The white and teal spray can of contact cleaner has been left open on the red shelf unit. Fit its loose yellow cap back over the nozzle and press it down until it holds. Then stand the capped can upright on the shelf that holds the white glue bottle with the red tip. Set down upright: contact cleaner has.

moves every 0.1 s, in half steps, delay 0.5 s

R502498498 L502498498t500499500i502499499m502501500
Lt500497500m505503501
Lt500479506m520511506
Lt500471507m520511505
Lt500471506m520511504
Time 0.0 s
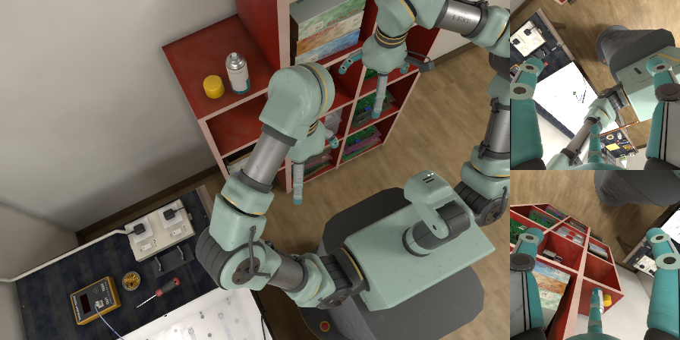C567 R549684381500600500410500457142t500418647i571541647m429541647e612653369 L501671327500600500590500543142t500582647i571459647m429459647e471650277

Lt500471502m520512502
L504498498t500471499m520512500
Lt500476498m519512499
Lt500483496m519511497
Lt500488495m519511495
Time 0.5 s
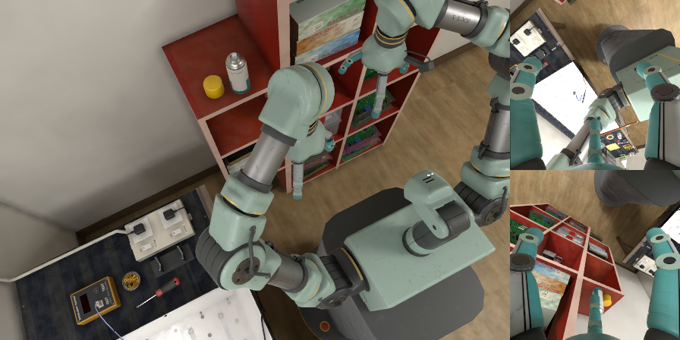C567 R549684381500600499410500457142t500418647i571541647m429541647e612653369 L501671327500600500590500543127t500565652i573458646m443467651e471650277

Lt500491495m515509495
hold
Lt500497498
hold
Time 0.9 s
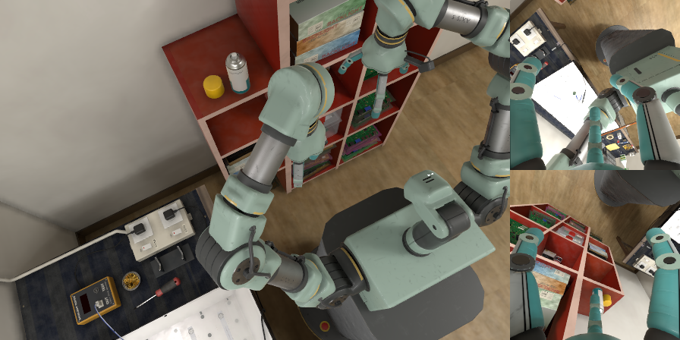C567 R549684381500600499410500457142t500418647i571541647m429541647e612653369 L501671327500600500590500543086t500529653i573458646m466481652e471650277

Lm501500500
hold
hold
L503496496
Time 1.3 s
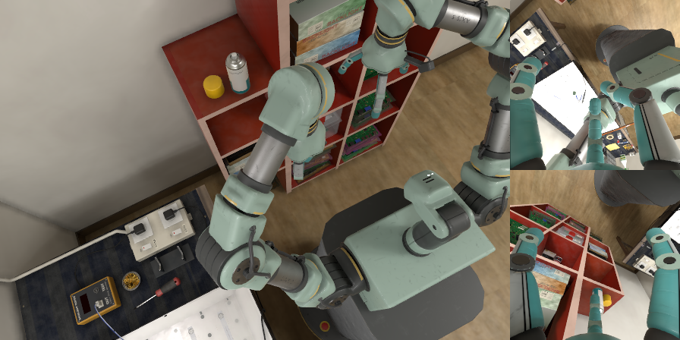C567 R549684381500600499410500457142t500418647i571541647m429541647e612653369 L501671327500600500590500543063t500517647i573458646m485492647e471650277

L505496495
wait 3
L500498500
L497504506502500500500
L488510518504500498500
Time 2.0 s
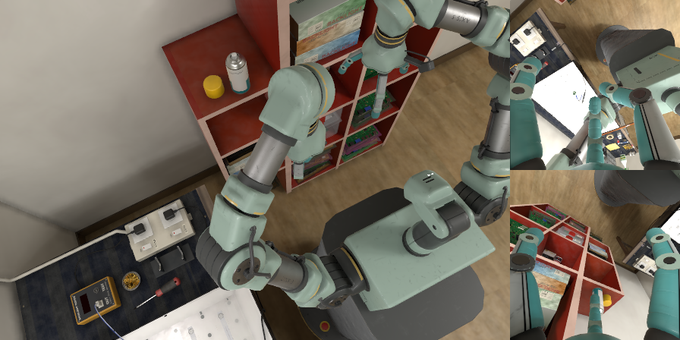C567 R549684381500600499410500457142t500418647i571541647m429541647e612653369 L502671327500600500590500543061t500515646i573458646m486492647e472650276

L476524535507500495500
L460538555513500490500
L446552575517502488500
L438560586519502488500
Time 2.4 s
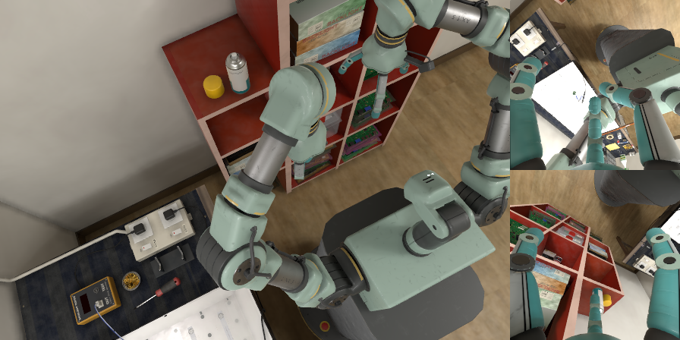C567 R549684381500600499410500457142t500418647i571541647m429541647e612653369 L502671327500600500590500543061t500515646i573458646m486492647e472650276

L434564592521502487500
L435564594520500485500
L437564594522500485500
L437564594520500485500
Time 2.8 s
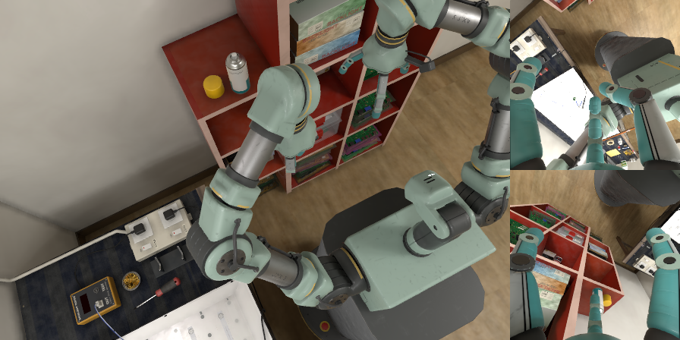C567 R549684381500600500410499457142t500418647i571541647m429541647e612653369 L497675334503600505590495543061t500515646i573458646m486492647e465654281

L435566594522502485500
L435568596522502485500
L433568595522500485500
L433570595522500485500
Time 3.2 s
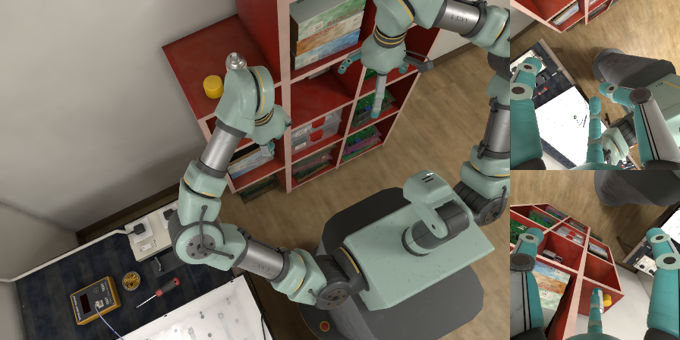C567 R548684381500600499410500457142t500418647i571541647m429541647e612653369 L485687350512598516590483541061t500515646i573458646m486492647e452666289

L433570593524500485500
L434570590524502483500
L434570590526502483500
L434570590524502483500
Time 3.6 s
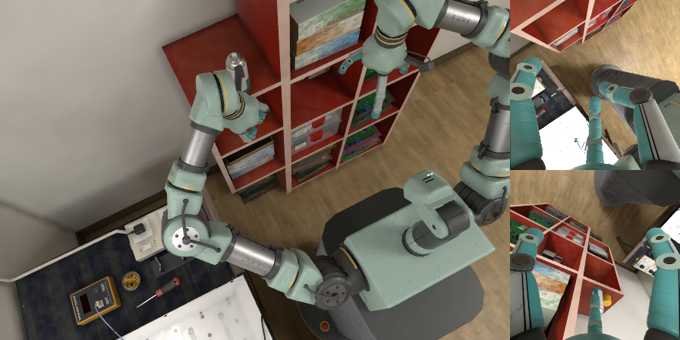C567 R549684381500600500410500457142t500418647i571541647m429541647e612653369 L474698368521594528588470537061t500515646i573458646m486492647e443679295

L434572592526500483500
L434570592524500483500
L434572592524500483500
L434570590524500483500
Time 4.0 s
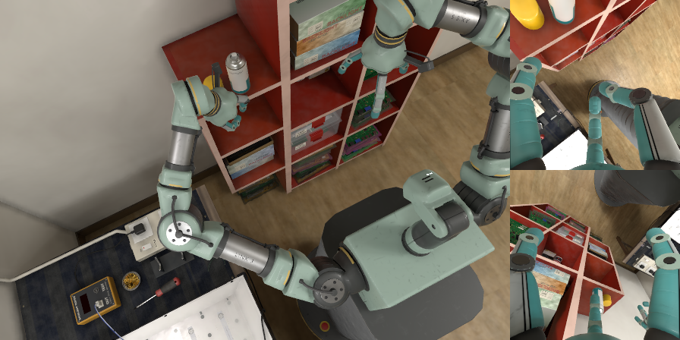C567 R548684381500600500410500457142t500418647i571541647m429541647e612653369 L462710384530587540584457532061t500515646i573458646m486492647e437693300

L439566584522500485500
L448558575521500487500
L462540555517500490500
R506498497 L478526535
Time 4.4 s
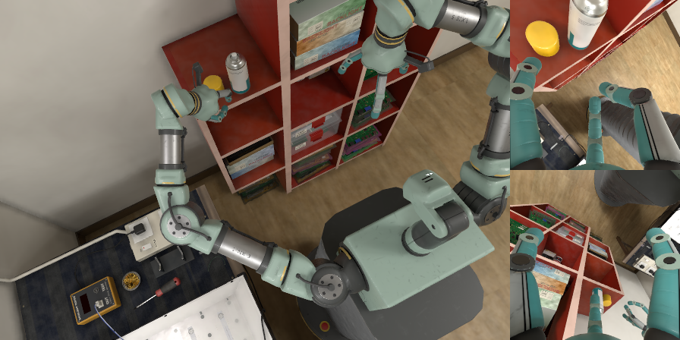C567 R548684381500600500410500457142t500418647i571541647m429541647e612653369 L450723401539577551579444524061t500515646i573458646m486492647e434706305

L490512517506498497500
hold
hold
L506496497502500500500
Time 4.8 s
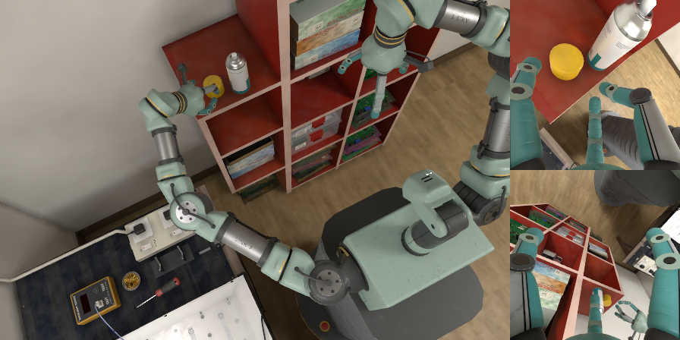C567 R548684381500600500410500457142t500418647i571541647m429541647e612653369 L440734415546566560574434516061t500515646i573458646m486492647e436716315

hold
hold
L508504503
L516514512
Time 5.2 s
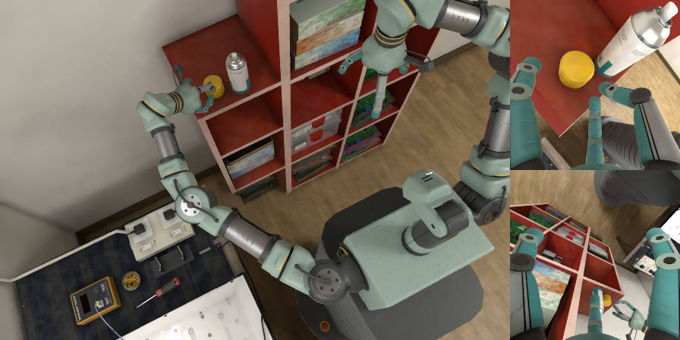C567 R549684381500600500410500457142t500418647i571541647m429541647e613653369 L437737419547563562572432514061t500515646i573458646m486492647e438718320

L527532525500502500500
L535546536
L535552540
L529548537
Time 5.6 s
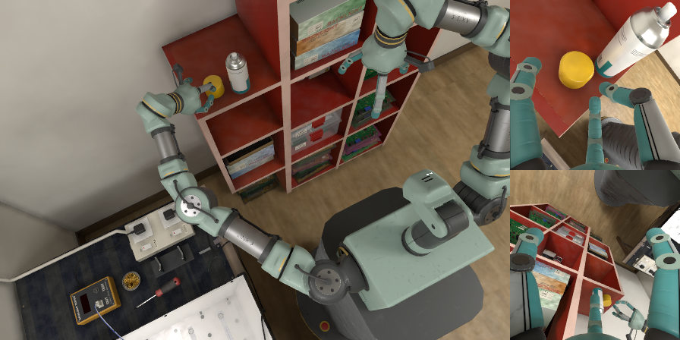C567 R548684381500600500410500457142t500418647i571541647m429541647e613653369 L437737419547562563572432513061t500515646i573458646m486492647e438719320

L517536524
L510524513
hold
L506502499
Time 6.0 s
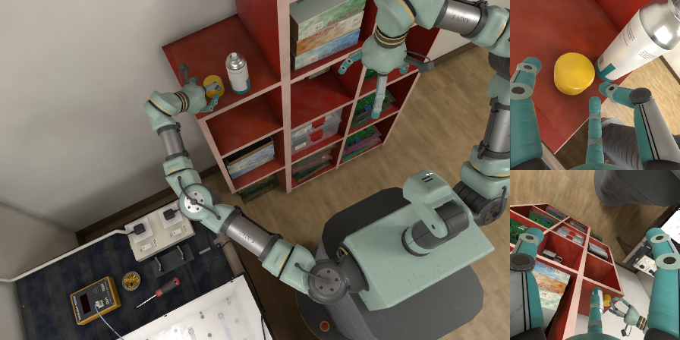C567 R549684381500600500410500457142t500418647i571541647m429541647e613653369 L441743424548562562572432513061t500515646i573458646m486492647e440721323

hold
hold
hold
hold
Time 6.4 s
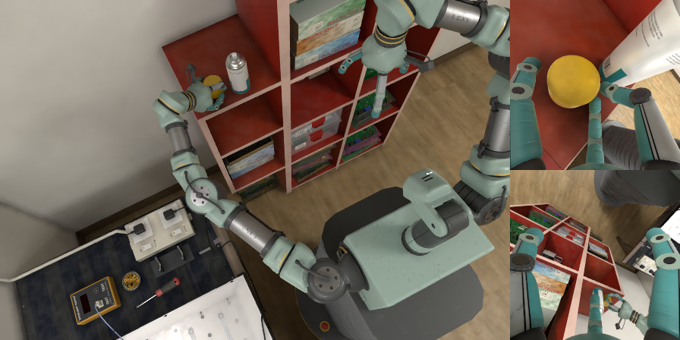C567 R549684381500600499410500457142t500418647i571541647m429541647e613653369 L443749429548562562572432513061t500515646i573458646m486492647e442725327

hold
hold
L505496495
hold
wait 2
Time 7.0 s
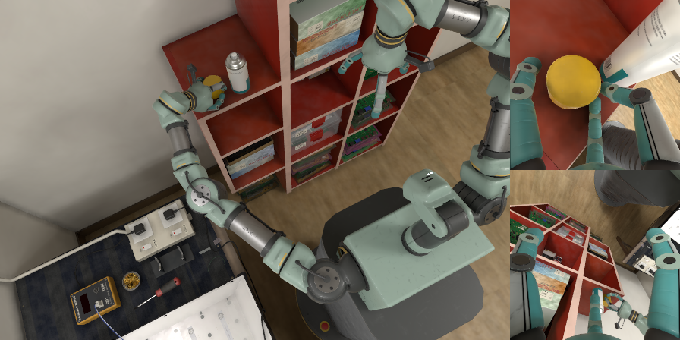C567 R549684381500600499410500457142t500418647i571541647m429541647e613653369 L443749429547562562572432513061t500515646i573458646m486492647e443725328

Lt500496500i495503501m503502500
Li482510506
Li480511506m503502500
Lt500499500i480511505
Li480511503
Lt500498500i480511503m504500499
Lt500496499m506499499
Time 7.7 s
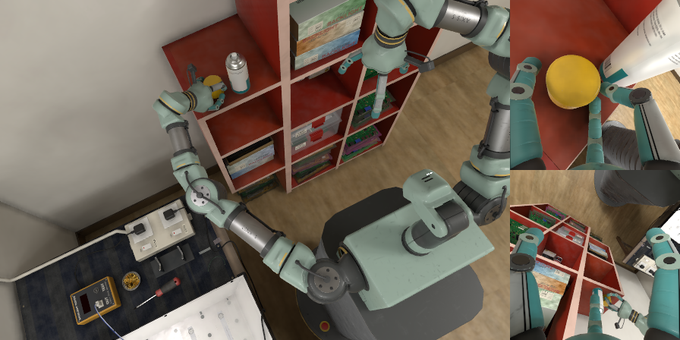C567 R549684381500600499410500457142t500418647i571541647m429541647e613653369 L443749429547562562572432513059t500515646i572459646m487492647e443725328

Lt500493498m508497498
Lt500491496m509496497
Lt500490495m510495496
hold
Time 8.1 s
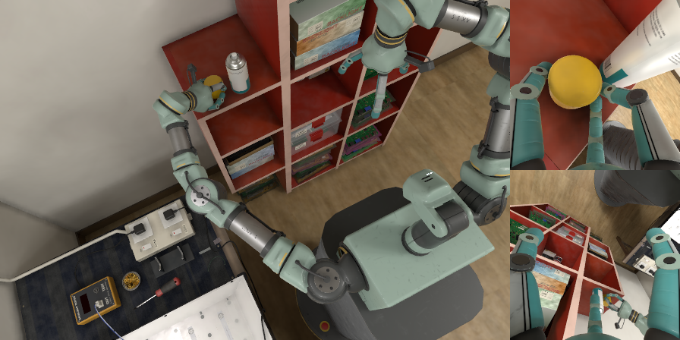C567 R549684381500600500410500457142t500418647i571541647m429541647e613653369 L443749429547562562572432513048t500514647i560465650m488495647e443725328

hold
hold
L506490497
L506480497
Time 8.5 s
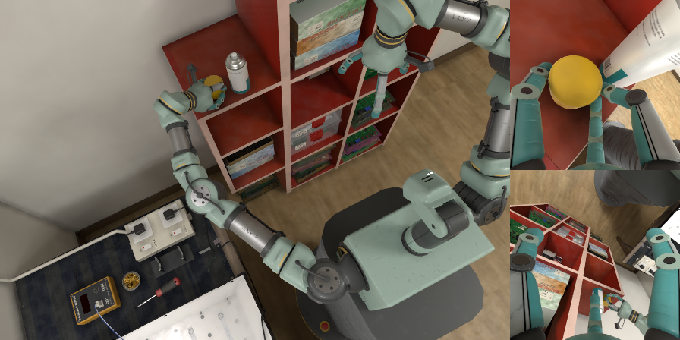C567 R549684381500600500410500457142t500418647i571541647m429541647e613653369 L443749429547562563572432513047t500513648i560465650m489494647e443725328

L506460497500496500500
L506438499500490500500
L508410499500484502500
L510388501500478502500
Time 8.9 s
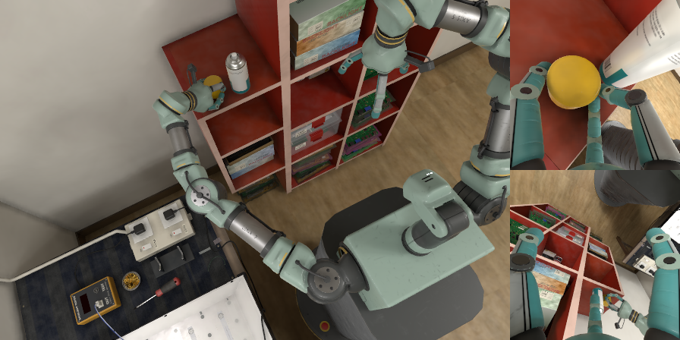C567 R549684381500600500410500457142t500418647i571541647m429541647e613653369 L443749429547562562572432513046t500510646i561465650m490492647e443725328

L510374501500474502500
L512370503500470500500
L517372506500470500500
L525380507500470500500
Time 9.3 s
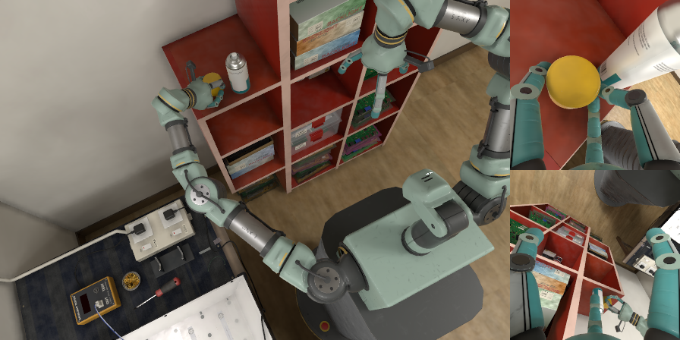C567 R548684381500600499410500457142t500418647i571541647m429541647e613653369 L443744429546562563572432514046t500510646i561465650m490492647e443723327

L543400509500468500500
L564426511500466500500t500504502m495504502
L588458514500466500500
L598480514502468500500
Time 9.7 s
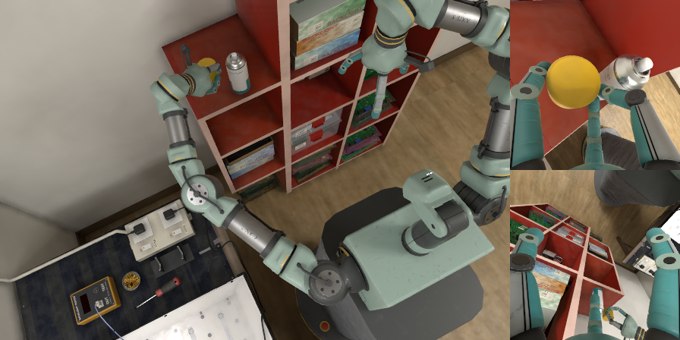C567 R549684381500600500410500457142t500418647i571541647m429541647e613653369 L444725430536562569570432524046t500510646i561465650m490492647e443712326

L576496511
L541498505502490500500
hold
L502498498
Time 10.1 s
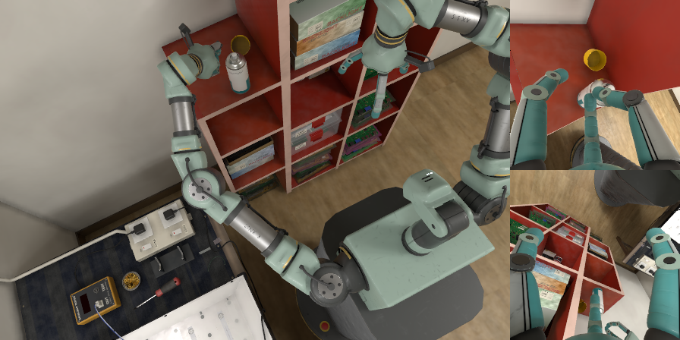C567 R549684381500600499410500457142t500418647i571541647m429541647e613653369 L449707432523563574564432537027t500506644i542475653m496491644e446701325

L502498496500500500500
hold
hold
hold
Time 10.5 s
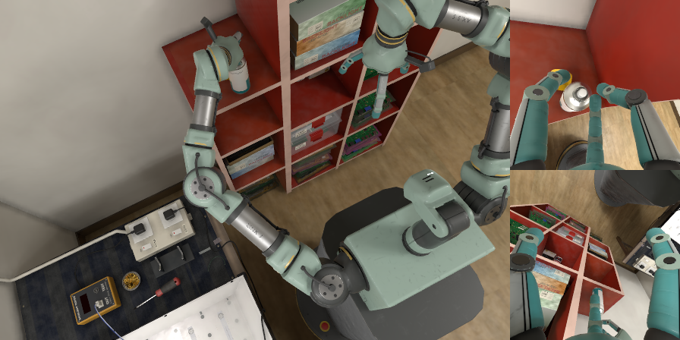C567 R549684381500600499410500457142t500418647i571541647m429541647e612653369 L462705434512562577558432545031t500512647i541476653m490495647e448698325

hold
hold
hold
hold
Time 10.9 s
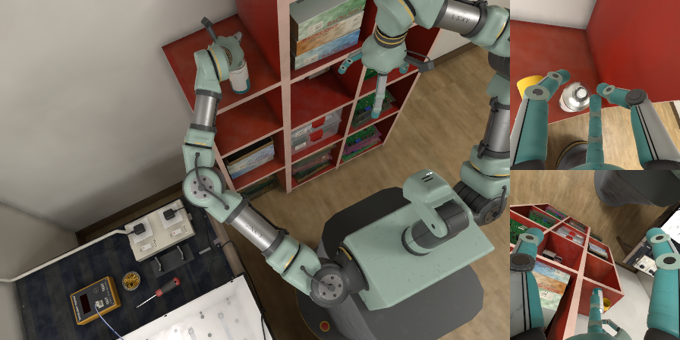C567 R548684381500600499410500457142t500418647i571541647m429541647e612653369 L462705434512562577558432546031t500512647i541476653m490495647e448698325

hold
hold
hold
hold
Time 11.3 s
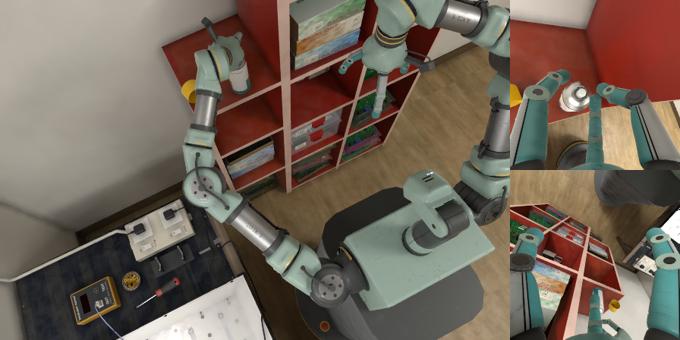C567 R549684381500600499410500457142t500418647i571541647m429541647e613653369 L462705434512562577558432546031t500512647i541476653m490495647e448698325

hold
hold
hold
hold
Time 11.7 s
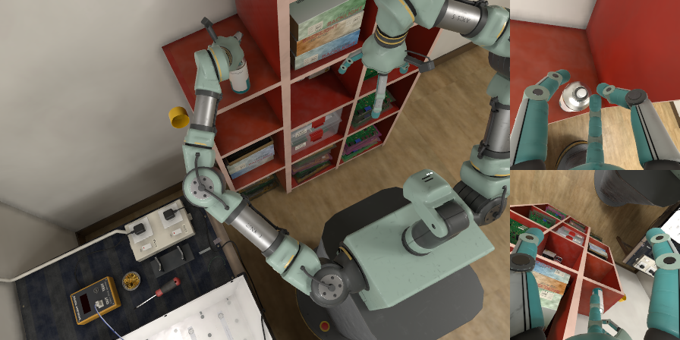C567 R549684381500600499410500457142t500418647i571541647m429541647e613653369 L462705434512562577558432546031t500512647i541476653m490495647e448698325

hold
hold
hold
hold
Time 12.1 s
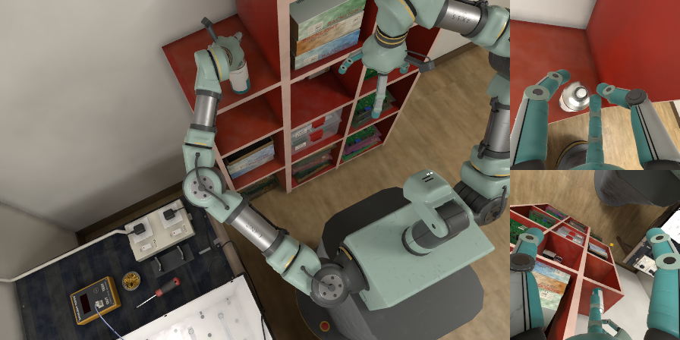C567 R549684381500600499410500457142t500418647i571541647m429541647e613653369 L462705434512562577558432546031t500512647i541476653m490495647e448698325

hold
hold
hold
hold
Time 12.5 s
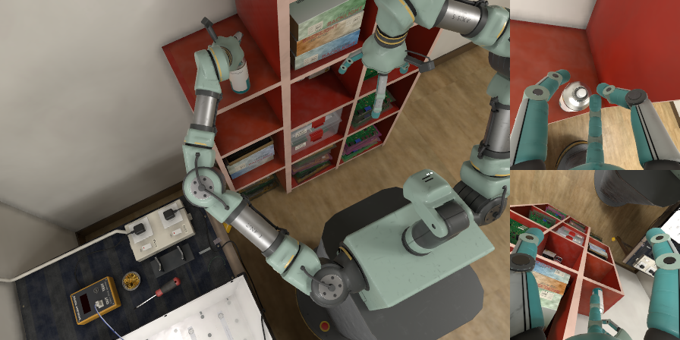C567 R549684381500600499410500457142t500418647i571541647m429541647e613653369 L462705434512562577558432546031t500512647i541476653m490495647e448698325

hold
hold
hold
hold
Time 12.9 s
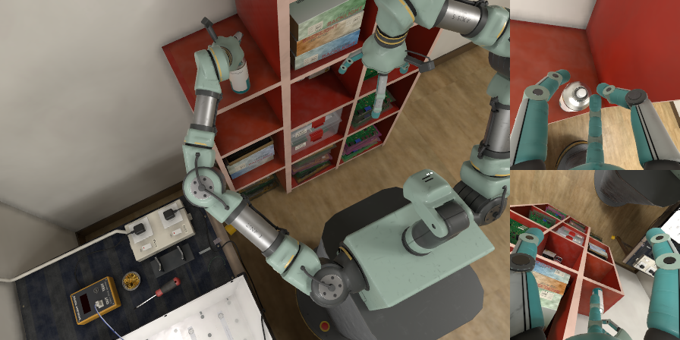C567 R549684381500600499410500457142t500418647i571541647m429541647e613653369 L462705434512562577558432546031t500512647i541476653m490495647e448698325

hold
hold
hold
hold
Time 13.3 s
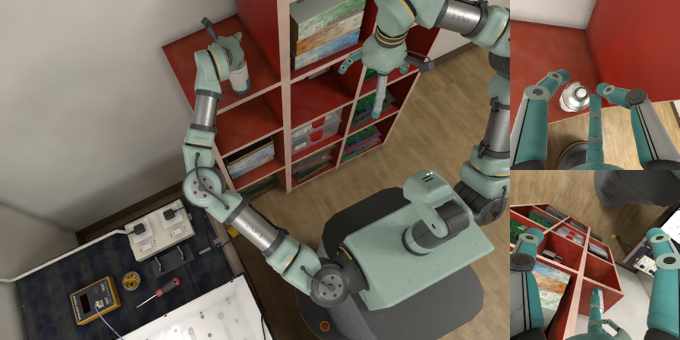C567 R549684381500600499410500457142t500418647i571541647m429541647e613653369 L462705434512562577558432546031t500512647i541476653m490495647e448698325

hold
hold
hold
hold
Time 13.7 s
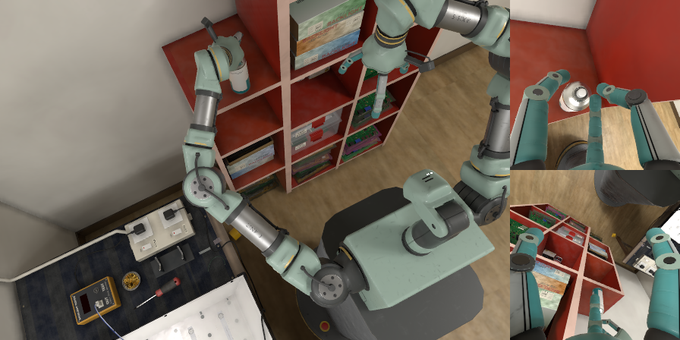C567 R549684381500600499410500457142t500418647i571541647m429541647e613653369 L462705434512562577558432546031t500512647i541476653m490495647e448698325

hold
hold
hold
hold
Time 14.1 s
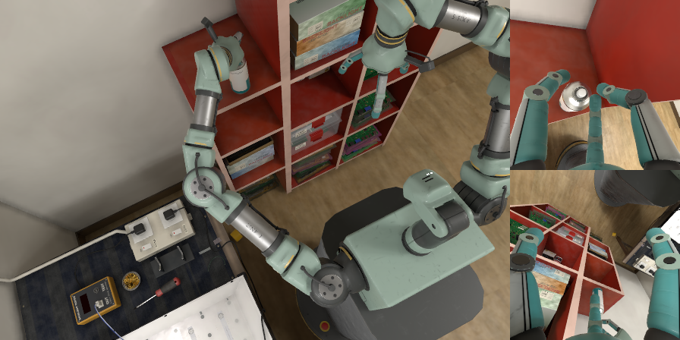C567 R549684381500600499410500457142t500418647i571541647m429541647e613653369 L462705434512562577558432546031t500512647i541476653m490495647e448698325

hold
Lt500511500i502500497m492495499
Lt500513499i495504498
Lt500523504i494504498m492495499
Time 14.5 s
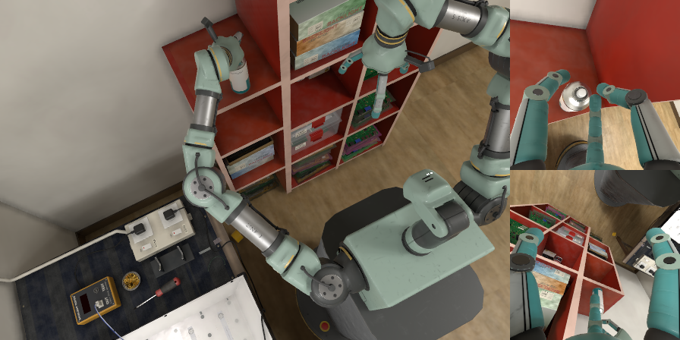C567 R549684381500600499410500457142t500418647i571541647m429541647e613653369 L462705434512562577558432546031t500512647i541476653m490495647e448698325

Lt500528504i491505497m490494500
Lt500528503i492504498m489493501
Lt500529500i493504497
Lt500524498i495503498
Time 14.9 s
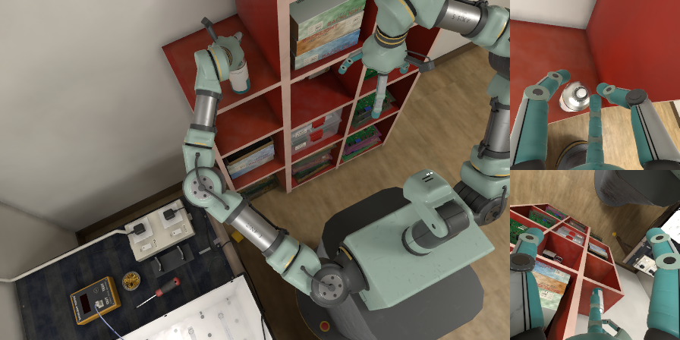C567 R549684381500600499410500457142t500418647i571541647m429541647e613653369 L462705434512562577558432546033t500514647i541476652m489494647e448698325

Lt500519498i497502498m498499500
Lt500514498
Lt500510499
Lt500509498
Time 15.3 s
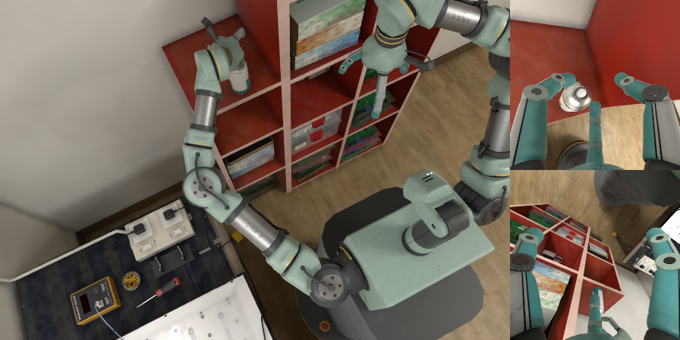C567 R549684381500600499410500457142t500418647i571541647m429541647e613653369 L462705434512562577558432546056t500544651i533481649m477487646e448698325

Lt500509498
Lt500507498
hold
hold
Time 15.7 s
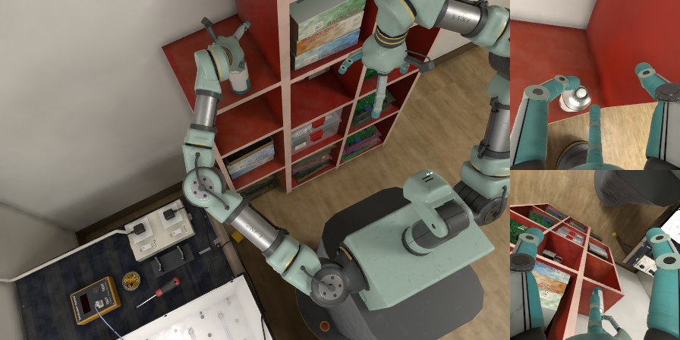C567 R549684381500600499410500457142t500418647i571541647m429541647e613653369 L462705434512562577558432546074t500570649i528484647m472484647e448698325

hold
L502498498
hold
hold
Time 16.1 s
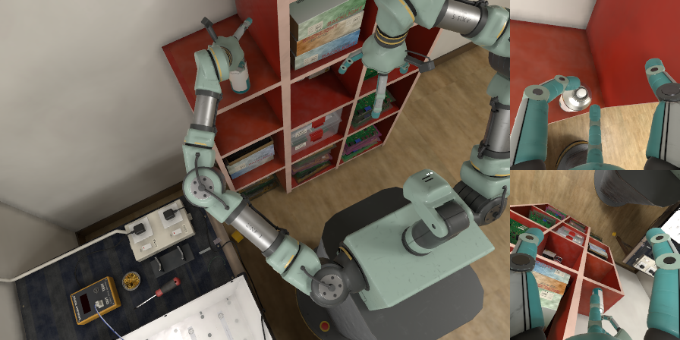C567 R549684381500600499410500457142t500418647i571541647m429541647e613653369 L462705434512562577558432546081t500582647i528484647m472484647e448698325

L504498498494476470500
L504496498491452441500
L504496498486432417500
L504498498485428411500
L504498498485426409500
L502498498487426409500
L504496498485426409500
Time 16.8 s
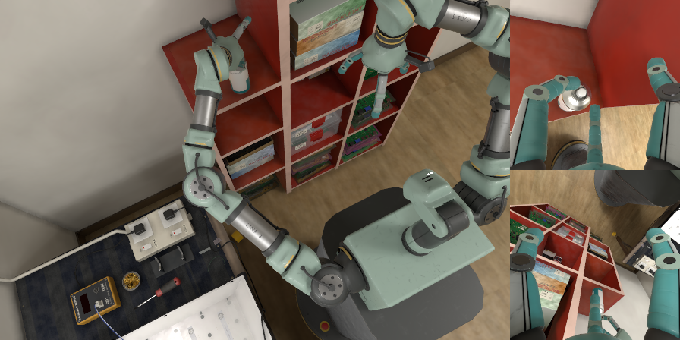C567 R549684381500600499410500457142t500418647i571541647m429541647e613653369 L461705434512562577549429550082t500583646i528484647m472484647e448698325

L504498498485426409500
L504496498485426409500
L504498498485426409500
L504496498487428411500
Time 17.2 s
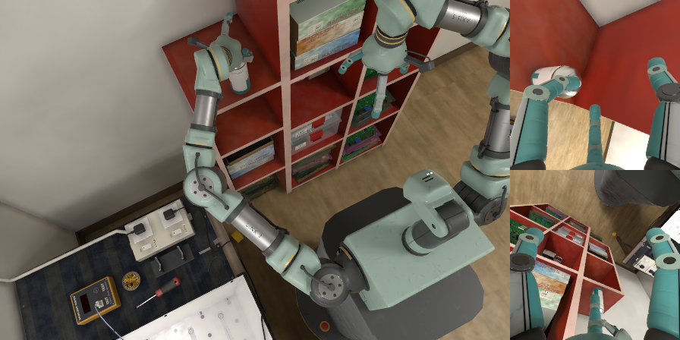C567 R549684381500600499410500457142t500418647i571541647m429541647e613653369 L461705434512562577484424563082t500583646i528484647m472484647e448699326

L504500498486430415500
L508504499487446441500
L512512503486466469500
L525524507483476492500
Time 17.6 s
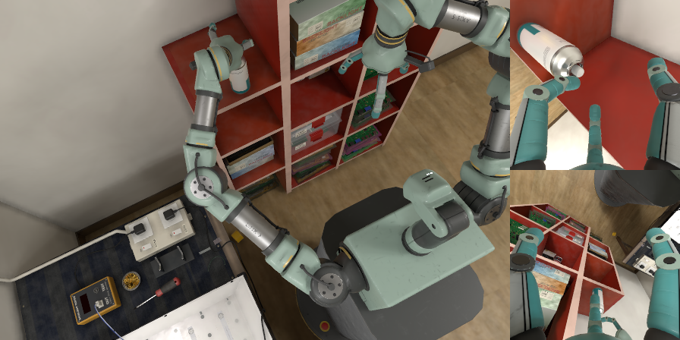C567 R549684381500600499410500457142t500418647i571541647m429541647e613653369 L461705434512562577424455548082t500583646i528484647m472484647e448701327

L531536508480478500500
L533546508478478503500
L527554507482482502500
L517560504488488501500
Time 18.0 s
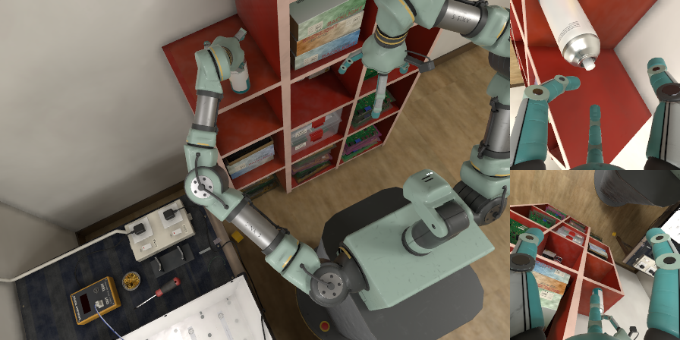C567 R549684381500600499410500457142t500418647i571541647m429541647e613653369 L462706435511563577401498515082t500583646i528484647m472484647e448702328

L506566499
L498564496
L493558495
L492542497
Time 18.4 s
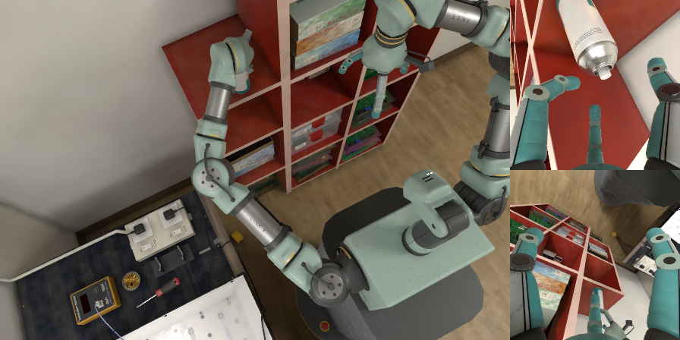C567 R549684381500600499410500457142t500418647i571541647m429541647e613653369 L466713436502572570400500503082t500583646i528484647m472484647e452700332

L494526497
L498512498
hold
hold
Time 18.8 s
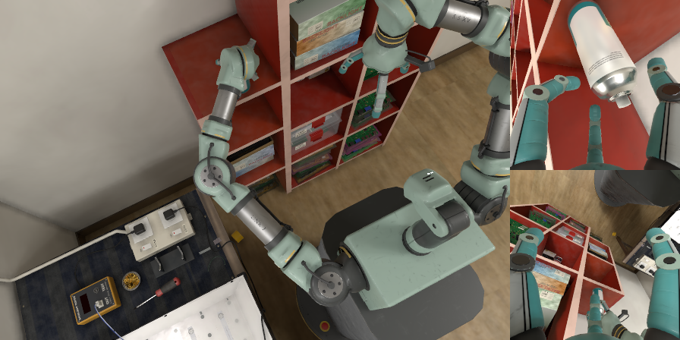C567 R549684381500600499410500457142t500418647i571541647m429541647e613653369 L467724437499574567400500499082t500583646i528484647m472484647e452704333

hold
hold
Lt500489502i490506501m510505501
Lt500471507
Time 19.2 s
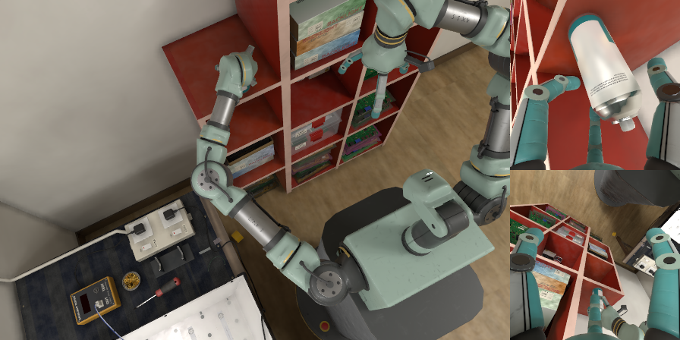C567 R549684381500600499410500457142t500418647i571541647m429541647e613653369 L465729437499574567400500499082t500583646i528484647m472484647e450708332

Lt500466506i490506500m510506500
Lt500467502i490506498m507504499
Lt500466499i487509496m508506498
Lt500466497m511512495
Lt500466496m511514495
Lt500466495i490515495
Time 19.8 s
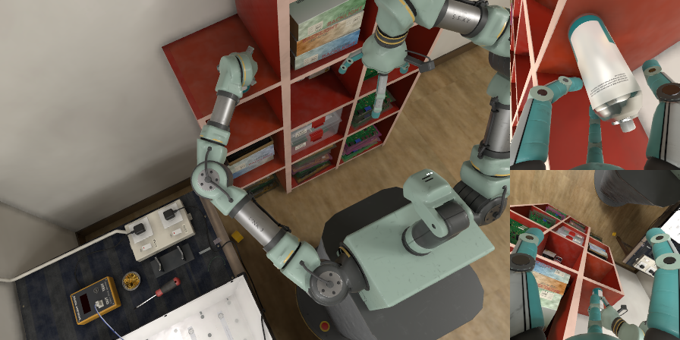C567 R549684381500600499410500457142t500418647i571541647m429541647e613653369 L465729437499574567400500499066t500572649i522487648m478487648e450709332

Lt500466495m510516495
Lt500466494i491517495
hold
hold
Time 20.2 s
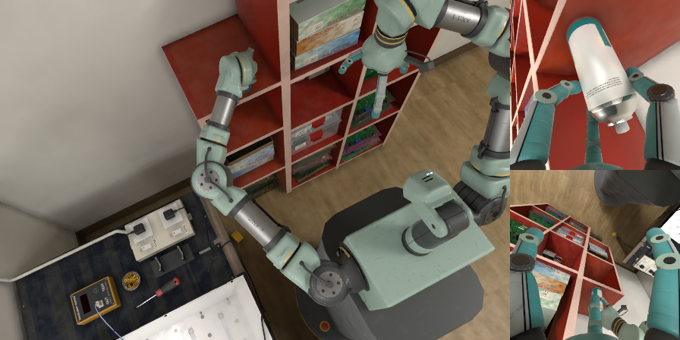C567 R549684381500600500410500457142t500418647i571541647m429541647e613653369 L465729437499574567400500499056t500555652i519481649m480482649e450708332

L504492498
L503484494
L506474481500504500500
L509466461502508500500
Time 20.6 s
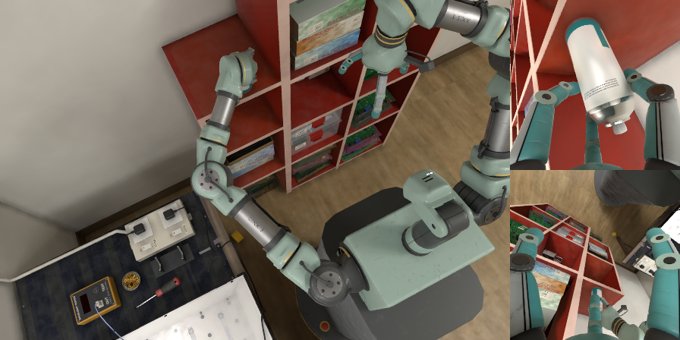C567 R549684381500600499410500457142t500418647i571541647m429541647e613653369 L465729437499574567400500499056t500552652i519479650m479481650e450708332

L516466430504514500500
L523472403506520499500
L526482380506524499500
L529488368506526499500
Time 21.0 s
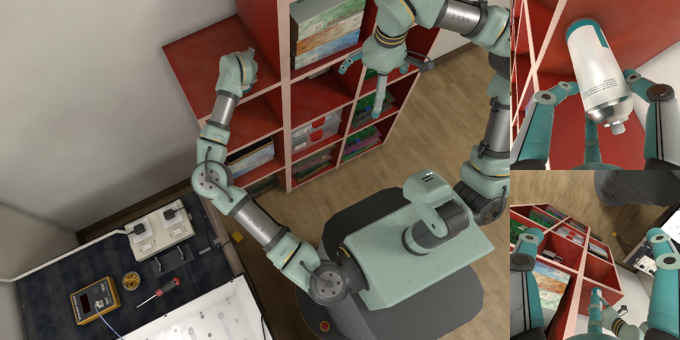C567 R549684381500600499410500457142t500418647i571541647m429541647e613653369 L466729436499574567400500499057t500551651i520478650m480479650e450708332

L530494363506528499500
L530496363506530499500
L530498365506530497500
L531500367506528497500
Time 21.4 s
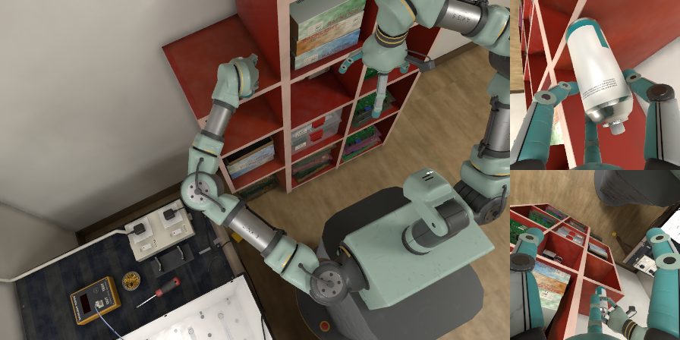C567 R549684381500600499410499457142t500418647i571541647m429541647e613653369 L468724425505573568400500507057t500551651i520478650m480479650e444707325

L526514380508526497500
L518534395508524497500
L503566421509522495500
L491592443509518495500
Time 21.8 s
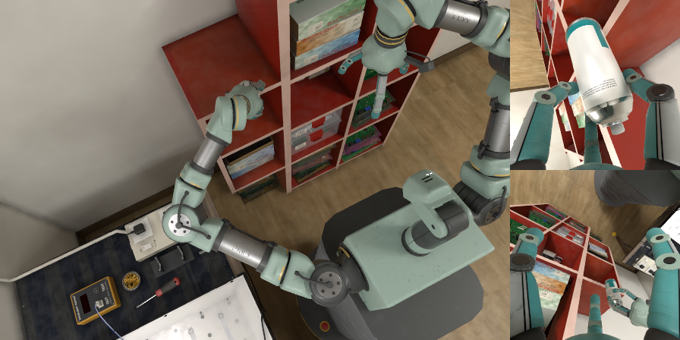C567 R548684381500600499410500457142t500418647i571541647m429541647e613653369 L473723402517570569403500523057t500551651i520478650m480479650e434711308

L483614462509514495500
L481626472509512495500e492568416
L479630476511512493500e498560420
L479632476511512493500
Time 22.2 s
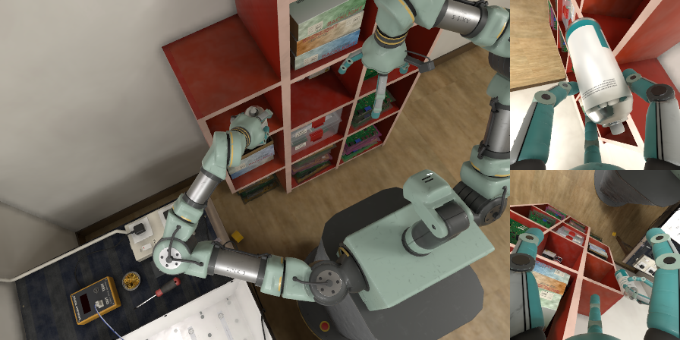C567 R549684381500600499410500457142t500418647i571541647m429541647e612653369 L477727382528566569407500537057t500551651i520478650m480479650e427717291

L477632475511510493500
L477632475511510495500
L477632475511510495500
L477632477511510495500
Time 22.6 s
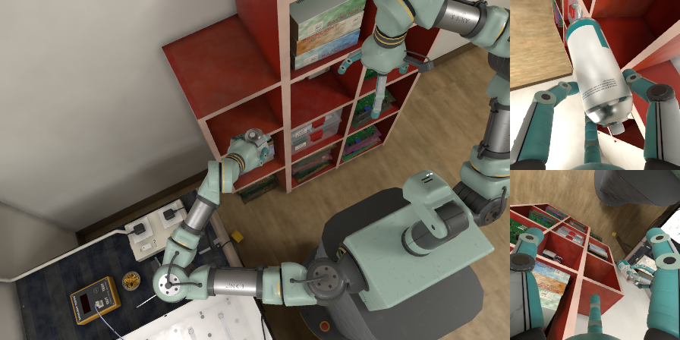C567 R548684381500600499410500457142t500418647i571541647m429541647e612653369 L474747376536561570411501545057t500551651i520478650m480479650e424730276

L477632477511510495500
L477632477511510495500
L479632478511510495500
L482630484510508497500
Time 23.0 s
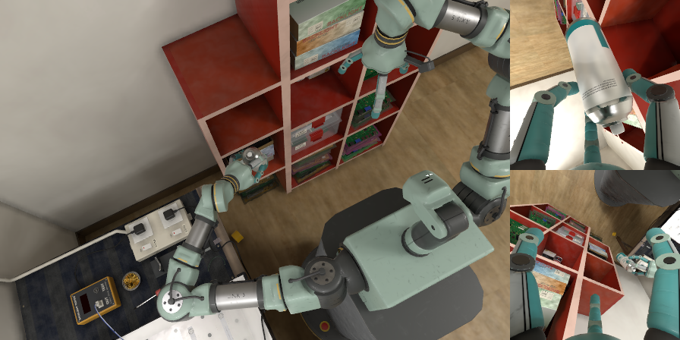C567 R549684381500600500410500457142t500418647i571541647m429541647e612653368 L470770372544555571414501551057t500551651i520478650m480479650e425739263

L494626497
L505620511502498502500
L524614531497490504500
L536612548491482507500
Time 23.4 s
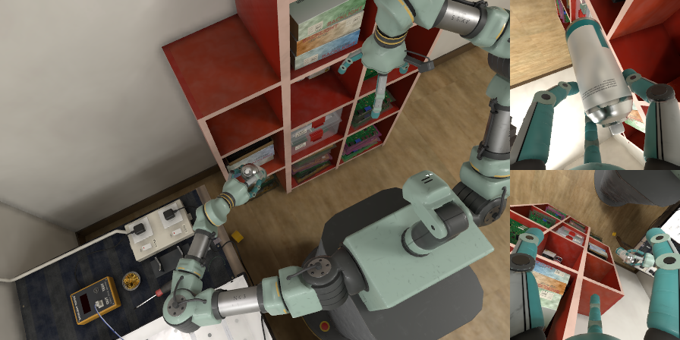C567 R548684381500600499410500457142t500418647i571541647m429541647e612653368 L466793368550548572418501557057t500551651i520478650m480479650e427747258

L545606559487478508500
L548600563487478508500
L545584555489480507500
L538570546491484507500
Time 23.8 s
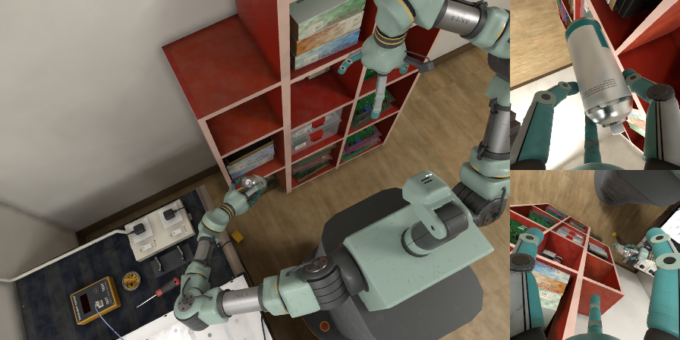C567 R548684381500600500410500457142t500418647i571541647m429541647e612653368 L464815368552546572419500558057t500551651i520478650m480479650e430760260

L527556537491486507500e507466622
L525560537491486507500e521488612
L532576545489482507500e542512616
L543594557487480508500e562530630
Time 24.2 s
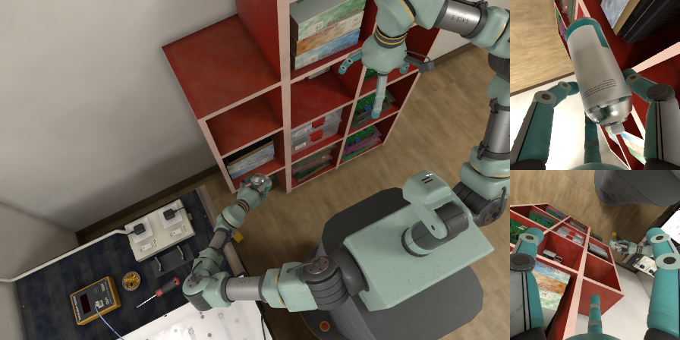C567 R549684381500600500410500457142t500418647i571541647m429541647e612653368 L471835378541553574412501548057t500551651i520478650m480479650e432769273

L548602565485478508500e578540632
L548606569483476506500
L548606569483476506500
L548602567483476506500
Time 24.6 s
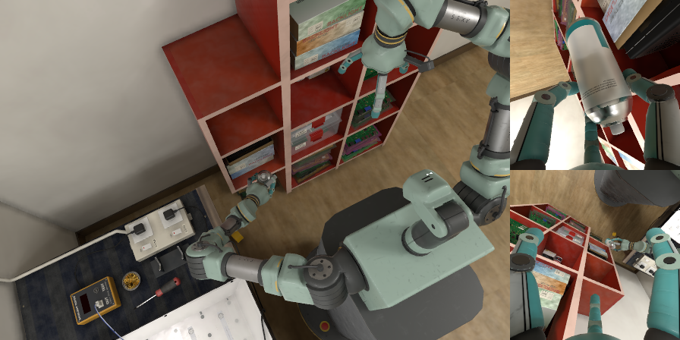C567 R548684381500600500410500457142t500418647i571541647m429541647e612653369 L476846386533558575408501540057t500551651i520478650m480479650e433764293

L545594559485478506500
L538578550489482505500
L528558535490486503500
L519536522494490503500
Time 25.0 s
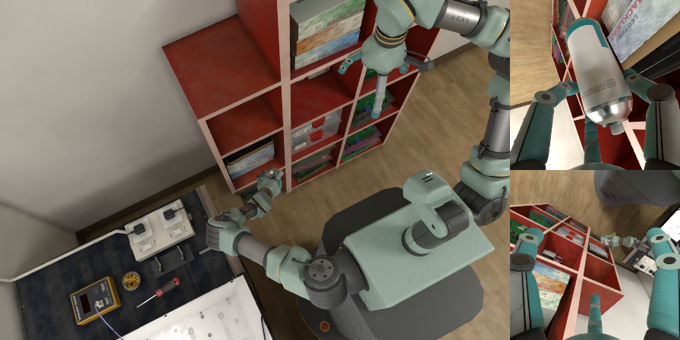C567 R549684381500600499410500457142t500418647i571541647m429541647e612653369 L483865397522565573404501528057t500551651i520478650m480479650e445771314

hold
L504504502
hold
L502496498
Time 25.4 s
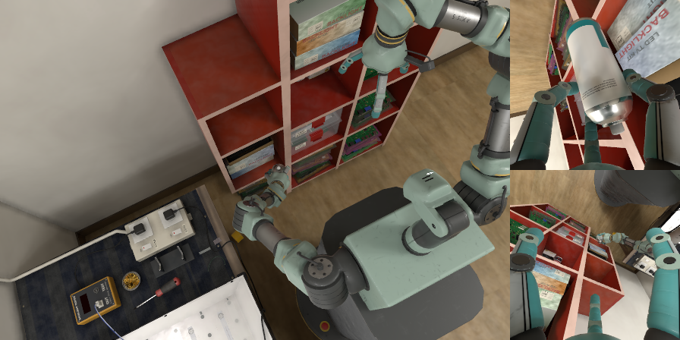C567 R549684381500600499410500457142t500418647i571541647m429541647e612653369 L490881408512572569401500516057t500551651i520478650m480479650e464781328

hold
hold
hold
hold
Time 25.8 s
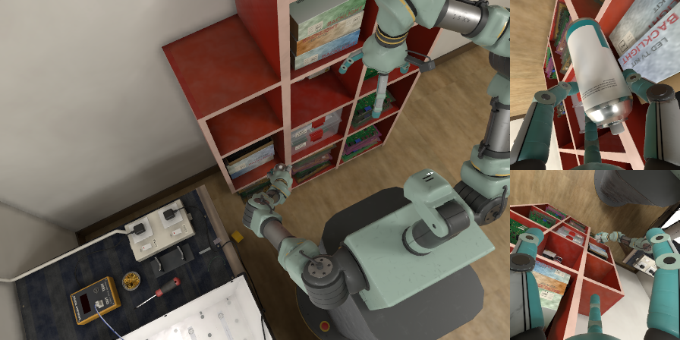C567 R549684381500600499410500457142t500418647i571541647m429541647e612653369 L491885410509573568401500513057t500551651i520478650m480479650e471785331

L500494500
hold
hold
L502494498
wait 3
Le501512488
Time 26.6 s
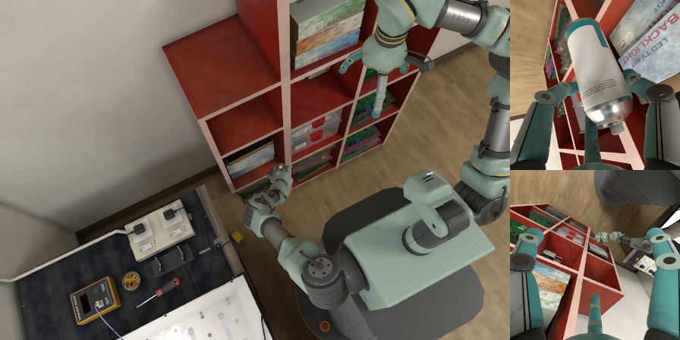C567 R549684381500600499410500457142t500418647i571541647m429541647e612653369 L491885410509573568401500513057t500551651i520478650m480479650e472785331

Le497520478
Le496526470
Le497526472
Le499524474
Le503524475
Le503524477
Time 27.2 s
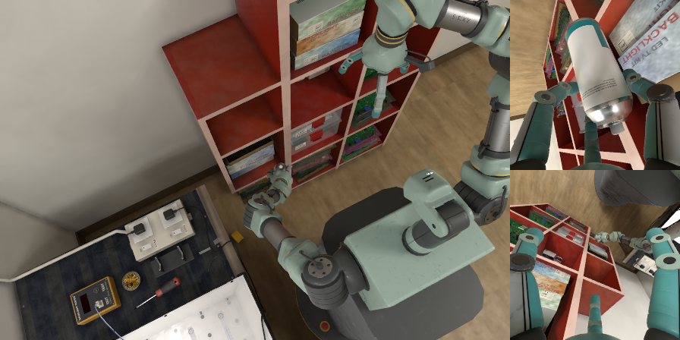C567 R549684381500600499410500457142t500418647i571541647m429541647e612653369 L491885410509573568401500513057t500551651i520478650m480479650e472785331

Le505524477
Le508524479
Le510522479
Le512522480
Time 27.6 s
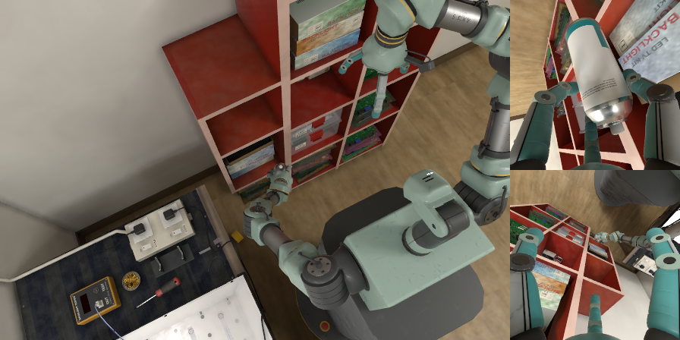C567 R549684381500600499410500457142t500418647i571541647m429541647e613653369 L491885410509573567401500513057t500551651i520478650m480479650e471789326

Le512524480
Le514524480
Le516526480
Le520526480
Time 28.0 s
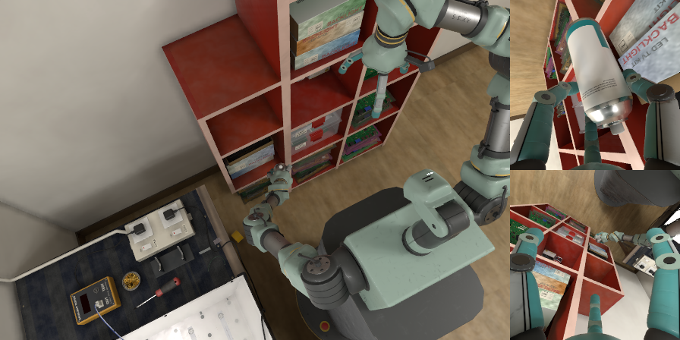C567 R549684381500600499410500457142t500418647i571541647m429541647e612653369 L491885410509573567401500513057t500551651i520478650m480479650e471793322

Le522526479
Le526526479
Le528528481
Le534528480
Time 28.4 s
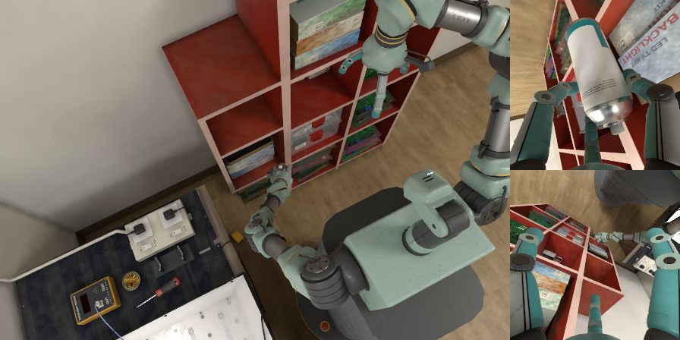C567 R549684381500600499410500457142t500418647i571541647m429541647e613653369 L491885410509573567401500513057t500551651i520478650m480479650e472797318

Le538530481
Le540528483
Le533520490
hold
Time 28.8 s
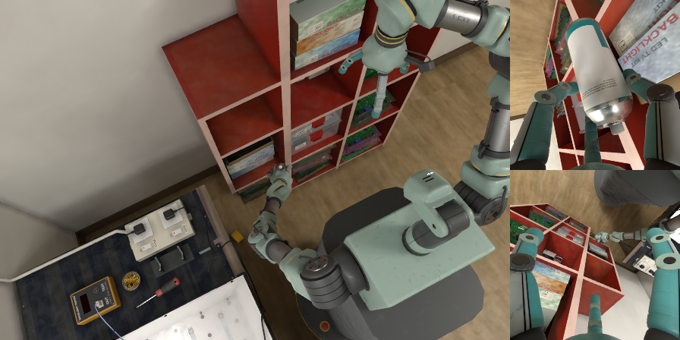C567 R549684381500600499410500457142t500418647i571541647m429541647e612653369 L491885410509573567401500513057t500551651i520478650m480479650e475801313

hold
hold
hold
R502500498 L502498498
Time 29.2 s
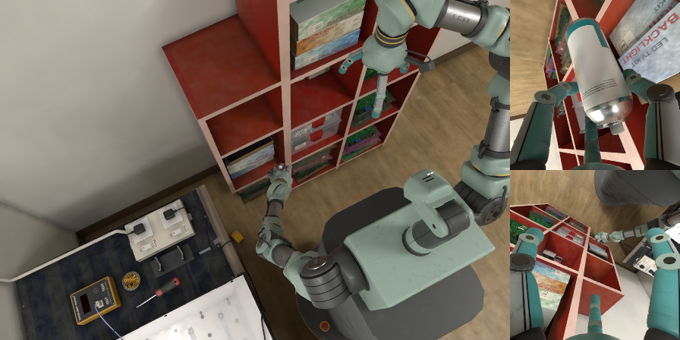C567 R549684381500600499410500457142t500418647i571541647m429541647e612653369 L491885410509573567401500513057t500551651i520478650m480479650e481807309

R502504498e494510503 L502502498e500506504
R502512496e494518503 L502508498e500514504
R502522496e494526501 L500518498e498524502
R502530496e494534501 L500526496e498532502
R502536498e494542501 L500534496e498540502
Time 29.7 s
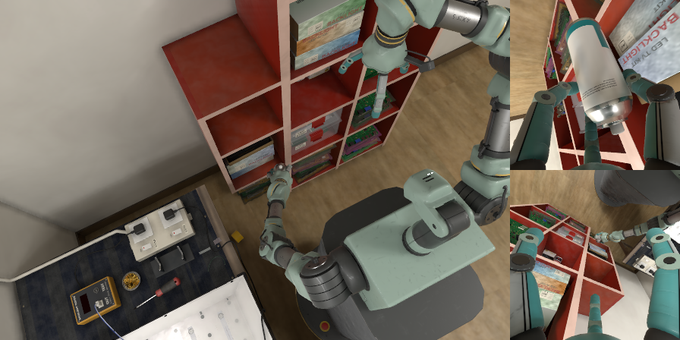C567 R549684381500600499410500457142t500418647i571541647m429541647e612653369 L491885410509573568401500513057t500551651i520478650m480479650e484808308

R502544498e494548501 L502540498e500546504
R502552498e497554504 L502548498e503550506
R502560496e499558508 L502556500e503548512
R502560496e499560510 L500558498e503548512
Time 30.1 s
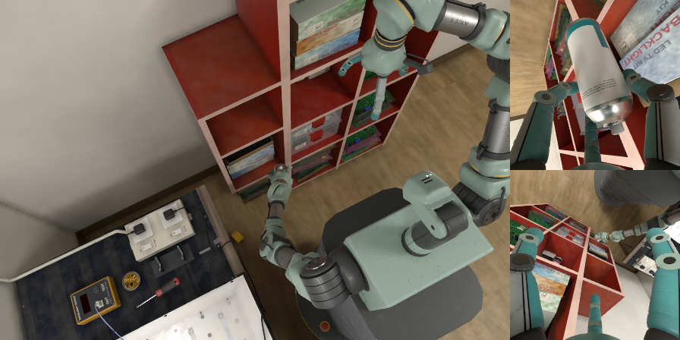C567 R549687381500600499410499457142t500418647i571541647m429541647e612655369 L491888410509573568401500513057t500551651i520478650m480479650e484810308

R502558496e499558508 L500554498500500500500e501548510
R502550498e496554502 L500548498e501550506
R502548496e496552500 L502544500e500550504
R502546496e494552501 L502544498e500550504
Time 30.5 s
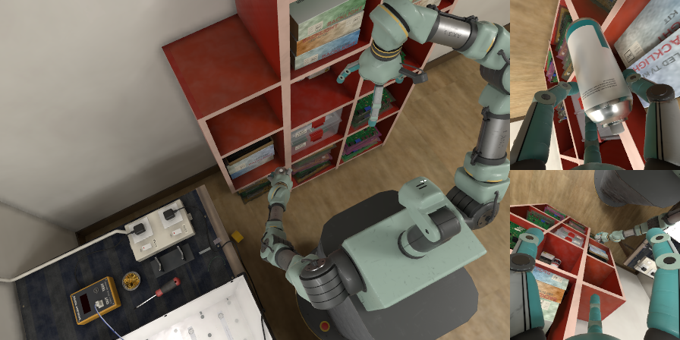C567 R549695381500600499410500457142t500418647i571541647m429541647e612662369 L491896410509573568401500513057t500551651i520478650m480479650e484817308

R502548496e496554502 L502546498e500550504
R502550498e497554504 L500548498e500550504
R502550498e496554502 L500546498e500550504
R502548498e494552501 L502542500e500550502
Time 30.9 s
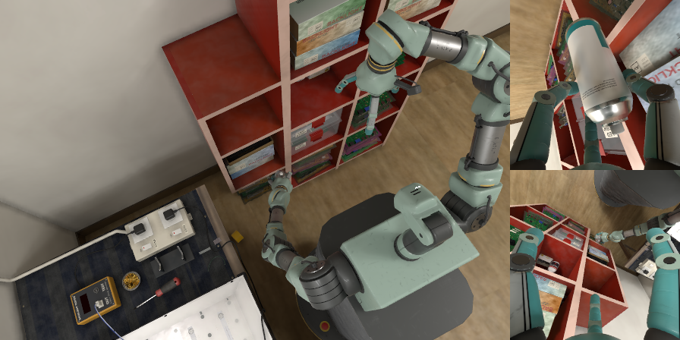C567 R549705381500600499410499457142t500418647i571541647m429541647e613672370 L491907410509573567401500513057t500551651i520478650m480479650e484826309

R502548496e496552500 L502544498e500550504
R502548496e496552502 L502546498e500550504
R502548496e496552502 L500546496e498550504
R502546498e494552503 L502544498e498550504
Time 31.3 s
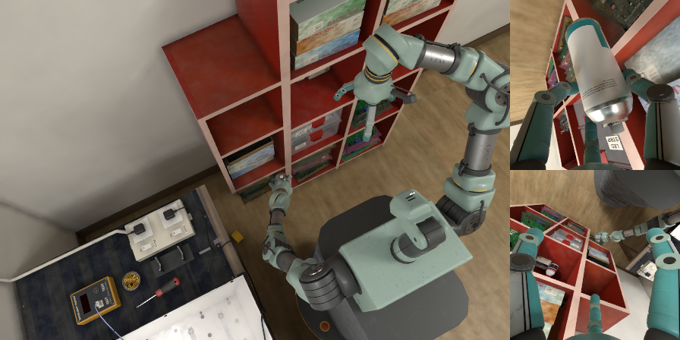C567 R549714381500600500410500457142t500418647i571541647m429541647e613681370 L491915410509573567401500513057t500551651i520478650m480479650e484835309

R502550498e496554502 L500546498e500548504
R502550498e496554502 L500548498e501550506
R502550496e496554502 L500548498e500550504
R502548498e494554501 L502544500e500550504
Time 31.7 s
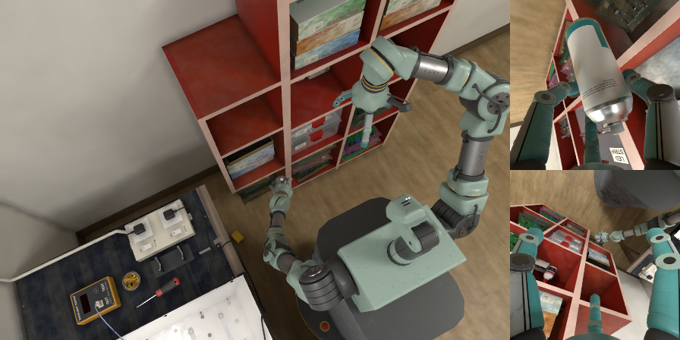C567 R549723381500600499410500457142t500418647i571541647m429541647e613689370 L491924410509573567401500513057t500551651i520478650m480479650e484844309

R502548498e494552501 L502544498e500550502
R502548498e494552501 L502544498e500550502
R502550496e497554504 L500548498e500550504
R502550496e496554502 L500548498e500550504
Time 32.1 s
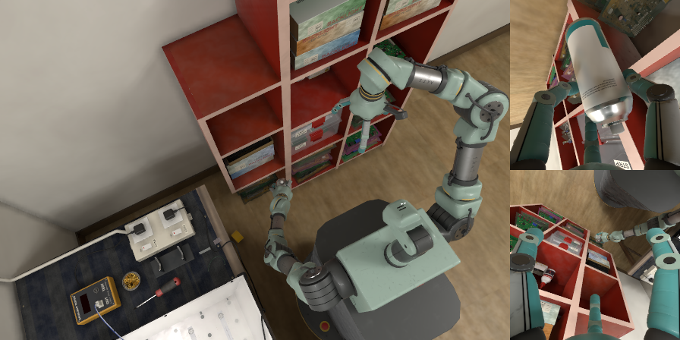C567 R549732381500600499410500457142t500418647i571541647m429541647e613698370 L491933410509573567401500513057t500551651i520478650m480479650e484853309

R502550498e496554502 L500548498e500550504
R502550498e496554502 L502548498e500550504
R502550498e494554503 L502546498e500550502
R502552496e496554502 L500548498e500550504
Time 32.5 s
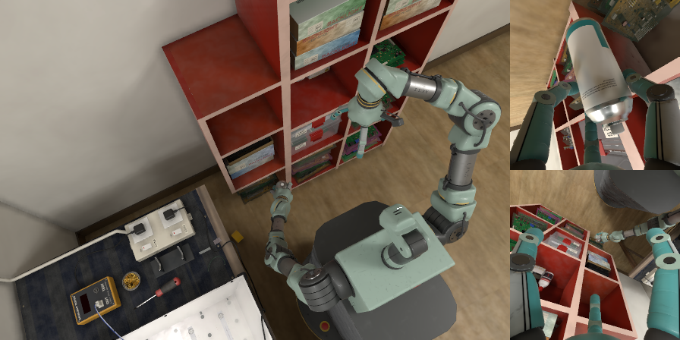C567 R549740381500600499410500457142t500418647i571541647m429541647e613707370 L491941410509573567401500513057t500551651i520478650m480479650e484861309

R502552498e496554502 L500548500e500550504
R502552498e496556502 L500550498e500552504
R500550498e494556503 L502548500e500554504
R500550498e494556501 L502546498e500554500
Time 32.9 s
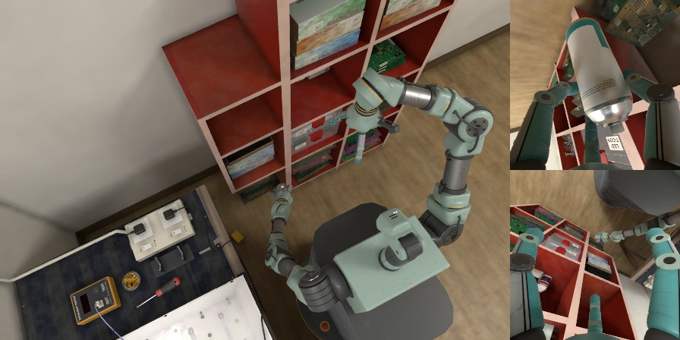C567 R549749381500600499410500457142t500418647i571541647m429541647e613716370 L491951410509573567401500513057t500551651i520478650m480479650e484870309

R500550496e494556503 L500548498e500554502
R502552496e496556502 L500548498e500552502
R502550498e496554502 L500548498e500552504
R502550498e498554502 L502548500e500550504
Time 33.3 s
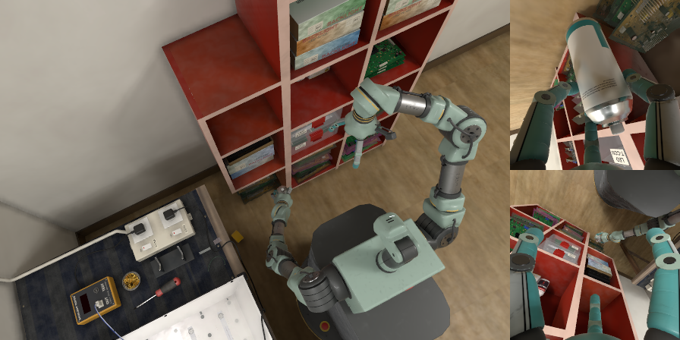C567 R549759381500600499410500457142t500418647i571541647m429541647e613725370 L491960410509573567401500513057t500551651i520478650m480479650e484879309

R502548498e496554500 L502546500e500552502
R502550496e496554500 L500548498e500554502
R502550498e496554500 L500546498e500554500
R502544498e494552499 L500542498e498554498
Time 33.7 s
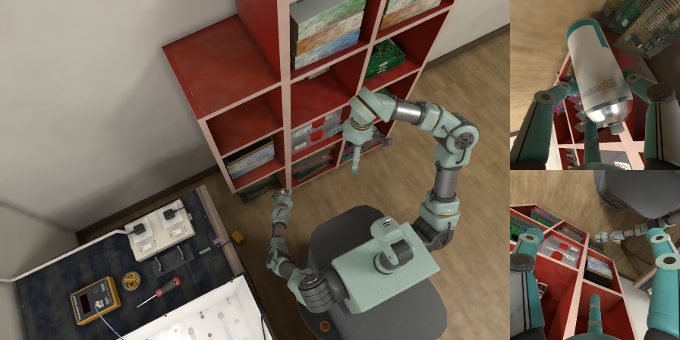C567 R549768381500600500410500457142t500418647i571541647m429541647e613734370 L491969410509573567401500513057t500551651i520478650m480479650e484889309

R502538498e491548495 L500534498e498552496
R502528498e493538495 L500526498e498540496
R502520498e494526499 L500518498e500526500
R502512498e496516502 L502510500e500512504
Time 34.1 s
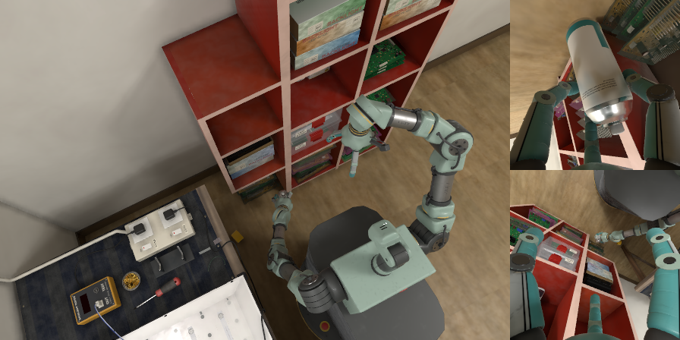C567 R549777381500600499410499457142t500418647i571541647m429541647e613743370 L491978410509573567401500513057t500551651i520478650m480479650e484898309

Le503504506
hold
hold
hold
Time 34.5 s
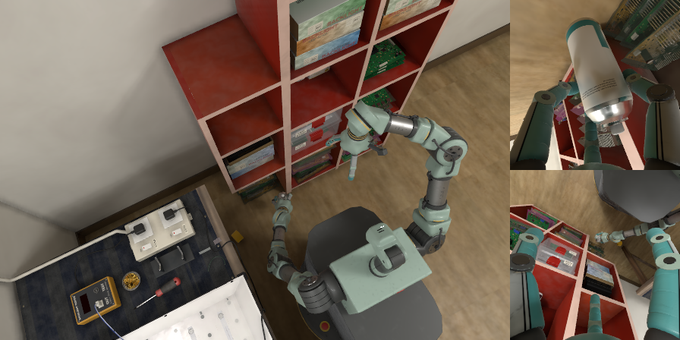C567 R549783381500600499410500457142t500418647i571541647m429541647e612751369 L491984410509573567401500513057t500551651i520478650m480479650e484907308

hold
R500508498e496512502 L500506498e500508502
R500522498e496526502 L500520498e500524502
R500540498e496542502 L500536498e500540502
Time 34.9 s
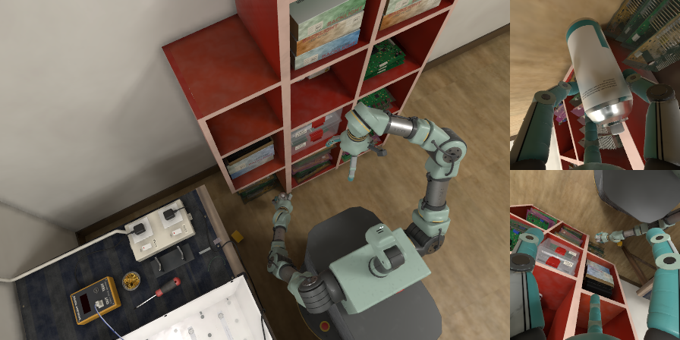C567 R549784381500600499410500457142t500418647i571541647m429541647e612753369 L491985410509573567401500513057t500551651i520478650m480479650e484908308

R502544498e496550500 L500542498e500548500
R502538498e496542500 L500536498e498542500
Le498526502
hold
L502496500
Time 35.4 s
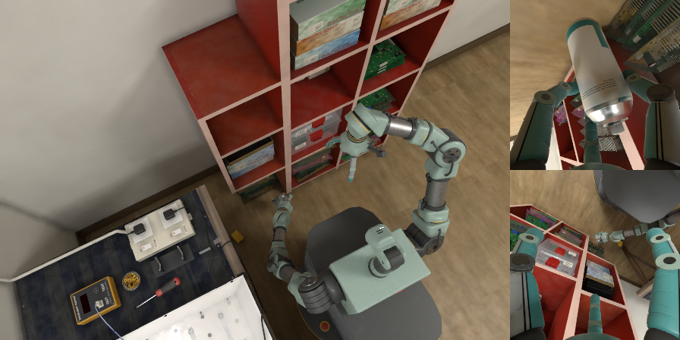C567 R549787381500600499410499457142t500418647i571541647m429541647e612754369 L491988410509573567401500513057t500551651i520478650m480479650e484910308

R502500498
hold
hold
L485496494500494500500
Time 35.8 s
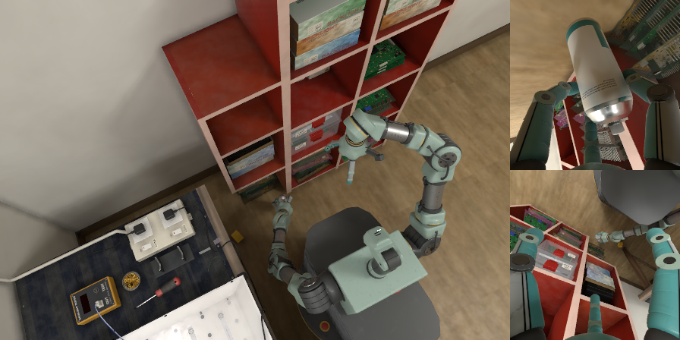C567 R549793381500600499410500457142t500418647i571541647m429541647e612761369 L491994410509573567401500513057t500551651i520478650m480479650e483917308

L468498486500488500500
L436500471500476500500
L411500460500466500500
L388500453500456500500
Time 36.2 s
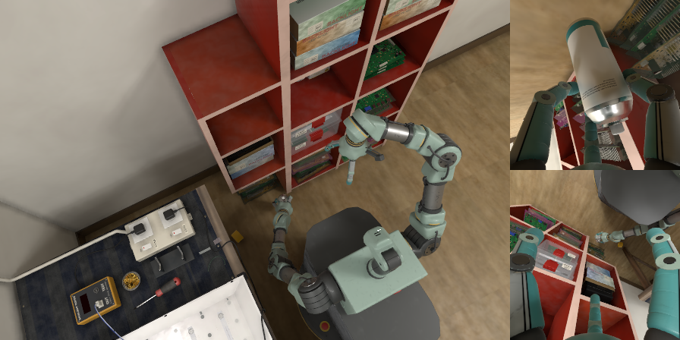C567 R549793381500600499410500457142t500418647i571541647m429541647e612762369 L491994410509573567401500513057t500551651i520478650m480479650e484917308

L377502448500452500500
L375504448500452500500
L375504448500452502500
L375502448500452502500e510510485
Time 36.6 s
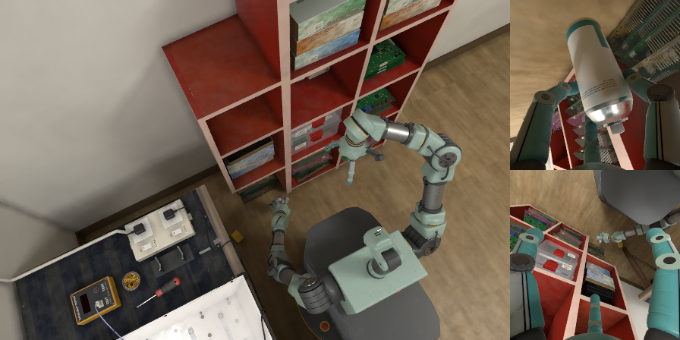C567 R549793381500600499410500457142t500418647i571541647m429541647e612762369 L485994407503573568400500505057t500551651i520478650m480479650e483918306

L377502448498450500500
L377502448498452500500
L381504450498452500500
L387506449500458502500
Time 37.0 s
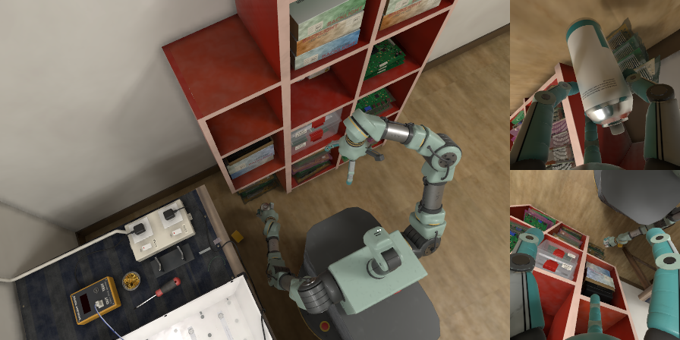C567 R549793381500600499410500457142t500418647i571541647m429541647e612762369 L463995399485574566403501477057t500551651i520478650m480479650e482920298

L402510451500466502500
L418514451500476502500
L432516456500484500500
L451514464
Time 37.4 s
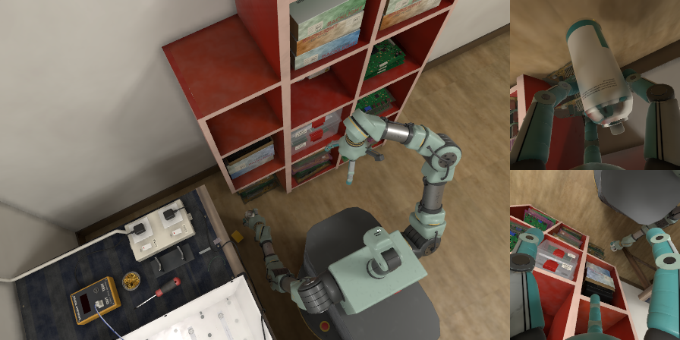C567 R549793381500600499410500457142t500418647i571541647m429541647e612762369 L442996390468574559413501451057t500551651i520478650m480479650e483921296

L467508476500494500500
L482500486
hold
hold
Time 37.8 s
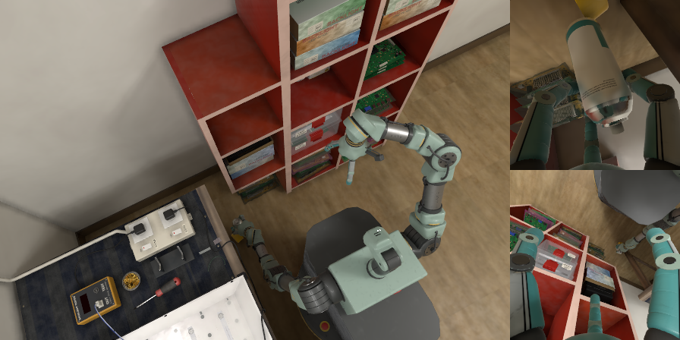C567 R549793381500600499410500457142t500418647i571541647m429541647e612762369 L424999381457574551424501435057t500551651i520478650m480479650e481920298

hold
L502496500
hold
hold
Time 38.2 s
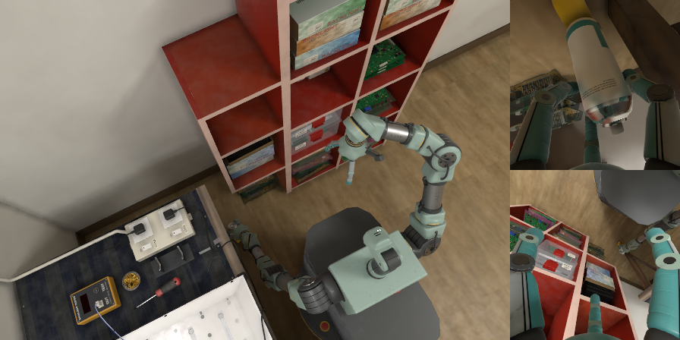C567 R549793381500600500410500457142t500418647i571541647m429541647e612762369 L419999377455574550427501432057t500551651i520478650m480479650e477918298

hold
hold
hold
L500494502
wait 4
L502498498
L502502498
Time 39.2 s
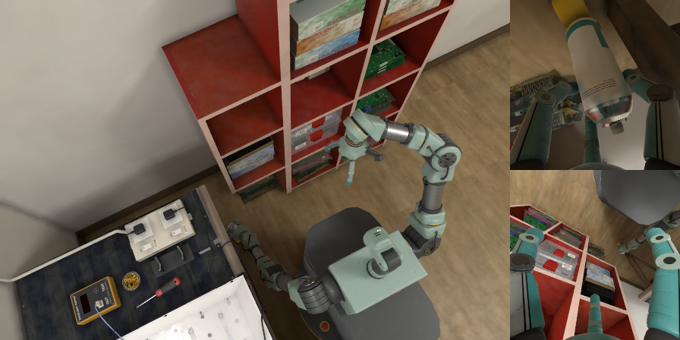C567 R549793381500600499410500457142t500418647i571541647m429541647e612762369 L419999377455574550427501432057t500551651i520478650m480479650e477918299

L502506500
L500504500
L500502500
L500502498
L502502500
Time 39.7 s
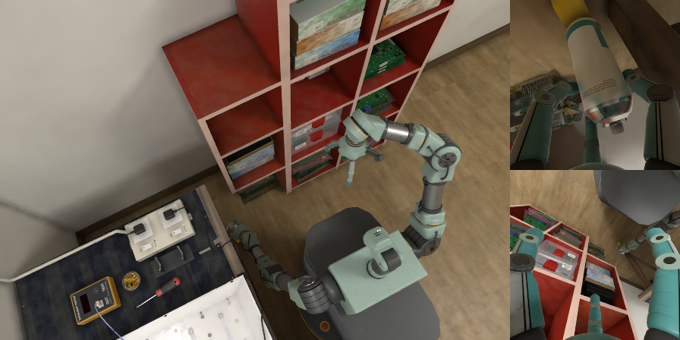C567 R549793381500600499410500457142t500418647i571541647m429541647e612762369 L419999377455574550427501432057t500551651i520478650m480479650e477918299

L502502498
L500500500
L500500498
L500500500
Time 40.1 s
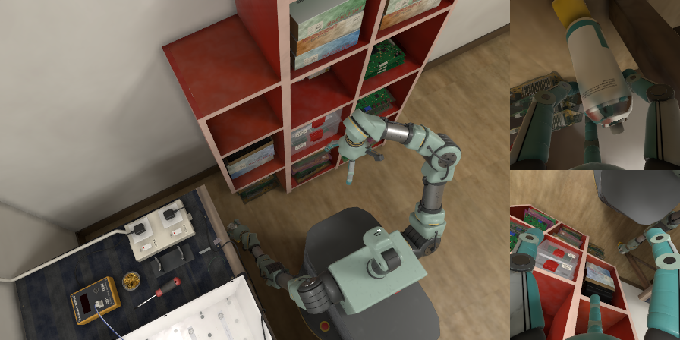C567 R549793381500600499410500457142t500418647i571541647m429541647e612762369 L419999377455574550427501432057t500551651i520478650m480479650e477917301

L502502500
L502500500
L502500500
L502502498
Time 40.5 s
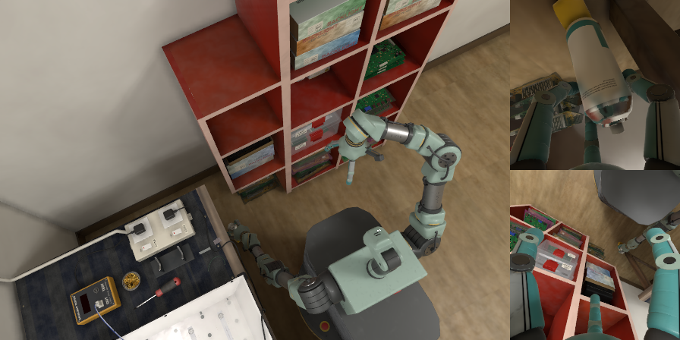C567 R549793381500600499410500457142t500418647i571541647m429541647e612762369 L419999377455574550427501432057t500551651i520478650m480479650e477916303

hold
L502494498
hold
hold
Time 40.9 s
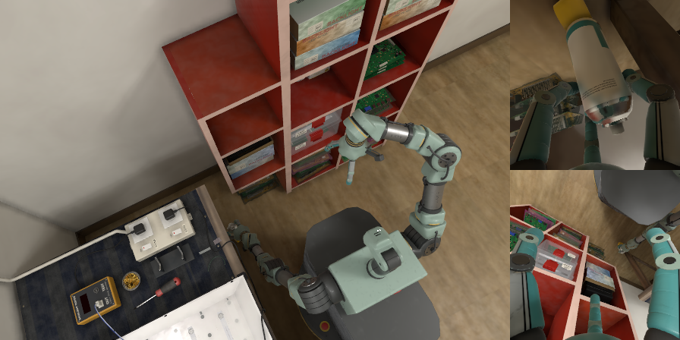C567 R549793381500600499410500457142t500418647i571541647m429541647e612762369 L419999377455574550427501432057t500551651i520478650m480479650e477915305

hold
hold
hold
L505496493
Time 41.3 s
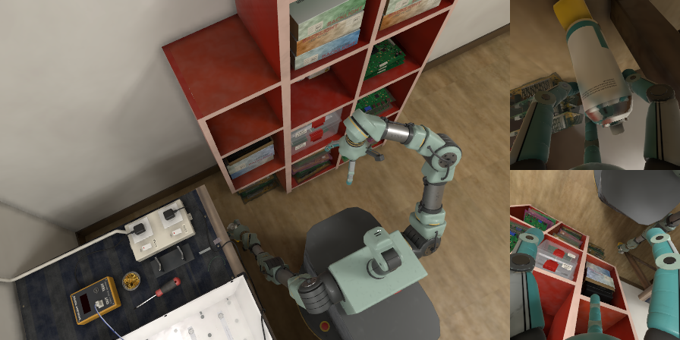C567 R549793381500600499410500457142t500418647i571541647m429541647e612762369 L419999377455574550427501432057t500550651i520478650m480479650e477915306

L510496487
L521498477
L530498468
L539498457
L546496448
L553494441
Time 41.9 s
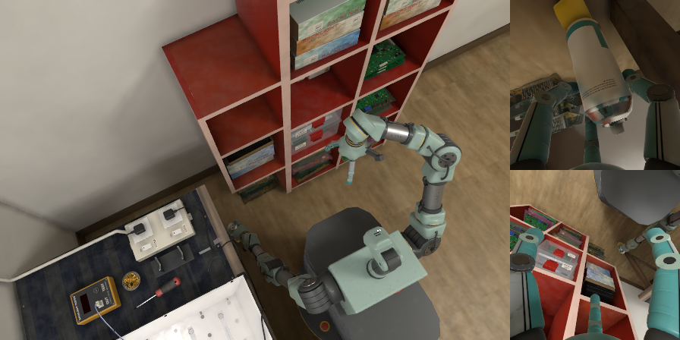C567 R549793381500600499410500457142t500418647i571541647m429541647e612762369 L419999377455574550427501432057t500550651i520478650m480479650e477915305

L559492435
L561482436
L559476437
L550468448
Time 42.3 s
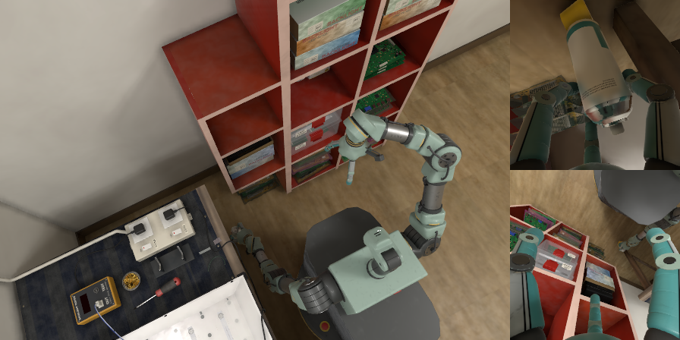C567 R549793381500600499410500457142t500418647i571541647m429541647e612762369 L424999371455574550427501432057t500550651i519477650m480479650e481920295

L537468459
L521476477
hold
hold
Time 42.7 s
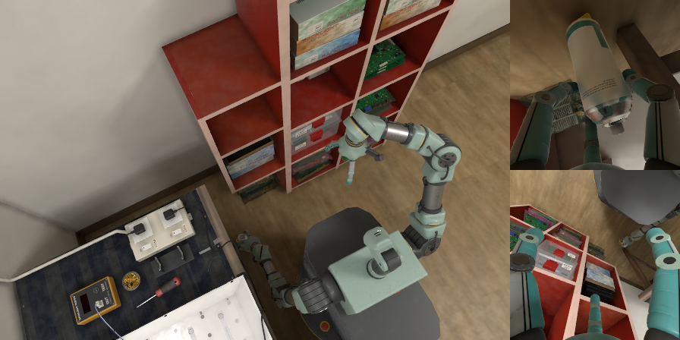C567 R549793381500600499410500457142t500418647i571541647m429541647e612762369 L434999360455574549427501432057t500550651i520478650m480479650e488926279

hold
hold
hold
L487498512
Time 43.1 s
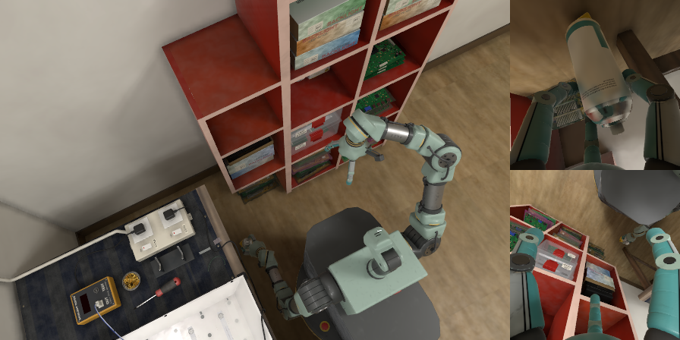C567 R549793381500600499410500457142t500418647i571541647m429541647e612762369 L440999354455574549427501432057t500550651i520478650m480479650e494928267

L475502527
L459506543
L454510550500502502500
L460512539
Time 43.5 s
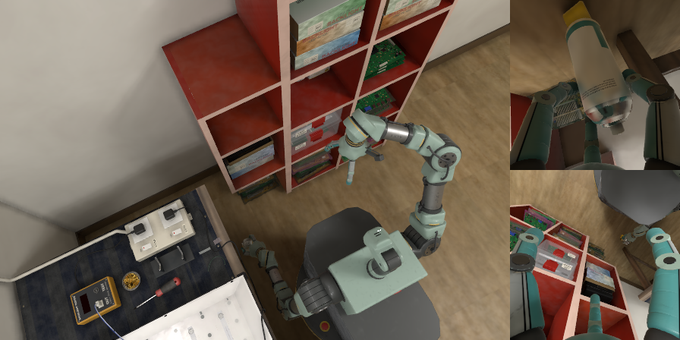C567 R549793381500600499410500457142t500418647i571541647m429541647e612762369 L440999354455574550427501432057t500550651i520478650m480479650e494928266

L477514523
L493514507
L500510502
L502504500
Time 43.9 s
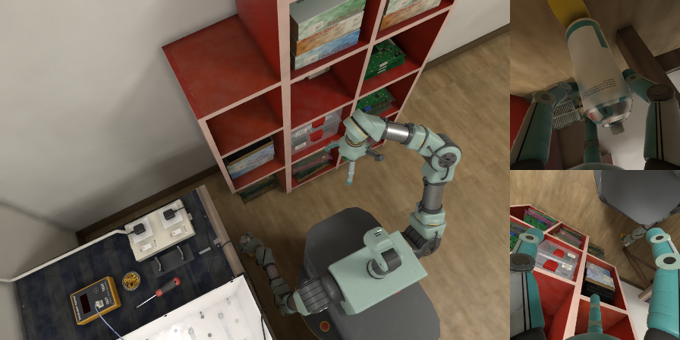C567 R549793381500600499410500457142t500418647i571541647m429541647e612762369 L436999359455574550427501432057t500550651i520477650m480479650e491927271

L503500496
L512498486
L527498471
L548498448
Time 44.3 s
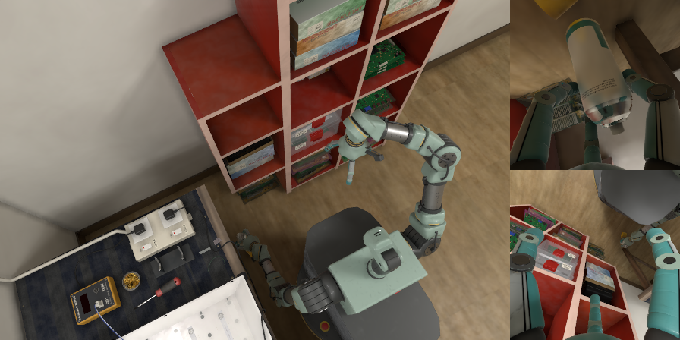C567 R549793381500600500410500457142t500418647i571541647m429541647e612762369 L431999363455574550426500433057t500550651i520478650m480479650e487926279

L568496427
L584494409
L593490400e584508393
L592484396500508500500e568494381
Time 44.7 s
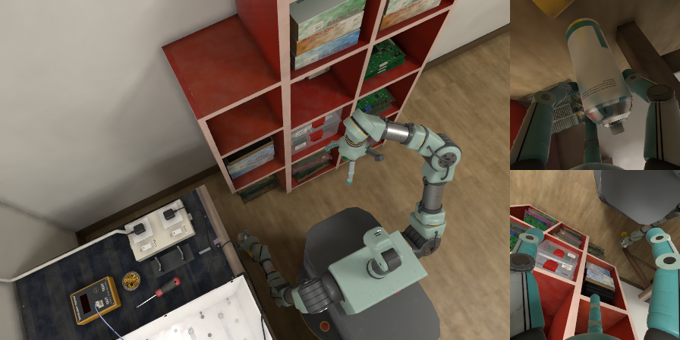C567 R549793381500600499410500457142t500418647i571541647m429541647e612762369 L432999362455574550426500433057t500550651i520477650m480479650e487926279

L587474401500518500500e541480374
L569462417500528502500
L551458440500532500500
L528468464500524500500
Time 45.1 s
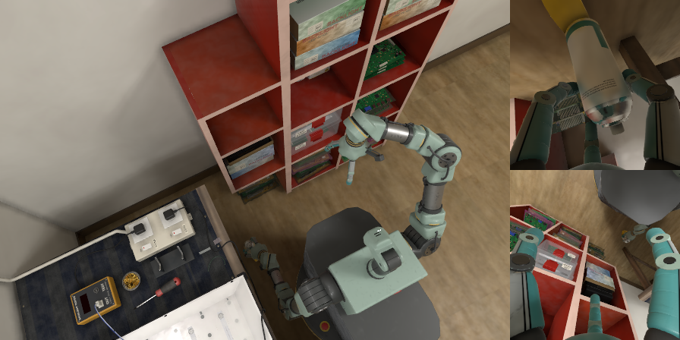C567 R549793381500600499410500457142t500418647i571541647m429541647e612762369 L444999349455574550426500433057t500550651i519477650m480479650e496928267

L514482484
hold
hold
hold
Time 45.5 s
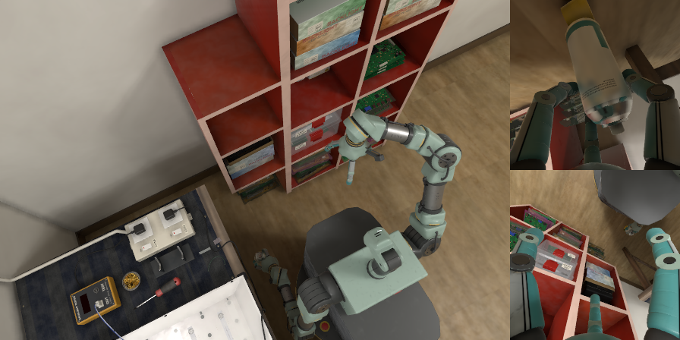C567 R549793381500600499410500457142t500418647i571541647m429541647e612762369 L458999333460574554419500441057t500550651i520477650m480479650e504926246

hold
hold
L498496500
hold
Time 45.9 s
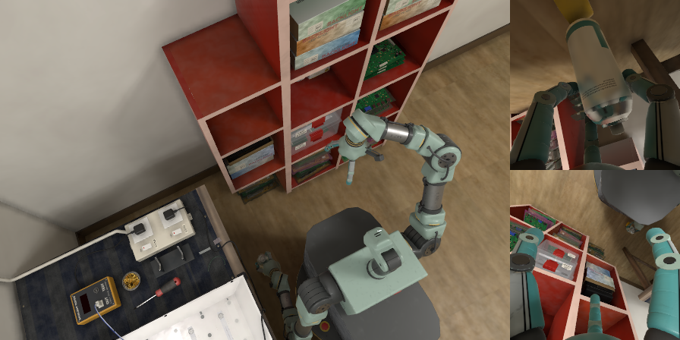C567 R549793381500600499410500457142t500418647i571541647m429541647e612762369 L461999331465574557415500448057t500550651i520477650m480479650e500922237

hold
hold
L499490512502500502500
L497480529504500503500
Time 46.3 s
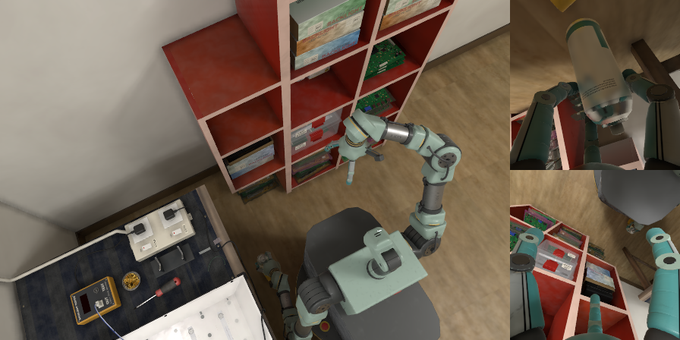C567 R549793381500600499410500457142t500418647i571541647m429541647e612762369 L461999331465574557415500448057t500550651i520477650m480479650e500922238

L495462561506500503500
L494446585507502505500
L491434608509502507500
L492430616511502507500
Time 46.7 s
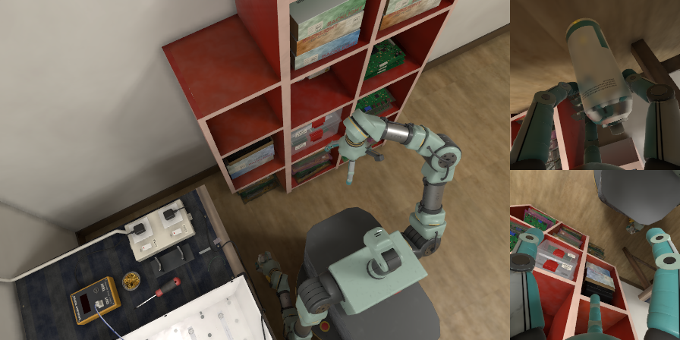C567 R549793381500600499410500457142t500418647i571541647m429541647e612762369 L461999331465574557415500448057t500550651i520477650m480479650e500922238

L490428622511502507500
L491426624511502507500
L490424622511502509500
L492424620511502507500
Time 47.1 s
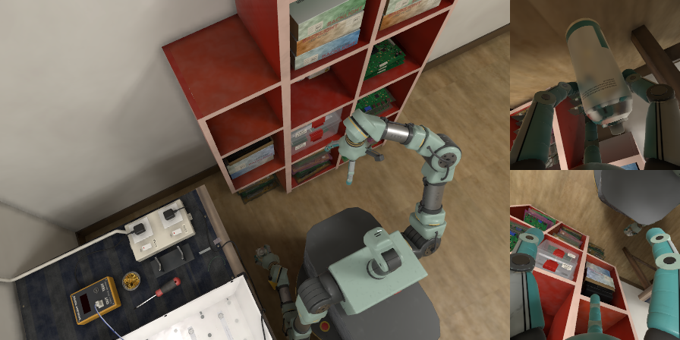C567 R549793381500600499410500457142t500418647i571541647m429541647e612762369 L460993341464572560415500448057t500550651i520477650m480479650e499924242

L499418609511504507500e496506585
L507408596511508505500e490502572
L521392572508514503500e484496548
L532378551506520503500
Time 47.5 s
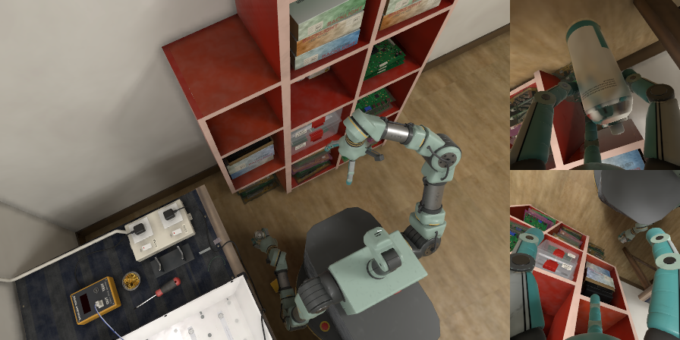C567 R549793381500600499410500457142t500418647i571541647m429541647e612762369 L458981362462566564414500449057t500550651i520478650m480479650e497927256

L541370537504524502500
L544368531502526502500
L546366531502526502500
L546364531502526502500
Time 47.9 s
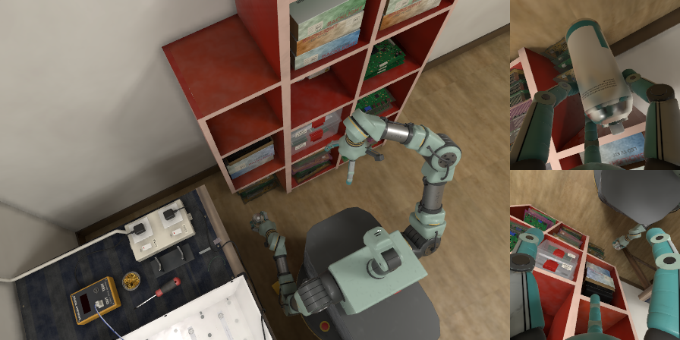C567 R549793381500600499410500457142t500418647i571541647m429541647e612762369 L458967381461561569413500451057t500550651i520478650m480479650e496928270

L546364531504526502500
L546364529504526502500e466480567
L544366529504526502500e467476576
L546366529504526502500e466470587
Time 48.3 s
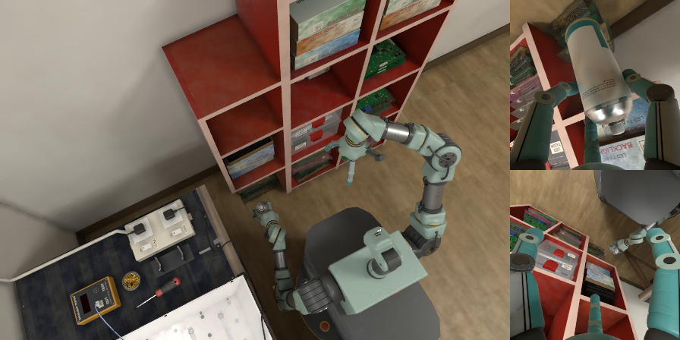C567 R549793381500600499410500457142t500418647i571541647m429541647e612762369 L465946388471559575407500464057t500550651i520477650m480479650e491927275

L544364531504526500500e463462595
L546364531504526500500e461452599
L546364531502526500500e462442603
L546364531502526502500e460432605
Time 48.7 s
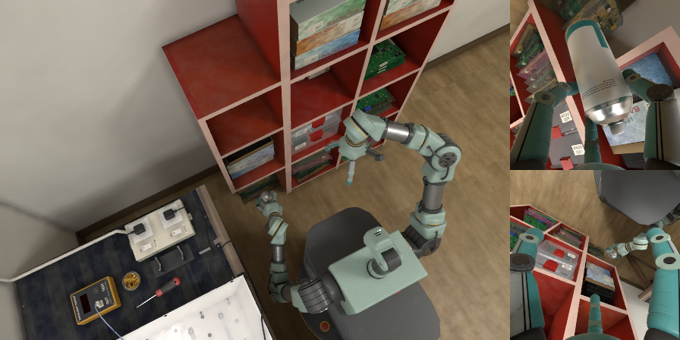C567 R549793381500600499410500457142t500418647i571541647m429541647e612762369 L473923393482557580402500478057t500550651i520477650m480479650e484924283

L544364529502528502500e458422604
L544366529504528500500e458414600
L542366529504526500500e459404596
L544364531504526500500e465398591
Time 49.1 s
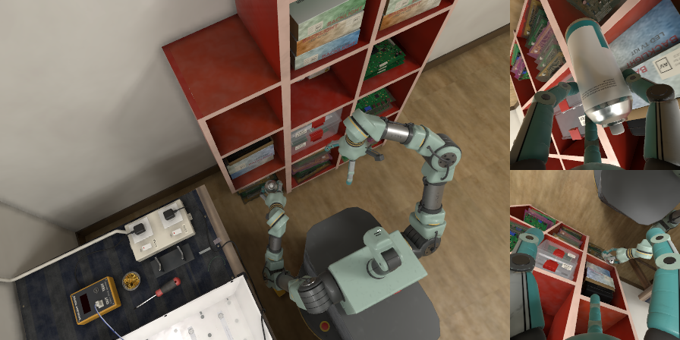C567 R549793381500600499410500457142t500418647i571541647m429541647e612762369 L481901399495556583400500493057t500550651i520477650m480479650e478918299

L544364531504526500500e470390586
L544364529502526500500e475386579
L538364528502524500500e479380573
L529362525498520500500e482372567
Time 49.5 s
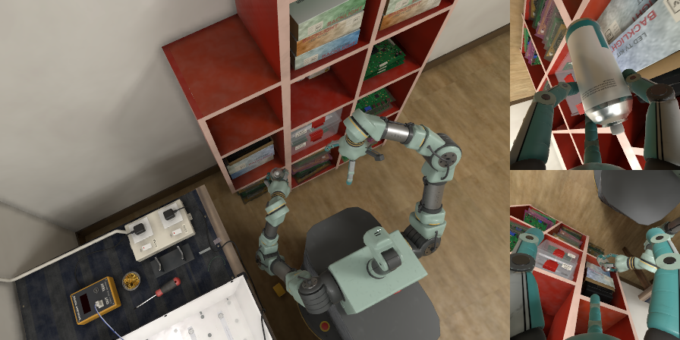C567 R549793381500600499410500457142t500418647i571541647m429541647e612762369 L489878404508555583400500509057t500550651i520477650m480479650e471906316

L511362521494512503500e476356555
L494360515486504504500e473340544
L477358511483496506500e471326528
L467356508479492507500e478316517
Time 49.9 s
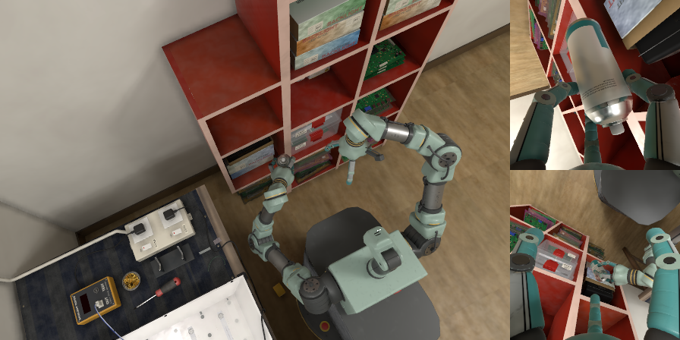C567 R549793381500600499410500457142t500418647i571541647m429541647e612762369 L496856410520554582403500524057t500550651i520477650m480479650e465887331

L461356509477490509500e495316509
L459360509477490509500
L454376516481486506500
L443402525485478506500
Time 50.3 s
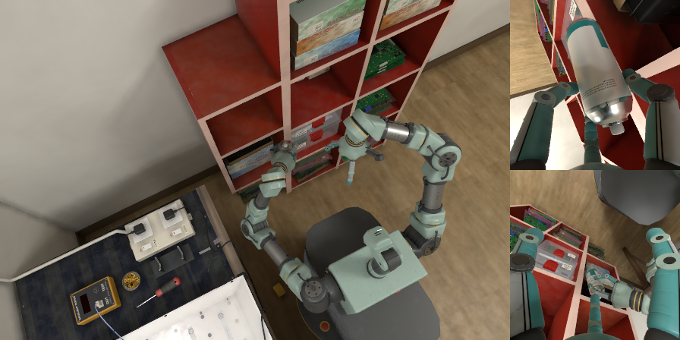C567 R549793381500600499410500457142t500418647i571541647m429541647e612761369 L498833414525558577405500531057t500550651i520477650m480479650e460863342

L426442541490468503500
L414476555496460500500
L405500564500454500500
L401510568502452500500
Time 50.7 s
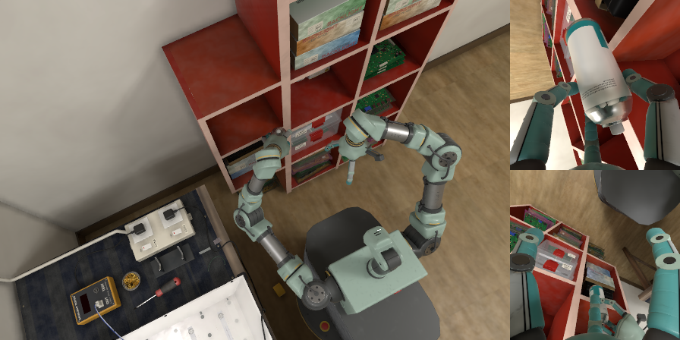C567 R549793381500600499410500457142t500418647i571541647m429541647e613761369 L491810416519570569403500526057t500550651i520477650m480479650e458831344

L409514565502456502500
L421514560502462502500
L448510540502476502500
L474504521
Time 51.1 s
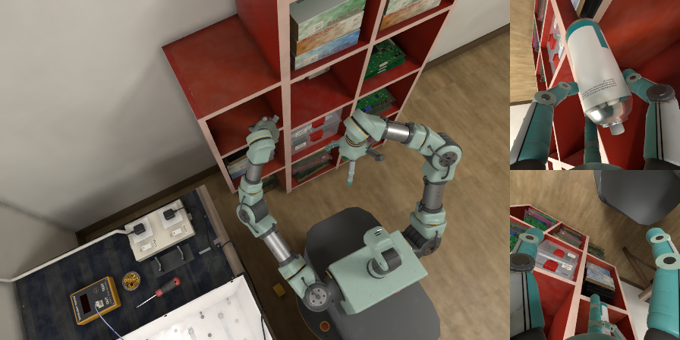C567 R549793381500600499410500457142t500418647i571541647m429541647e613761369 L478801423506574567400501508057t500550651i520477650m480479650e464814344

hold
L502498498502498502500
hold
L502496496
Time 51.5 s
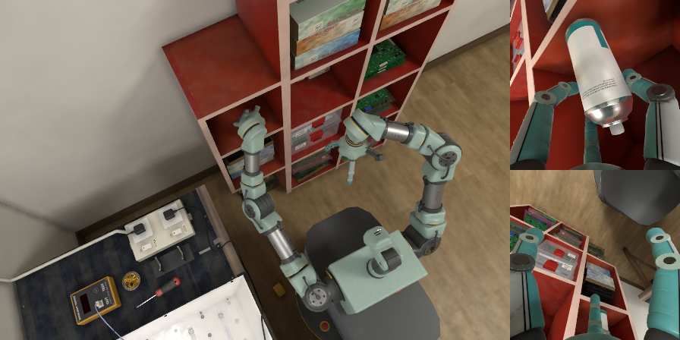C567 R549793381500600499410500457142t500418647i571541647m429541647e613761369 L462804434490575566401501483057t500550651i520477650m480479650e469811347

hold
hold
hold
L503494494
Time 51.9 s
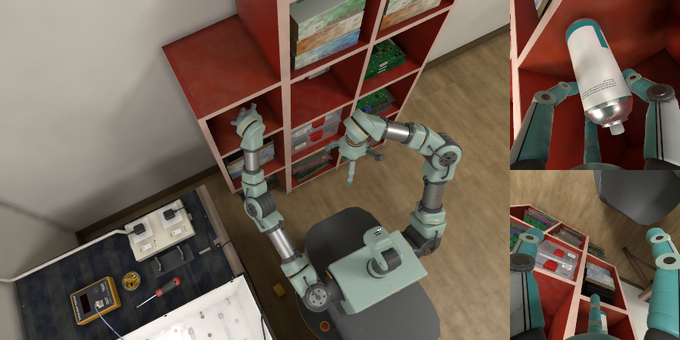C567 R549793381500600499410500457142t500418647i571541647m429541647e613761369 L460804436487574566402501480057t500550651i520477650m480479650e471810347

hold
hold
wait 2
L500498498
L496500500498498500500
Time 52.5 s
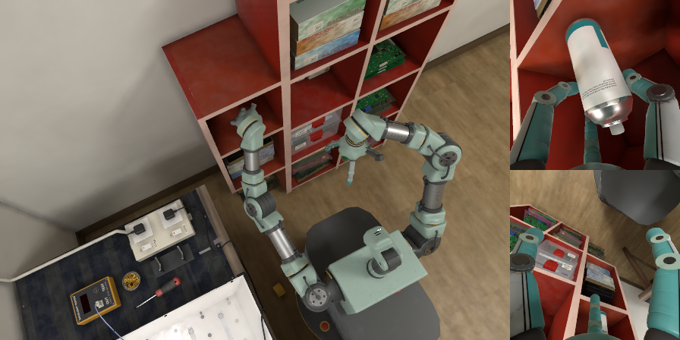C567 R549793381500600499410500457142t500418647i571541647m429541647e613761369 L460804436487574566402501480057t500550651i520477650m480479650e471810347

L495502505
L495502507
L497504506
L498504502
L500506498
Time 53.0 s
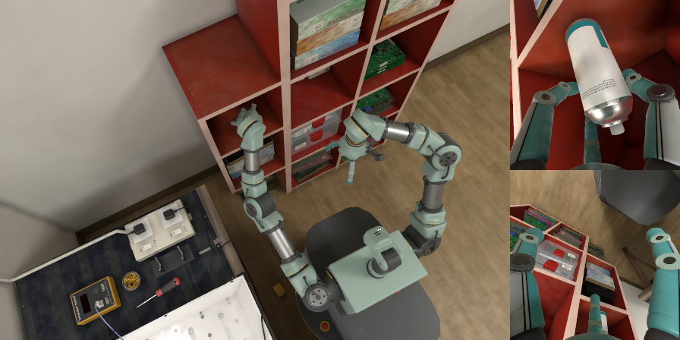C567 R549793381500600499410500457142t500418647i571541647m429541647e613761369 L460804436487574566402501480057t500550651i520477650m480479650e471810347

L502506496
L502508496
L503506496
L502496496
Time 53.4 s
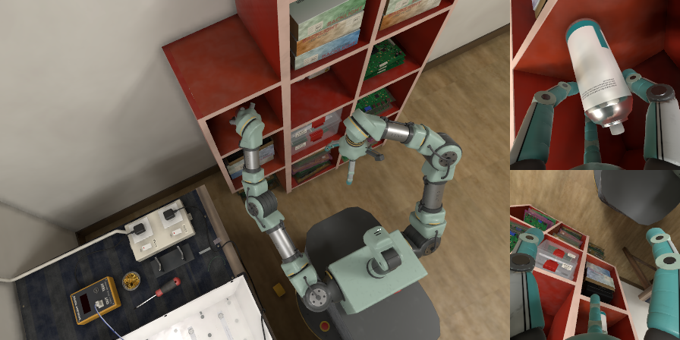C567 R549793381500600499410500457142t500418647i571541647m429541647e613761369 L459805437486574565402500479057t500550651i520477650m480479650e472809348

hold
hold
hold
hold
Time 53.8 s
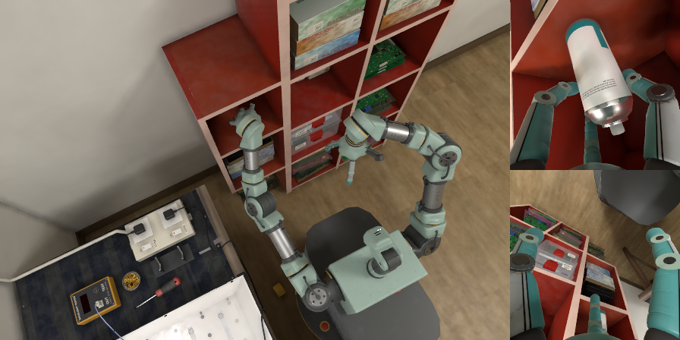C567 R549793381500600499410500457142t500418647i571541647m429541647e613761369 L459807437486574566402500479057t500550651i519477650m480479650e471811348

hold
Lt500473496i493515496m507514496
Lt500521497i515491501m485492501
Li516491501m485491501
Lt500528494i517492501m484492501
L502498498t500520495i514496499m487495499
L502500498500498500500t500510498i511501497m489500497
Li508503497m492502497
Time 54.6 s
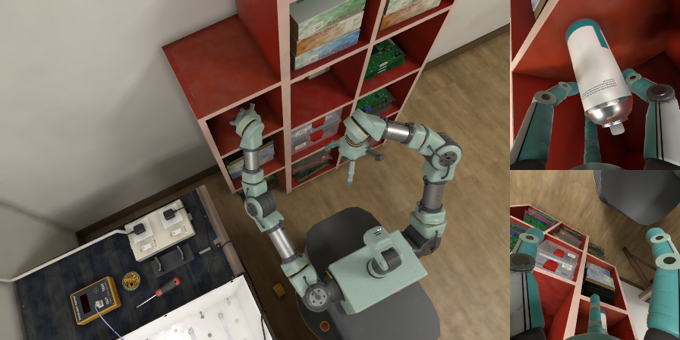C567 R549793381500600499410500457142t500418647i571541647m429541647e613761369 L458807437486574565402501479057t500550651i519477650m480479650e471810348

Lt500502501i504504497m496503497
Lt500504500m498502498
Lt500505499
Lt500505498
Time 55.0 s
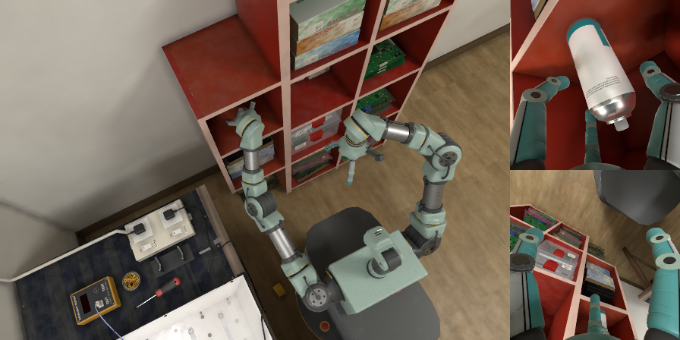C567 R549793381500600499410500457142t500418647i571541647m429541647e613761369 L459806437486574565402500479098t500577646i536469651m464471651e471810348

Lt500503499
Lt500501500
Li500501499
Lt500499500
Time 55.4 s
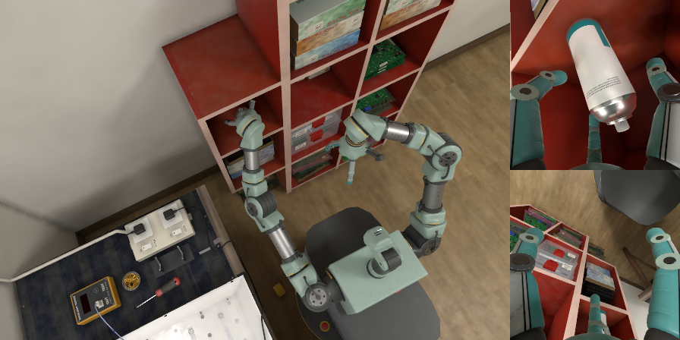C567 R549793381500600499410500457142t500418647i571541647m429541647e613761369 L459807438486574565402500478106t500583646i543474648m457474647e471811348

hold
Lt500499500
L504498498
hold
hold
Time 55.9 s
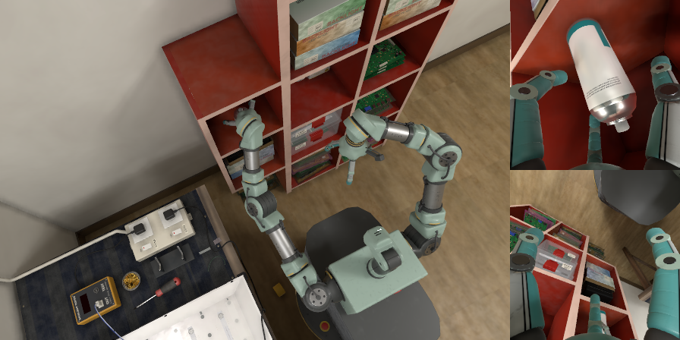C567 R549793381500600499410500457142t500418647i571541647m429541647e613761369 L459807438486574565402500478109t500587645i543475647m456474647e471811348

hold
L507496487
L511494475500502500500
L520492447
L527492424500500500500
L535504403502494500500
L542522394504486500500
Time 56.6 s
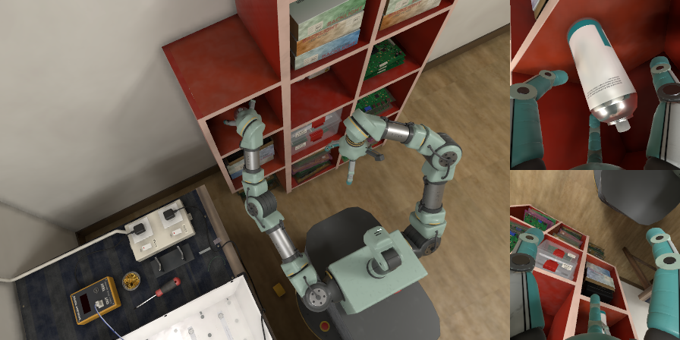C567 R549793381500600499410500457142t500418647i571541647m429541647e613761369 L459807438486574565402500478108t500586645i543475646m456474647e471811348

L550552399502476498500
L556578413499468494500
L556602433493462493500
L554616447487458491500
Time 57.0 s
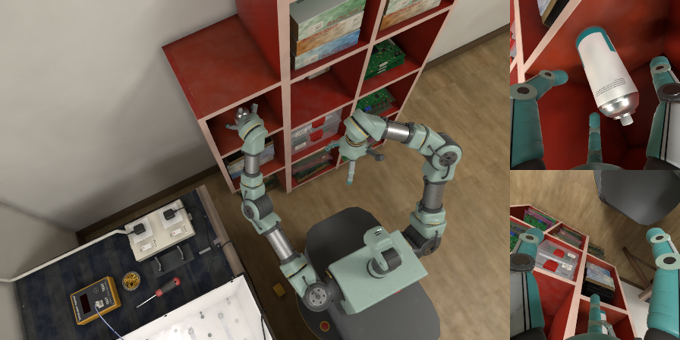C567 R549793381500600499410499457142t500418647i571541647m429541647e613761369 L462806431486574566402500479108t500586645i543475646m456474647e467815346

L549622456483456490500
L548624460481456490500e504486500
L546624462480456488500e511492509
L546624464482456488500e518498518
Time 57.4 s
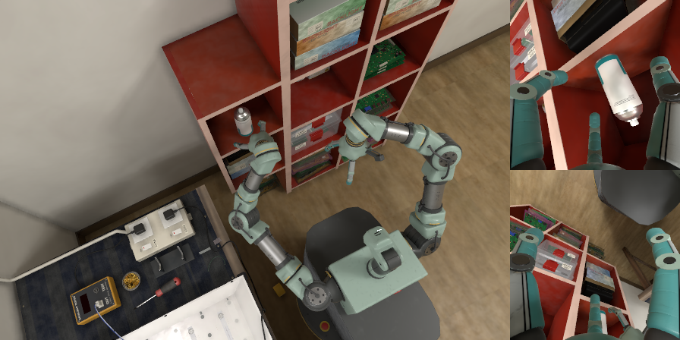C567 R549793381500600499410500457142t500418647i571541647m429541647e613761369 L469813414478572566406501467108t500586645i543475646m456474647e454821338

L544624463482456486500e521504522
L544624463484456486500e521514526
L542624463484456486500e521524528
L538624463486456486500e524532529
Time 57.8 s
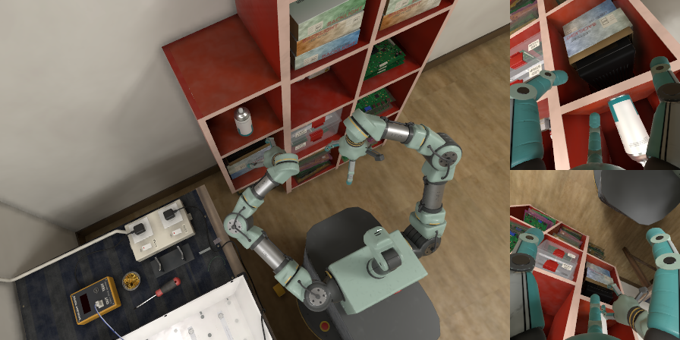C567 R549793381500600499410499457142t500418647i571541647m429541647e612761369 L478833406467578553417503444108t500586645i543475646m456474647e450819334

L526626465485456490500e519546528
L512628466483456492500
L496632470479456496500
L485634472478456501500
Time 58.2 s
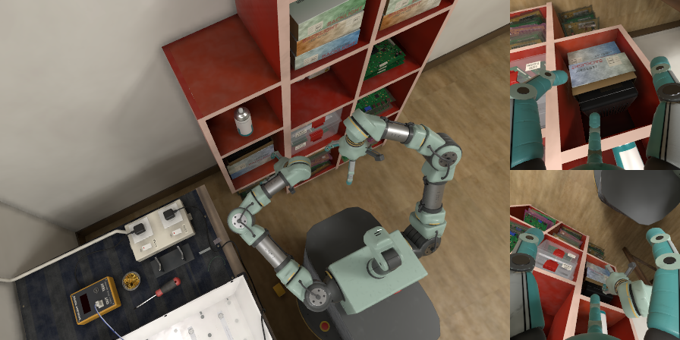C567 R549793381500600499410500457142t500418647i571541647m429541647e612761369 L485856400461585535434502425108t500586645i543475646m456474647e454819337

L479636472478456503500e517580520
L477634473478458503500
L476636471478458501500
L474636471478458501500
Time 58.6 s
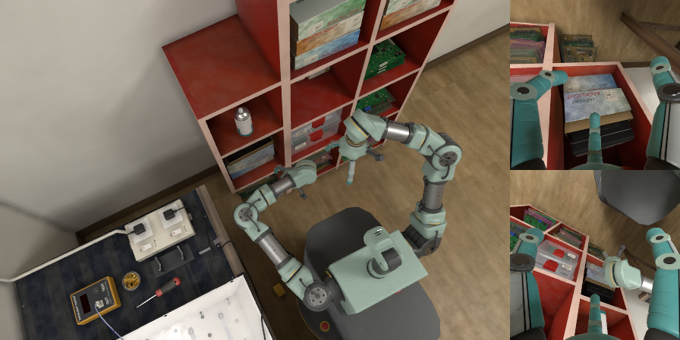C567 R549793381500600499410500457142t500418647i571541647m429541647e613761369 L490878393460590517456498410108t500586645i543475646m456474647e457825342

L474634471478458499500e518598502
L474634471477458497500e524604501
L474634471477458497500e528608495
L474634469477460497500
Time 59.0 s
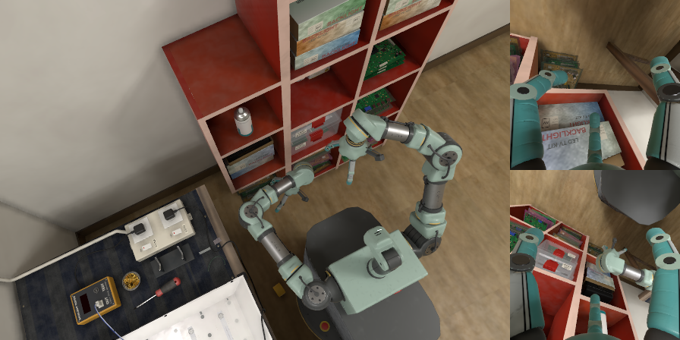C567 R549793381500600499410499457142t500418647i571541647m429541647e613761369 L487902388458591494482485403108t500586645i543475646m456474647e460837345

L473630463479460496500
L472626455479458496500
L471614439482456498500
L469604423484456500500
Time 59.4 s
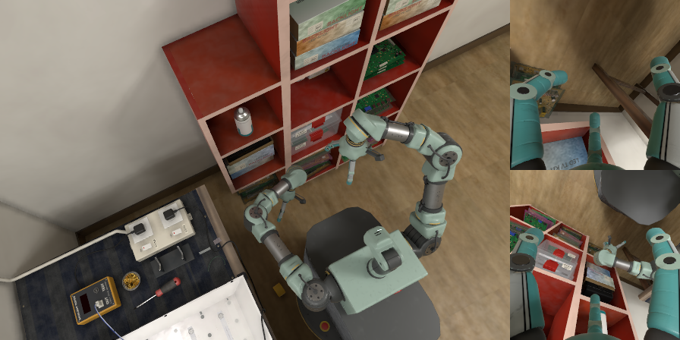C567 R549793381500600499410499457142t500418647i571541647m429541647e613761369 L483925383464589471506472404108t500586645i543475646m456474647e463853346

L467592407486456500500
L466586397486454502500
L465584391486454500500
L467582391486454500500
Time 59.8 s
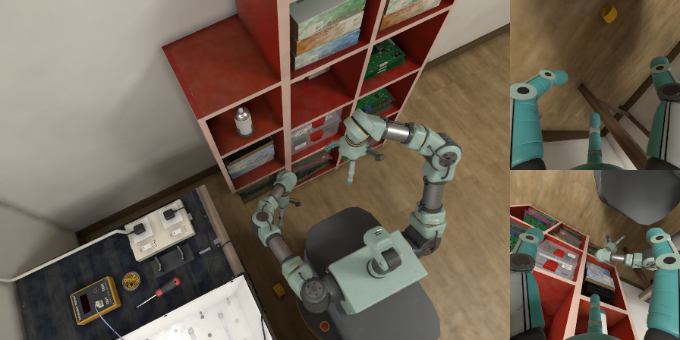C567 R549793381500600499410500457142t500418647i571541647m429541647e612761369 L478948376475584452528458414108t500586645i543475646m456474647e469870345

L467582393486454500500
L470576399488456499500
L476560418490466499500
L483542442494476499500
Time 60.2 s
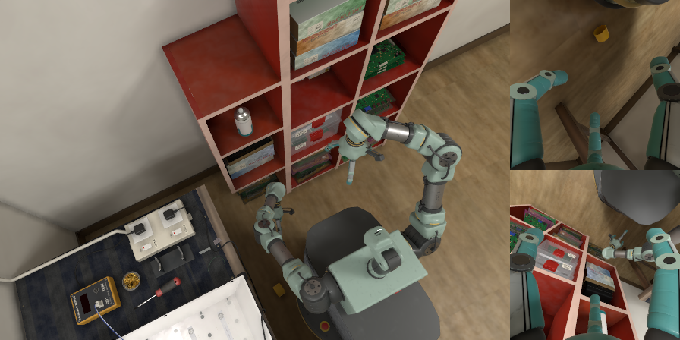C567 R549793381500600500410500457142t500418647i571541647m429541647e612761369 L473966362491578439549450429108t500586645i543475646m456474647e469882339

L492520469
hold
hold
L500496498
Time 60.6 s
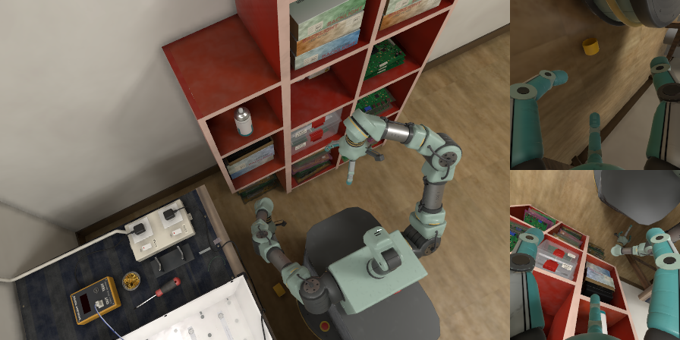C567 R549793381500600499410500457142t500418647i571541647m429541647e612761369 L468980343509573432566445450108t500586645i543475646m456474647e468892329

hold
hold
hold
L500496500
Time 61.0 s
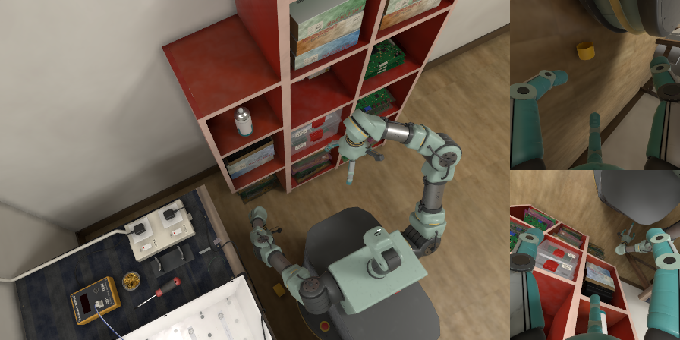C567 R549793381500600499410500457142t500418647i571541647m429541647e612761369 L466986336517571431571443458108t500586645i543475646m456474647e469896326

L500496502
hold
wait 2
Li491505500m508505500
L502496498i490506503m512507502
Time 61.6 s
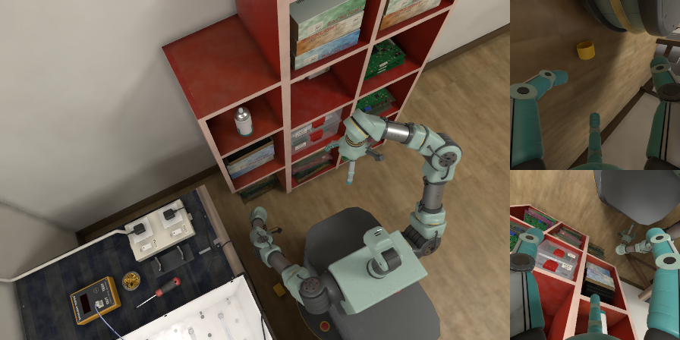C567 R549793381500600499410500457142t500418647i571541647m429541647e612761369 L466986336516571431571443458108t500586645i543475646m456474647e469896326

Lm510506502
Li491505502m510506502
Li488507500m511507500
Lt500501500i487507499m512508499
Li487507499m513508499
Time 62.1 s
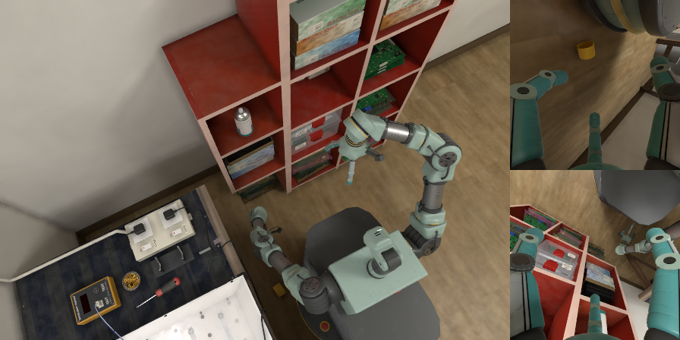C567 R549793381500600499410500457142t500418647i571541647m429541647e612761369 L466986336516571431571443458107t500586645i542476646m457475647e469896326

Lt500502500i487507498m513507498
Lm509505498
hold
Lt500499500
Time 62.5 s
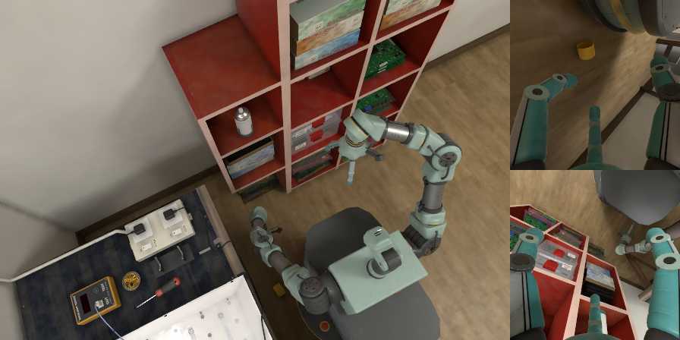C567 R549793381500600499410500457142t500418647i571541647m429541647e612761369 L466986336516571431571443458087t500586645i530483649m470483649e469896326

hold
hold
L501506492504500498500
L500522482507502495500t500501499
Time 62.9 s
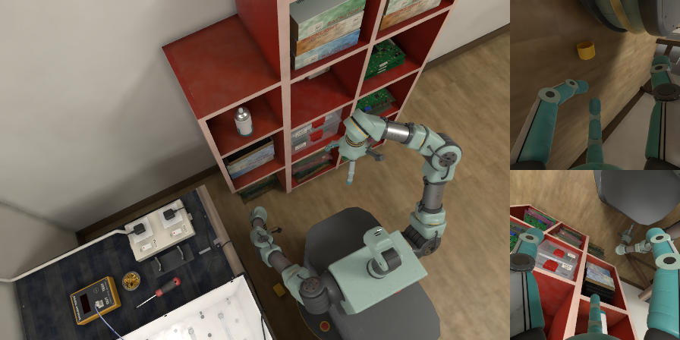C567 R549793381500600499410500457142t500418647i571541647m429541647e612761369 L466986336516571431571443458067t500588645i515491647m485491647e469896326

L497548462517506492500
L498570448525510487500
L496588436532512484500
L496596432536512482500
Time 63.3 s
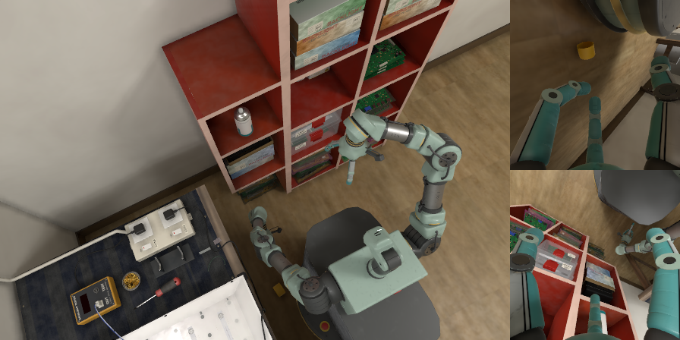C567 R549793381500600499410500457142t500418647i571541647m429541647e612761369 L466986336516571431571443458063t500587645i513492647m486492647e469896326

L496600430538512481500
L498598430538512481500
L500594430540510481500
L502586431540510483500
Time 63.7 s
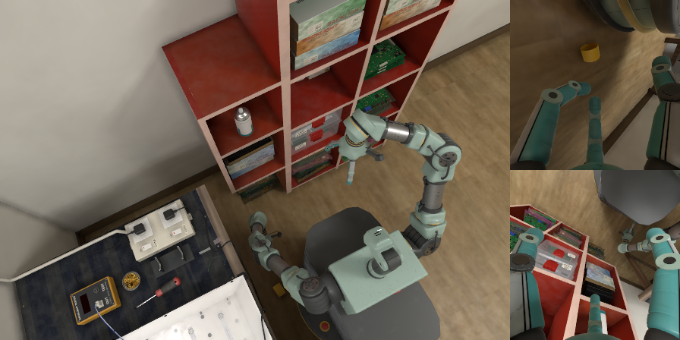C567 R549793381500600499410500457142t500418647i571541647m429541647e612761369 L466993331518575436567443452063t500588644i513492647m486492647e466899320

L504574433541508485500
L509562442537506490500
L506544453531504492500
L506530469522502495500
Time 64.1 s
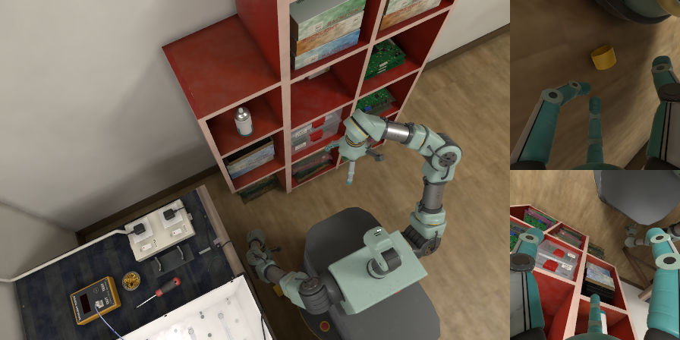C567 R549793381500600499410500457142t500418647i571541647m429541647e612761369 L465999320522585452557448436063t500588644i513492647m486492647e463905306

L502514482
L503504492506500499500
hold
L502496500
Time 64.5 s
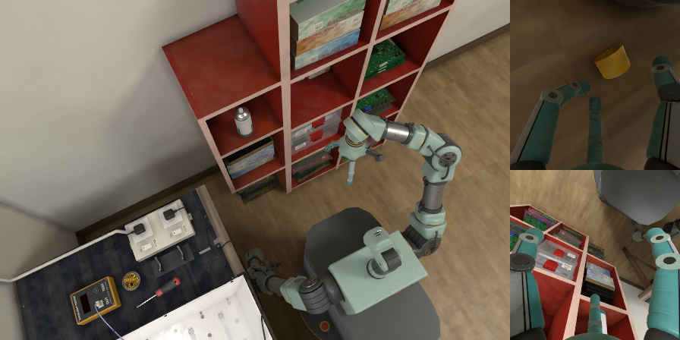C567 R549793381500600499410500457142t500418647i571541647m429541647e612761369 L466999309529591470549459423063t500588644i513492647m486492647e464911293

hold
hold
hold
L504504498506498501500
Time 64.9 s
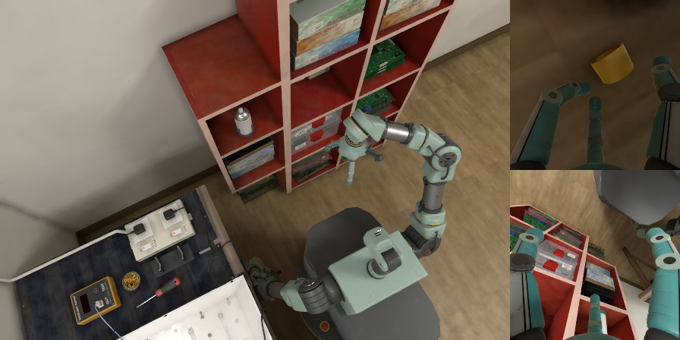C567 R549793381500600499410500457142t500418647i571541647m429541647e612761369 L467999305531593479547466419063t500588644i513492647m486492647e464913287

L505512495513496505500
L511524489525494507500e497502462
L514532486533492510500e502506447
L518538480540490511500
L520538480538490512500
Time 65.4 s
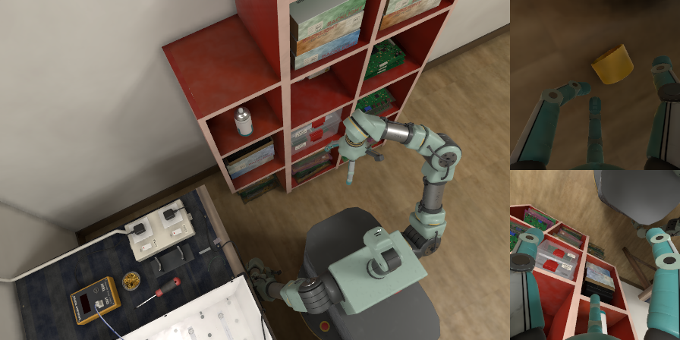C567 R549793381500600499410500457142t500418647i571541647m429541647e612761369 L467999305531593480547467418063t500588644i513492647m486492647e464913286

L514530482531490510500
L509520487523492507500
L505510491
L503502496506498501500
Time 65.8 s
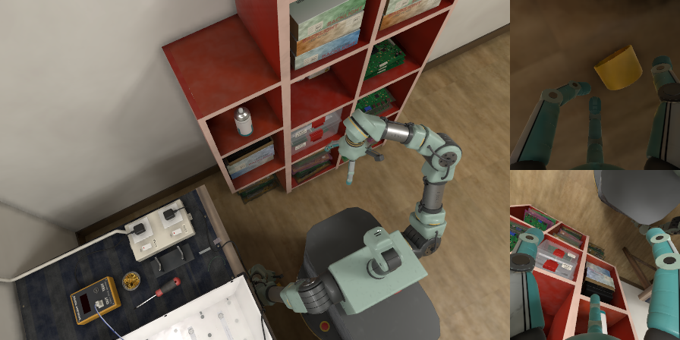C567 R549793381500600500410500457142t500418647i571541647m429541647e612761369 L469999304527596494551481416063t500588644i513492647m486492647e464913281

L502498500
hold
hold
Lt500492502i497502500m503502500
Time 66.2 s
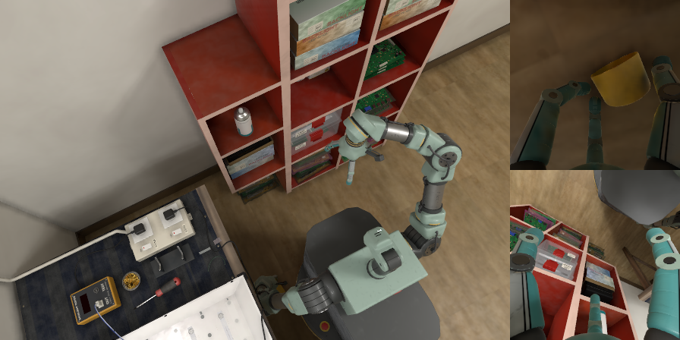C567 R549793381500600499410500457142t500418647i571541647m429541647e612761369 L471999302522597513557498418063t500588644i513492647m486492647e468916272

Lt500482505
Lt500467508m503502500
L500498500t500467506
Lt500466503
Lt500466501i499505499m503506499
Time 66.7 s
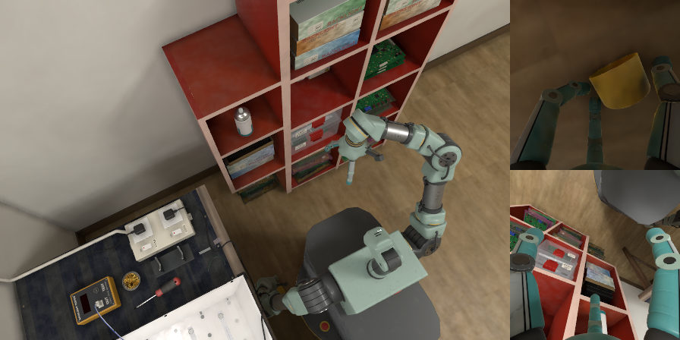C567 R549793381500600499410500457142t500418647i571541647m429541647e612761369 L471999302522597514557499418063t500588644i513492647m486492647e469917270

Lt500466500i498511497m504512497
Lt500466498i498518494m505520494
Lt500465498i495520492m508522491
Li492521491m510522490
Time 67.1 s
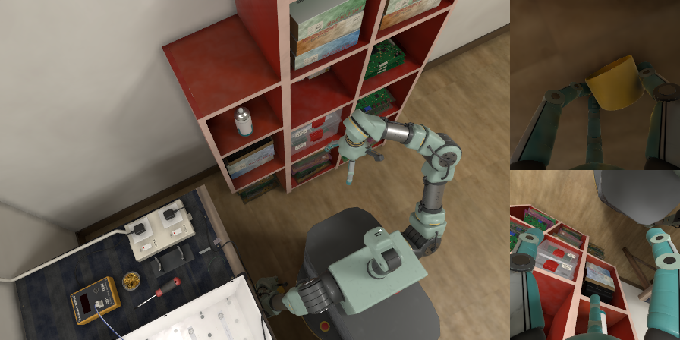C567 R549793381500600499410500457142t500418647i571541647m429541647e612761369 L472999301522597514557499418049t500569650i511491647m489491647e469917270

L498498504
hold
hold
L497492512498502500500
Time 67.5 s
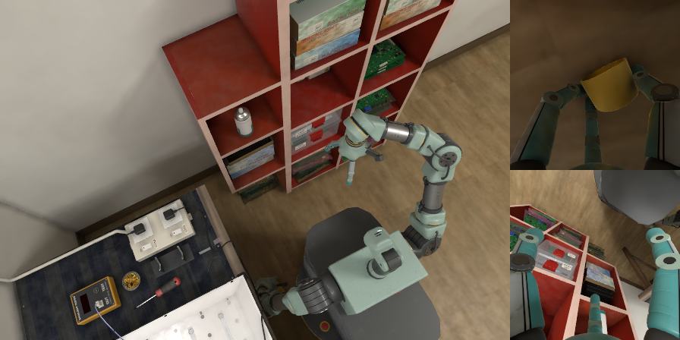C567 R549793381500600499410500457142t500418647i571541647m429541647e612761369 L472999301522597513557498418048t500561651i511487648m489486649e469917270

L493486523492506499500
L485474542481510496500
L480464553471514495500
L480448571466518498500
L486434582462522505500
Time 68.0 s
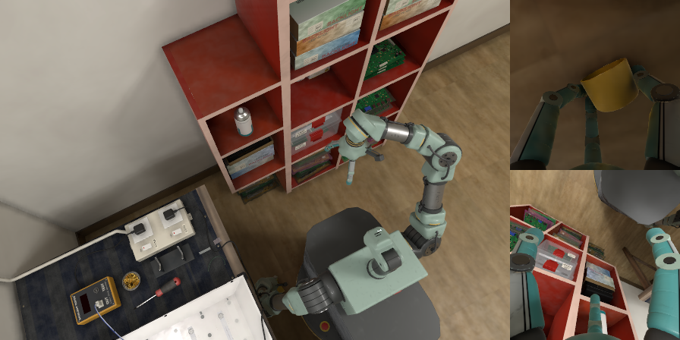C567 R549793381500600499410500457142t500418647i571541647m429541647e612761369 L471999301522597513557498418048t500561651i511487648m490486648e469917270

L493420595463522512500
L498412601464524518500
L502406604466524520500e496456619
L505404606466524522500
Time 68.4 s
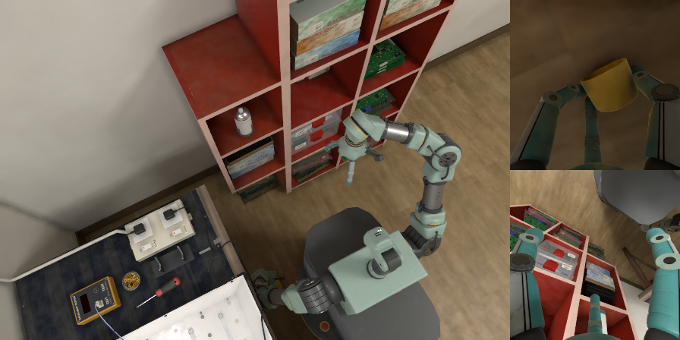C567 R549793381500600499410500457142t500418647i571541647m429541647e612761369 L469999308525597501552488415048t500561651i511487648m490486648e466915278

L506400604469524524500
L508398598471526524500
L508392586475530525500
L511386575481532526500
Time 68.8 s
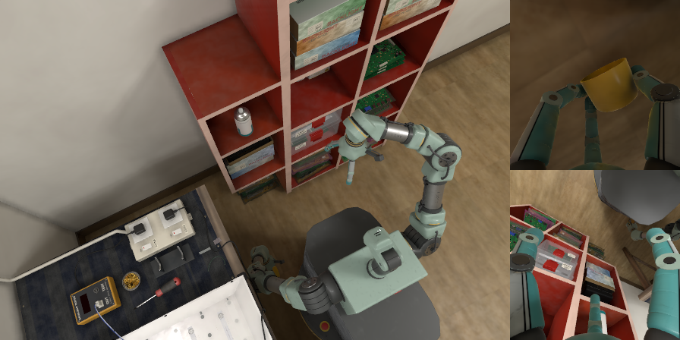C567 R549793381500600500410500457142t500418647i571541647m429541647e612761369 L468999323517596478541472413048t500561651i511487648m490486648e462909295

L512380567487536528500
L514376563491536529500
L513374561493536529500e500430566
L513374559493536529500
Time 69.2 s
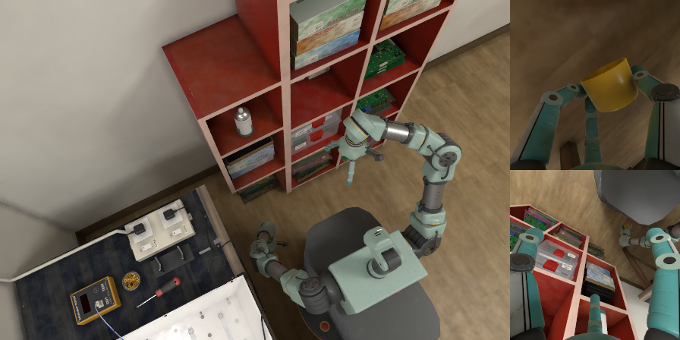C567 R549793381500600499410500457142t500418647i571541647m429541647e612761369 L468999340500591459533462414048t500561651i511487648m490486648e464901314

L513374557496536531500
L515376557498536530500
L513374557500536530500
L513374557501534528500
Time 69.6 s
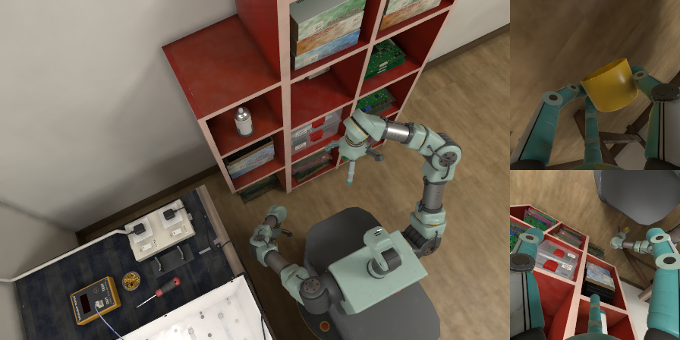C567 R549793381500600499410500457142t500418647i571541647m429541647e612761369 L469986352476586455521460411048t500561651i511487648m490486648e464892326

L511374555503534528500
L512376553506534530500
L512376551507534527500
L510374549509534525500
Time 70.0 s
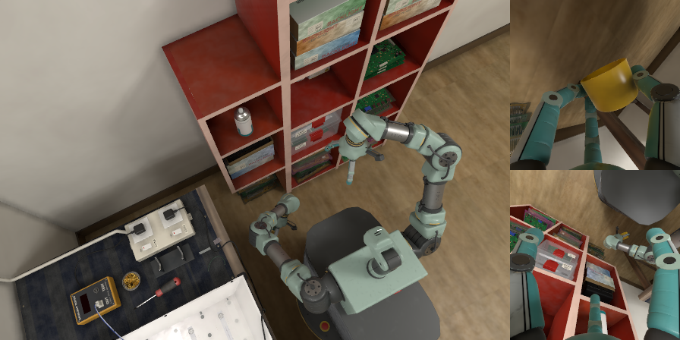C567 R549793381500600499410500457142t500418647i571541647m429541647e612761369 L471965362452579462509461408048t500561651i511487648m490486648e465879337

L507370543512532517500e505400522
L506366536514532512500e495400511
L504364530515530506500e479400496
L501364528517530504500
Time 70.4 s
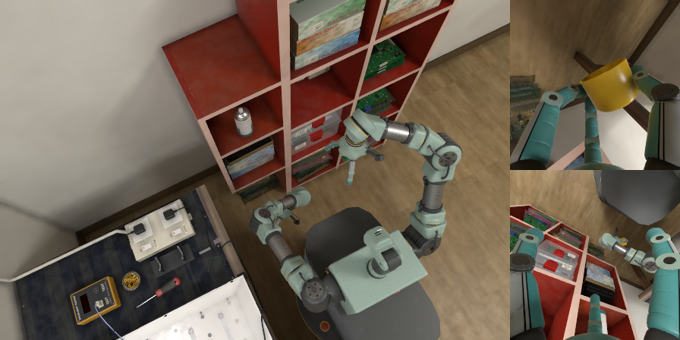C567 R549793381500600499410500457142t500418647i571541647m429541647e612761369 L472943372433570476496464407048t500561651i511487648m490486648e468864347

L501364528516530502500
L501364528519530504500e475406475
L503364528517530504500e472418469
L503364528516530502500
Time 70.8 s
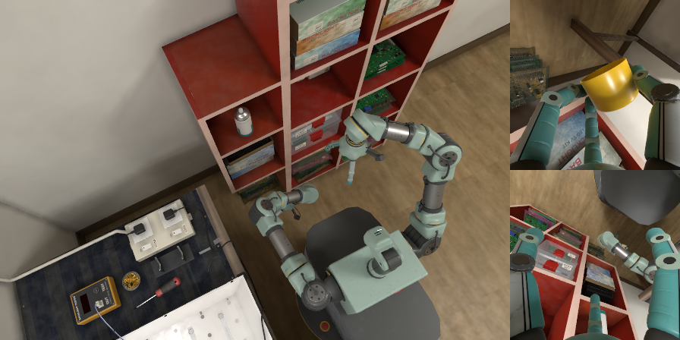C567 R549793381500600499410500457142t500418647i571541647m429541647e612761369 L473921380423564495480469407048t500561651i511487648m490486648e470846352

L501362528516532502500
L499362526518532500500
L501364526518532502500e451454445
L501364526516532500500e451470445
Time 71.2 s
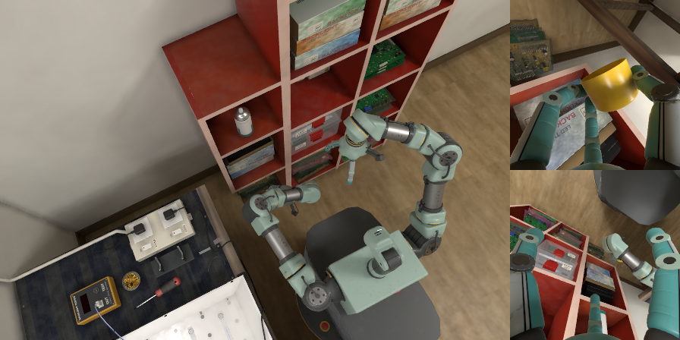C567 R549793381500600499410499457142t500418647i571541647m429541647e613761369 L473898386423562516464479409048t500561651i511487648m490486648e466828349

L501364526516532502500e451482447
L499362526516532502500
L497364529518532502500
L496364531519532504500
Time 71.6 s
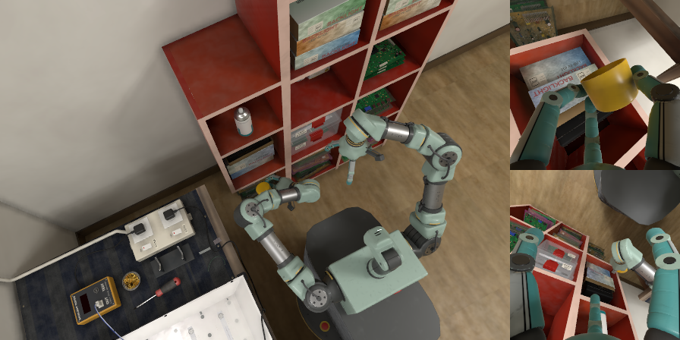C567 R549793381500600499410499457142t500418647i571541647m429541647e612761369 L474875391428559536447487416048t500561651i511487648m490486648e460815341

L492366535519530504500e466518468
L492368537519530506500
L491370539519528508500
L489368540519528508500
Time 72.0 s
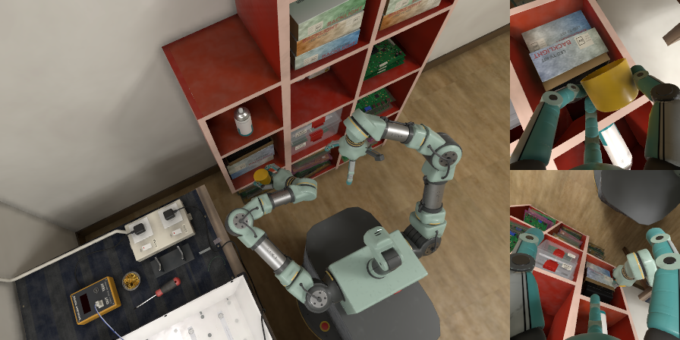C567 R549793381500600499410500457142t500418647i571541647m429541647e613761369 L474851397436554555432494427048t500561651i511487648m490486648e452809332

L489368540521528508500
L490376537519526508500
L493412525515518506500
L497452512
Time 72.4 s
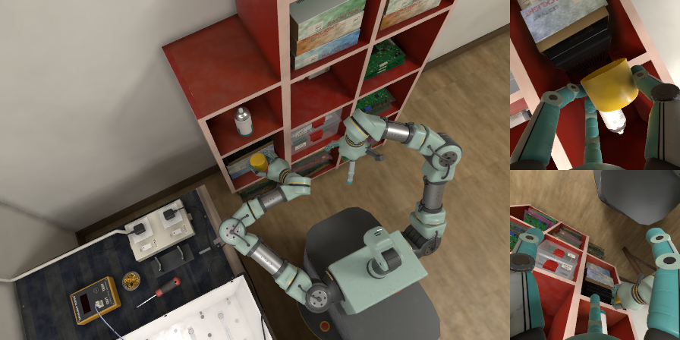C567 R549793381500600499410500457142t500418647i571541647m429541647e613761369 L473829403446546571420500440048t500561651i511487648m490486648e446810325

hold
hold
hold
hold
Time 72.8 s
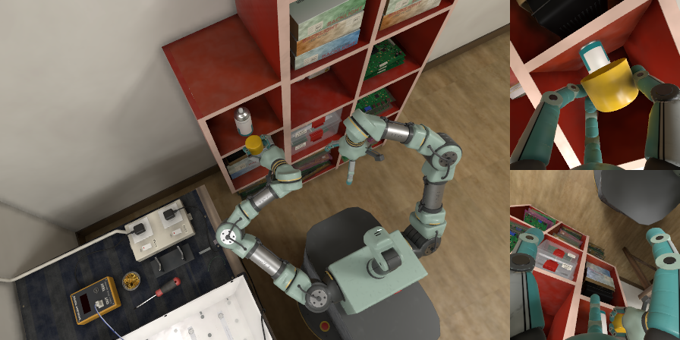C567 R549793381500600499410500457142t500418647i571541647m429541647e613761369 L471807411457536583412502453048t500561651i511487648m490486648e444811323

hold
L504498498
L504500498
hold
hold
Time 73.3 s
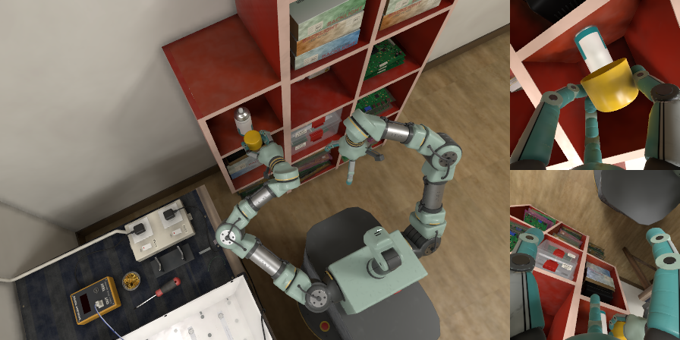C567 R549793381500600499410500457142t500418647i571541647m429541647e613761369 L471803412458534584411502455048t500561651i511487648m490486648e444811323

hold
L500484504502504500500
L499468510504506502500
L494440521506512503500
L489418529511514505500
L483410542511518505500
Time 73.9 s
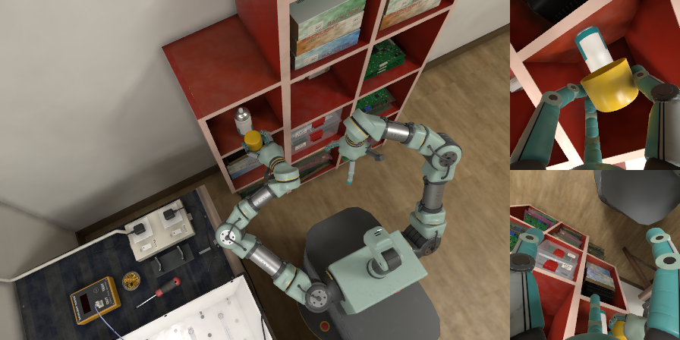C567 R549793381500600499410500457142t500418647i571541647m429541647e613761369 L471804412458534584411502455048t500561651i511487648m490486648e444811323

L478418555510518503500
L472444572508518503500
L466468583506514501500
L464488583502512502500
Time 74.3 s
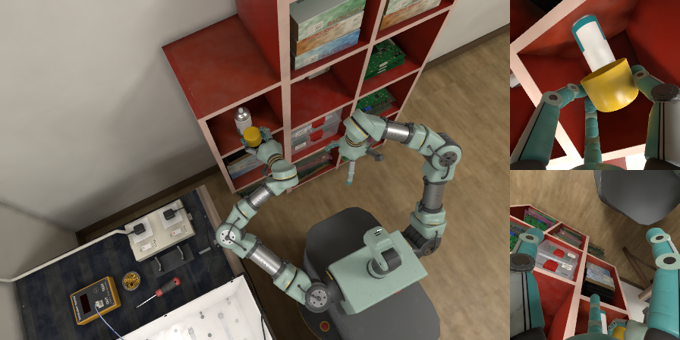C567 R549793381500600499410500457142t500418647i571541647m429541647e613761369 L470798414462531587409502459048t500561651i511487648m490486648e445811324

L467498574502508500500
L476500555
L486500534502502500500
L496498515
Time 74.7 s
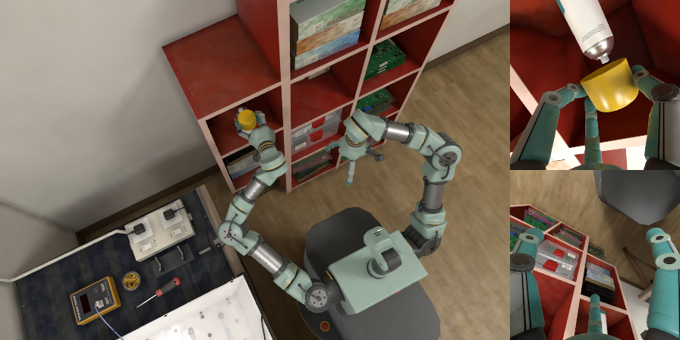C567 R549793381500600500410500457142t500418647i571541647m429541647e613761369 L466785425470526592405502469048t500561651i511487648m490486648e447810326

L498500504
hold
hold
hold
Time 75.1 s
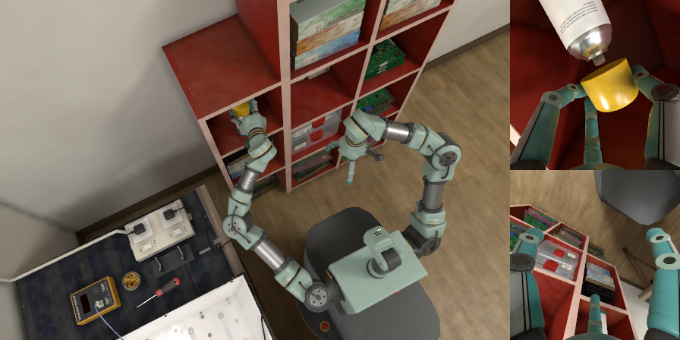C567 R549793381500600499410500457142t500418647i571541647m429541647e613761369 L461785437475526593404503473048t500561651i511487648m490486648e451812332

hold
L502502498
L502506498
L502510498502500500500
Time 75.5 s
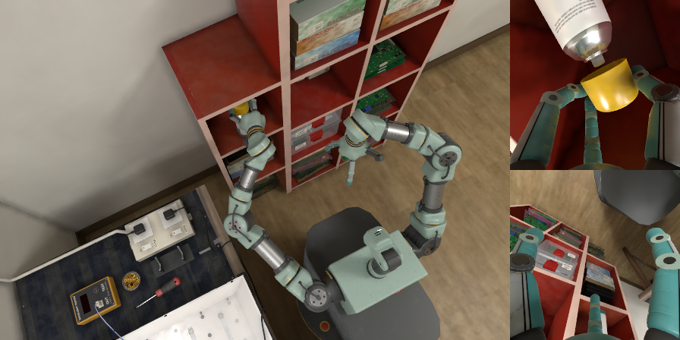C567 R549793381500600499410500457142t500418647i571541647m429541647e613761369 L460785438475526593404503474048t500561651i511487648m490486648e452813333

L502510498
L502510498
L502510498502500502500
L502512498
L502512498
L500512498
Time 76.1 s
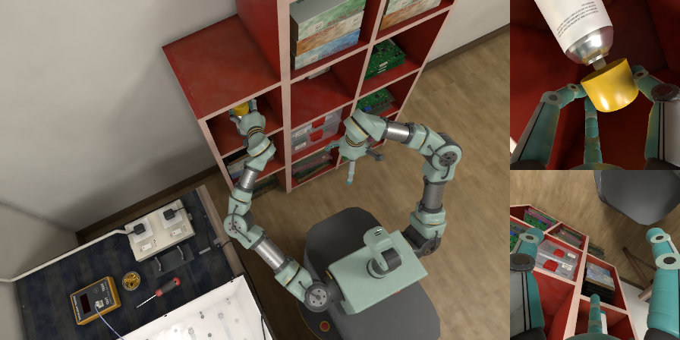C567 R549793381500600499410500457142t500418647i571541647m429541647e613761369 L460786438475525593404503473048t500561651i511487648m490486648e451814333

L502510498
L502510498
L502510498
L502512498
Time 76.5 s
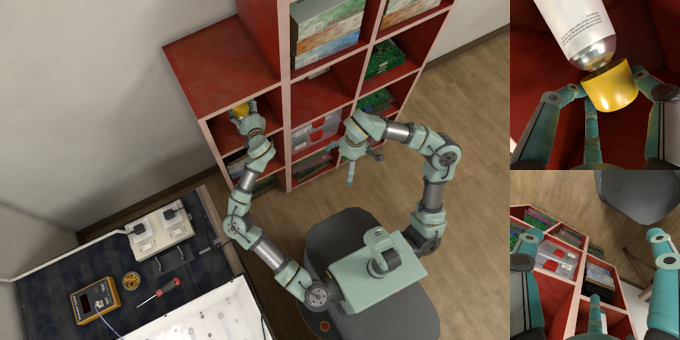C567 R549793381500600499410500457142t500418647i571541647m429541647e613761369 L460789438475524594404503474048t500561651i511487648m490486648e450816332

L502512498
L502510498
L502508498
L502506498
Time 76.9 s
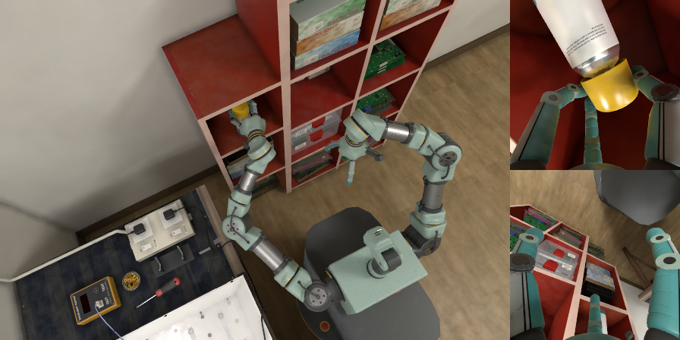C567 R549793381500600499410500457142t500418647i571541647m429541647e613761369 L460791438475524594404503474048t500561651i511487648m490486648e449817332

L502506500
L502506500
L502510500
L502512500500500498500
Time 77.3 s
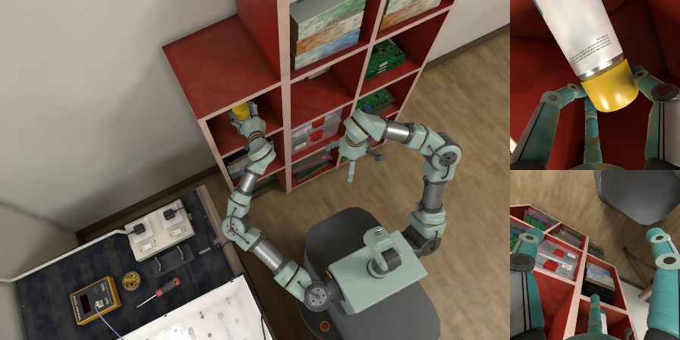C567 R549793381500600499410500457142t500418647i571541647m429541647e613761369 L460794438475524594404503474048t500561651i511487648m490486648e449819332

L500514500
L500516500
L500518500
L500520502
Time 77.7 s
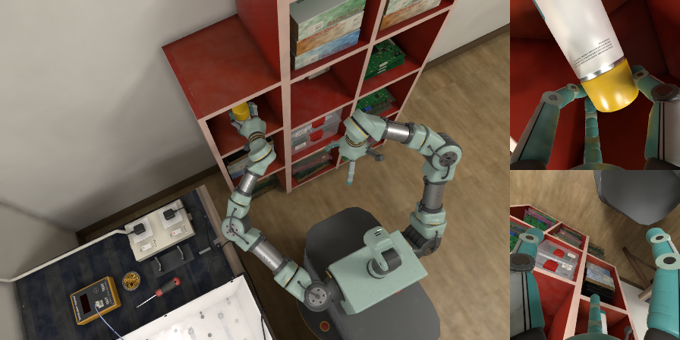C567 R549793381500600500410500457142t500418647i571541647m429541647e613761369 L460794438475523594404502474048t500561651i511487648m490486648e448820332

L500522502
L500498500500500500500
L500498500498500498500
hold
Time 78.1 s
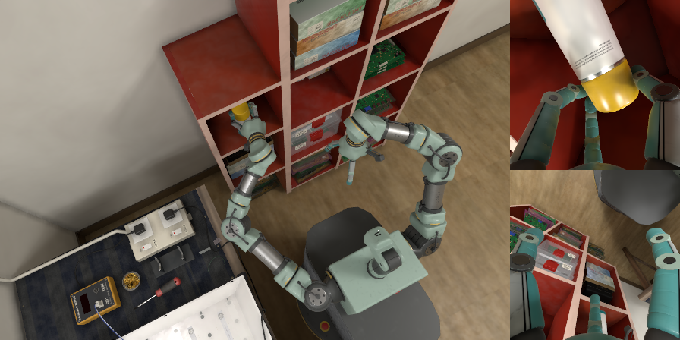C567 R549793381500600500410500457142t500418647i571541647m429541647e613761369 L460795438475523594404502474048t500561651i510487648m489486648e448821332

L502498498500500496500
hold
hold
L502494500500500496500
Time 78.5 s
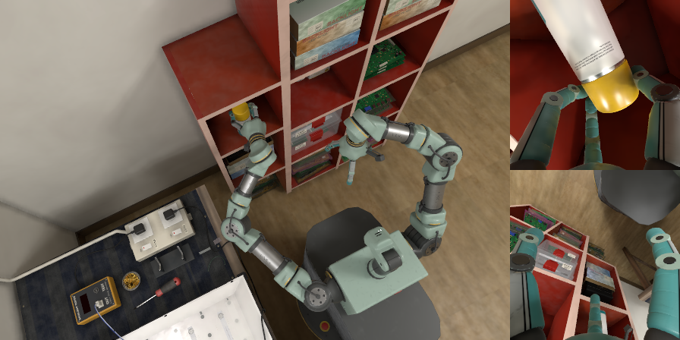C567 R549793381500600500410499457142t500418647i571541647m429541647e612761369 L460795438475522594404501474048t500561651i509487647m488486649e448821331

L502488500
L502484500
L502482500
hold
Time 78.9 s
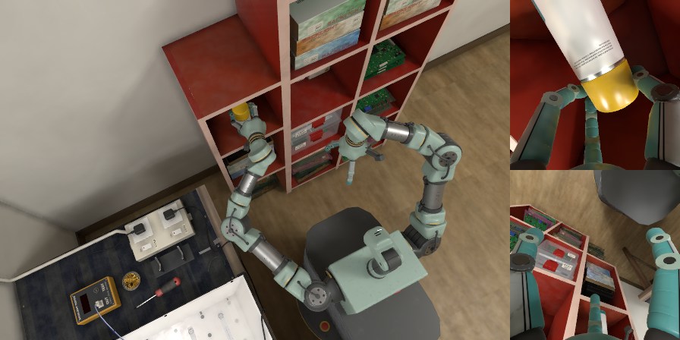C567 R549793381500600499410500457142t500418647i571541647m429541647e612761369 L460795438475523594403502474048t500561651i510487648m489486648e448820331

hold
hold
hold
L502498498
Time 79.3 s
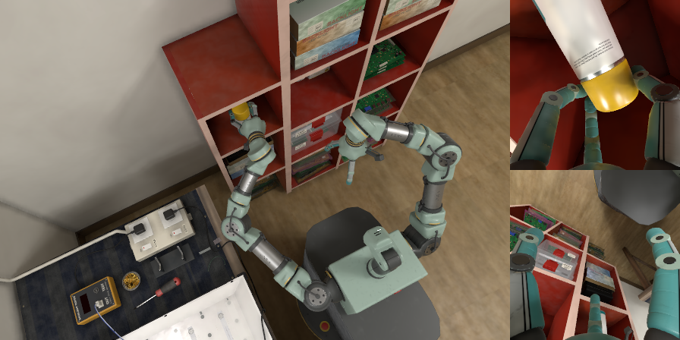C567 R549793381500600499410500457142t500418647i571541647m429541647e613761369 L460794439475524594404503474048t500561651i511487648m490486648e448820332

L502502496
L502508496
L502508498
L502504498
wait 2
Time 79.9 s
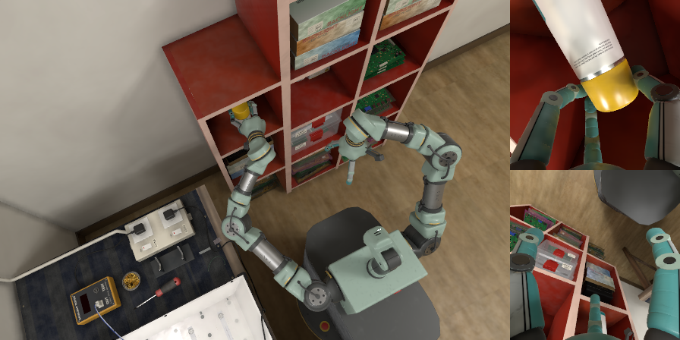C567 R549793381500600499410500457142t500418647i571541647m429541647e613761369 L460793439475524594404504474048t500561651i511487648m490486648e449819332

hold
Lt500514497i509495499m491495500
Lt500518496i509497499m491497499
Lt500524493i510499499m490499499
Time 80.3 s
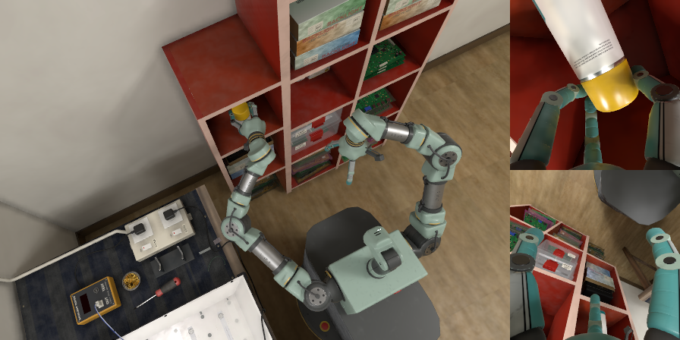C567 R549793381500600499410500457142t500418647i571541647m429541647e613761369 L460794438475523594404503474048t500561651i511487648m490486648e448820332

Lt500518494i511497499m490499498
Lt500508498i509496501m489498499
L502498498i505496501m487495500
Lt500501501m487492503
Lt500504499i501500501m496497502
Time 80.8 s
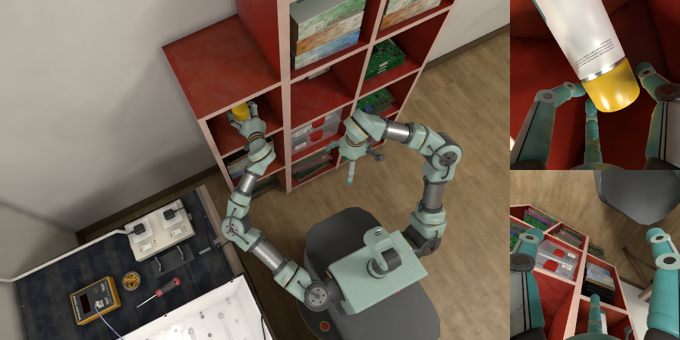C567 R549793381500600499410500457142t500418647i571541647m429541647e613761369 L460794438475524594404503474063t500574648i516485647m484484647e448820332

Lt500502500i501502500m502502501
Lt500498501i502502500m505505499
Lt500496501i501502499m504505498
Lt500496501i501502499
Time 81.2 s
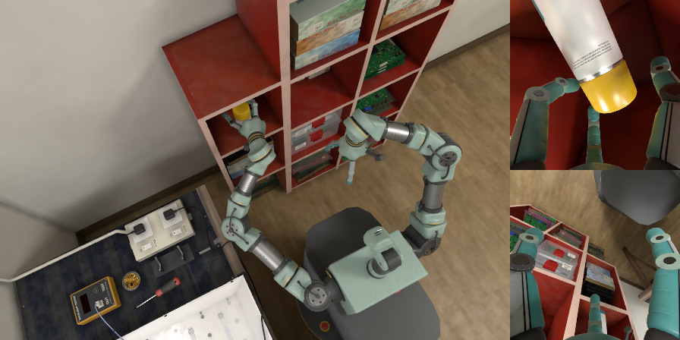C567 R549793381500600499410500457142t500418647i571541647m429541647e613761369 L460795438475524594404503474085t500586645i525481647m472481647e448820332

Li502503498
Li502503499
L506502499498500502500
L508510501497500504500
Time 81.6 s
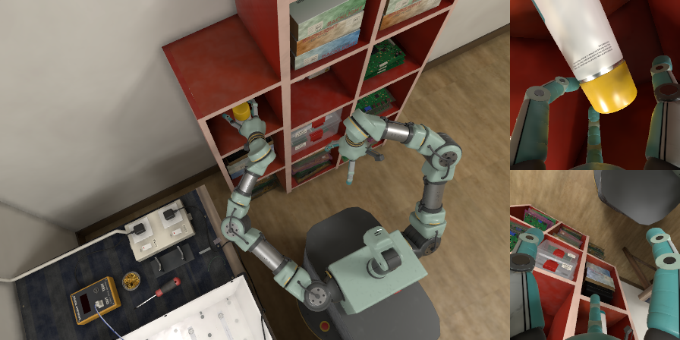C567 R549793381500600499410500457142t500418647i571541647m429541647e613761369 L460795438475524594404503474086t500587645i527482647m471481648e448820332

L512526503493500505500i501500501
L512542503490498503500i500499501
L506556501488498501500i499498501
L500558500488498499500
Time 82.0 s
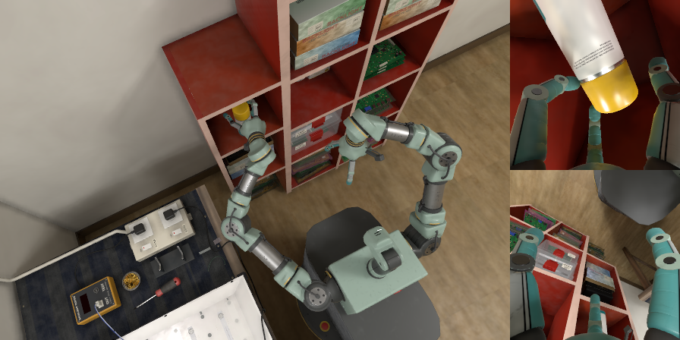C567 R549793381500600499410500457142t500418647i571541647m429541647e613761369 L460795438475524594404503474083t500585646i528485646m472484646e448820332

L492546497490500499500
L492530497494500499500t500499500
L494514497
hold
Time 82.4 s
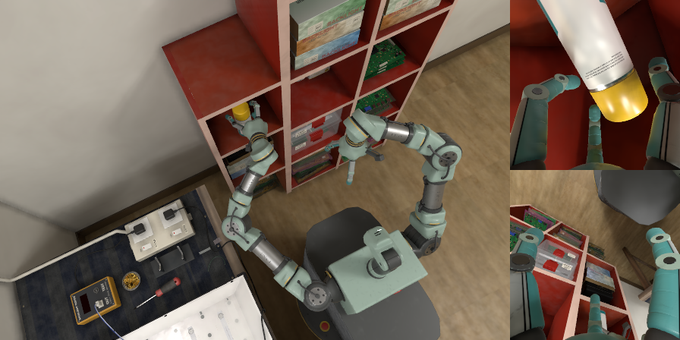C567 R549793381500600499410500457142t500418647i571541647m429541647e613761369 L462800439474527593404500473083t500585646i529485647m472484646e448821332

hold
hold
hold
hold
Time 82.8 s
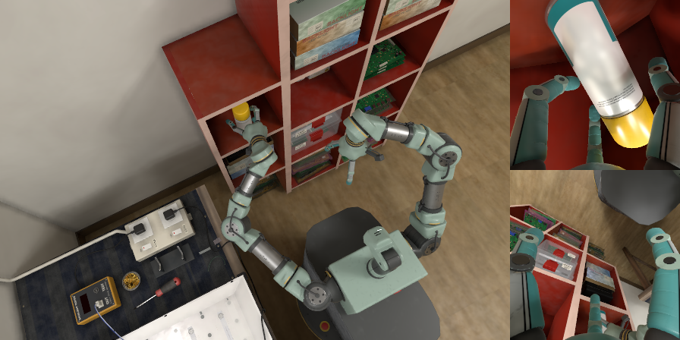C567 R549793381500600499410500457142t500418647i571541647m429541647e613761369 L460808439474532591404499473083t500584646i528484647m472484646e447824332

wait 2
Lt500486502i490506500m509506501
Lt500467507
L500496498t500467505i491506500m510506500
Lt500467501i491507500m508504499
L502496498t500466499i492510499m512509497
Lt500466497i492513498m512512496
Lt500466496
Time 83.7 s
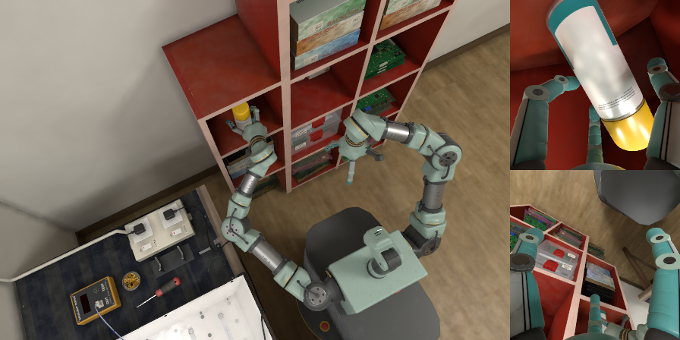C567 R549793381500600499410500457142t500418647i571541647m429541647e613761369 L460809439474532591404499473079t500581646i527484647m473484647e447825332

Lt500466495m510515495
Lt500466495m509516495
L502500500t500466494
hold
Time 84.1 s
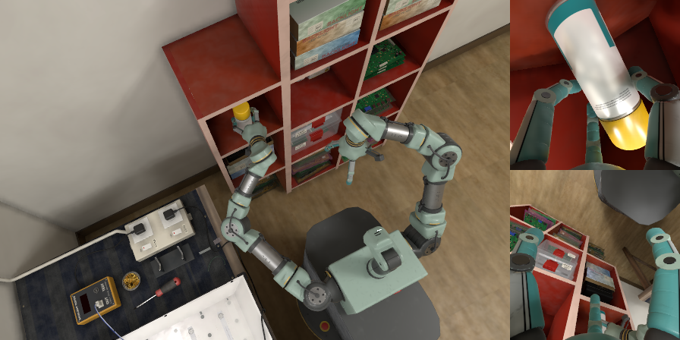C567 R549793381500600499410500457142t500418647i571541647m429541647e613761369 L460808439474532591404499473059t500558651i521482650m479482649e447825332

hold
R515496504 L502494498500500498500
R532494512 L502488498
R559488525 L503476492500500496500
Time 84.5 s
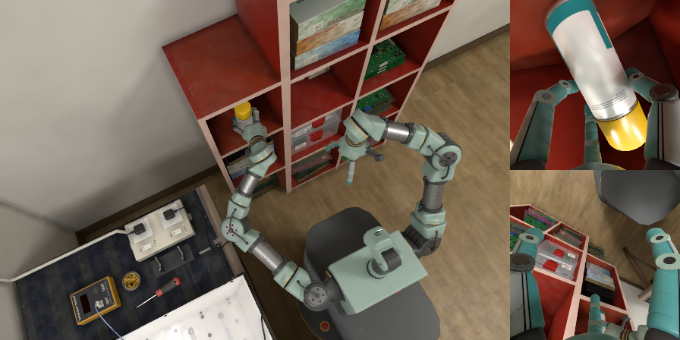C567 R549793381500600500410500457142t500418647i571541647m429541647e613761369 L460808439474532591404499473059t500554651i522479651m480479650e447825332

R583484536 L508466485500500496500
R604480546 L522462463502500496500
R619478552 L540466443500500496500
R625478556 L555474421
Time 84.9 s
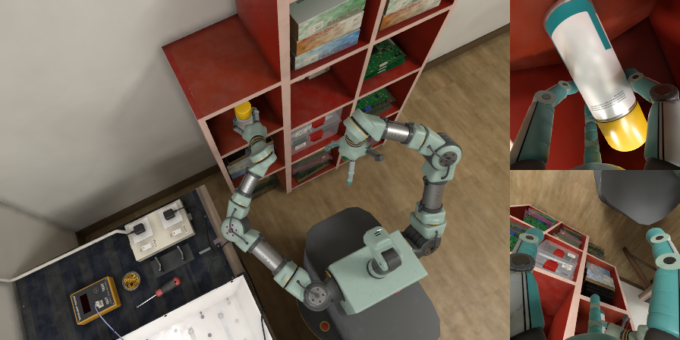C567 R549793381500600499410500457142t500418647i571541647m429541647e613761369 L460808439474533591404499473059t500553650i521478651m480479650e447825332

R625476556 L564482408
R617478553 L571488403
R606480546 L575490404
R581484535 L586494425500502500500
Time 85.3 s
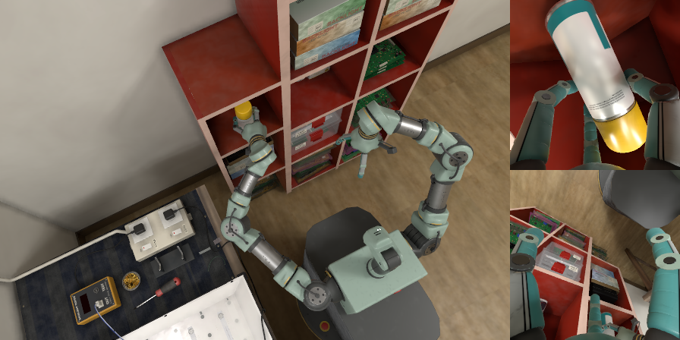C567 R561791387500600499410499457142t500418647i571541647m429541647e622761369 L461805437475534591404502473059t500552650i522477651m481478650e447822331

R559488525 L595500450500506500500
R532492512 L609506485500510500500
L618510512500514500500
R502498500 L625514531500516500500
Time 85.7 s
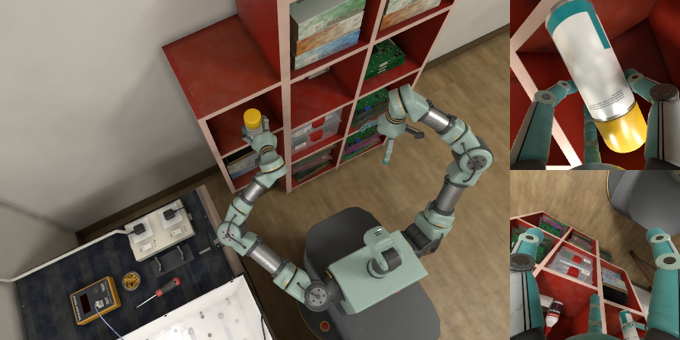C567 R582787397499600499410499457142t500418647i571541647m429541647e635762365 L471802423476534591404503473059t500552650i522477651m481478650e444818326

L624516542500516500500
L621522550500518500500
L616524557500518500500
L612526561500518500500
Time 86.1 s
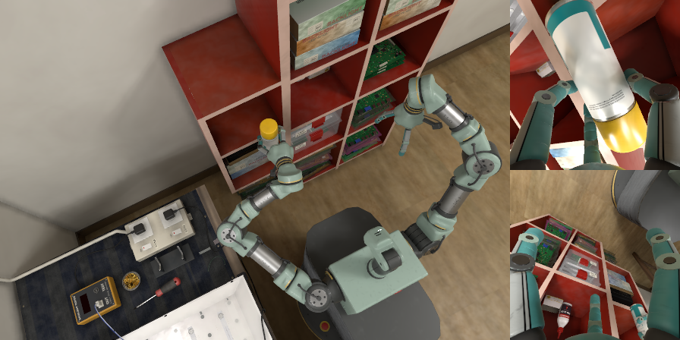C567 R594785402499600499410499457142t500418647i571541647m429541647e640761361 L487802413478534591403503476059t500552650i522477651m481478650e446812326

L606526564500518502500
L589524572500516502500
L568522581502512500500
L535518592502508500500
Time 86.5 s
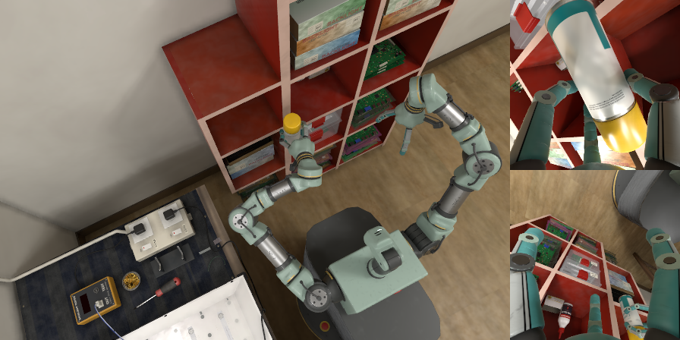C567 R594785403499600499410499457142t500418647i571541647m429541647e640761361 L508805420487534593401503485059t500552650i522477651m481478650e457811338

L512518601
L495514607
L491514608
L488514604
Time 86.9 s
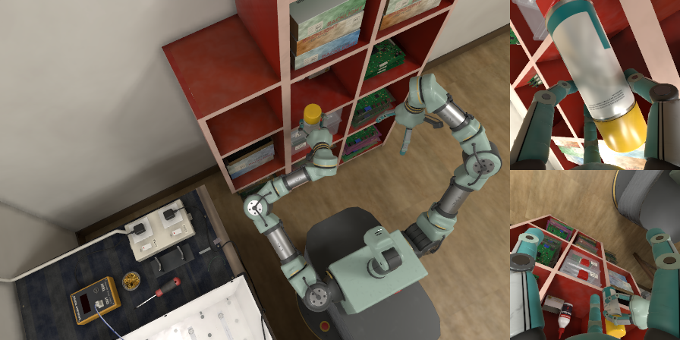C567 R594786403499600500410499457142t500418647i571541647m429541647e640761361 L527810432496535594400502495059t500552650i522477651m481478650e470815349

L488516598
L488516582
L489516564
L493512539
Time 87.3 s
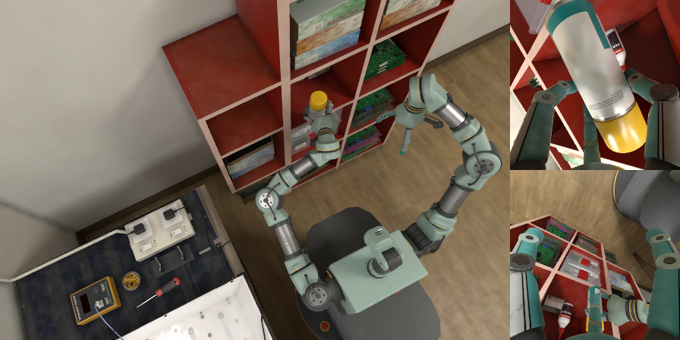C567 R594785403499600500410499457142t500418647i571541647m429541647e640761361 L532814449500535594400503499059t500552650i522477651m481477650e480820355

L494508521
hold
hold
L498496496
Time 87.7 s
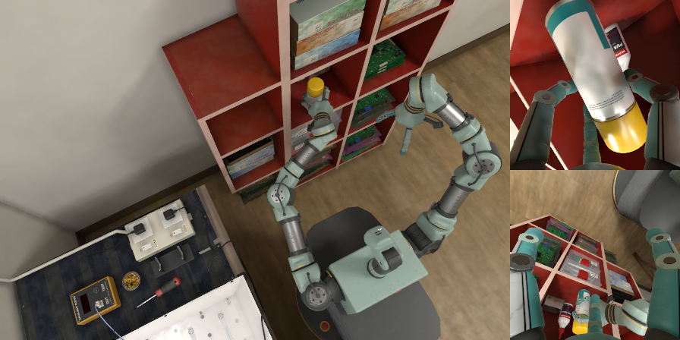C567 R594786403499600500410499457142t500418647i571541647m429541647e640761361 L530818467500535594400502499059t500552650i522477651m481477650e491822359

hold
hold
hold
R500496496
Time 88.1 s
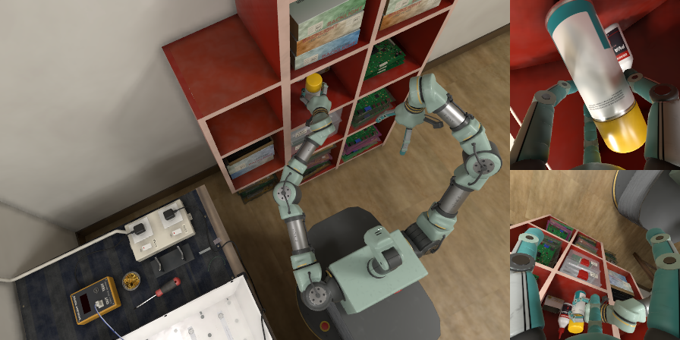C567 R594785403499600500410499457142t500418647i571541647m429541647e640761361 L530820473500534594400502499059t500552650i522477651m481477650e495823361

R499494494 L497494494
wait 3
L500496496
hold
hold
L500500496
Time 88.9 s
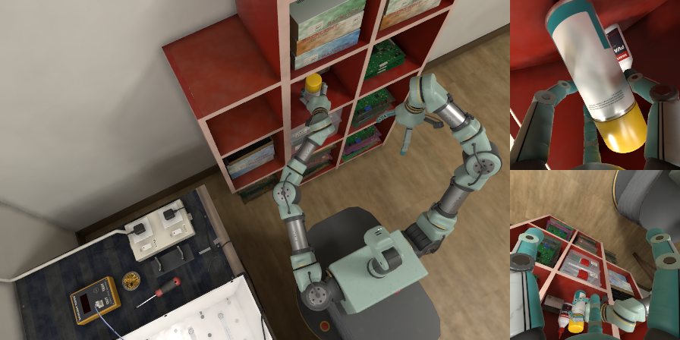C567 R594785402499600500410499457142t500418647i571541647m429541647e639761361 L529820473500534594400503499059t500552650i522477651m481477650e495823361

L500504496
L500508496
L500508496
L500508496
L500508496
L500508496
L500508496
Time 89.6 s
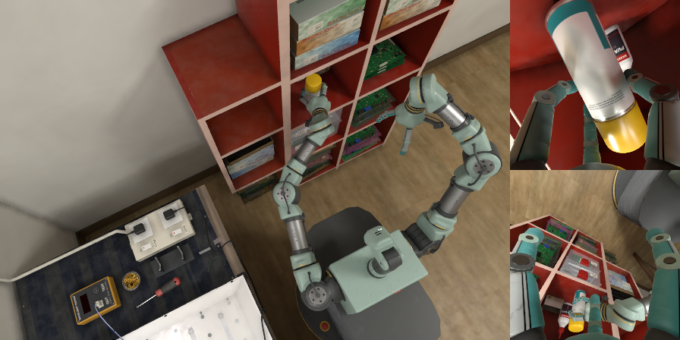C567 R594785402499600500410499457142t500418647i571541647m429541647e639761361 L529821473500534594400503499059t500552650i522477651m481477650e495824361

L500496496
hold
hold
hold
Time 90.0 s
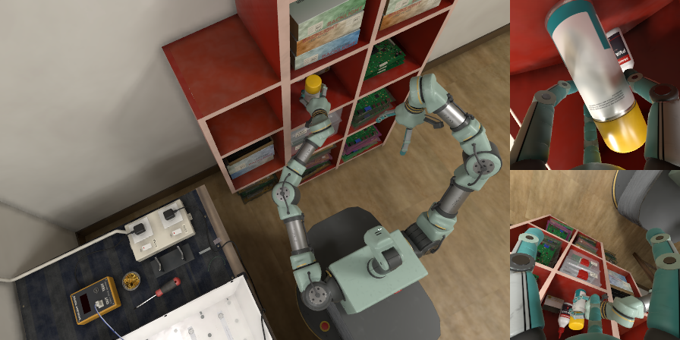C567 R594785402499600500410499457142t500418647i571541647m429541647e639761361 L529823473500534594400503499059t500552650i522477651m480477650e494825361

hold
hold
Lt500504499i513492500m487492500
Lt500520498i520488502m481489502
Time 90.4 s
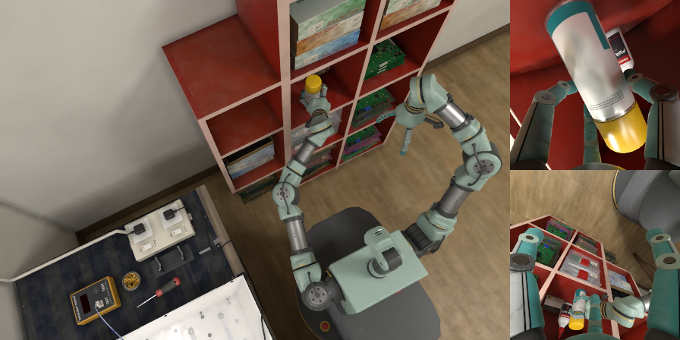C567 R594785402499600499410499457142t500418647i571541647m429541647e639761361 L529823473500534594400502499059t500552650i522477651m480477650e494825361

Lt500528494i520489501m480489502
Lt500527493i520490499m480490500
Lt500513497i515497497m482496498
Lt500503501i512500497m486500497
Li511501496m488501496
Lt500501501i508501496m492501496
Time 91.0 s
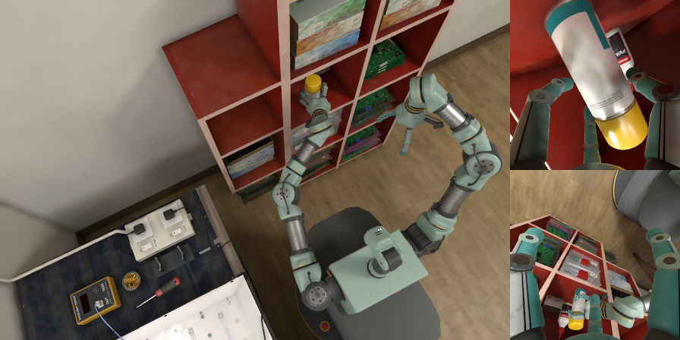C567 R594785402499600500410499457142t500418647i571541647m429541647e639761361 L529823473500534594400502499084t500562649i534470653m468470651e494825361

Lt500501500
Lt500499500
Lt500497501
Lm499500500
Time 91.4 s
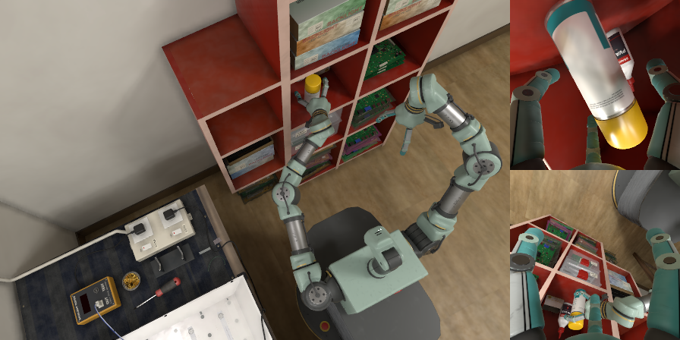C567 R594785402499600500410499457142t500418647i571541647m429541647e639761361 L529823473500534594400502499120t500581646i551466650m449466650e494825361

hold
Lt500499500
L501498490
L503496477
L507496459
L513492438
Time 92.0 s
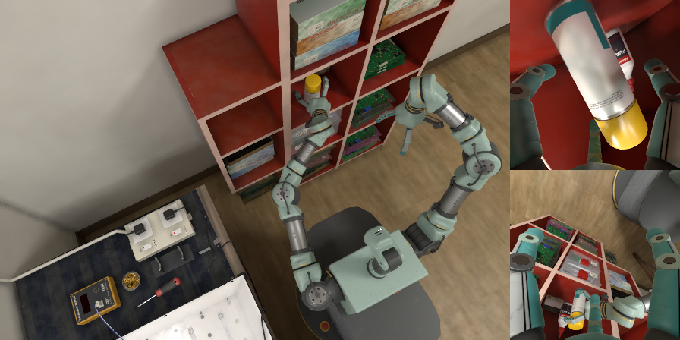C567 R594785402499600500410499457142t500418647i571541647m429541647e639761361 L529823473500534594400502499126t500579647i558466647m442466647e494825361

L519488419
L527480402
L536472393
L543466388
L545466390
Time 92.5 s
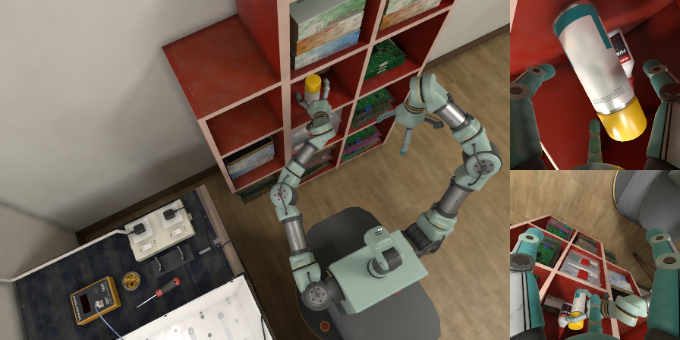C567 R594785402499600499410499457142t500418647i571541647m429541647e639761361 L530823469500534594400502499126t500578647i558466647m442466647e492826360

L544466396
L534472417
L525480441
L512488466
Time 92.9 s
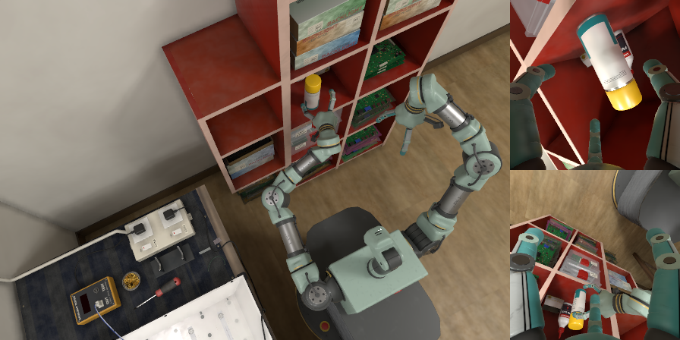C567 R594785402499600499410499457142t500418647i571541647m429541647e639761361 L535820453500534594400503499126t500578647i558466647m442466647e484826358

hold
hold
hold
L500496498
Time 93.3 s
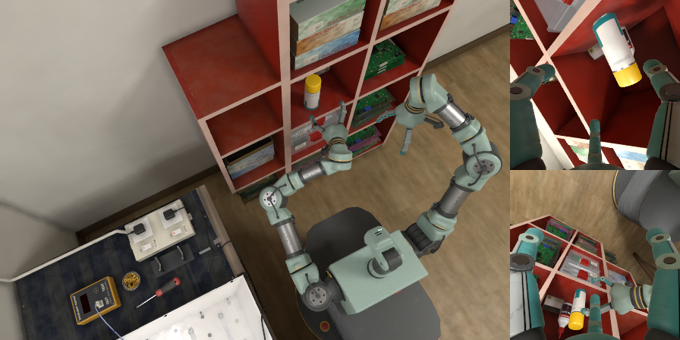C567 R594785402499600500410499457142t500418647i571541647m429541647e639761361 L542815437500534594400503499126t500578647i558466647m442466647e482821356

hold
hold
hold
hold
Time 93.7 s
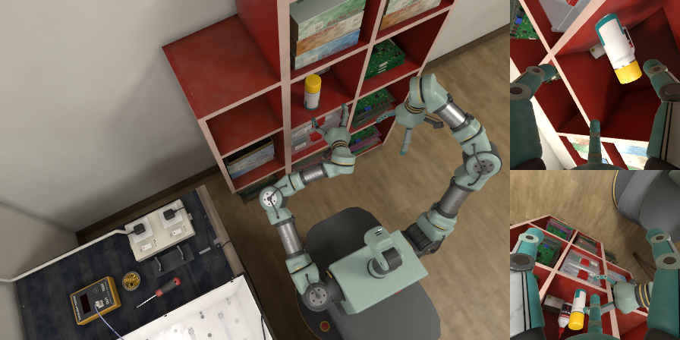C567 R594785402499600500410499457142t500418647i571541647m429541647e639761361 L543814434500534594400502499126t500578647i558466647m442466647e482819356

hold
hold
hold
hold
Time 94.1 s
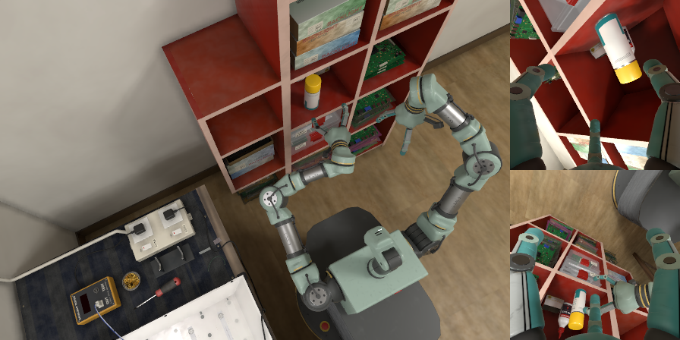C567 R594785402499600500410499457142t500418647i571541647m429541647e639761361 L543814434500534594400502499126t500578647i558466647m442466647e482819356

hold
hold
hold
hold
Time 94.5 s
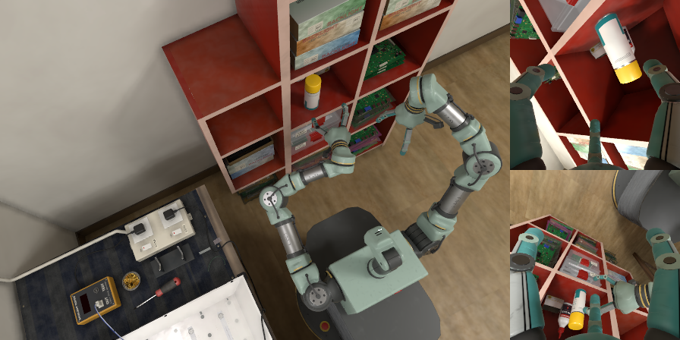C567 R594785402499600500410499457142t500418647i571541647m429541647e639761361 L543814434500534594400502499126t500578647i558466647m442466647e483819356

done
